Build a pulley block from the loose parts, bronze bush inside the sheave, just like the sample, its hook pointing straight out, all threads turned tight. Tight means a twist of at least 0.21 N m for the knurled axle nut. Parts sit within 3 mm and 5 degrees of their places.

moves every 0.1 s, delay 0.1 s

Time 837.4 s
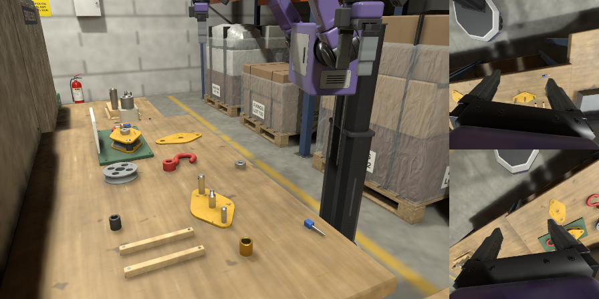C522 R479522570500600500506500400094e544466623 L568529427500600500506500400094e558461509

hold
B500500504
B500500515
B500500529
R501500498 L502500499 B500500543
B500500555
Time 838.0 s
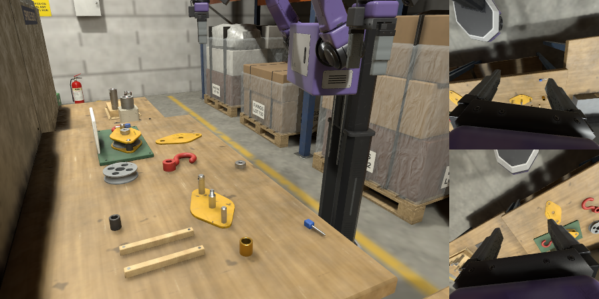C522 R479522563500600500512500401094e543466620 L577529426500600500512500401094e560461508

B500500565
R501499499 L502500499 B500500571
B500500573
B500500573
R500500500 L501500501 B500500571
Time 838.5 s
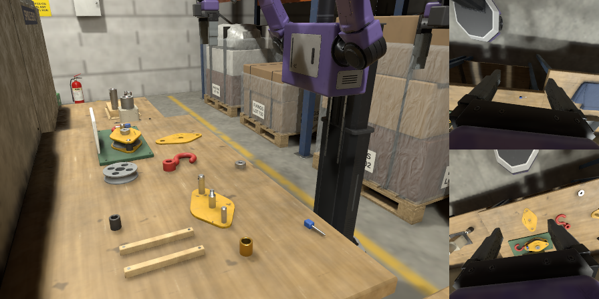C522 R488522532500600500536500407094e535466604 L617529423500600500536500407094e579461499

L500500501 B500500565
B500500556
B500500544
R499500502 L498499501 B500500531
B500500517
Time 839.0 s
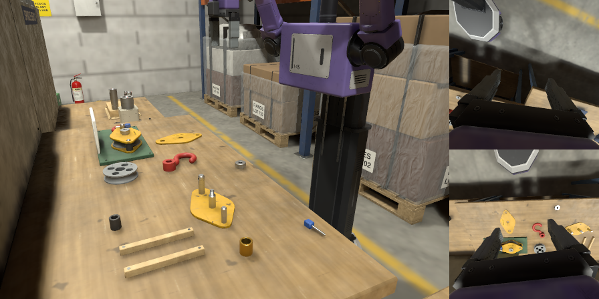C522 R500522508500600500555500417094e531467587 L649529429500600500555500417094e598461495

R498500503 L497499500 B503500505
B512500500
B525500499
B538500499
B549500499
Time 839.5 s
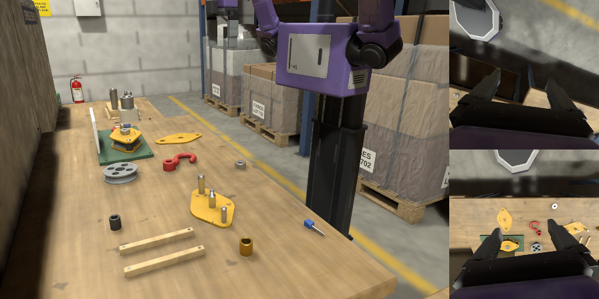C522 R496521503499600499557500418094e526466582 L647529426499600499557500418094e596461492

B557500499
B562500500
R500500500 B563500500
B562500500
B558500499
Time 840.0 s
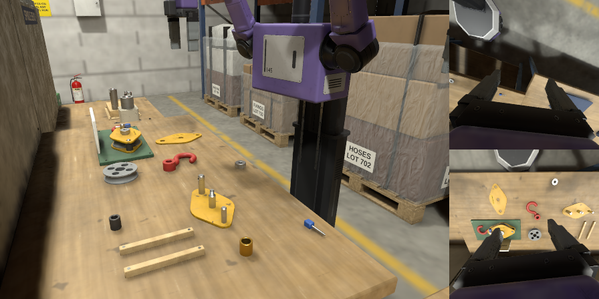C522 R469522484500600500557500418094e501466565 L619529407500600500556500417094e571461475

B551500499
B541500500
B529500500
B516500500
B505500495
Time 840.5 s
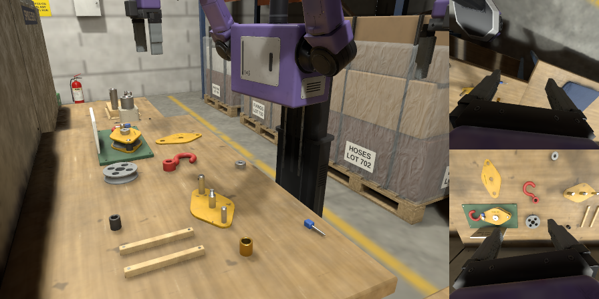C522 R450522471500600500556500417094e481466551 L599529394501600500556500417094e550461461

B500500483
L501500502 B499500465
R497500502 B499500449
L494499500 B500500438
B500500435
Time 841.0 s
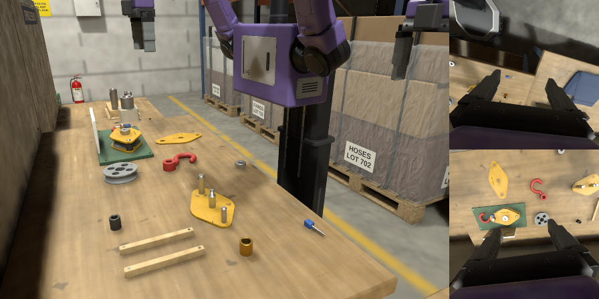C522 R443522484500600500547500412094e481466557 L583529390500600500546500411094e541461461

L499499501 B500500439
B500500450
B500500465
L502501499 B500500483
R501500498
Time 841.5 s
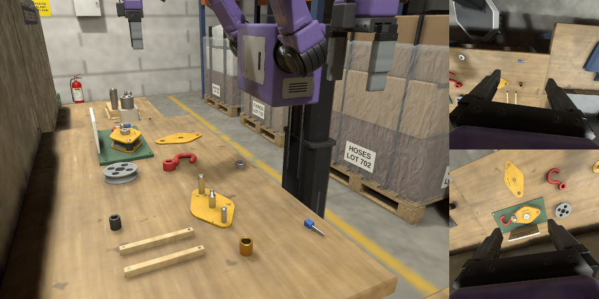C522 R433522507500600500529500404094e485466572 L553529388500600500529500404094e525461465

R501500497 L502500499
hold
hold
R500500501
L500500500
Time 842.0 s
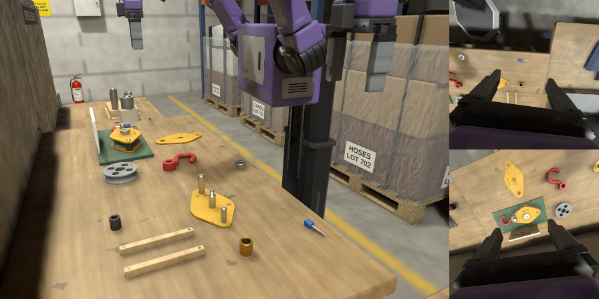C522 R434522506500600500529500404094e485466572 L554529388500600500529500404094e524461465

hold
hold
hold
hold
R501506501500492500500 L492509497500503500495
R501513502500483500497 L482519493500507500487
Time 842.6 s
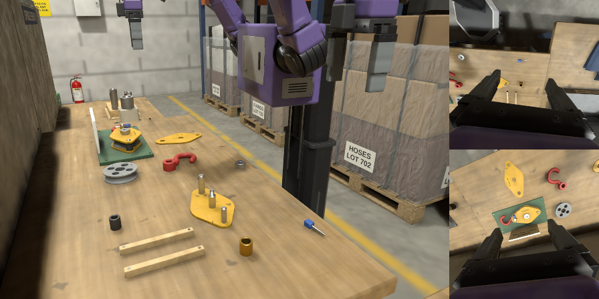C522 R434522506500600500529500404094e485466572 L554529388500600500529500404094e524461465

R502522502500471500500 L470533488500512500500
R503528502500462500496 L461543484500515500491e486512485
R503533503500456500500 L456550482500517500500e483515481
R504535503500453500500 L454552481500518500492e482518479
R504535503500452500500 L453553481499518500500e483519477
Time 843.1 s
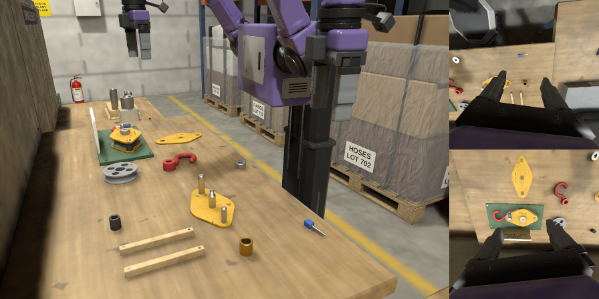C522 R435531507500600500565500424089e481467576 L542542383500600500514500401072e520465460

R504535504500451500496 L452554481499518501491e484522476
R505536504500451500500 L452554481499519501500e484524475
R505536504500451500500 L452554481500519501492e485527474
R505536503500451500500 L453553481500518500500e485529474
R504536503500451500496 L457553482499517500500e486531474
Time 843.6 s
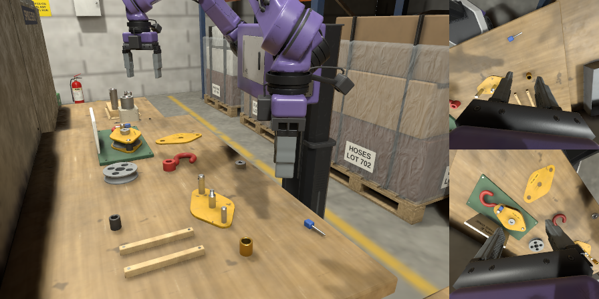C522 R436546508500600500599500484085e473472582 L523565375500600500487501401047e513474450

R504536503500451500500 L466551486499513501500e488530477
R504536504500452500500 L476548491499509501500e490528481
R505535504500452500500 L487542495e493523485
R505535504499452500496 L494534498499502501497e495518488
R505536504500451500500 L498521499499501501497
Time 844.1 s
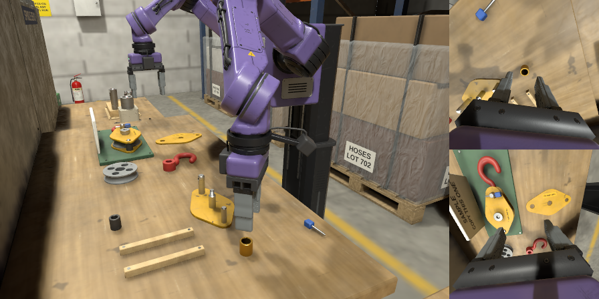C522 R438561509500600500586500551081e463481586 L509585370500600501470501405047e508486441

R505536504500451500500
R504536503500451500500e481532507 L500503500
R504536504500451500496e481534508 L501500500500500500500
R504536504500451500500
R504536504500452500500
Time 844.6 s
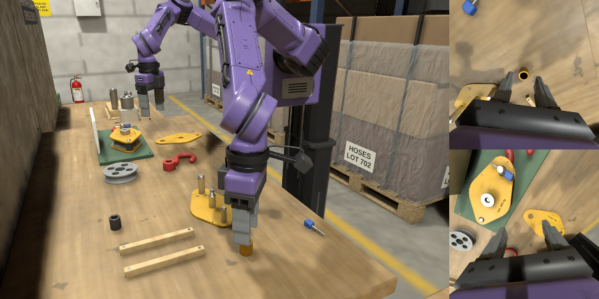C522 R440576511500600500532500595073e455493589 L509591370500600500469500405044e508489439

R505535503500453500500 L500500500
R504532503499457500500
R503526503499464500500
R502520502500473500497e494520504
R502511501500484500500
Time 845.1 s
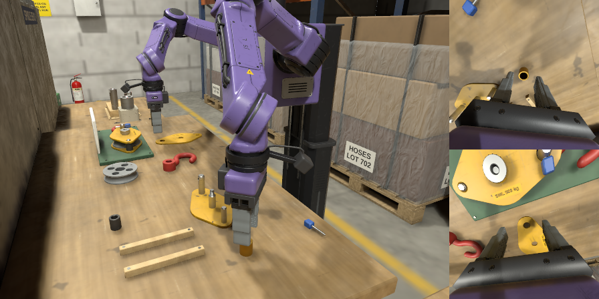C522 R441590512500600500468500595073e450505590 L509591369500600500469500405044e508489439

hold
hold
hold
hold
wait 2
L500509500
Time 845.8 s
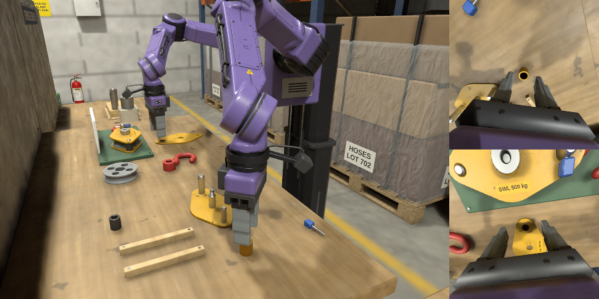C522 R442592512500600500455500589070e449508591 L509591370500600500469500405044e508489439

L500518501
L500523501500500499500
L500522501
L500515500
L501509501
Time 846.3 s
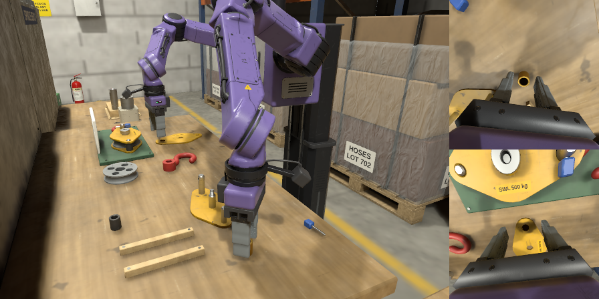C522 R442592512500600500455500589070e449508591 L509598370501600500469500405044e507492437

R500500501
L500501500
hold
L500500500500500500460
L500500500500500500460
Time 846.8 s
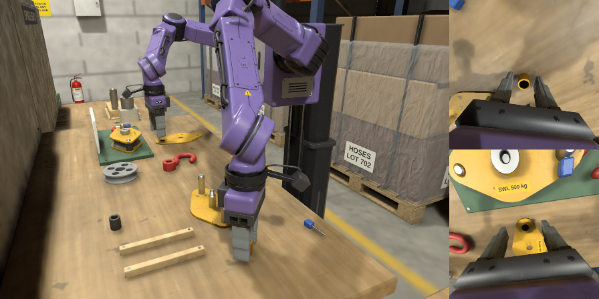C522 R442592512500600500455500589070e449508591 L509599370501600500469500405044e507493436

L500500500500500500460
hold
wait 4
L500489500
L500476501e501488509
L500460502e502479516
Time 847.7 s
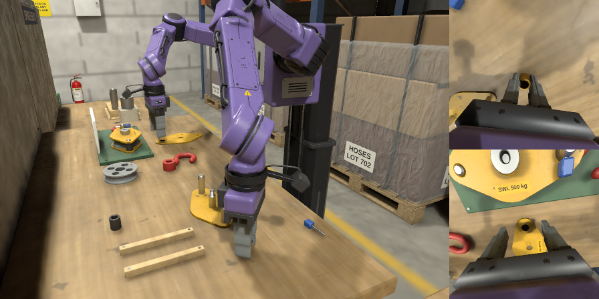C522 R442592512500600500455500589070e449508591 L509599370501600500469500405023e507493436

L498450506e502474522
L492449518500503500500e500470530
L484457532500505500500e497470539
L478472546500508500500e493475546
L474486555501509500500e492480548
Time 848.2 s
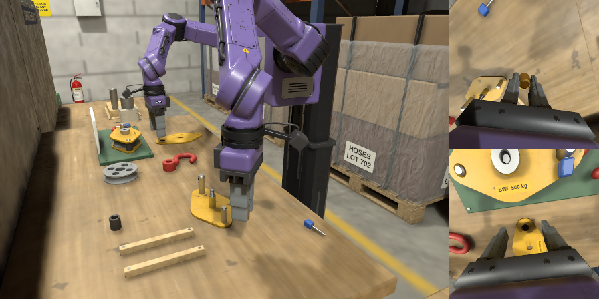C522 R442592512500600500455500589070e449508591 L507581374500600499467499406023e507482446

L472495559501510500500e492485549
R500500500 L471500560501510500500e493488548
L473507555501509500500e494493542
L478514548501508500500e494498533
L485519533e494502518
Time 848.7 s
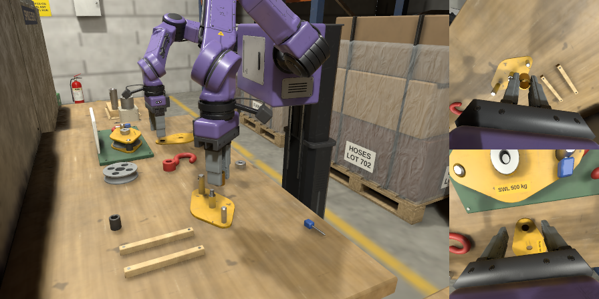C522 R442592512500600500455500589070e449509591 L496578397500600499455499411023e504476466

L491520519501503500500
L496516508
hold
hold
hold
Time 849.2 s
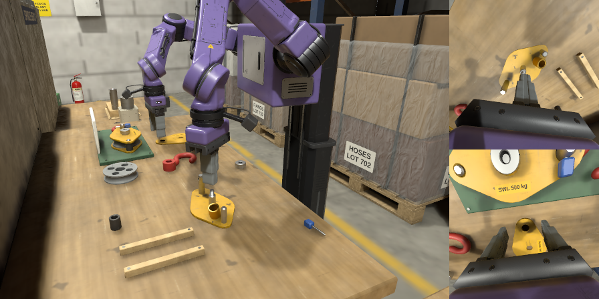C522 R442592512500600500455500589070e449509591 L492585406500600500451500413000e502477470

hold
L501501497500506500510
L503503493500514500524
L505505489500524500500
L506506485500531500515e505500482
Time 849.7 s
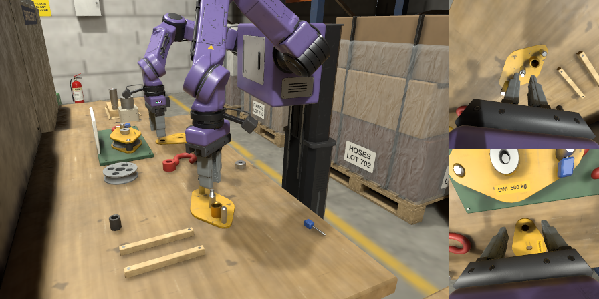C522 R442592513500600500455500589070e449509591 L492585405500600500446500416024e502477469

L507506484500535500500e506500480
L507506484500535500506e506500480
L505505487499528501500e505500484
L504504491499520501500e504500489
L503502495499512500500e502500494
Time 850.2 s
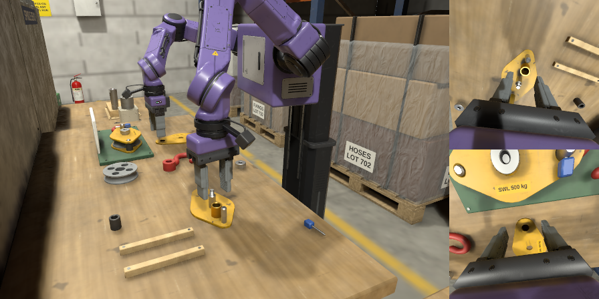C522 R442592512500600500455500589070e449509591 L494588399500600500414500449045e505477461

hold
L500500499500503500500
hold
hold
hold
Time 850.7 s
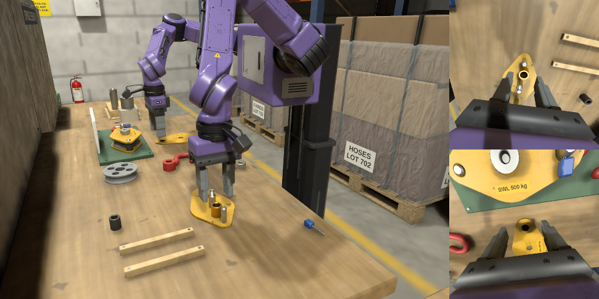C522 R442592512500600500455500589070e449509591 L495588398500600500409500459045e505477459

hold
hold
hold
L501510501
L501520501
L501527501
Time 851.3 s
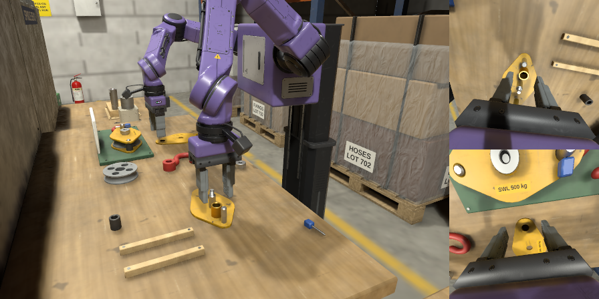C522 R442592512500600500455500589070e449509591 L495590398500600500409500459045e505477459

L500525501
L500518500
L500510501
L500504501
hold
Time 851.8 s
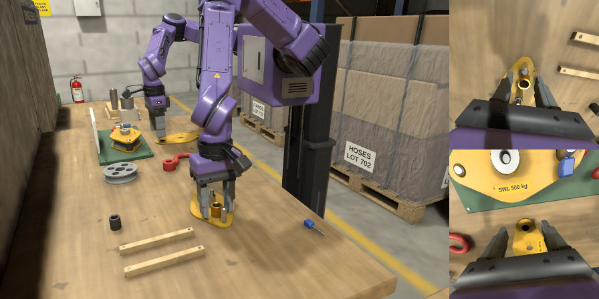C522 R442592512500600500455500589070e449509591 L495598398500600500409500459045e504481454

L500501500
L500501500500500500460
L500500500500500500460
L500500500500500500463
hold
hold
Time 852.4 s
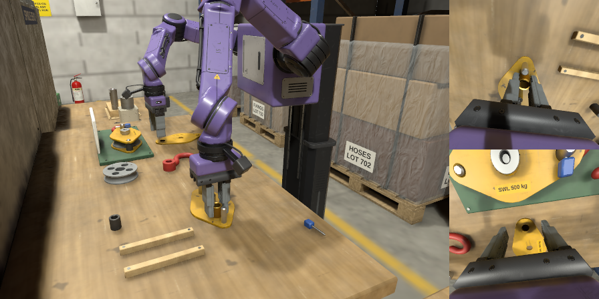C522 R442592512500600500455500589070e449509591 L495598398500600500409500459023e504481454

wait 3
L500490500e500497507
L500480500e502492512
L500469501e505486517
L499464503e507483519
L497470511
L495480519
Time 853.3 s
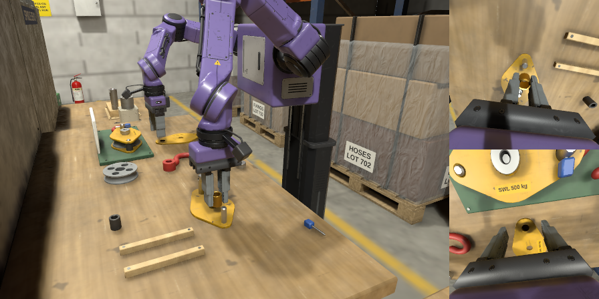C522 R442592512500600500455500589070e449509591 L495590398500600500409500459023e505478459

L494491522
L494497520
L495499514
L497500508
hold
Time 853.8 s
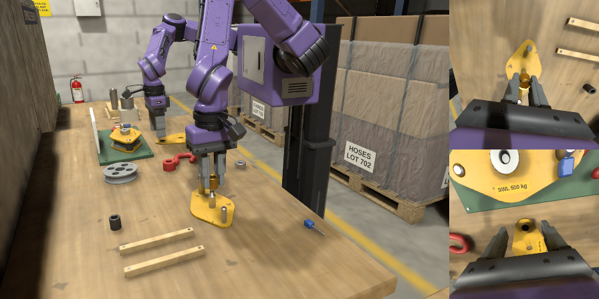C522 R442592513500600500455500589070e449509591 L493585405500600500409500459023e506474466

hold
L500500501
hold
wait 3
L500501500
L500503500
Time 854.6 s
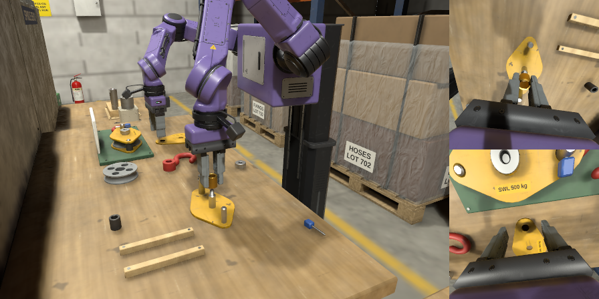C522 R442592512500600500455500589070e449509591 L492585406500600500409500459023e506474467

L500506500
L500507500
L500507500
L500507500
L500507500
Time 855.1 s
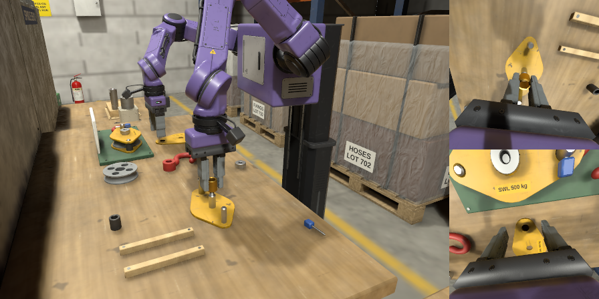C522 R442592512500600500455500589070e449509591 L492588406500600500409500459023e506474466

L500507500e496505498
L500507500
L500507500
L501507500
L501507501
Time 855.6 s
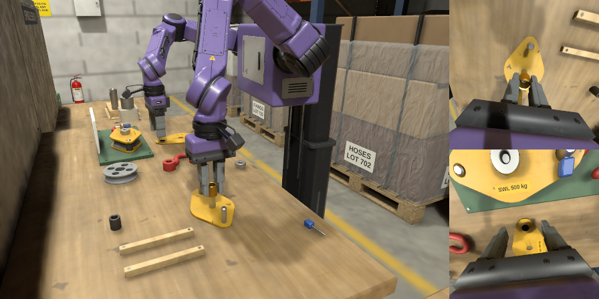C522 R442592512500600500455500589070e449509591 L492591406500600500409500459023e504476465

L501507501
L500507500
L500507500
L500507500
L501507500
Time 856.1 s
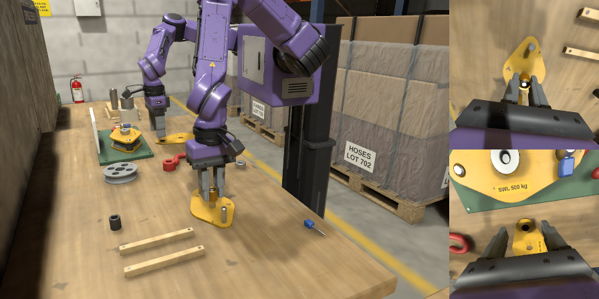C522 R442592512500600500455500589070e449509591 L492594406500600500409500459023e504477463

L500507500
L500507500
L500507500
L500507500
L500507500
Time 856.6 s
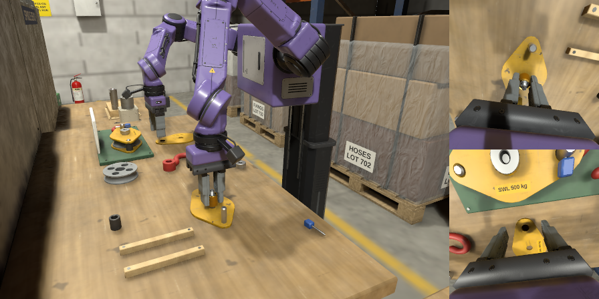C522 R442592512500600500455500589070e449509591 L492597406500600500409500459023e503479461

L500506500
hold
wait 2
L500500500
hold
hold
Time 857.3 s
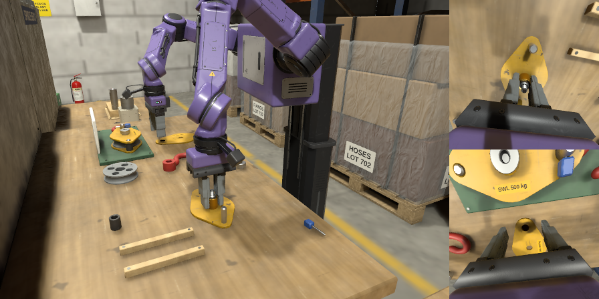C522 R442592512500600500455500589070e449509591 L492598406500600500409500459023e503480460

hold
L500500500500500500517
hold
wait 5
L500491500
L500480501500500500503
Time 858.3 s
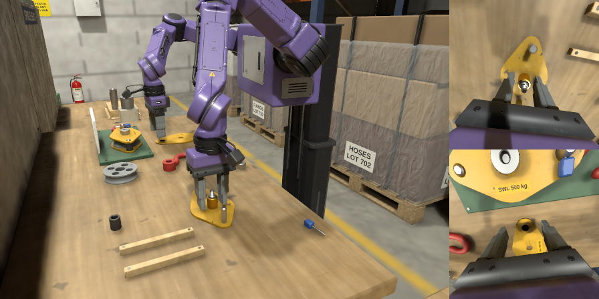C522 R442592512500600500455500589070e449509591 L492598406500600500409500459040e503480460

L496464503
L490452508500500500508e509481530
L476456516e504486536
L461468525501500499508
L448483532e497499526
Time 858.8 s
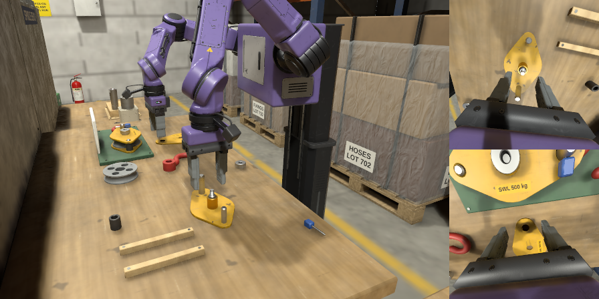C522 R442592512500600500455500589070e449509591 L489585408500600500409499458051e506473469

L443493536501501499508e500499515
L441498537e502499505
L441499537500500501509e499501502
L441499537500500501500e496504499
L441499538500500501508e491508501
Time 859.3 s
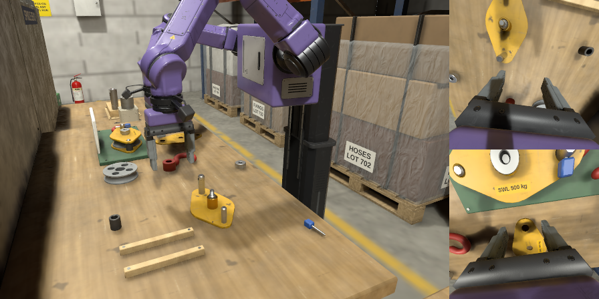C522 R442592512500600500455500589070e449509591 L467581423501600500409501459076e505473476

L441500538e489512499
L441500538500500500508e487515499
L442502537e485518497
L444504536e483522495
L454513529e482524496
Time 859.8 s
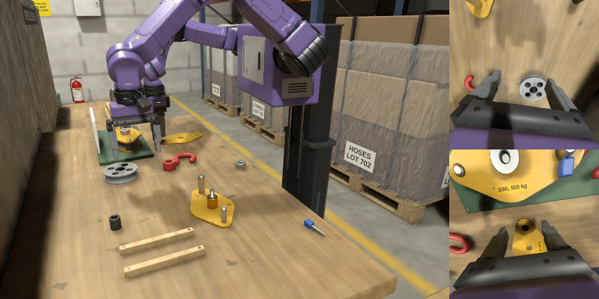C522 R442592512500600500455500589070e449509591 L442580439501600500409501459092e500478476

L467523521e482526497
L481528511e485523498
L492528505e489518498
L497520501e494511499
L500512500e497506499
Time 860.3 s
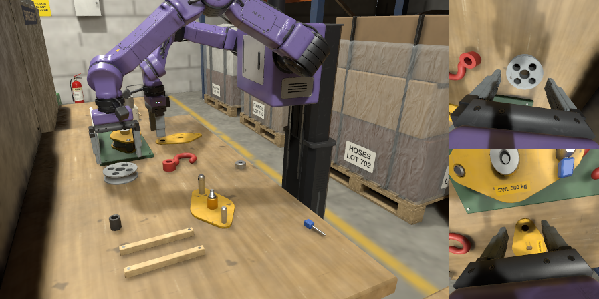C522 R442593512500600500455500589070e449509591 L429589447501600500409501459092e494488475

L500505500500500501500e499502500
hold
hold
L500500500
hold
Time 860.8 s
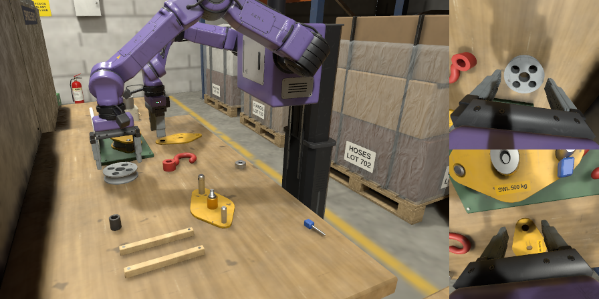C522 R442592512500600500455500589070e449509591 L429592447500600500409500459092e493490475

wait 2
L500510501
L500519502
L500525502
L500524501
L500518500
L500510500
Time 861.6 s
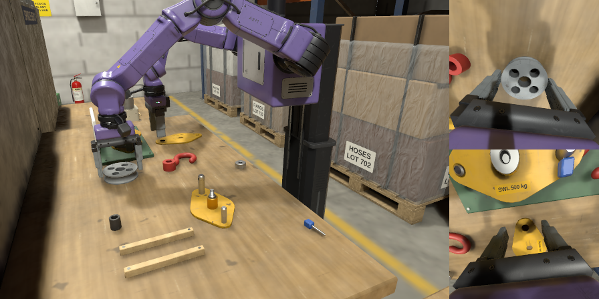C522 R442592512500600500455500589070e449509591 L429599448501600500409501459092e491494474

L500504500
hold
hold
L500500500500500500460
L500500500500500500460
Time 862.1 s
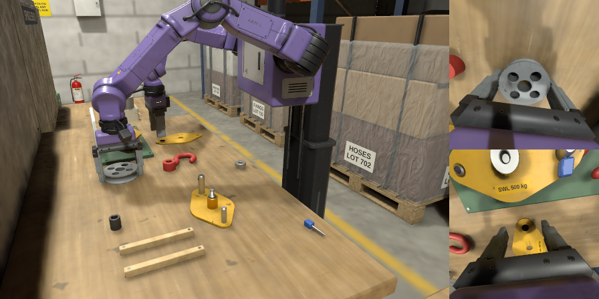C522 R442592512500600500455500589070e449509591 L429601448500600500409500459092e490495473

L500500500500500500490
L500500500500500500490
L500500500500500500490
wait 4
L500489500
L500476500
L501457498
L506445497e517468506
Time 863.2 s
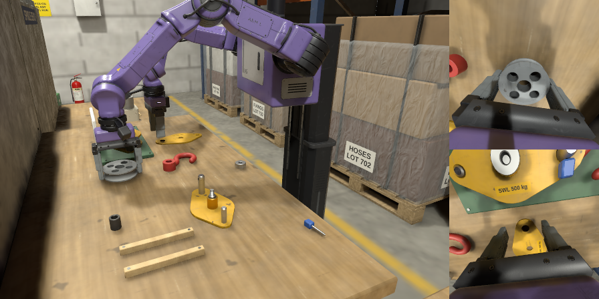C522 R442593512500600500455500589070e449509591 L429598447500600500409500459090e491494474

L519444489e522463503
L532452480e526462500
L546469471e528465493
L553484467e527470488
L558493465e526474485
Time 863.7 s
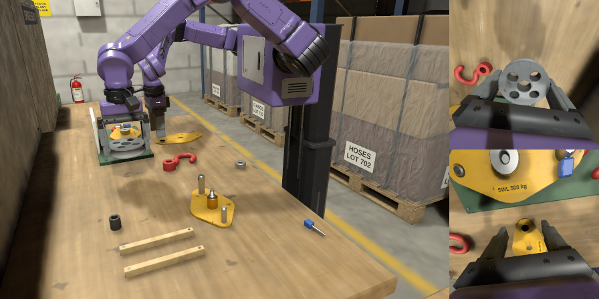C522 R442593512500600500455500589070e449509591 L439580441500600500409500459090e500480474

L559496464e525477483
L559497464e525480482
L559497465e525483481
L559497465e525485480
L559497465e526486479
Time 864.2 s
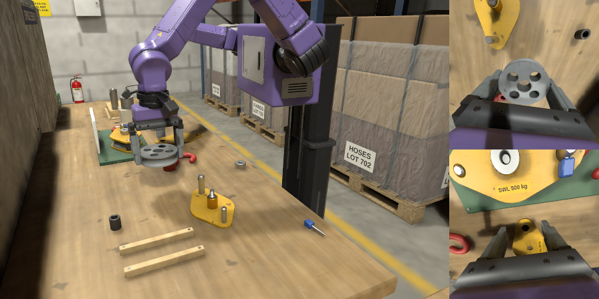C522 R442593512500600500455500589070e449509591 L463579425500600500409500459090e510470467

L559498464e526488478
L558499465e525491478
L553504468500500500500e522495477
L547510472e517500477
L532515481
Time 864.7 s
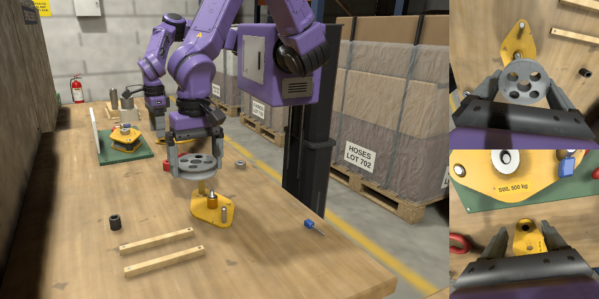C522 R442592512500600500455500589070e449509591 L486581410500600501409500459090e521465458

L518517490
L507513497
L503507499
hold
hold
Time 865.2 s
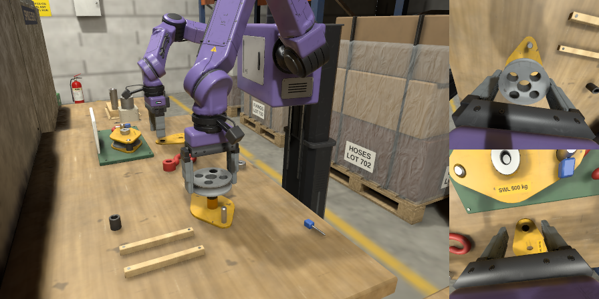C522 R442593512500600500455500589070e449509591 L492587406500600500409500459090e522467451

hold
L500498501
hold
hold
hold
hold
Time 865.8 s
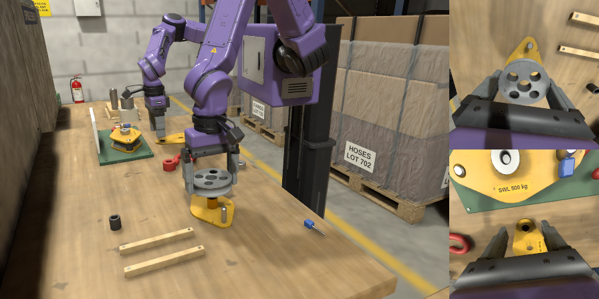C522 R442593512500600500455500589070e449509591 L492587406500600500409500459090e522467451

hold
hold
L501496501
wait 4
L500499501
L500501501
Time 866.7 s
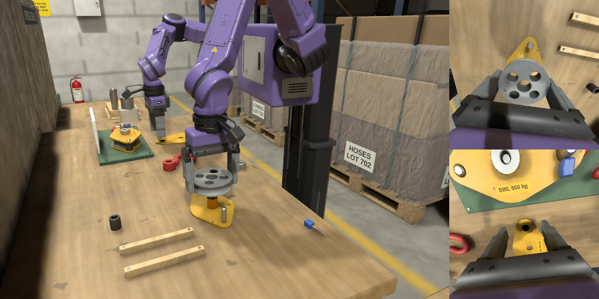C522 R442593512500600500455500589070e449509591 L493587406500600500409500459090e522467451

L500503502
L500504501
L500504501
L500504501
L500504501
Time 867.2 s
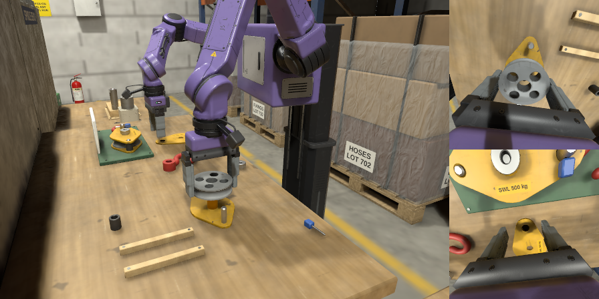C522 R442593512500600500455500589070e449509591 L492589406500600500409500459090e522468450

L501505501
L501505501
L501505501
L500504501
L500504501
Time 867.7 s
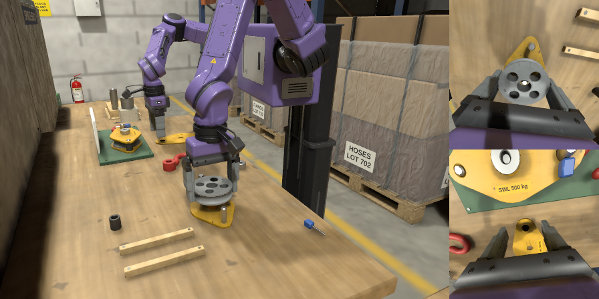C522 R442593512500600500455500589070e449509591 L493592407500600500409500459090e521470448

L500504501
L501504501
L501505501
L501505500
L500504501
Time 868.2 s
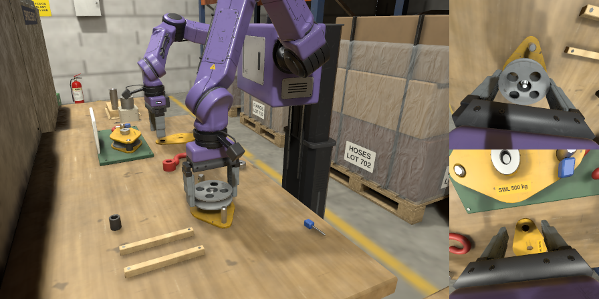C522 R442593512500600500455500589070e449509591 L492595407500600500409500459090e520471447

L500504501
L500504501
L500505501
L500505501
L500504501
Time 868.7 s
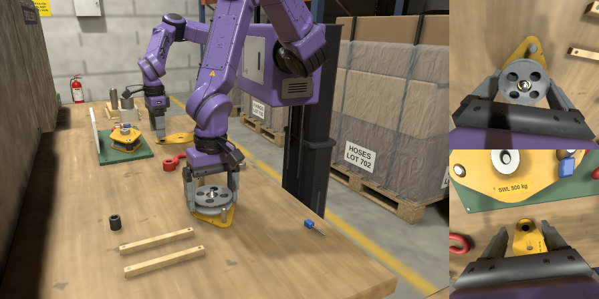C522 R442593512500600500455500589070e449509591 L492598407500600500409500459090e519473445

L500503500
hold
hold
L501499501
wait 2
L500497500
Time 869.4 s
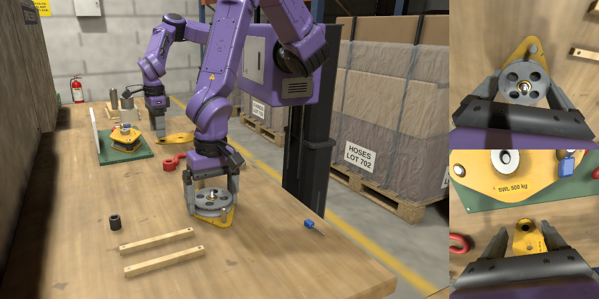C522 R442593512500600500455500589070e449509591 L492600407500600500409500459090e518474444

hold
hold
hold
L500500501500500500510
hold
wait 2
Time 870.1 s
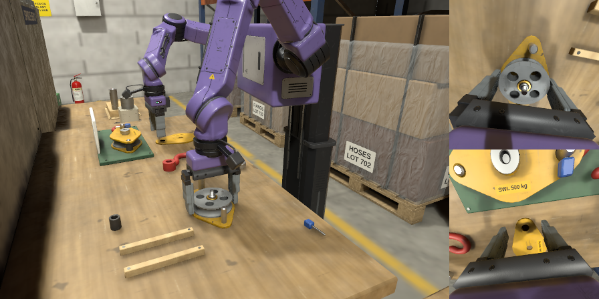C522 R442592512500600500455500589070e449509591 L492600407500600500409500459094e518474444

L500500500
L501491500
L501479500
L497463499
L492450498499500500487
L477452492
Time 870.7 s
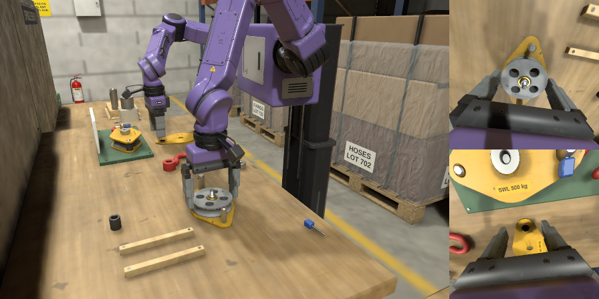C522 R442593512500600500455500589070e449509591 L492594406500600500409500459094e520471447

L460463485500499499483e490500512
L445479479e477515500
L437491476500500499488e469526492
L434497475500500500500e468533487
L435499475500500501489e469538484
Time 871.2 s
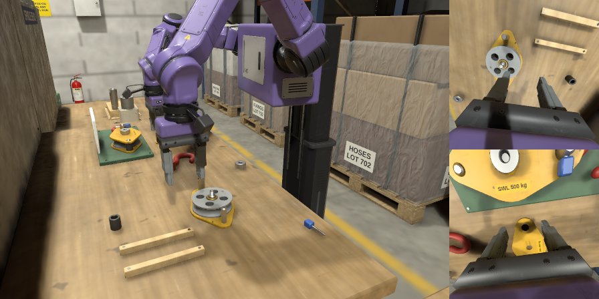C522 R442592512500600500455500589070e449509591 L476580401501600500409501459057e516471451

L435500476
L437503477500500501496
L446512480
L460523484
L476529490
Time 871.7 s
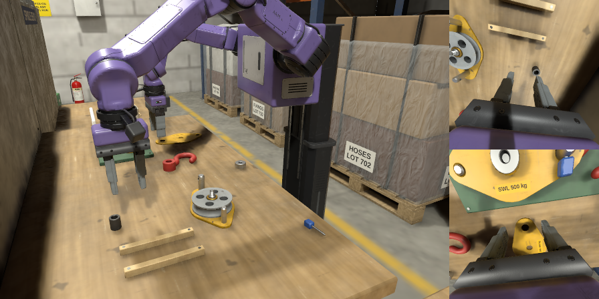C522 R442592512500600500455500589070e449509591 L450581391501600500409501459042e504490444

L489529495
L496521499
L499512500
hold
hold
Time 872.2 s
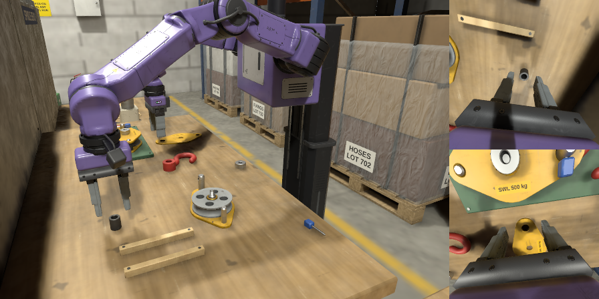C522 R442592512500600500455500589070e449509591 L444591389501600500409501459042e500501440

hold
hold
hold
L500508501
L500517502
L500522502
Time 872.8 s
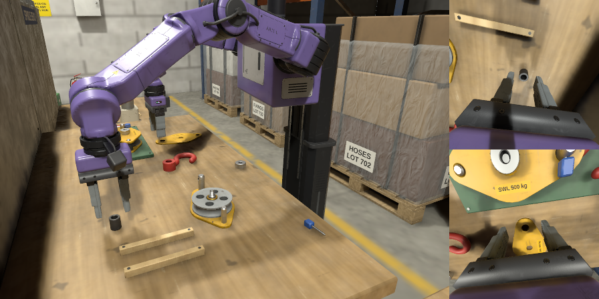C522 R442592512500600500455500589070e449509591 L444592389500600500409500459042e500501440

L500521501
L500514500
L500509500
hold
hold
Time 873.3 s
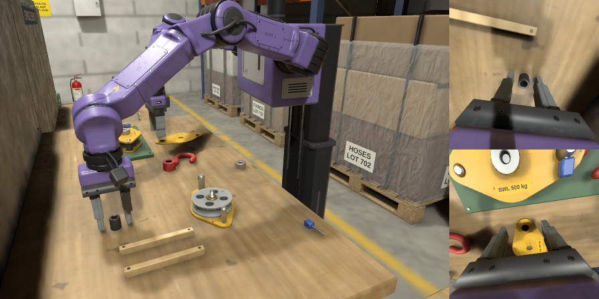C522 R442592512500600500455500589070e449509591 L444599389500600500409500459042e499505440

hold
L501500500499500500460
L501500500500500500460
L500499501500500500460
hold
hold
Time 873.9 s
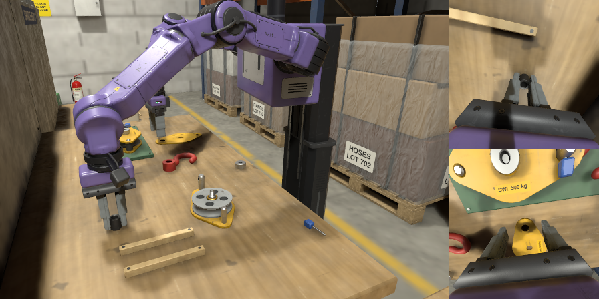C522 R442592512500600500455500589070e449509591 L444599389500600500409500459021e499505440

L500500500
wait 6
L500488500
L501474500
L503455500e507471508
L509445501
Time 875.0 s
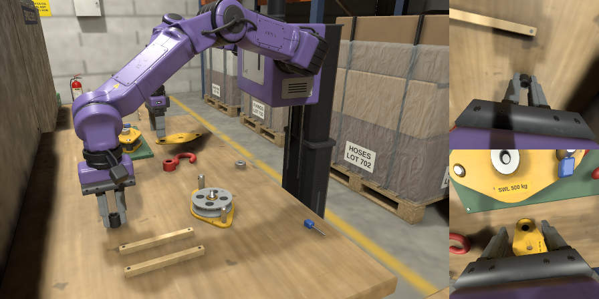C522 R442593512500600500455500589070e449509591 L444596389500600500409500459021e499503440

L526448502
L544460503
L560477503
L569489504
L573497504e534461508
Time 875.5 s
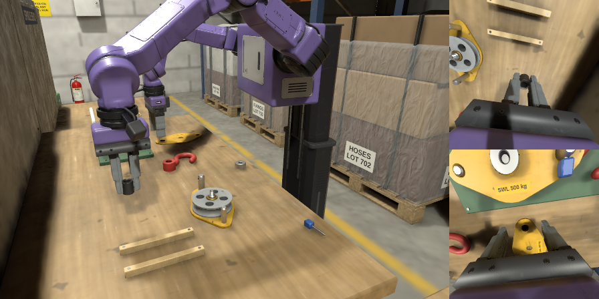C522 R442593513500600500455500589070e449509591 L455578390499600499409499459021e507485444

L573499505e533466507
L573500505e534471506
L572501505e535475504
L565509504e529483499
L553518504
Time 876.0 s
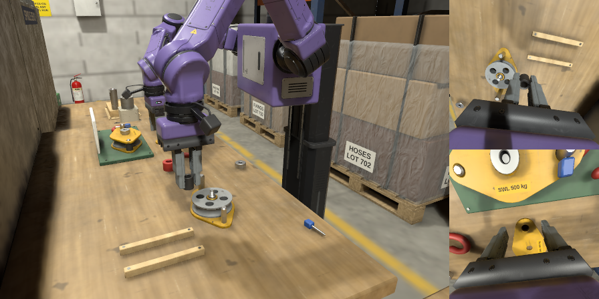C522 R442593512500600500455500589070e449509591 L485577391499600499409499458021e522470446

L534524503
L518525501
L507518500
hold
L501504501
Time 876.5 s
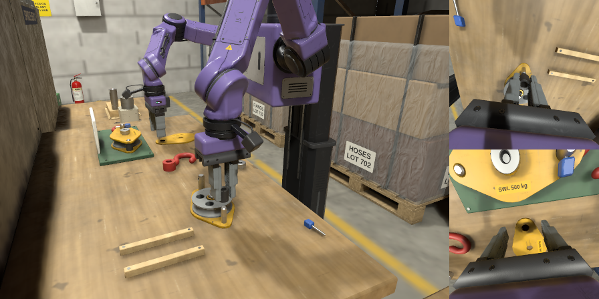C522 R442592512500600500455500589070e449509591 L499585391500600500409500459021e527470443

hold
hold
hold
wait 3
L500501500
L500503499
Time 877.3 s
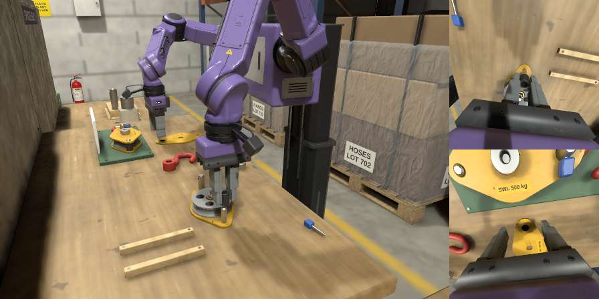C522 R442592512500600500455500589070e449509591 L499587392500600500409500459021e526470442

L499505499
L499506499
L500506500
L500507500
L500507500
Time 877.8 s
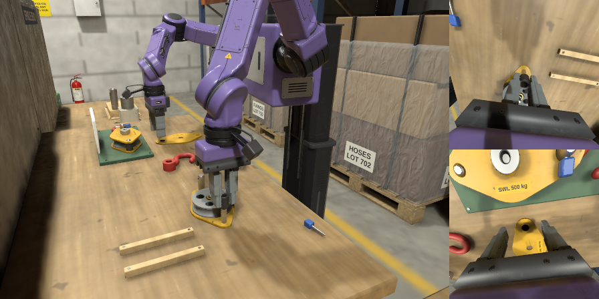C522 R442592512500600500455500589070e449509591 L499588391500600500409500459021e526471441

L500507500
L500507500
L500507500
L500506500
L500506500
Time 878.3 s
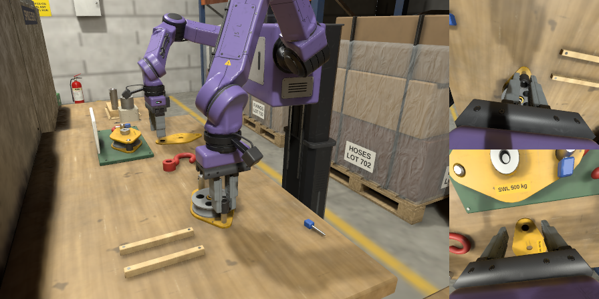C522 R442592512500600500455500589070e449509591 L499591391500600500409500459021e525473440

L500507500
L500507500
L500507500
L500506500
L500506500
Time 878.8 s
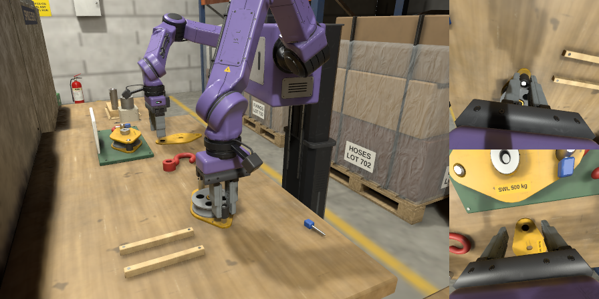C522 R442592512500600500455500589070e449509591 L499594391500600500409500459021e524474438

L500506500
L500507500
L500507500
L500506500
hold
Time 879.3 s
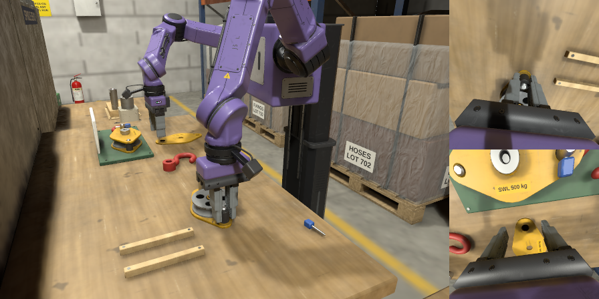C522 R442592512500600500455500589070e449509591 L499597391500600500409500459021e524476437

hold
hold
L500501500500501500515
hold
hold
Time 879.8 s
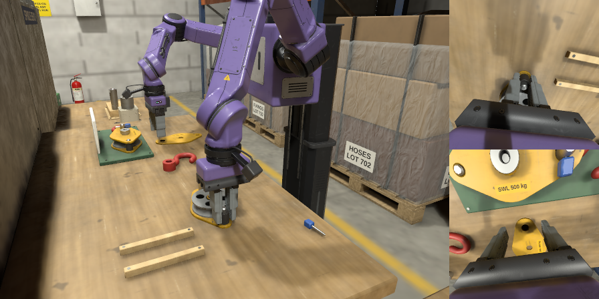C522 R442592513500600500455500589070e449509591 L499598391500600500409500459032e523476436

hold
L500498500
L500488500
L500476501
L497461506e509478522
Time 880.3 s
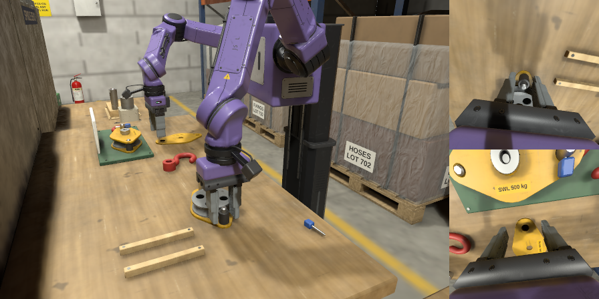C522 R442592512500600500455500589070e449509591 L499596391500600500409500459036e524476437

L494453514500501500500e509474531
L487458529501503500500e505474536
L480470544501505500500
L475484555501507500500
L472494560500508500500
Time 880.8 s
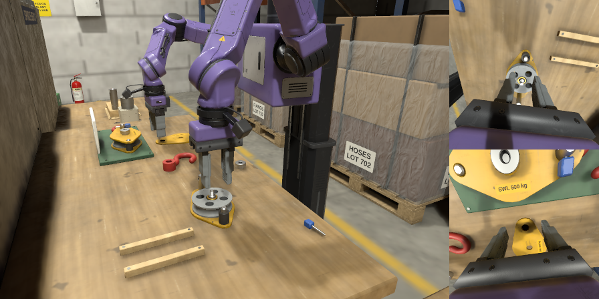C522 R442592512500600500455500589070e449509591 L494581401500600500407499463036e527466449

L471498562500508500500
L471500563500508500500e490494536
L472500563501507500500e490496536
L472500563501507500500
L471500563501507500500
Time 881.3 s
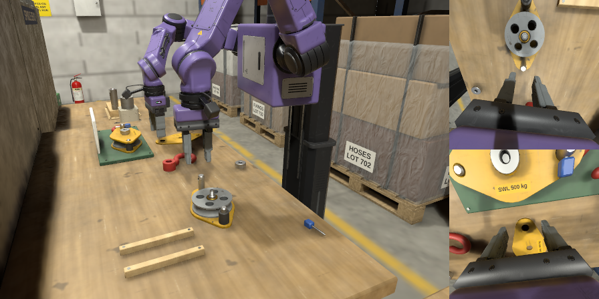C522 R442592512500600500455500589070e449509591 L483580427500600499404499473036e523462464

L471500563501508500500
L471500563501508500500
L471501562501508500500e491503532
L471502561501507500500e490505530
L472505559501507500500e490506521
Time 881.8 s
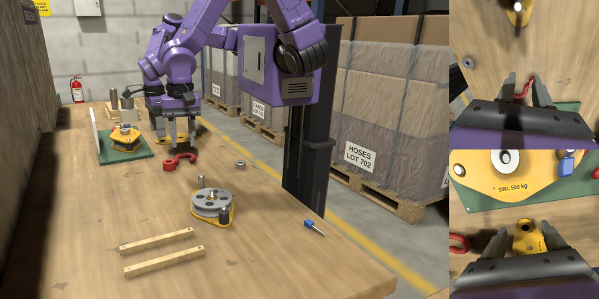C522 R442592512500600500455500589070e449509591 L471580452500600499401500484036e520462478

L478515548501505500500e486509510
L485525533501504500500e481512498
L491529518e481512490
L495526508e483511488
L498517503
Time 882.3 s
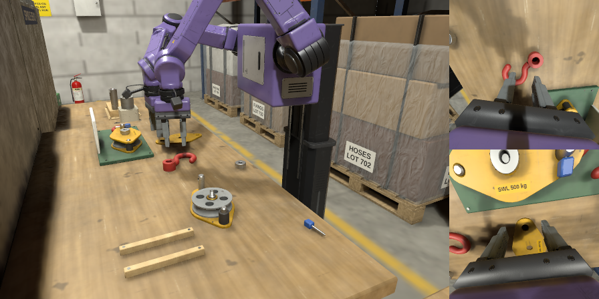C522 R442592512500600500455500589070e449509591 L464587468501600500401501490036e514466483

L500510501
hold
hold
hold
hold
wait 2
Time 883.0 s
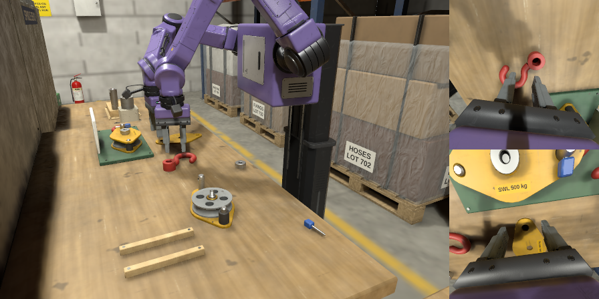C522 R442592512500600500455500589070e449509591 L464591468500600500401500490036e511468481

hold
L499511502
L499521503499499501500
L499527503
L499526502
L499518501500500500500
L500511500
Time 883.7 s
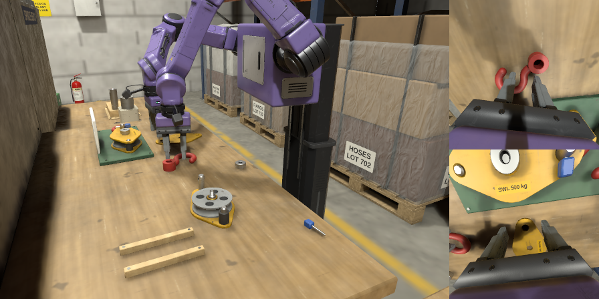C522 R442592512500600500455500589070e449509591 L463598469500600500401500489036e506472480

hold
hold
hold
L500500501500500500464
hold
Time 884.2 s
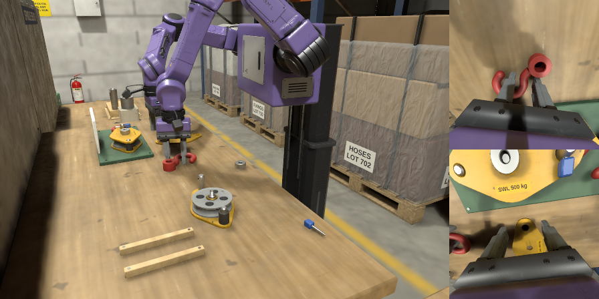C522 R442592512500600500455500589070e449509591 L463601469500600500401500489036e504474480

hold
hold
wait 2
L500487500
L500473500
L501454497500497500500
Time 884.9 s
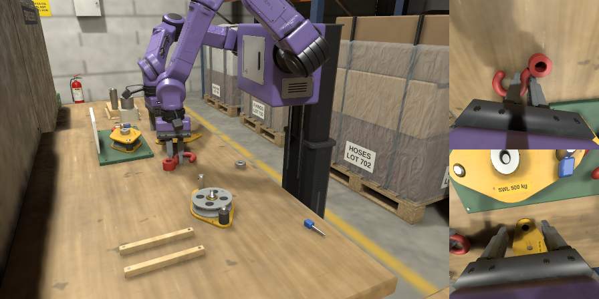C522 R442593512500600500455500589070e449509591 L463600469500600500401500489019e505473480

L504442492500493500500e537471508
L510446477500483500500e536474505
L516459462500472500500
L520477450500464500500
L522489445500459500500
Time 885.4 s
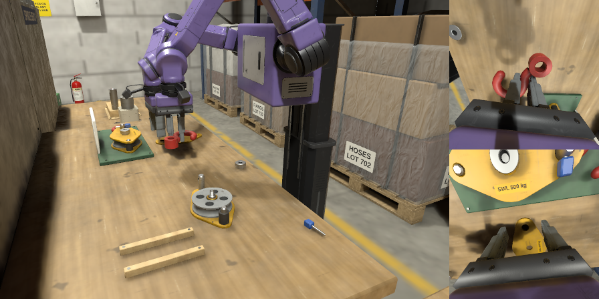C522 R442592513500600500455500589070e449509591 L466581461499600500405499468019e518463482

L522496443500458500500
L523498443500458499500
L523502445500459499500e492505486
L521506449500462500500e489508485
L515513462499472500500e487510486
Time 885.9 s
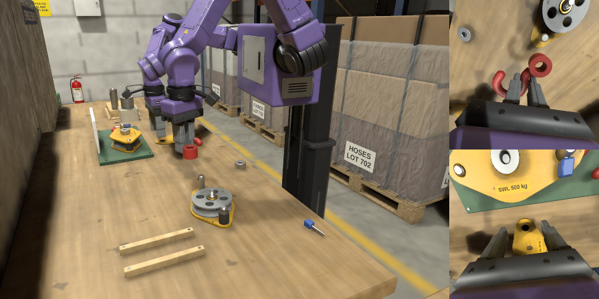C522 R442592512500600500455500589070e449509591 L475580438500600500439500421019e519463475

L509517477499483500500
L504515490
hold
hold
L501500500
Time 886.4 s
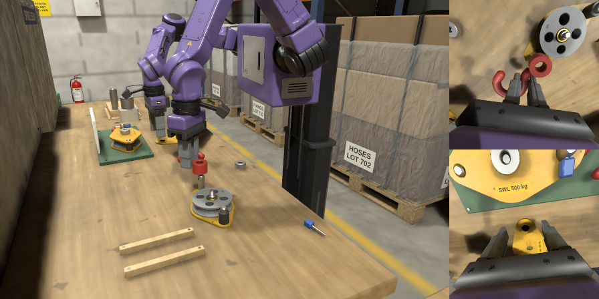C522 R442593512500600500455500589070e449509591 L478585430500600499456499410019e515466471

hold
hold
hold
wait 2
L501500501
L501502502501500499500
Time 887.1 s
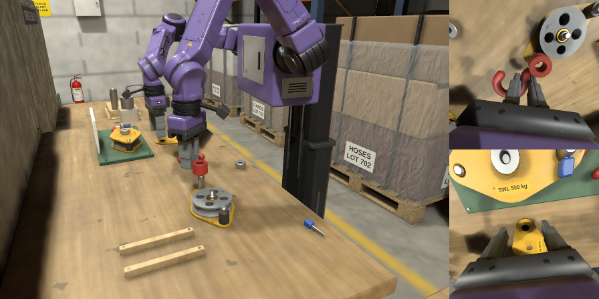C522 R442592512500600500455500589070e449509591 L478586430500600499456499410019e514466470

L501504502
L501505501
L501505500
L501505500
L500506501
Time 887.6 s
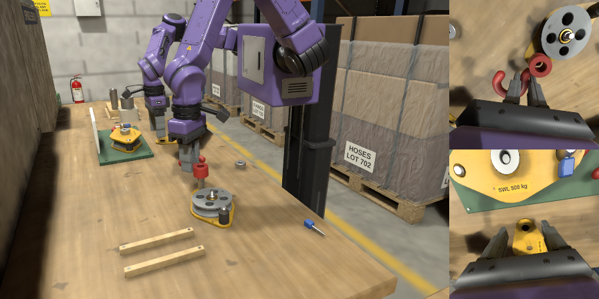C522 R442593512500600500455500589070e449509591 L478588430500600500456500410019e513467469

L500506501
L500506501
L500505500
L500505500
L500505500
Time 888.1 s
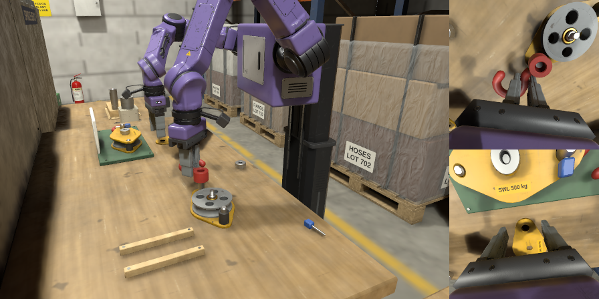C522 R442592512500600500455500589070e449509591 L478591430501600500456500410019e512469468

L500506501
L500506501
L500506500
L500506500
L500506500
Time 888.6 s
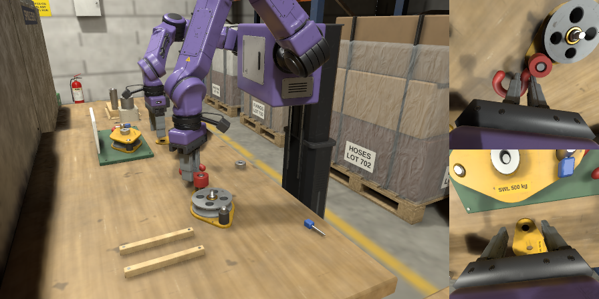C522 R442592512500600500455500589070e449509591 L478594430500600500456500410019e510470466

L501506501
L501505501
L501505501
L500505501
L500506500
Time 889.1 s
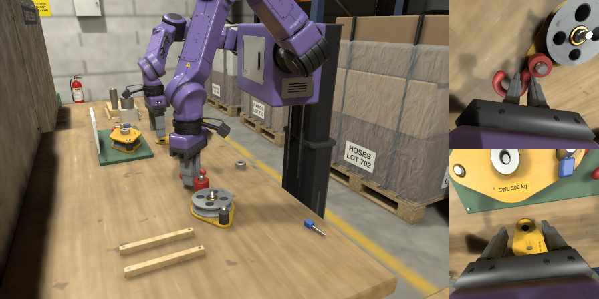C522 R442592512500600500455500589070e449509591 L478597430500600500456500410019e509472465

L500506500
L500506500
L500504501
L501502501
hold
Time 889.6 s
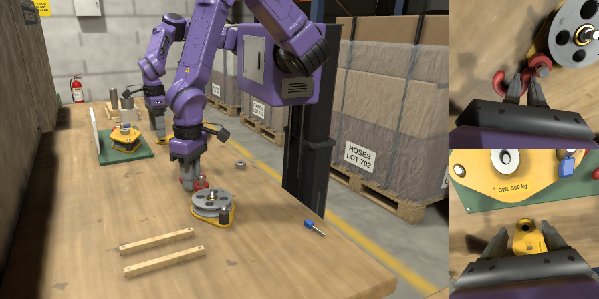C522 R442592512500600500455500589070e449509591 L478600430500600500456500410019e508473463

hold
L500499500500500500500
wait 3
L500500500500500500511
hold
L500499500
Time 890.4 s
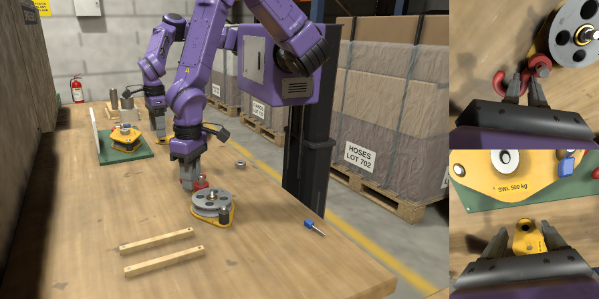C522 R442592512500600500455500589070e449509591 L478600430500600500456500410030e508473463

L500491500
L500479501
L501462505500499501500
L500449511500497501505
L499451527500493501500
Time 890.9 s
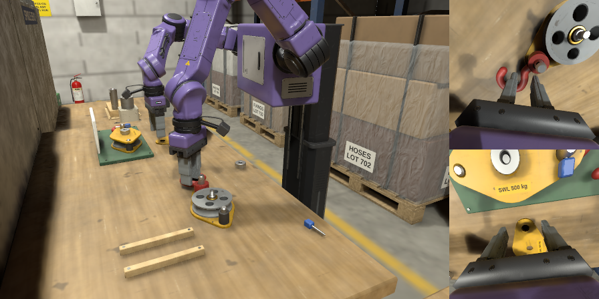C522 R442593512500600500455500589070e449509591 L478594431500600500456500410030e511470466

L499463546501488500503e522481551
L499479561501484499500e517488552
L498491569501482499504e517491544
L498497571501481499500e519492531
L499500572501480500504e520492523
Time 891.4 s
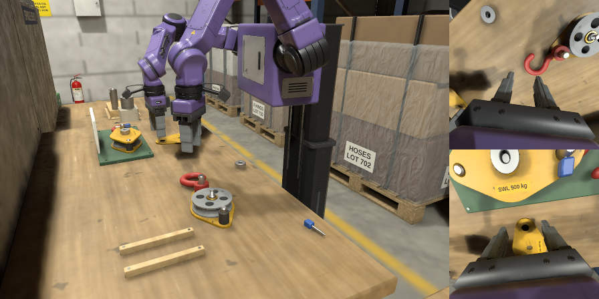C522 R442592513500600500455500589070e449509591 L478580449499600500472500404042e520462485

L499500572501480500500e519494518
L499500573501481500503e517495516
L498500574501481500500e514497514
L498500574501481500504e510498513
L498500574501480500500e507500512
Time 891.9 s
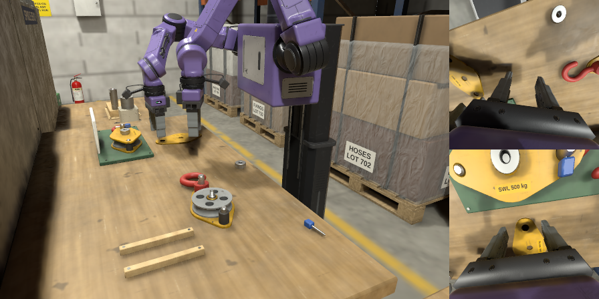C522 R442592512500600500455500589070e449509591 L477580478500600500499500400049e528460494

L498500572501481500500e503501511
L498500555501485500500e498500497
L499500533e492499478
Le488498463
Le487499456
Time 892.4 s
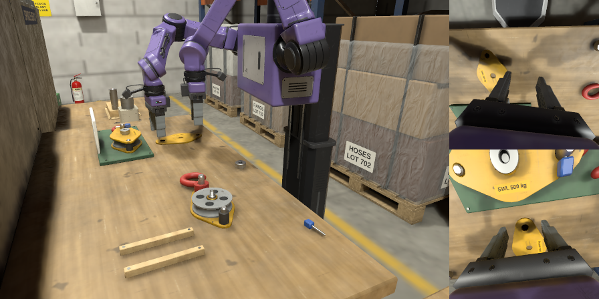C522 R442592513500600500455500589070e449509591 L477580503500600499522499402053e529459496

Le487501455
Le487504455
Le486506455
Le486509455
Le486513454
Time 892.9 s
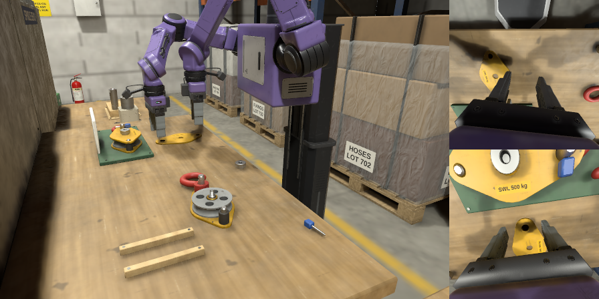C522 R442592512500600500455500589070e449509591 L477580504500600500523500403053e524460478

L499500502500499500504e485517455
L499500520500494500500e483515478
L498500543500489500503e482509512
L498502560500484500500e482505541
L498505566500483500500e484504553
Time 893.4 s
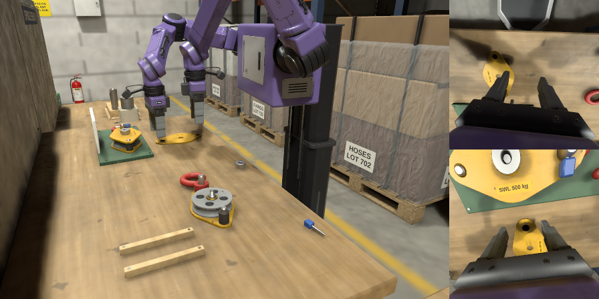C522 R442593512500600500455500589070e449509591 L476580509500600500528500404060e517465466

L499516554500486500500e484508549
L500526536500491500500e483513540
L501531518501495500500
L500529507
L500520502
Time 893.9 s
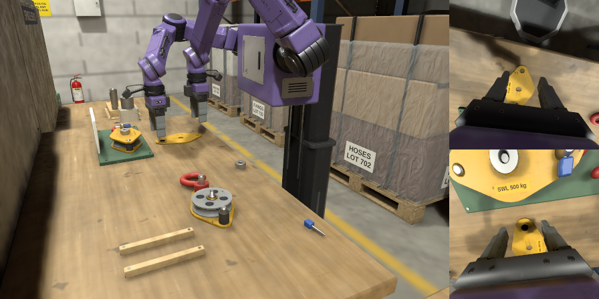C522 R442592513500600500455500589070e449509591 L476587529500600499545499410060e510469485

L500512501
hold
hold
hold
hold
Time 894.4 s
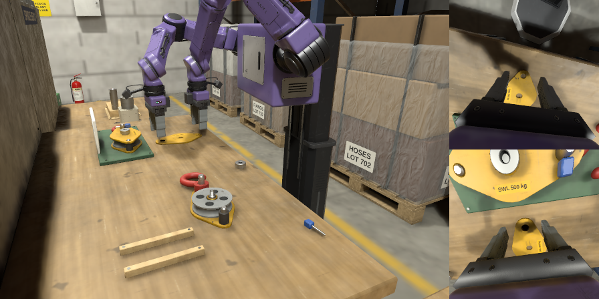C522 R442592512500600500455500589070e449509591 L476592530500600500545500411060e507472488

hold
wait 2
R501510500 L500510500e493506501
R501519500500499500500 L500520500e487513502
R501525501 L500525501e483518501
R500523501 L500523501e484517500
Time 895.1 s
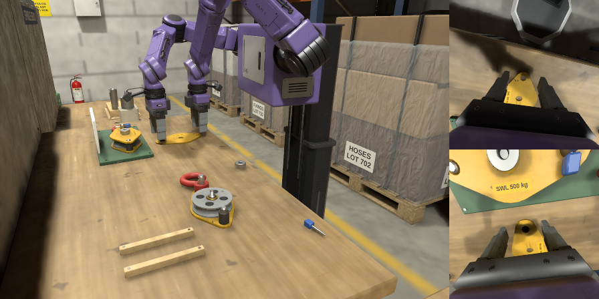C522 R442596512500600500455500589070e449510591 L476596530500600500545500411060e506473488

R500516500 L500516500e488512499
R500509500 L501510500e493507500
Le497503501
hold
L500501500
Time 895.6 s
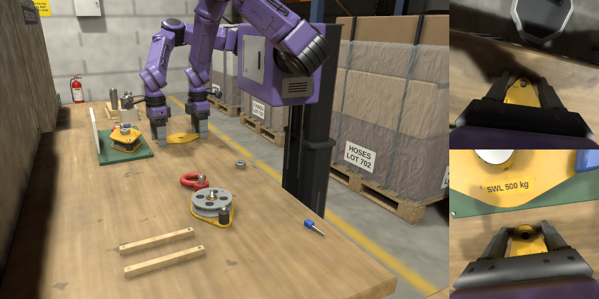C522 R442601513500600500454500589070e448513590 L476601530500600500545500411060e501478488

R500501500500500500481 L500501500500500500482
hold
hold
R500501500500500500505 L499500499
hold
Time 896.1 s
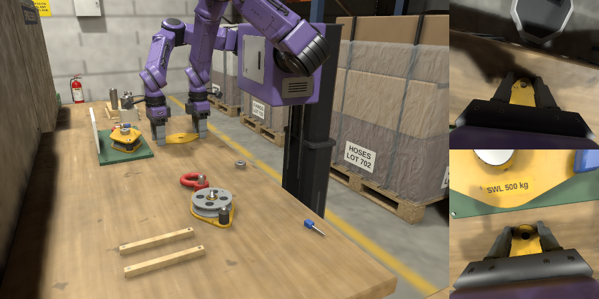C522 R442601513500600500454500589054e448513589 L476601530500600500545500411044e501478488

hold
hold
L500500500
R499500499500500500509 L500500500500500500517
R498500499 L502500501
R497497498 L503497502e500499495
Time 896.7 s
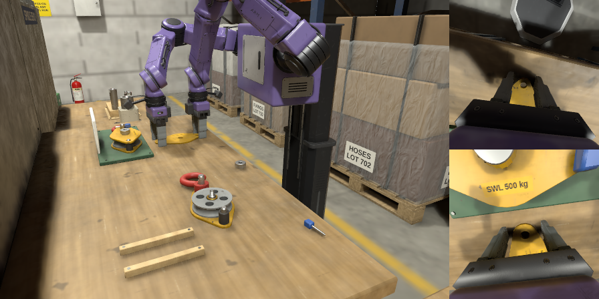C522 R442601513500600500455500589068e448513589 L476601530500600500545500411044e501478488

R497486499 L503486502e502496487
R498472499 L502472501e508489480
R499456500 L501456500e516481475
R501449500499500500503 L500449500e520479474
R503456501 L498456499e517483478
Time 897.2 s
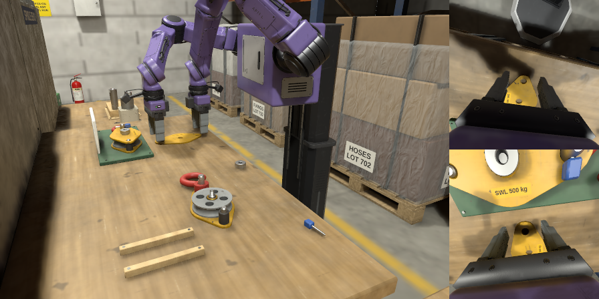C522 R441594512500600500455500589068e449509591 L477594530500600500545500411060e503475483

R504474501 L497474498e510491487
R503500501 L497499498e499501498
R501518500 L498518499e491508507
R500527500 L499526500e488511511
R499524500 L499524500e490510511
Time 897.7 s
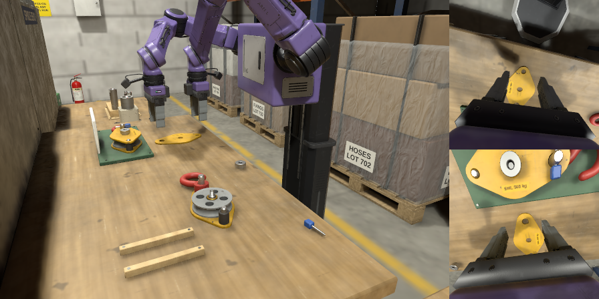C522 R442585513500600499455501589071e450505593 L476585530500600500545500411060e506472478

R500516500 L500516500e494507508
R501508500500500500500 L500508500e497503505
L500503500e499501502
Le499500501
R500501500 L500501500
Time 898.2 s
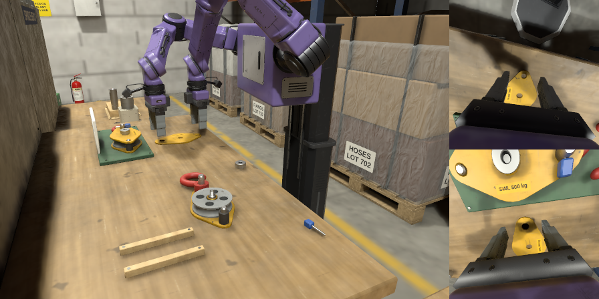C522 R442592513500600500454500589071e449508591 L476592530500600500545500411060e504474481

hold
hold
hold
hold
R499510500500501500500 L501510499
R498520500501501500500 L501520499500501501500
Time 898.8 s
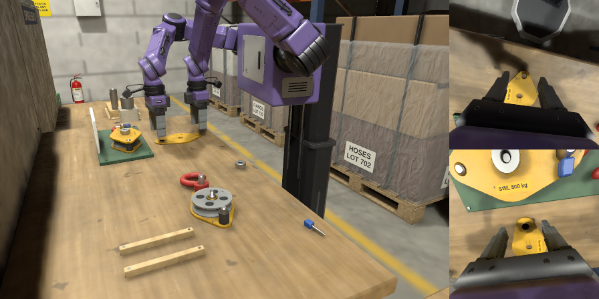C522 R442592513500600500455500589071e449508591 L476592530500600500545500411060e503474481

R498526501501501500500 L501526499
R499524501 L500524499e490513510
R499516500 L500517499e492510505
R500509500 L500510500e495507503
hold
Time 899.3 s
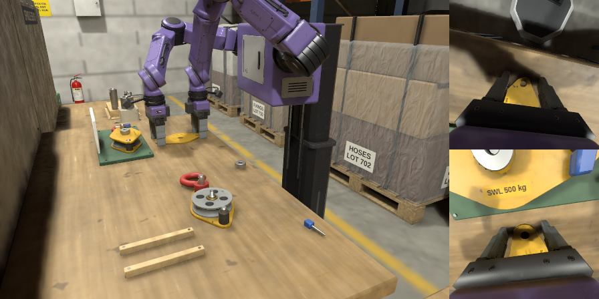C522 R441601513500600500456500590071e449512589 L476601530499600500544500410060e500478485

L500501500500500500500
hold
R500501500500500500479 L500501500500500500482
hold
hold
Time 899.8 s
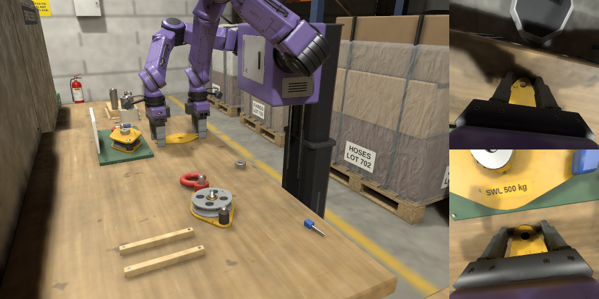C522 R441601513500600500456500590055e448513589 L476601530500600500544500410043e500479485

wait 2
R502501502 L498501499
R503501502 L496501498
R504501502
hold
R504501502
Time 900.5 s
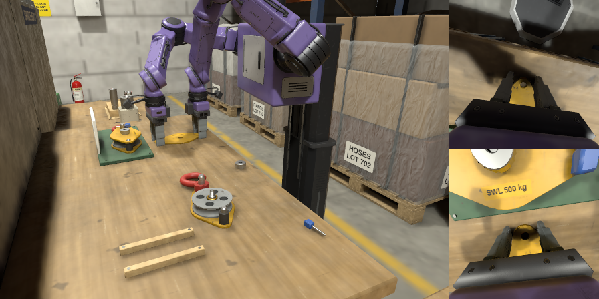C522 R441601513499600500456500590054e448513589 L476601530500600500544500410043e500479485

hold
hold
R504489502 L496489498
R504477502e502488505 L496477498
R503463501501500499500e503483507 L496463497500501501500
R503457500501502499500 L497457494500503501500
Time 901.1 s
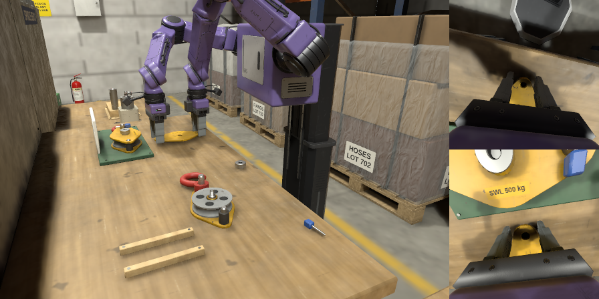C522 R441597513499600500456500590054e449511590 L476598530501600500544500410044e501478484

R498458499501508498500 L495457485499509501500
R492462498500515498500 L492461477499515502500
R488471497500521498500 L489470468499521502500
R486479496500524499500 L487478463500525501500e509501452
R486487495501526499500 L485486460500527501500e506508452
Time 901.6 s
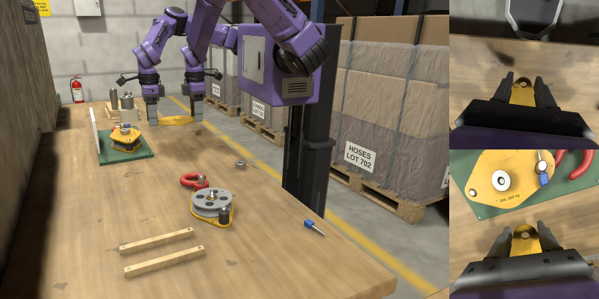C522 R437582512499600500473500596054e451503591 L474583522500600500527500404044e507472471

R487492494501527499500 L484491459500527501500e505512454
R488496494500527499500 L483495459499527502500e505514458
R490497495500527499500 L481497460499527502500
R491498495499527499500e502498491 L480498461499527502500
R492498494499528499500e502499491 L479498461499527502500
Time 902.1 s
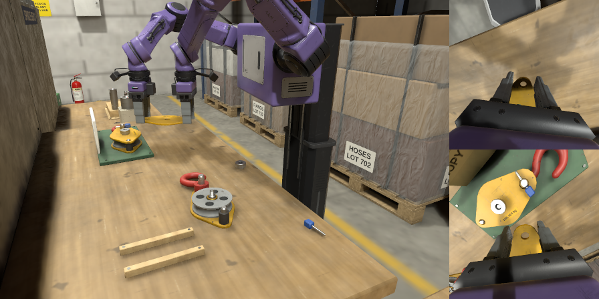C522 R431580510499600501511499599054e452499587 L469580506501600500488500401044e509477452

R494499493499528498500 L478497461500527502500
R495498492499528498500 L477497461500527501500
R496498491499528499500 L475497462500527501500
R498498491500527499500 L474498463499527502500
R499498490499527499500 L473498464500527502500e504522478
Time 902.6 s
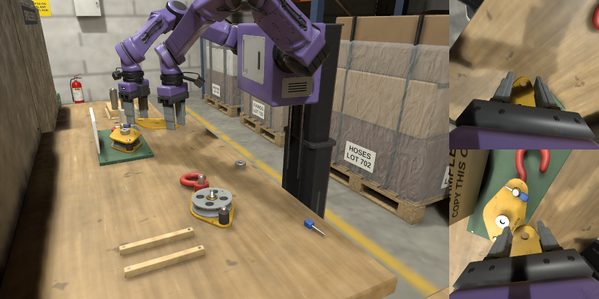C522 R427580508499600501549500587053e453498583 L460580490501600500451501413044e512485438

R500498489499527499500 L472498465500527502500e503522480
R501498488499528499500 L471498466500527502500e502522483
R502498487499528499500 L470498467500528502500e500520487
R503498486499527499500 L470497468500528502500e498519490
R503497484498527499500 L469497470500528502500e497518492
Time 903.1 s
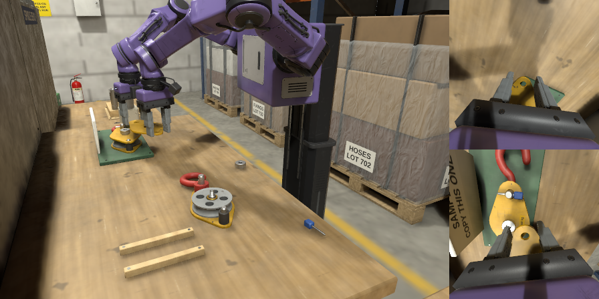C522 R425580505499600502579500561053e456496578 L449580475501600500421501438044e513494430

R504498483498527499500 L469497472500527502500e495518495
R504498482498527499500 L468498473501527502500
R504498480498527499500 L468498475501527501500
R504497479498527499500 L467497476501527501500
R505497478498527499500 L467497478501527502500
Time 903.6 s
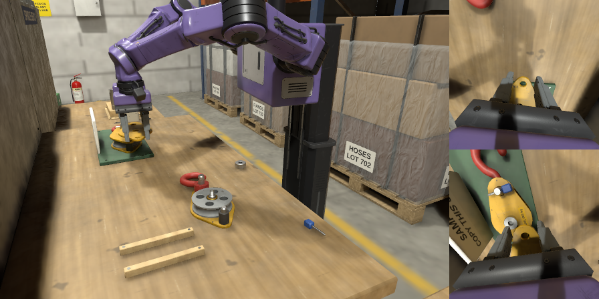C522 R425581499499600502596500527053e459496571 L437580462501600499404501473044e510501428

R505497477498527500500 L467497480501527502500
R505498476498527500500 L468498482501527502500
R504499476498525500500 L470500484501525501500
R503503479498520500500 L476504489501520501500
R503506483498514500500 L483508494501515501500e490516506
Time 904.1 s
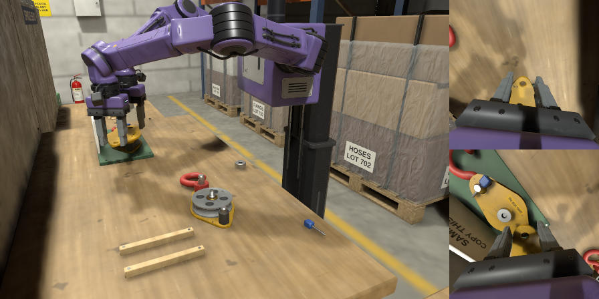C522 R427581491500600502599501489053e463497562 L424580453501600499401501510044e504508432

R502506489498508500500e500509493 L490507499
R502502493498504500500
R501499495
hold
hold
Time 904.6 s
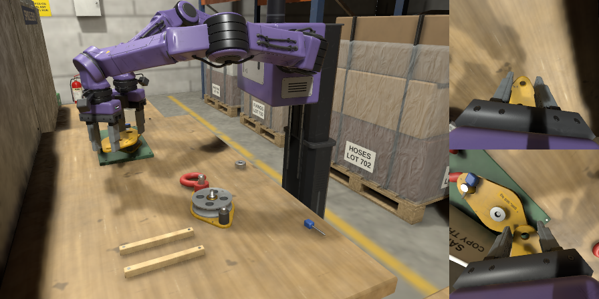C522 R427583489500600502598500479053e463500558 L420583451500600498402500520044e501512434

hold
B500500503
B500500512
B500500526
R502497495 L502497504 B500500539
R503497494 B500500551
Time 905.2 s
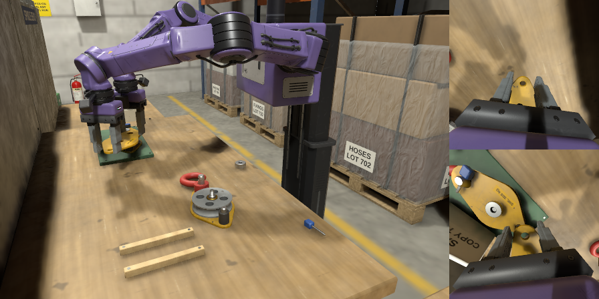C522 R429583484500600502599500483053e463501555 L423583446500600498401500517044e505512432

R503497494 L502498503 B500500560
B500500568
L501498504 B500500573
R502497496 B500500576
B500500576
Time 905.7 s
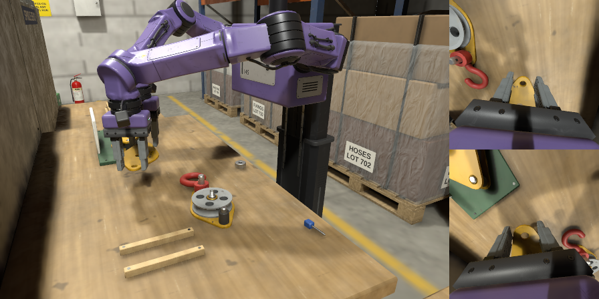C522 R446583457500600502600500506053e463501534 L450583418500600498400500494044e532512423

B500500574
B500500570
B500500563
B500500553
L497497506 B500500542
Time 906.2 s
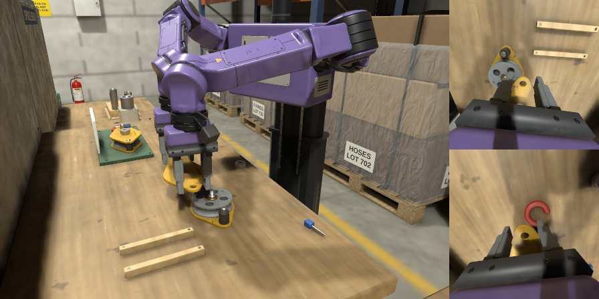C522 R473583431499600502595500532053e469501509 L487583395500600498405500467044e565512421

L496497506 B500500530
R501497499 B500500517
R500497499 L494497506
hold
hold
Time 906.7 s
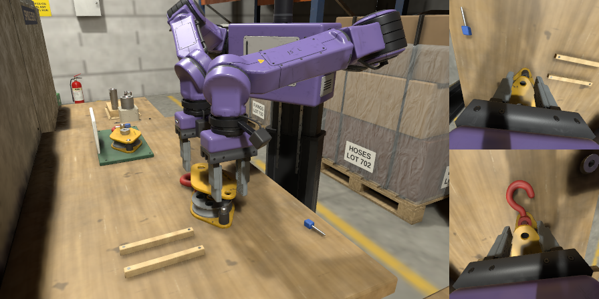C522 R485583424499600502591500541053e473501501 L502583389501600498409500458044e577512423

hold
hold
R503501498 L497502505502501501500
R502505499 L496505505
R502506499498501499500 L495506506
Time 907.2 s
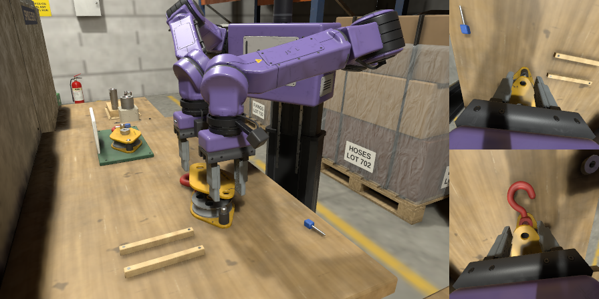C522 R484583424499600502591500541053e472501502 L501583389501600498409500459044e576512423

L495504505501501501500
R502500498
hold
hold
hold
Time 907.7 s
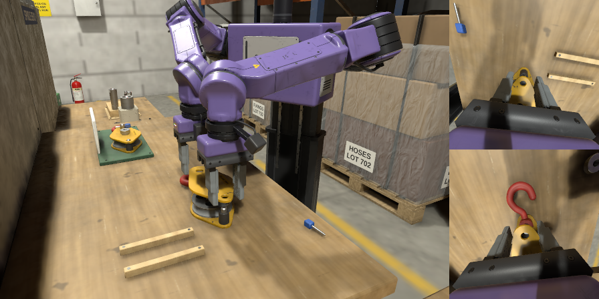C522 R484586424499600501592500540053e472501501 L500585389501600498408500460044e575513423

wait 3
R503498498499501499500 L497499505501501501500
R504500500499503499500 L495501506501503501500
R505502501499504499500 L494502506501505501500
R504503500 L495504506
R503504499 L496504505
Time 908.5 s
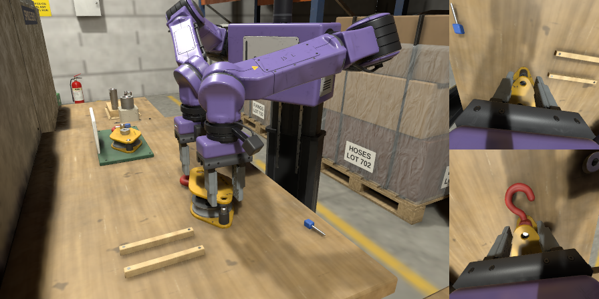C522 R484587425499600502593500537053e472501501 L500586390501600498407500462044e575513423

R503504498 L497505505
R503504497 L497505505
R503504497 L497505505
R502505497 L497505505
R502505497 L497505505
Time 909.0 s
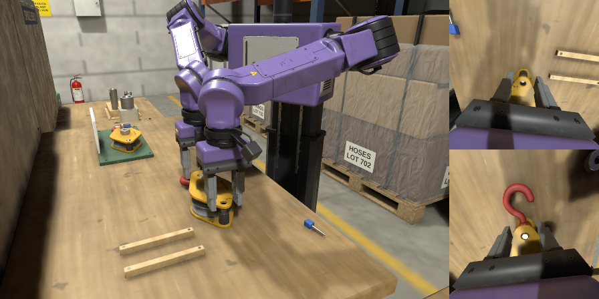C522 R484589425499600502593500536053e472502501 L500589390501600498407500463044e574515423

R502505497 L497505505
R502505497 L497505505
R502505497 L497505505
R503505497 L497505505
R503504497 L497505505
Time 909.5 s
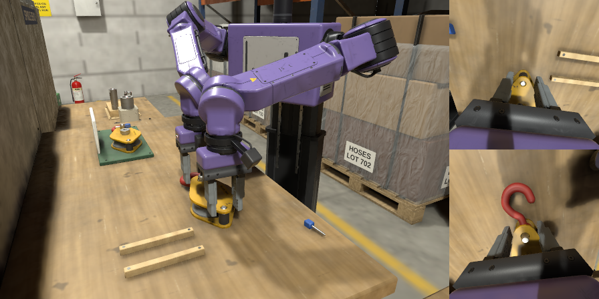C522 R484592425499600502593500537053e472504500 L500592390501600498407500463044e574516423

hold
L497502505502500501500
hold
hold
hold
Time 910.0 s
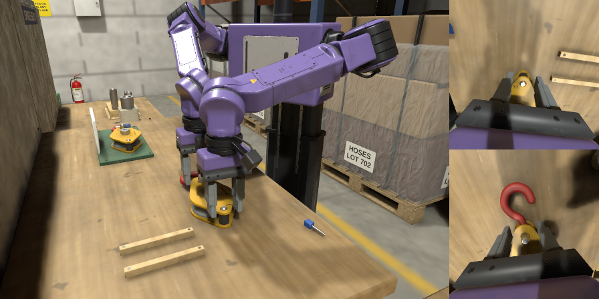C522 R485593425499600501593500536053e473505500 L500592390500600498407500463044e574516423

L497503505
L496505505
hold
hold
R502500497
L497503505
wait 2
R501499500499500499517 L498501502501500501518
R500496502 L499498500
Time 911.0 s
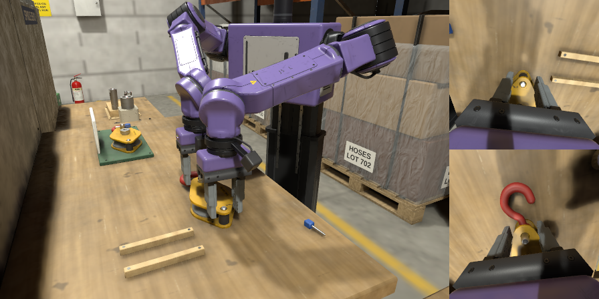C522 R485593425499600501593500536053e472505500 L500593390500600498407500463045e574517423

R499486503 L500487499502500501500
R497473506498499499500 L502474501502497501500e506491499
R490460515 L503464515502488501500e513480500
R481455527 L505461530501477500497e518472501
R470461541499500500500 L506469546501466500500e521469502
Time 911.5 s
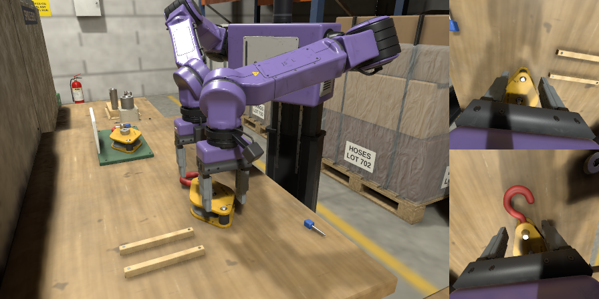C522 R484586427500600499593500537070e470498503 L500587391499600501409499460063e576514423

R463471552 L508481556501458499500
R459480558e462466551 L508493562502454499500
R457485560 L509498564502452499497
R458487559 L510499564502451499500
R460489556 L510499565502450499500
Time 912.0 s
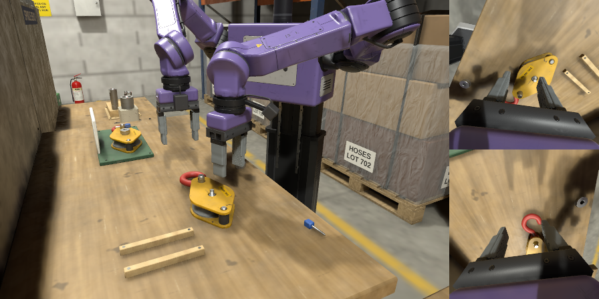C522 R469574447500600498593501537070e457481522 L502579412498600501444500417057e583501425

R469498544 L510499565501450499500e499467516
R479507530 L510500565501450499497
R490510515 L510500564501451499500
R495507506 L510501563502451499500
L510503561502452499500e483466528
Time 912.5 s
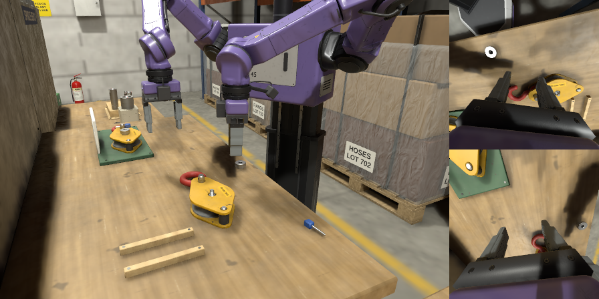C522 R458573463501600498593500537070e449477537 L506578439498600500512500401054e582487432

L510508558502455499500e480471529
L508518545501465499500e477482522
L505527530501477500500e475494514
L502530515501488500500e477503506
L501528506e482507501
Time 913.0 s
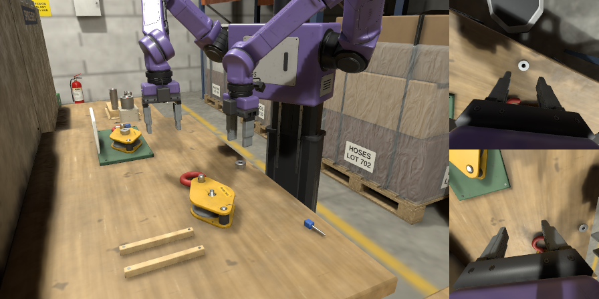C522 R457574464500600498593500537070e449477537 L510583460499600501564501423054e574476442

L500519502e488507499
L500510501e494504499
Le498502499
hold
hold
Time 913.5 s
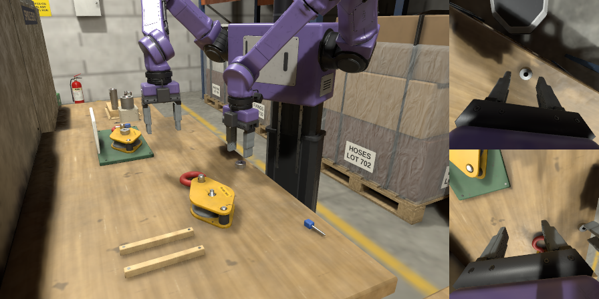C522 R457574464500600499593500537070e449477537 L510591462499600502567502426054e569478443

hold
L500500500
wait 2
L501511499499500499500
L502522497498500499500
L502528497
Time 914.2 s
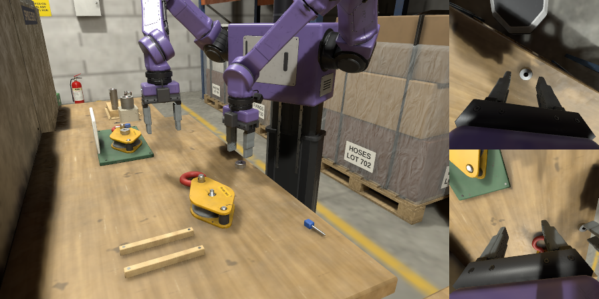C522 R457574464500600499593500537070e449477537 L510591462499600501567502426054e568478443

L501526498
L500518499
L500510500
hold
hold
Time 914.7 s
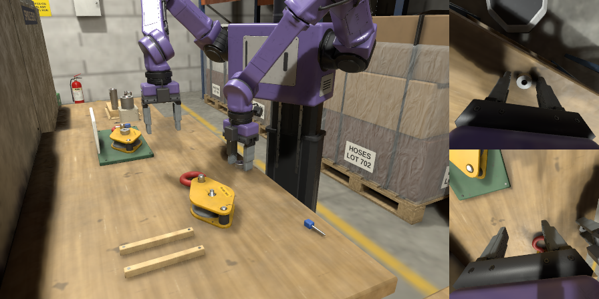C522 R457574464500600499593500537070e449477537 L510601461500600500567500426054e562482443

hold
L500500500500500500460
L500500500500500500460
L500500500500500500460
L500500500500500500490
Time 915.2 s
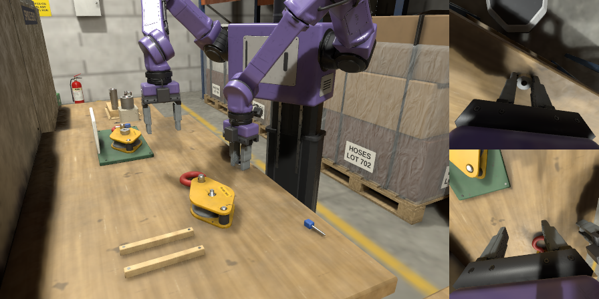C522 R457574464500600499593500537070e449477537 L510601461500600500567500426031e562482443

L500500500500500500490
L500500500500500500490
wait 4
L500488500e509496498
L500475500500499500500e517490499
L500457498500497500500e527483501
L499448494500493500500e532479504
L495450482500481500500e528481506
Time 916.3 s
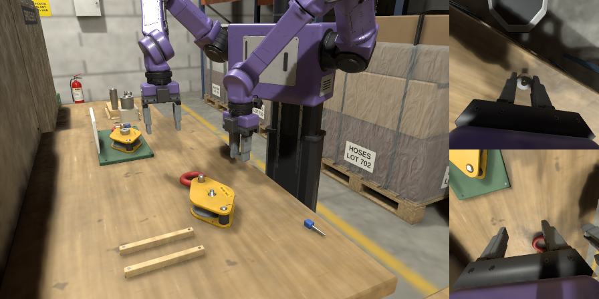C522 R457574464500600499593500537070e449477537 L510592460499600500568500427031e566479443

L490460470500468499500e518485507
L487475459501458499500
L485487455500453500500
L485495453500452500500
L485498453499452500500e486502504
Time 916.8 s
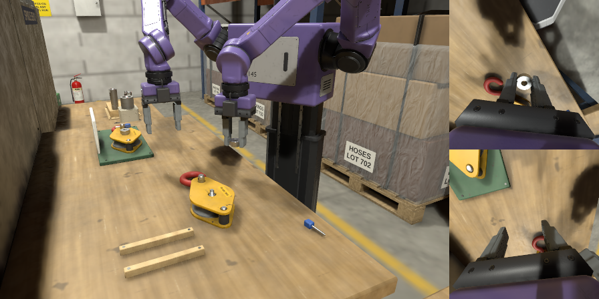C522 R457574464500600499593500537070e449477537 L506579447500600500595500469031e573473445

L485499453499452500500e484506502
L485500453499451500500e483507501
L485500453500451501500
L486500453500451501500
L485499453499452501500
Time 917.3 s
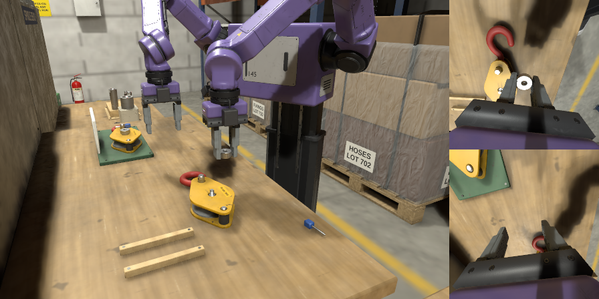C522 R457574464500600499593500537070e449477537 L499579427500600500593500538031e566476447

L486500454499452500500
L486505456499454500500e477521497
L487511460499459500500
L491518471499470500500
L495520483499483500500
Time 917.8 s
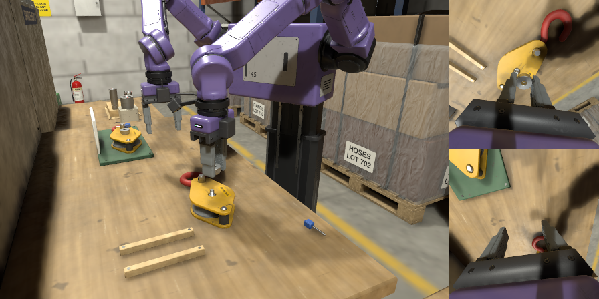C522 R457574464500600499593500537070e449477537 L493581409500600500550500586031e557483446

L498516494
L500509498500497501500
L500504500
hold
L500501500500500500500
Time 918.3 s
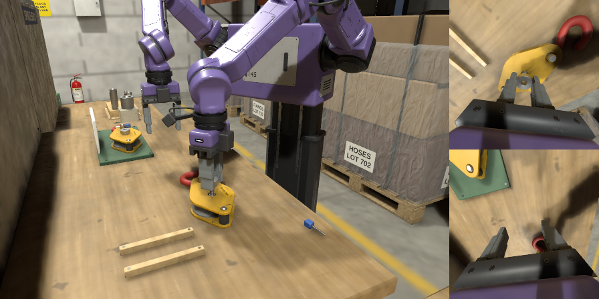C522 R457574464500600499593500537070e449477537 L493586406500600500540500591031e553488445

hold
hold
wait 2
L500501500
L501503500
L501504500
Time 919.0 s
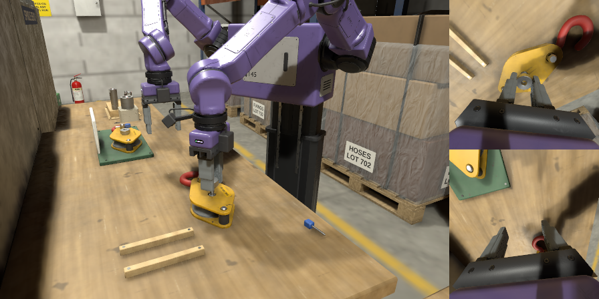C522 R457574464500600499593500537070e449477537 L492587406500600500540500591031e553488445

L501505500
L501506500
L500506500
L500506500
L500506500
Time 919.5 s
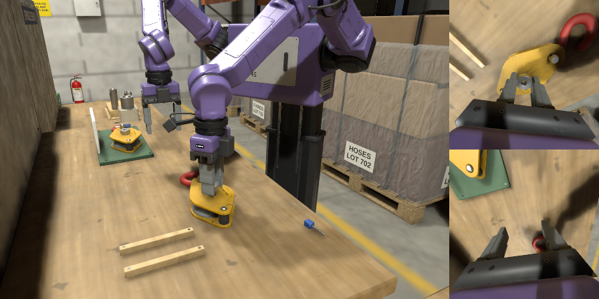C522 R457574464500600499593500537070e449477537 L493589406500600500541500591031e553489444

L500505500
hold
hold
L500501500500523500500
L500502500500546500500e511506487
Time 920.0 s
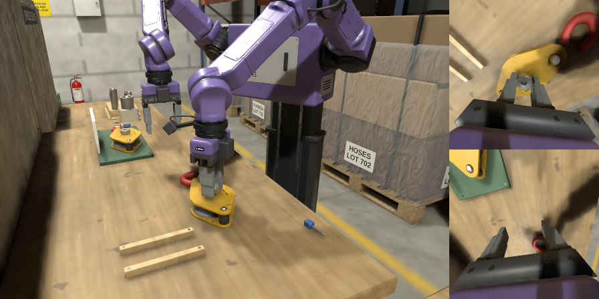C522 R457574464500600499593500537070e449477537 L493590406500600500541500591031e552490444

L500502499500563500500
L500502499500569500500
L500502500500571500500e516513481
L499502500500571500500
L499502500500571500500
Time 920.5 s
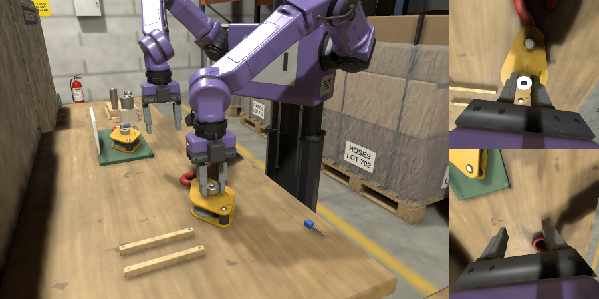C522 R457574464500600498593500537070e449477537 L493590406500600500597500526031e557493438

L499502500500571500500
L499502500501572500500e514517485
L499502500500572500500
L499502500500572500500e513520485
L499502501500571500500
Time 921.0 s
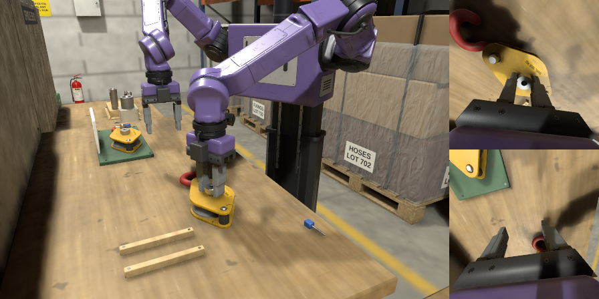C522 R457574464500600498593500537070e449477537 L492590406500600500573500431031e563498432

L499502501500571500500
L500502501500571500500
L500502501500572500500e509519490
L500502501500572500500
L500502501500572500500
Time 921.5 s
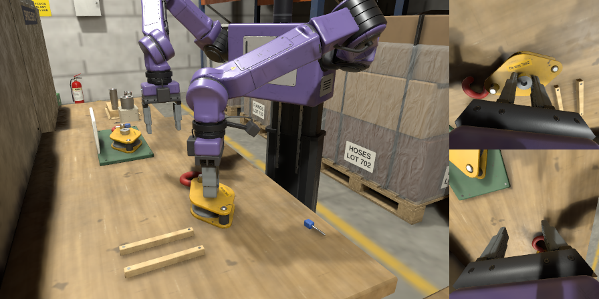C522 R457574464500600499593500537070e449477537 L492590406500600500480500402031e568505428

L500502501500572500500e508518493
L500501501500571500500
L500501501500571500500
L500501500500571500500e507517495
L501501500500572500500
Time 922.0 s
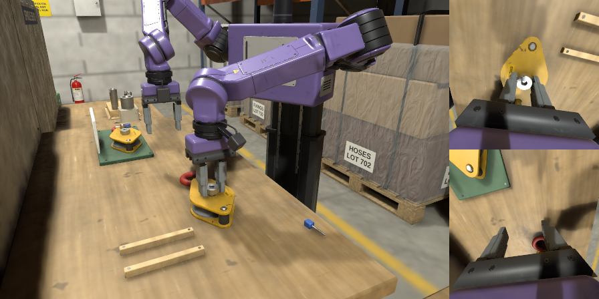C522 R457574464500600499593500537070e449477537 L492590407500600500406500465031e571512425

L501501500500572500500e506519495
L501501500500572500500
L501501500500571500500
L501501500500568500500e503517497
Re498502500 L500501500500552500500
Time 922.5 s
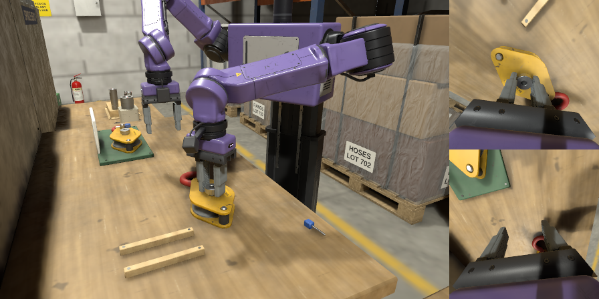C522 R457574464500600499593500537070e449477537 L493591406500600500421500562031e573518423

L500502500500532500510
L500502500500515500500
hold
hold
L500499500500497500500
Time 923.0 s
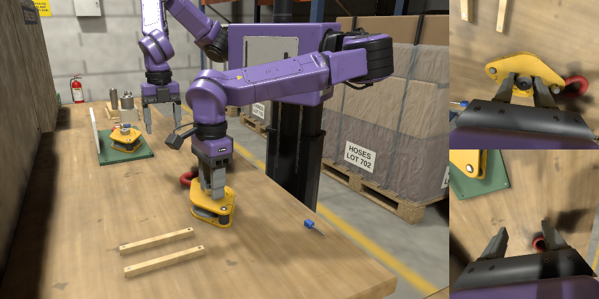C522 R457574464500600499593500537070e448477537 L493591406500600500450500586041e574522423

L500499500500478500500
L499499500500456500500
L499500500500440500500
L500500500500433500500e495486502
L500500500500431500500
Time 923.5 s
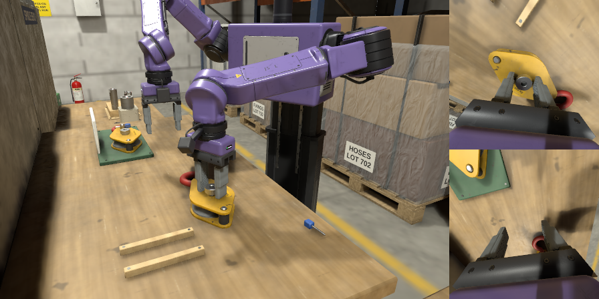C522 R457574464500600499593500537070e448477537 L492591406500600500415500553041e573519423

L500500500500430500500
L500499500500430500500e495484504
L500499500500430500500
L500499500500430500500e494487504
L500500500500430500500
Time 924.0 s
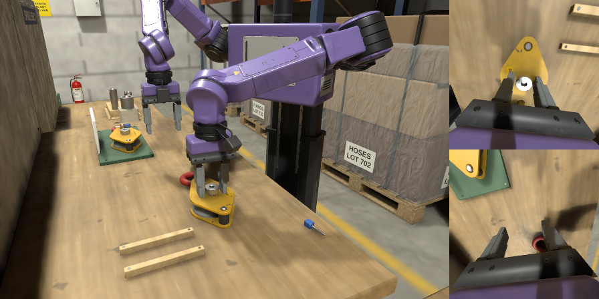C522 R457574464500600499593500537070e448478537 L492591406500600500410500457041e571513424

L500500500500430500500
L501500500500430500500e492485506
L500499500500430500500
L500499500500430500500
L500500500500430500500e489484509
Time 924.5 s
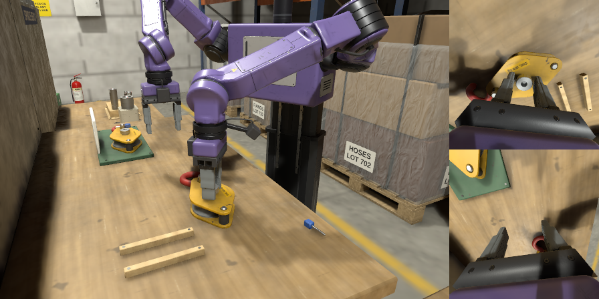C522 R457574464500600499593500537070e448478537 L492591406500600500488500401041e568506427

L500500500500430500500
L500500500500430500500e491485510
L500499500500430500500
L501499500500430500500
L500499500500430500500e487486513
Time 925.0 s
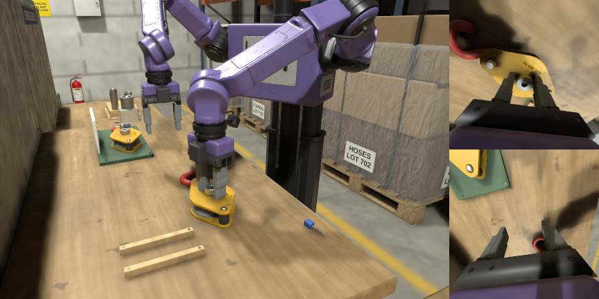C522 R457574464500600499593500537070e448477537 L492591406500600500577500437041e564500431

L500500500500430500500
L500500500500430500500
L500500499500430500500e487489514
L500500500500430500500
L500499500500430500500
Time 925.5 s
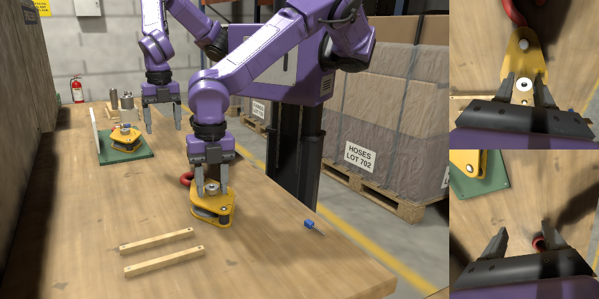C522 R457574464500600499593500537070e448478537 L492591406500600500595500532041e558494437

L500499500500430500500
L501499500499430500500e485492516
L500500500499434500500
L500500500500450500500
L500500499500469500460
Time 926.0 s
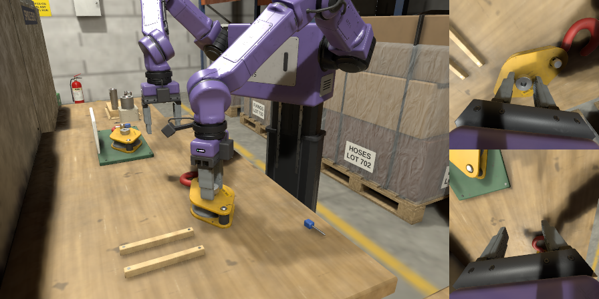C522 R457574464500600499593500537070e448478537 L492591406500600500526500597041e552490444

L500499500500485500500
L501500500
hold
hold
hold
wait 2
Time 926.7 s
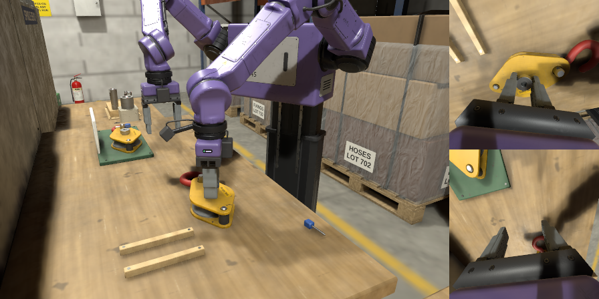C522 R457574464500600499593500537070e448478537 L492591406500600500507500600031e550490446

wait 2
L501500500500523500500
L501500500500545500500
L501500500500562500500
L501500500500567500500e517507482
L501500500500569500500
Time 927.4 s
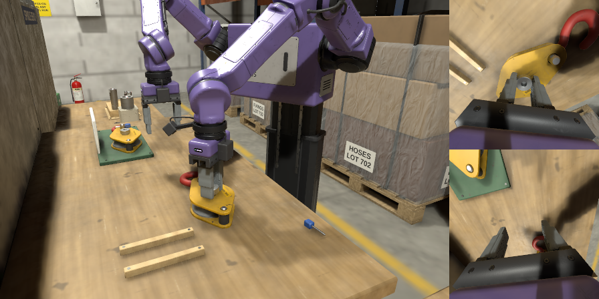C522 R457574464500600499593500537070e448478537 L492591406500600500553500585031e552490444

L501500500500569500500
L501500500500569500500
L501500500501569500500e516513483
L501500500501569500500
L501500500501569500500
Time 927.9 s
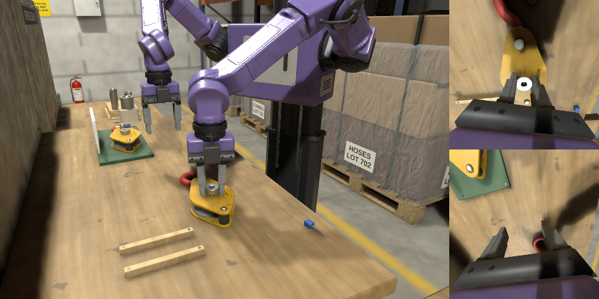C522 R457574464500600499593500537070e448477537 L493591406500600500600500502031e559494437

L501500500501569500500e515516485
L501500500500570500500
L501500500500570500500
L501500500500569500500e513517488
L501500500500569500500
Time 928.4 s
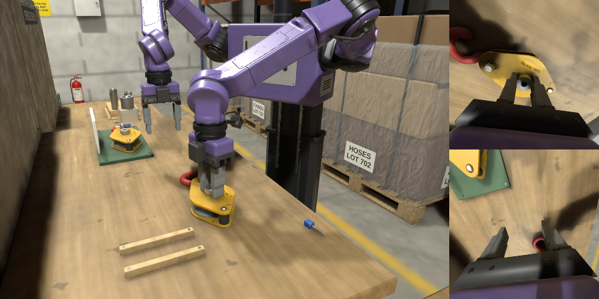C522 R457574464500600499593500537070e448477537 L493591406500600500556500417031e565500431

L501500500500569500500
L501500500501569500500e509518491
L501500500500570500500
L501500500500570500500
L501500500500570500500e507518493
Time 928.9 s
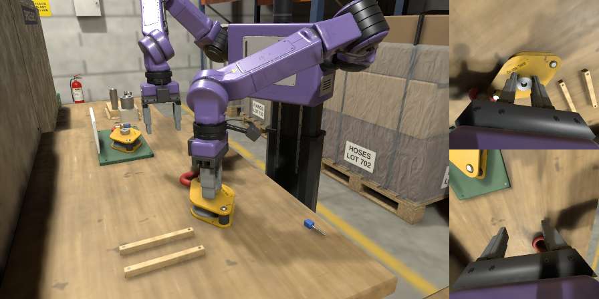C522 R457574464500600499593500537070e448478537 L493591406500600500461500408031e569507427

L501500500500569500500
L501500500500569500500
L501500500500569500500e505517495
L501500500500569499500
L501500500500569499500
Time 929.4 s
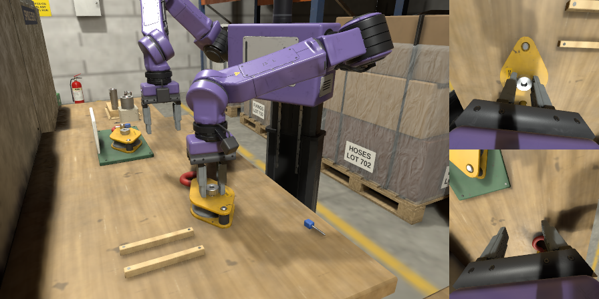C522 R457574464500600499593500537070e448478537 L493591406500600500401500483031e572513424

L501500500500570500500e505515497
L501500500500570500500
L501500500500567500500e503517497
L501500500500550500500
L501500500500531500510
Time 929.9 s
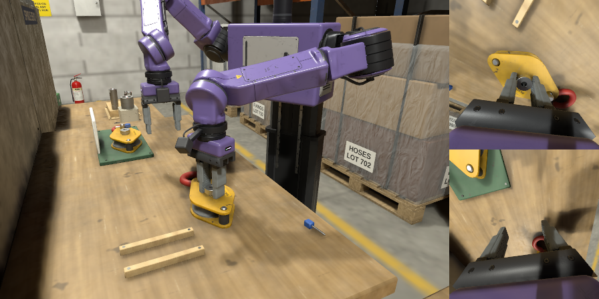C522 R457574464500600499593500537070e448478537 L492591406500600500431500572031e573520423

hold
L500500500500506500500
hold
L499500501500497500500
L500500501500477500500
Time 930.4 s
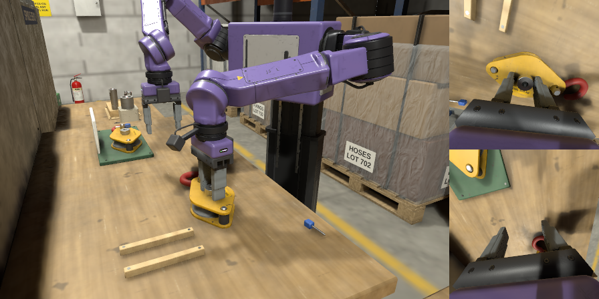C522 R457574464500600499593500537070e448477536 L493591406500600500446500584041e574522423

L500499501500456500500
L500499500500440500500e497488502
L500500500500433500500
L500500500500430500500
L500499500500430500500e496486503
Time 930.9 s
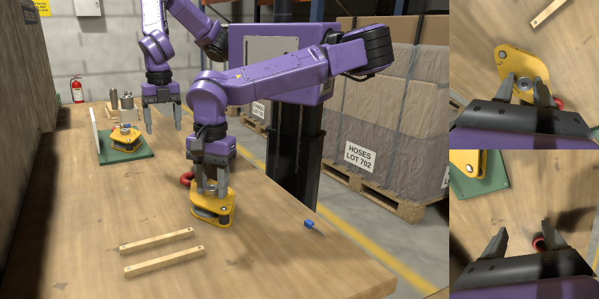C522 R457574464500600499593500537070e448477537 L493592406500600500405500531041e573518423

L500499500500430500500
L501500500500430500500
L501500500500430500500e494486504
L500500500500430500500
L500499500500430500500
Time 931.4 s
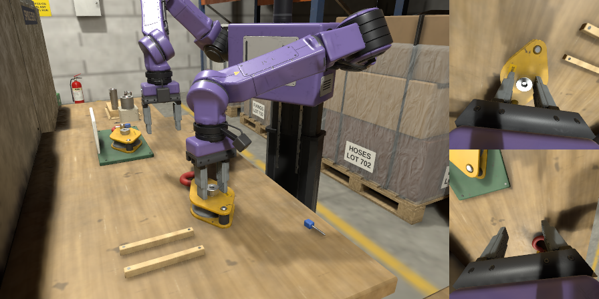C522 R457574464500600499593500537070e448478537 L493592406500600500423500436041e571512425

L500499500500430500500e492485506
L500499500500430500500
L500500500500430500500
L500500500500430500500e490486508
L500500500500430500500
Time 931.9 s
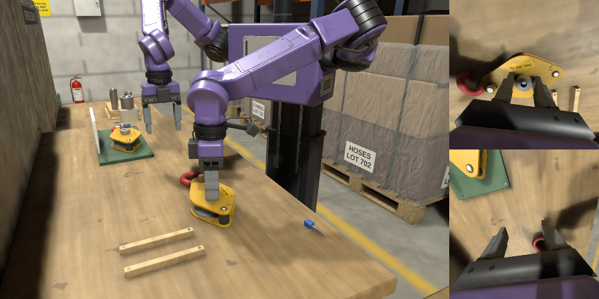C522 R457574464500600499593500537070e448477537 L493591406500600500513500401041e568505428

L500499500500430500500
L501500500500430500500
L500499500500430500500e488485512
L500499500500430500500
L500499500500430500500
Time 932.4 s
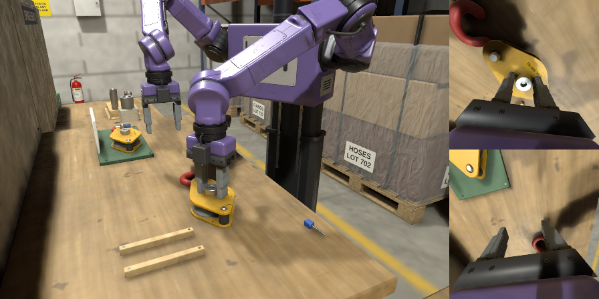C522 R457574464500600499593500537070e448477537 L493591406500600500591500458041e563498432

L500500500500430500500e487487514
L500500500500430500500
L500500500500430500500
L500499500500430500500
L500499500499430500500e485491517
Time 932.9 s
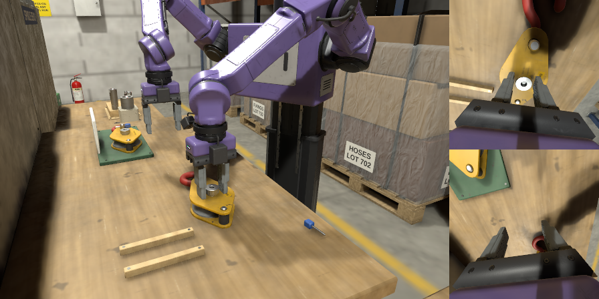C522 R457574464500600499593500537070e448477537 L493591406500600500584500554041e557493438

L500500500499430500500
L500500500500434500500
L500500500500450500500
L500499500500469500460
hold
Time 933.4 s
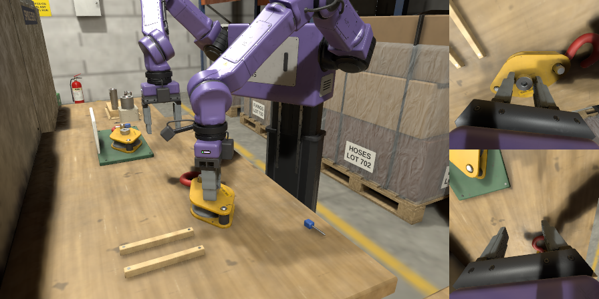C522 R457574464500600499593500537070e448478537 L493591406500600500510500599041e551490445

L501500500500495500500
hold
hold
hold
L501500500500522500500
L500500500500544500500
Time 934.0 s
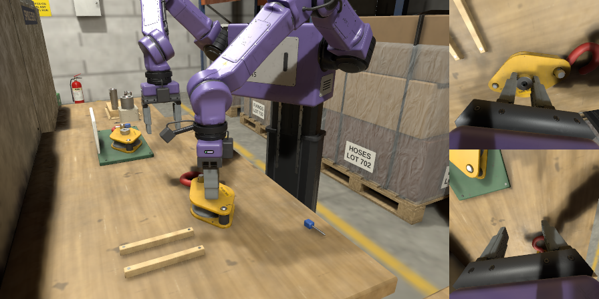C522 R457574464500600499593500537070e448478537 L493591406500600500502500600031e550490446

L500500500500562500500
L500500500500568500500
L500500500500569500500
L501500500500569500500e517509482
L501500500501570500500
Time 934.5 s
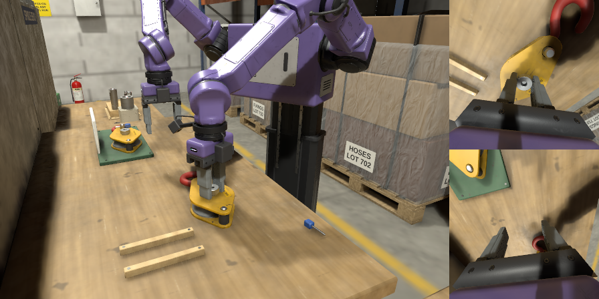C522 R457574464500600499593500537070e448478537 L493591406500600500572500569031e554491442

L501500500501570500500
L501500500501570500500
L501500500501570500500e516514484
L501500500501570500500
L501500500500569500500
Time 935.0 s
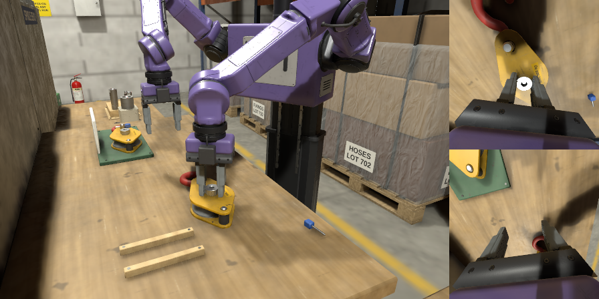C522 R457574464500600499593500537070e448478537 L492591406500600500597500476031e560496435

L501500500500569500500e514517486
L501500500500569500500
L501500500500570500500
L501500500500570500500
L501500500500570500500e510518490
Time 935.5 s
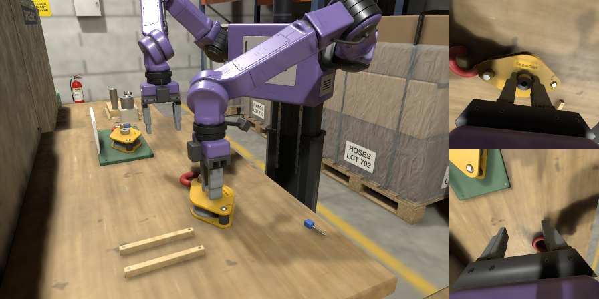C522 R457574464500600499593500537070e448478537 L492592406500600500533500405031e566502429

L501500500500570500500
L501500500500570500500
L501500500500570500500e508517493
L501500500500569500500
L501500500500569500500
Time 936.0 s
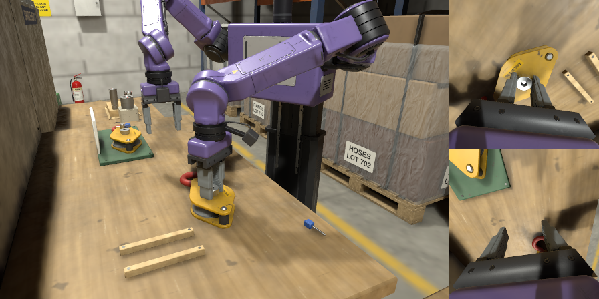C522 R457574464500600499593500537070e448478537 L492592406500600500437500422031e570509426

L501500499500570500500e506516495
L501500499500570500500
L501500499500570500500e506517496
L501500499500569500500
L501500499500570499500e503518497
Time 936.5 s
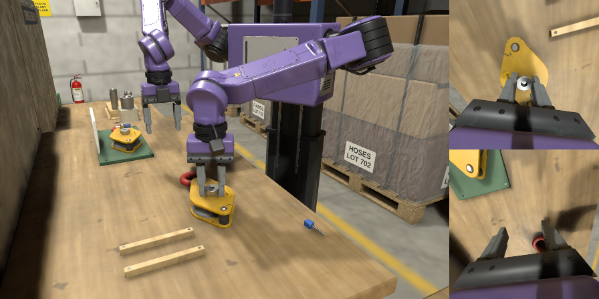C522 R457574464500600499593500537070e448478537 L493592406500600500401500511031e572515424

L501500499500567500500
L501500499500550500500
L501500499500531500510
hold
L500500500500506500500
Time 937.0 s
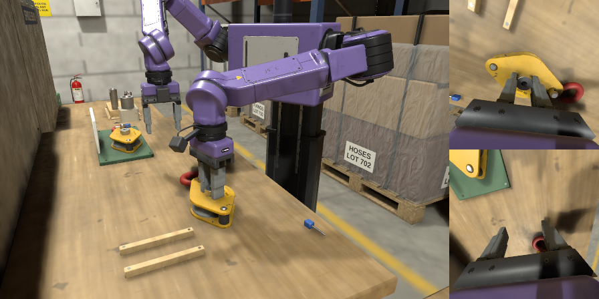C522 R457574464500600499593500537070e448477537 L493592406500600500440500580035e574521423

hold
L499500501500497500500
L499500501500478500500
L500500501500457500500e498493501
L500500500500442500500
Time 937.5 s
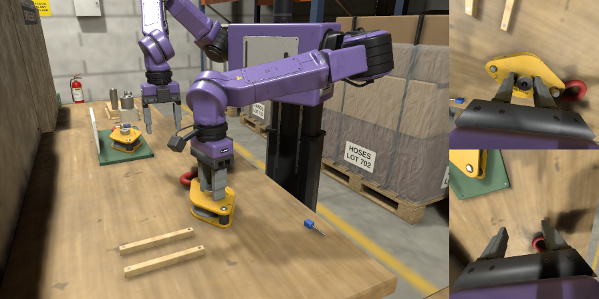C522 R457574464500600499593500537070e448478537 L493592406500600500439500579041e573521423

L500500500500436500500
L500500500500434500500e497485503
L500500500500433500500
L500500500500433500500e497488503
L500500500500433500500
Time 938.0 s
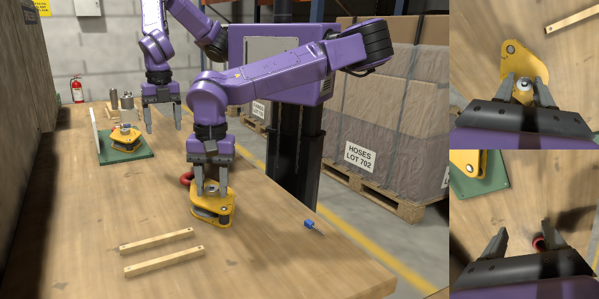C522 R457574464500600499593500537070e448478537 L493592406500600500400500504041e572515424

L500500500500433500500
L500500500500433500500e493485505
L500500500500433500500
L500500501500433500500
L500500500500433500500e492485507
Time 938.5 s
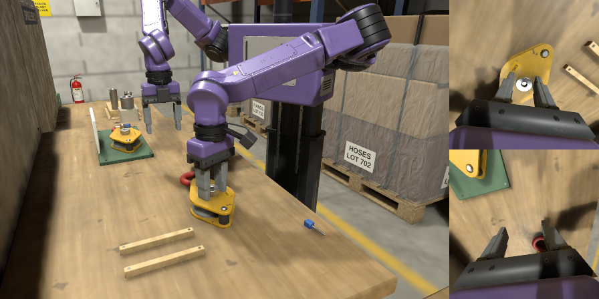C522 R457574464500600499593500537070e448478537 L493592406500600500440500420041e570509426

L500500500500433500500
L500500500500433500500
L500500500500433500500e491486508
L500500500500433500500
L500500499500433500500
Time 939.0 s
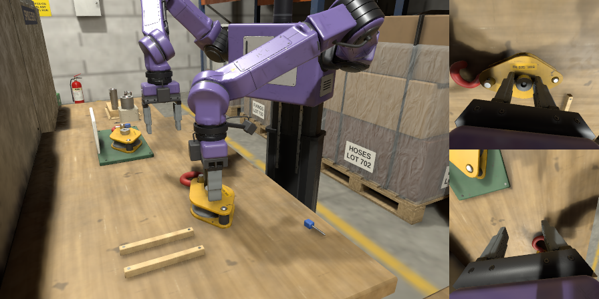C522 R457574464500600499593500537070e448478537 L493592406500600500531500405041e566502429

L499500499500433500500e488487511
L499500499500436500500
L500500500500451500500
L500500500500469500484
hold
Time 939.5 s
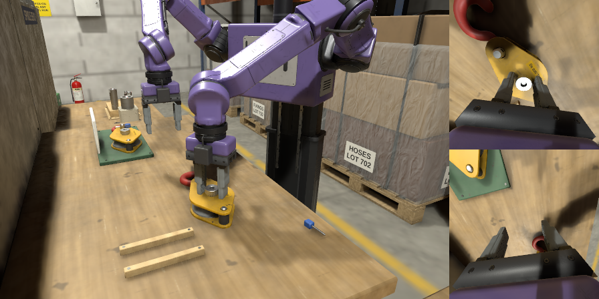C522 R457574464500600499593500537070e448478537 L493592406500600500594500467041e561497434

hold
hold
hold
hold
L501500500500521500500
L501500500500542500500e509509491
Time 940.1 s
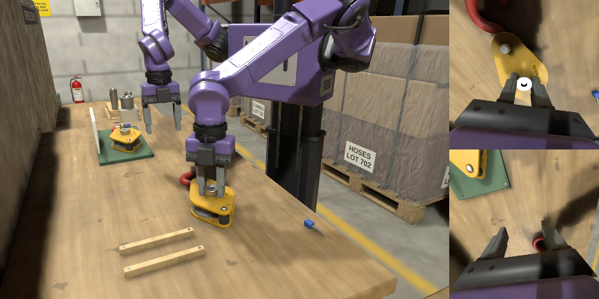C522 R457574464500600499593500537070e448478537 L493592406500600500598500479031e561496434

L501500500500558500500
L501500500500563500500
L501500500500565500500e512516488
L501500500500565500500
L501500500500566500500
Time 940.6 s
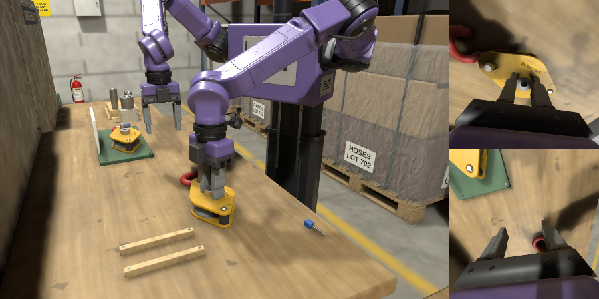C522 R457574464500600499593500537070e448477537 L493592406500600500558500419031e565500431

L501500500500566500500e511517490
L501500500500565500500
L501500500500564500500
L501500500500555500500
L501500500500545500500e505512495
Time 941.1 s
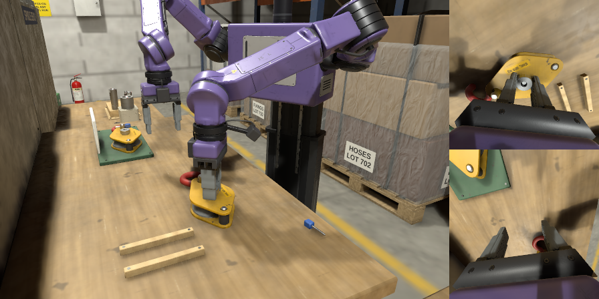C522 R457574464500600499593500537070e448477537 L493592406500600500469500405031e569507427

L501500500500538500500
L501500500500535500500
L501500500500534500500
L501500500500533500500
L501500500500533500500e503509497
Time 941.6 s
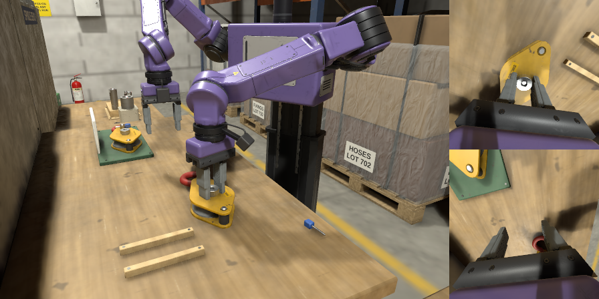C522 R457574464500600499593500537070e448477537 L493592406500600500421500438031e570511425

L501500500500533500500
L501500500500533500500
L501500500500533500500
L501500500500534500500
L501500500500533500500e501508498
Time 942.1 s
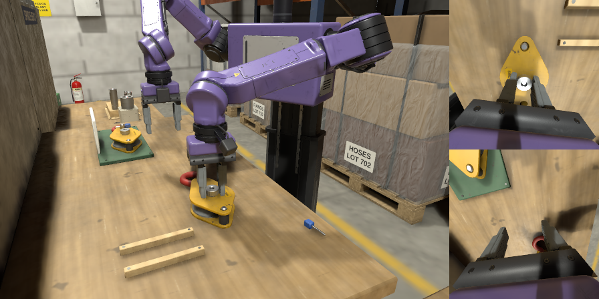C522 R457574464500600499593500537070e448477537 L493592406500600500402500481031e572514424

L500500501500527500500
L501500500500490500504
hold
hold
hold
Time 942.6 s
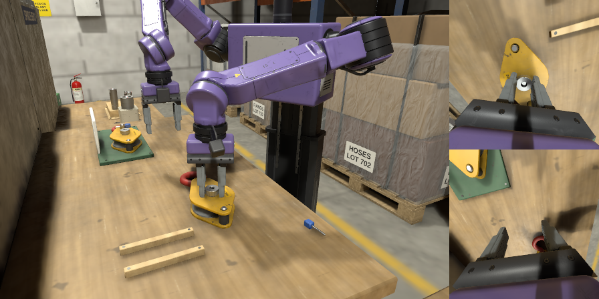C522 R457574464500600499593500537070e448478537 L493592406500600500400500497031e572515424

hold
L501500500500507500500
L501500500500515500500
L501500500500522500500
L501500501500525500500
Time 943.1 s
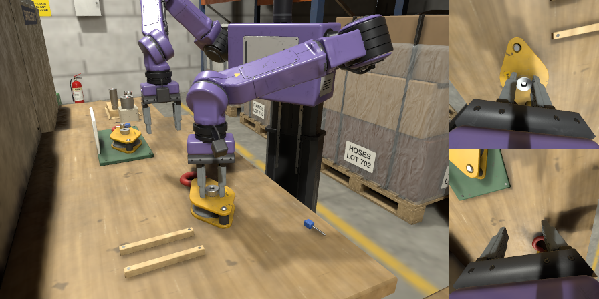C522 R457574464500600499593500537070e448478537 L493592406500600500400500498031e572514424

L501500501500525500500e502508498
L501500501500524500500
L501500501500518500500
hold
hold
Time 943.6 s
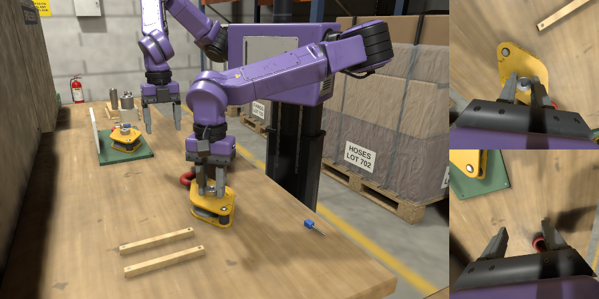C522 R457574464500600499593500537070e448477537 L492592406500600500405500530031e573517423

hold
hold
L501500500500501500490
hold
hold
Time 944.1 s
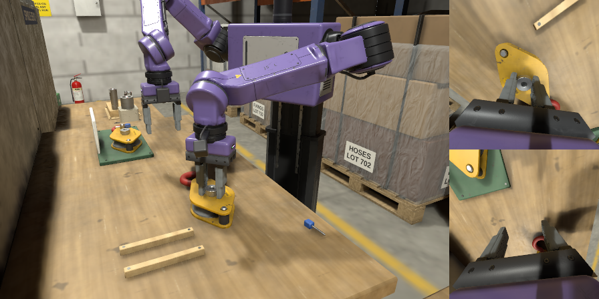C522 R457574464500600499593500537070e448478537 L492592406500600500406500534031e573517423

hold
L501500500500501500500
L501500500500506500500
L501500500500511500500
L501500500500515500500
L501500500500516500500
L501500500500512500500
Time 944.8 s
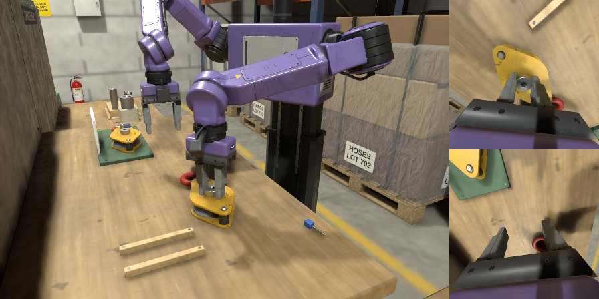C522 R457574464500600499593500537070e448477537 L492592406500600500410500544031e573517423

hold
hold
hold
hold
L501500500500501500513
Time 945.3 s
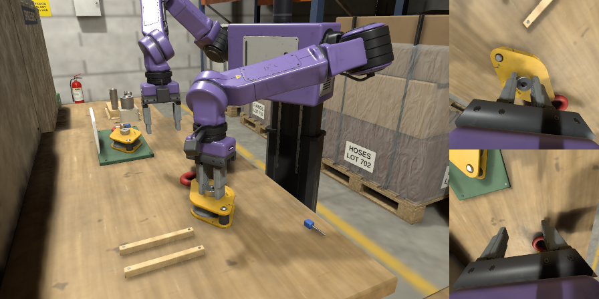C522 R457574464500600499593500537070e448478537 L492592406500600500414500551031e573518423

hold
L501500500500500500500
hold
L500494501
L501484500500499500500
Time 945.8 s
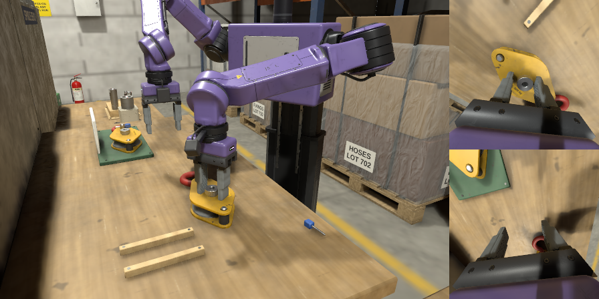C522 R457574464500600499593500537070e448477537 L493592406500600500414500551044e573518423

L509473498500494500500
L522465493500485500500e524481497
L538469489500476499497e537480496
L551479484500467499500e547484496
L559490482501462499500e551489497
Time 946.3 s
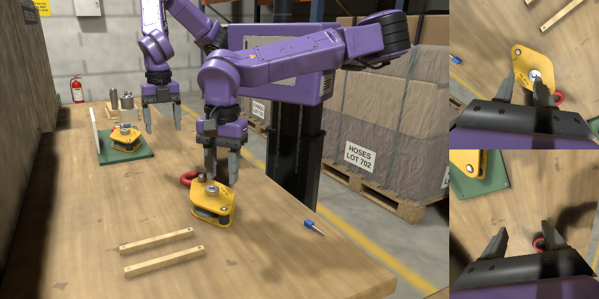C522 R457574464501600499593500537070e448477537 L500581404500600499406500535041e580512422

L563497481501459500497
L564499481501458500495
L564500481500457500500
L562503482500458499500
L559507483501461499500e546504509
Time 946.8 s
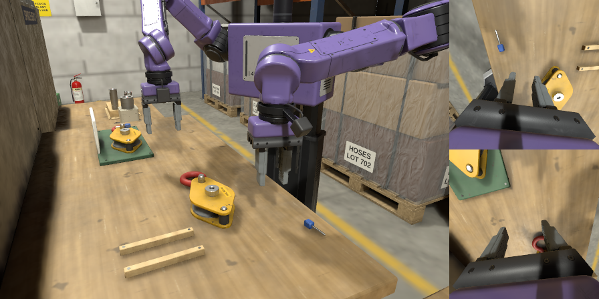C522 R457574464500600499593500537070e448477537 L526579395499600499403499478036e602508422

L549515485501468499500
L534525490501478499500
L518529495500488499500
L508528498
L502521499
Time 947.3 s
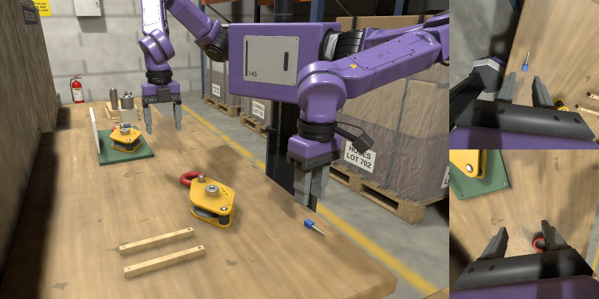C522 R457574464500600499593500537070e448477537 L542587390500600500417500444036e615511425

L501513500
L500506500
L500503500
hold
hold
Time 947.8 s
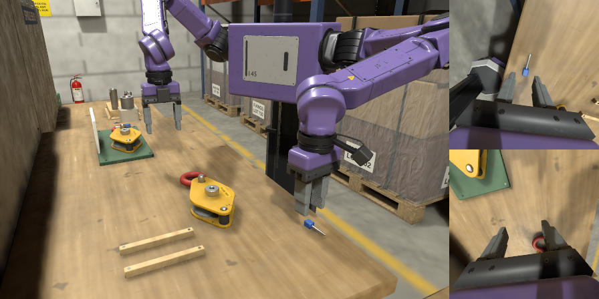C522 R457574464500600499593500537070e448477537 L542592390500600500417500444036e615512424

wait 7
L499500501
hold
hold
L500500500
hold
hold
L500509499500503500500
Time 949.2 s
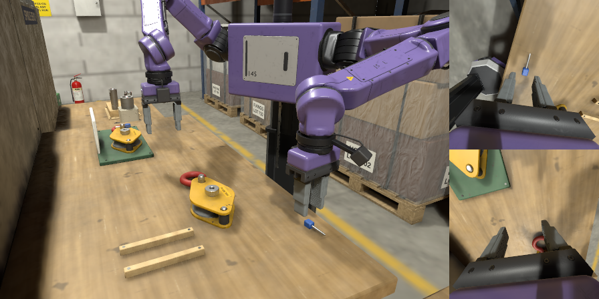C522 R457574464500600499593500537070e448477537 L542592390500600500417500444036e614512424

L500519498500506501500
L500524498500506501500
L500522498
L500515499
L500509500
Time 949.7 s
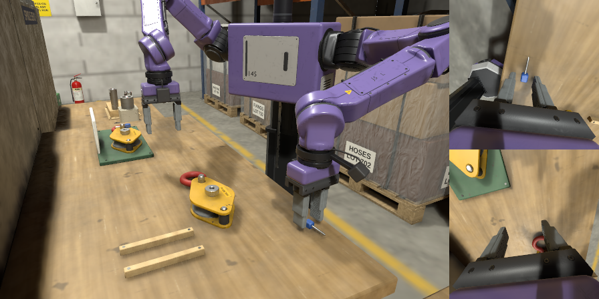C522 R457574464500600499593500537070e448477537 L542599390500600500414500449036e613514423

L500504500500500500500
hold
hold
L500499500500500500464
hold
hold
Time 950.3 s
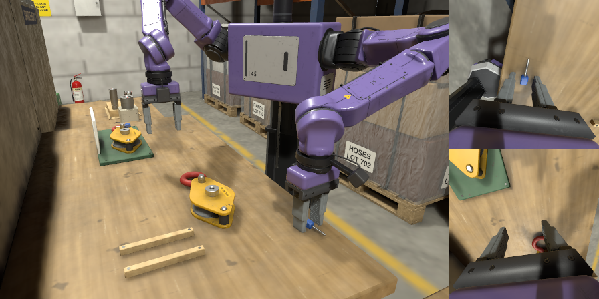C522 R457574464500600499593500537070e448477537 L542601389500600500414500449035e613515423

hold
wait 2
L500488500e503499501
L499473501500501500500e507494503
L497455503500503500500e507488504
L493445507500508500500e506483505
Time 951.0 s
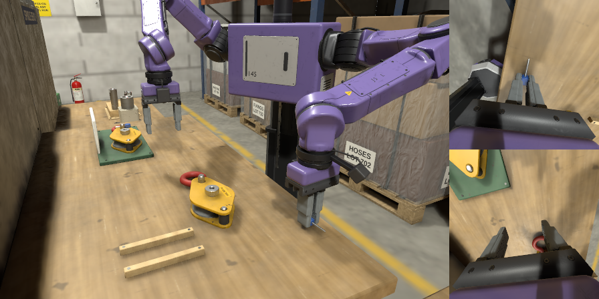C522 R457574464500600499593500537070e448477537 L542597389500600500414500449013e614515424

L482449516500521500500e496483502
L470461527500534499500e486485499
L460477535500545499500e476492495
L456489539500549499500
L455496540500551500500
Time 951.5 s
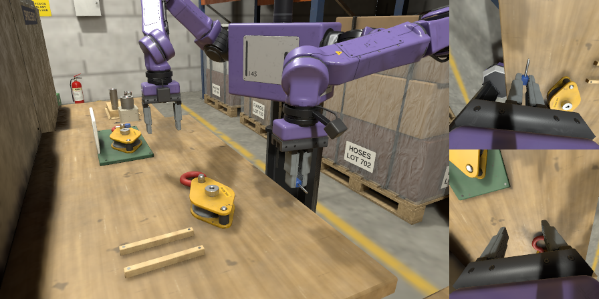C522 R457574464500600499593500537070e448477537 L534579397500600500402500479013e612509424

L455499540501551501500
L455499540501551501500e466503495
L455500540500551501500e463505496
L455500540500551501500e461507497
L456502539500550500500e460508499
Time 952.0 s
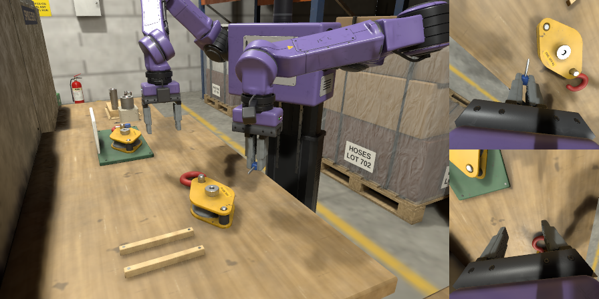C522 R457574464500600499593500537070e448477537 L515578414500600500414500551013e597509422

L462511535500544500500e463514499
L469521528500535501500e468516500
L480527518500522501500e481519499
L490527508e490516499
L497519503
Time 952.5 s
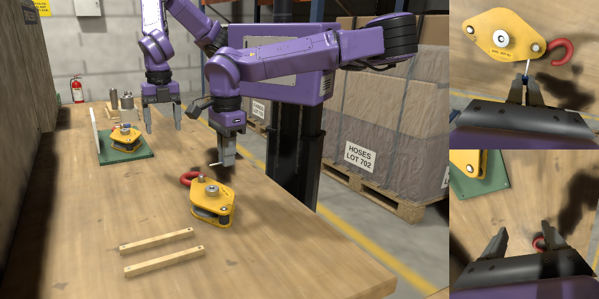C522 R457574464500600499593500537070e448477537 L500584427500600500456500590013e583514422

L500511500
hold
L501502500500500500500
hold
hold
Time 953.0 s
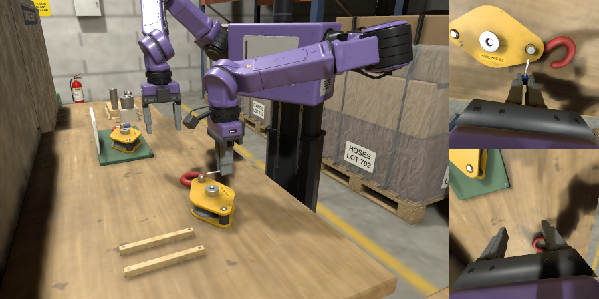C522 R457574464500600499593500537070e448477537 L499589428500600500459500591013e582517421

L500500500
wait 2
L499501500
L498503500
L498505499
L497505499
L497505499
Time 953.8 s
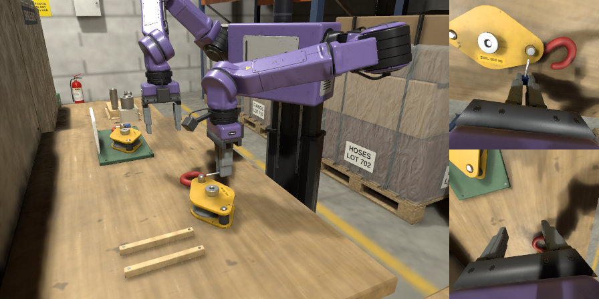C522 R457574464500600499593500537070e448477537 L499590427500600500459500591013e581517421

L495503498
L495502498
L494500497500501500500
L494500498
L493500497
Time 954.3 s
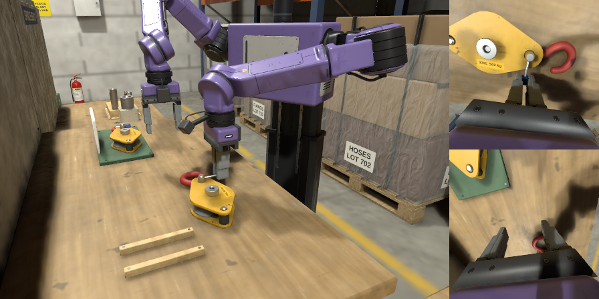C522 R457574464500600499593500537070e448477537 L497591427500600500460500591013e579518422

L493500497
L494500497
L494499498
L494499497
L494499497
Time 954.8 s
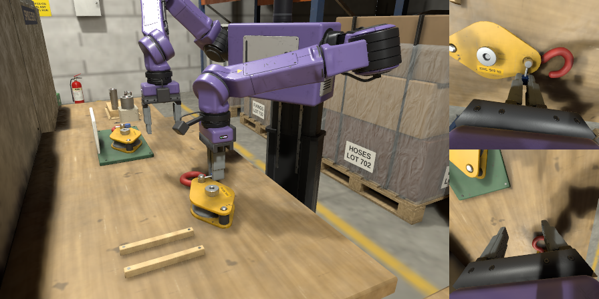C522 R457574464500600499593500537070e448477537 L494591426500600500460500592013e576518422

L494500497
L493500497
L493500498
L494500498
L494500497
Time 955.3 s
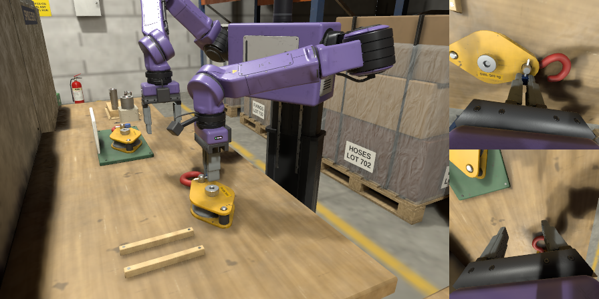C522 R457574464500600499593500537070e448477537 L491591424500600500460500592013e574518423

L495499497
hold
hold
hold
L499500500
hold
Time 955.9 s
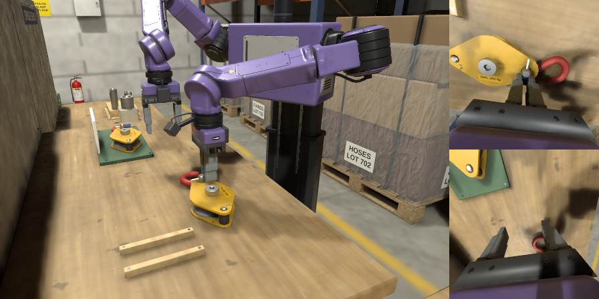C522 R457574464500600499593500537070e448477537 L490591424500600500460500592013e572519423

L499500500500500500517
hold
hold
hold
L501498500
L502487500
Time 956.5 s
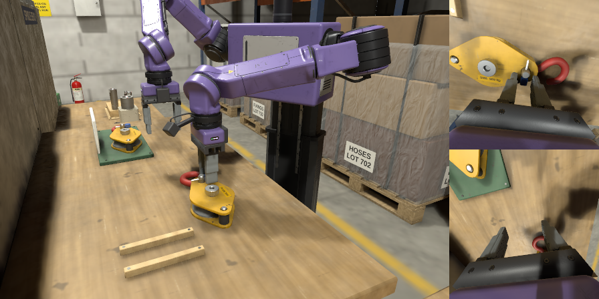C522 R457574464500600499593500537070e448477537 L490591424500600500460500592030e572519423

L505475500499500500508e508489499
L516462501e520482497
L530455503500500500510
L546456503
L557461504500500500510
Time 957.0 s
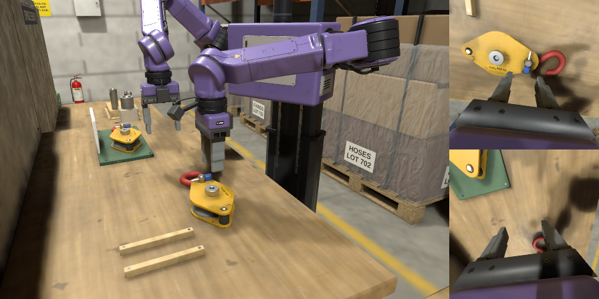C522 R457574464501600499593500537070e448477537 L494581424500600499460500592048e577513423

L564467505
L566469505501500499510e566491504
L565471505501500499500
L560474505
L547486504
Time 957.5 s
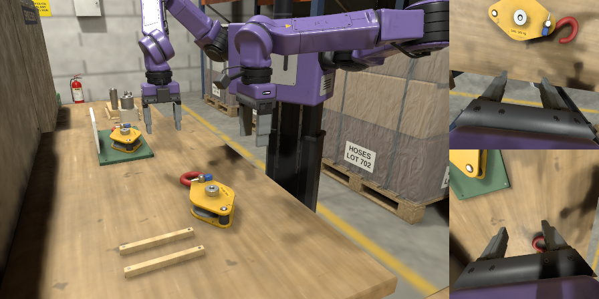C522 R457574464500600499593500537070e448477537 L519566425499600499460500592068e603507423

L532500503
L517506502
L507505500500500499503
hold
hold
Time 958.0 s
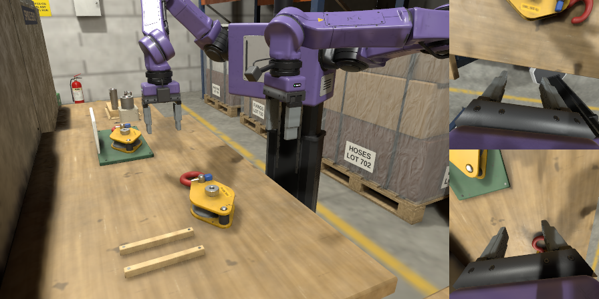C522 R457574464500600499593500537070e448477537 L532564426499600500460500592068e616508426

L501500501
hold
hold
hold
hold
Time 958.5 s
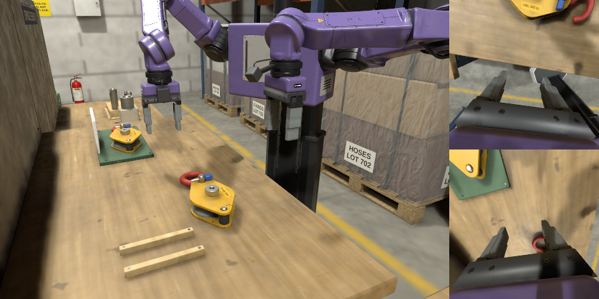C522 R457574464500600499593500537070e448477537 L532564426500600499460500592071e617508426

hold
hold
hold
hold
hold
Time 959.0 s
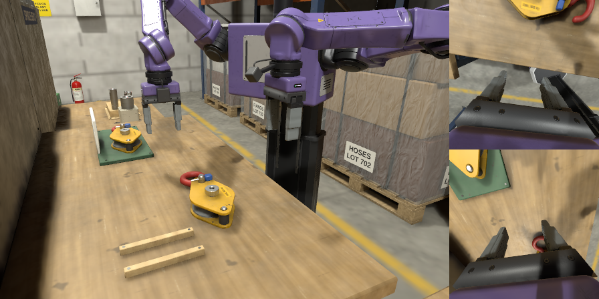C522 R457574464500600499593500537070e448477537 L532564426500600499460500592071e617508426

done
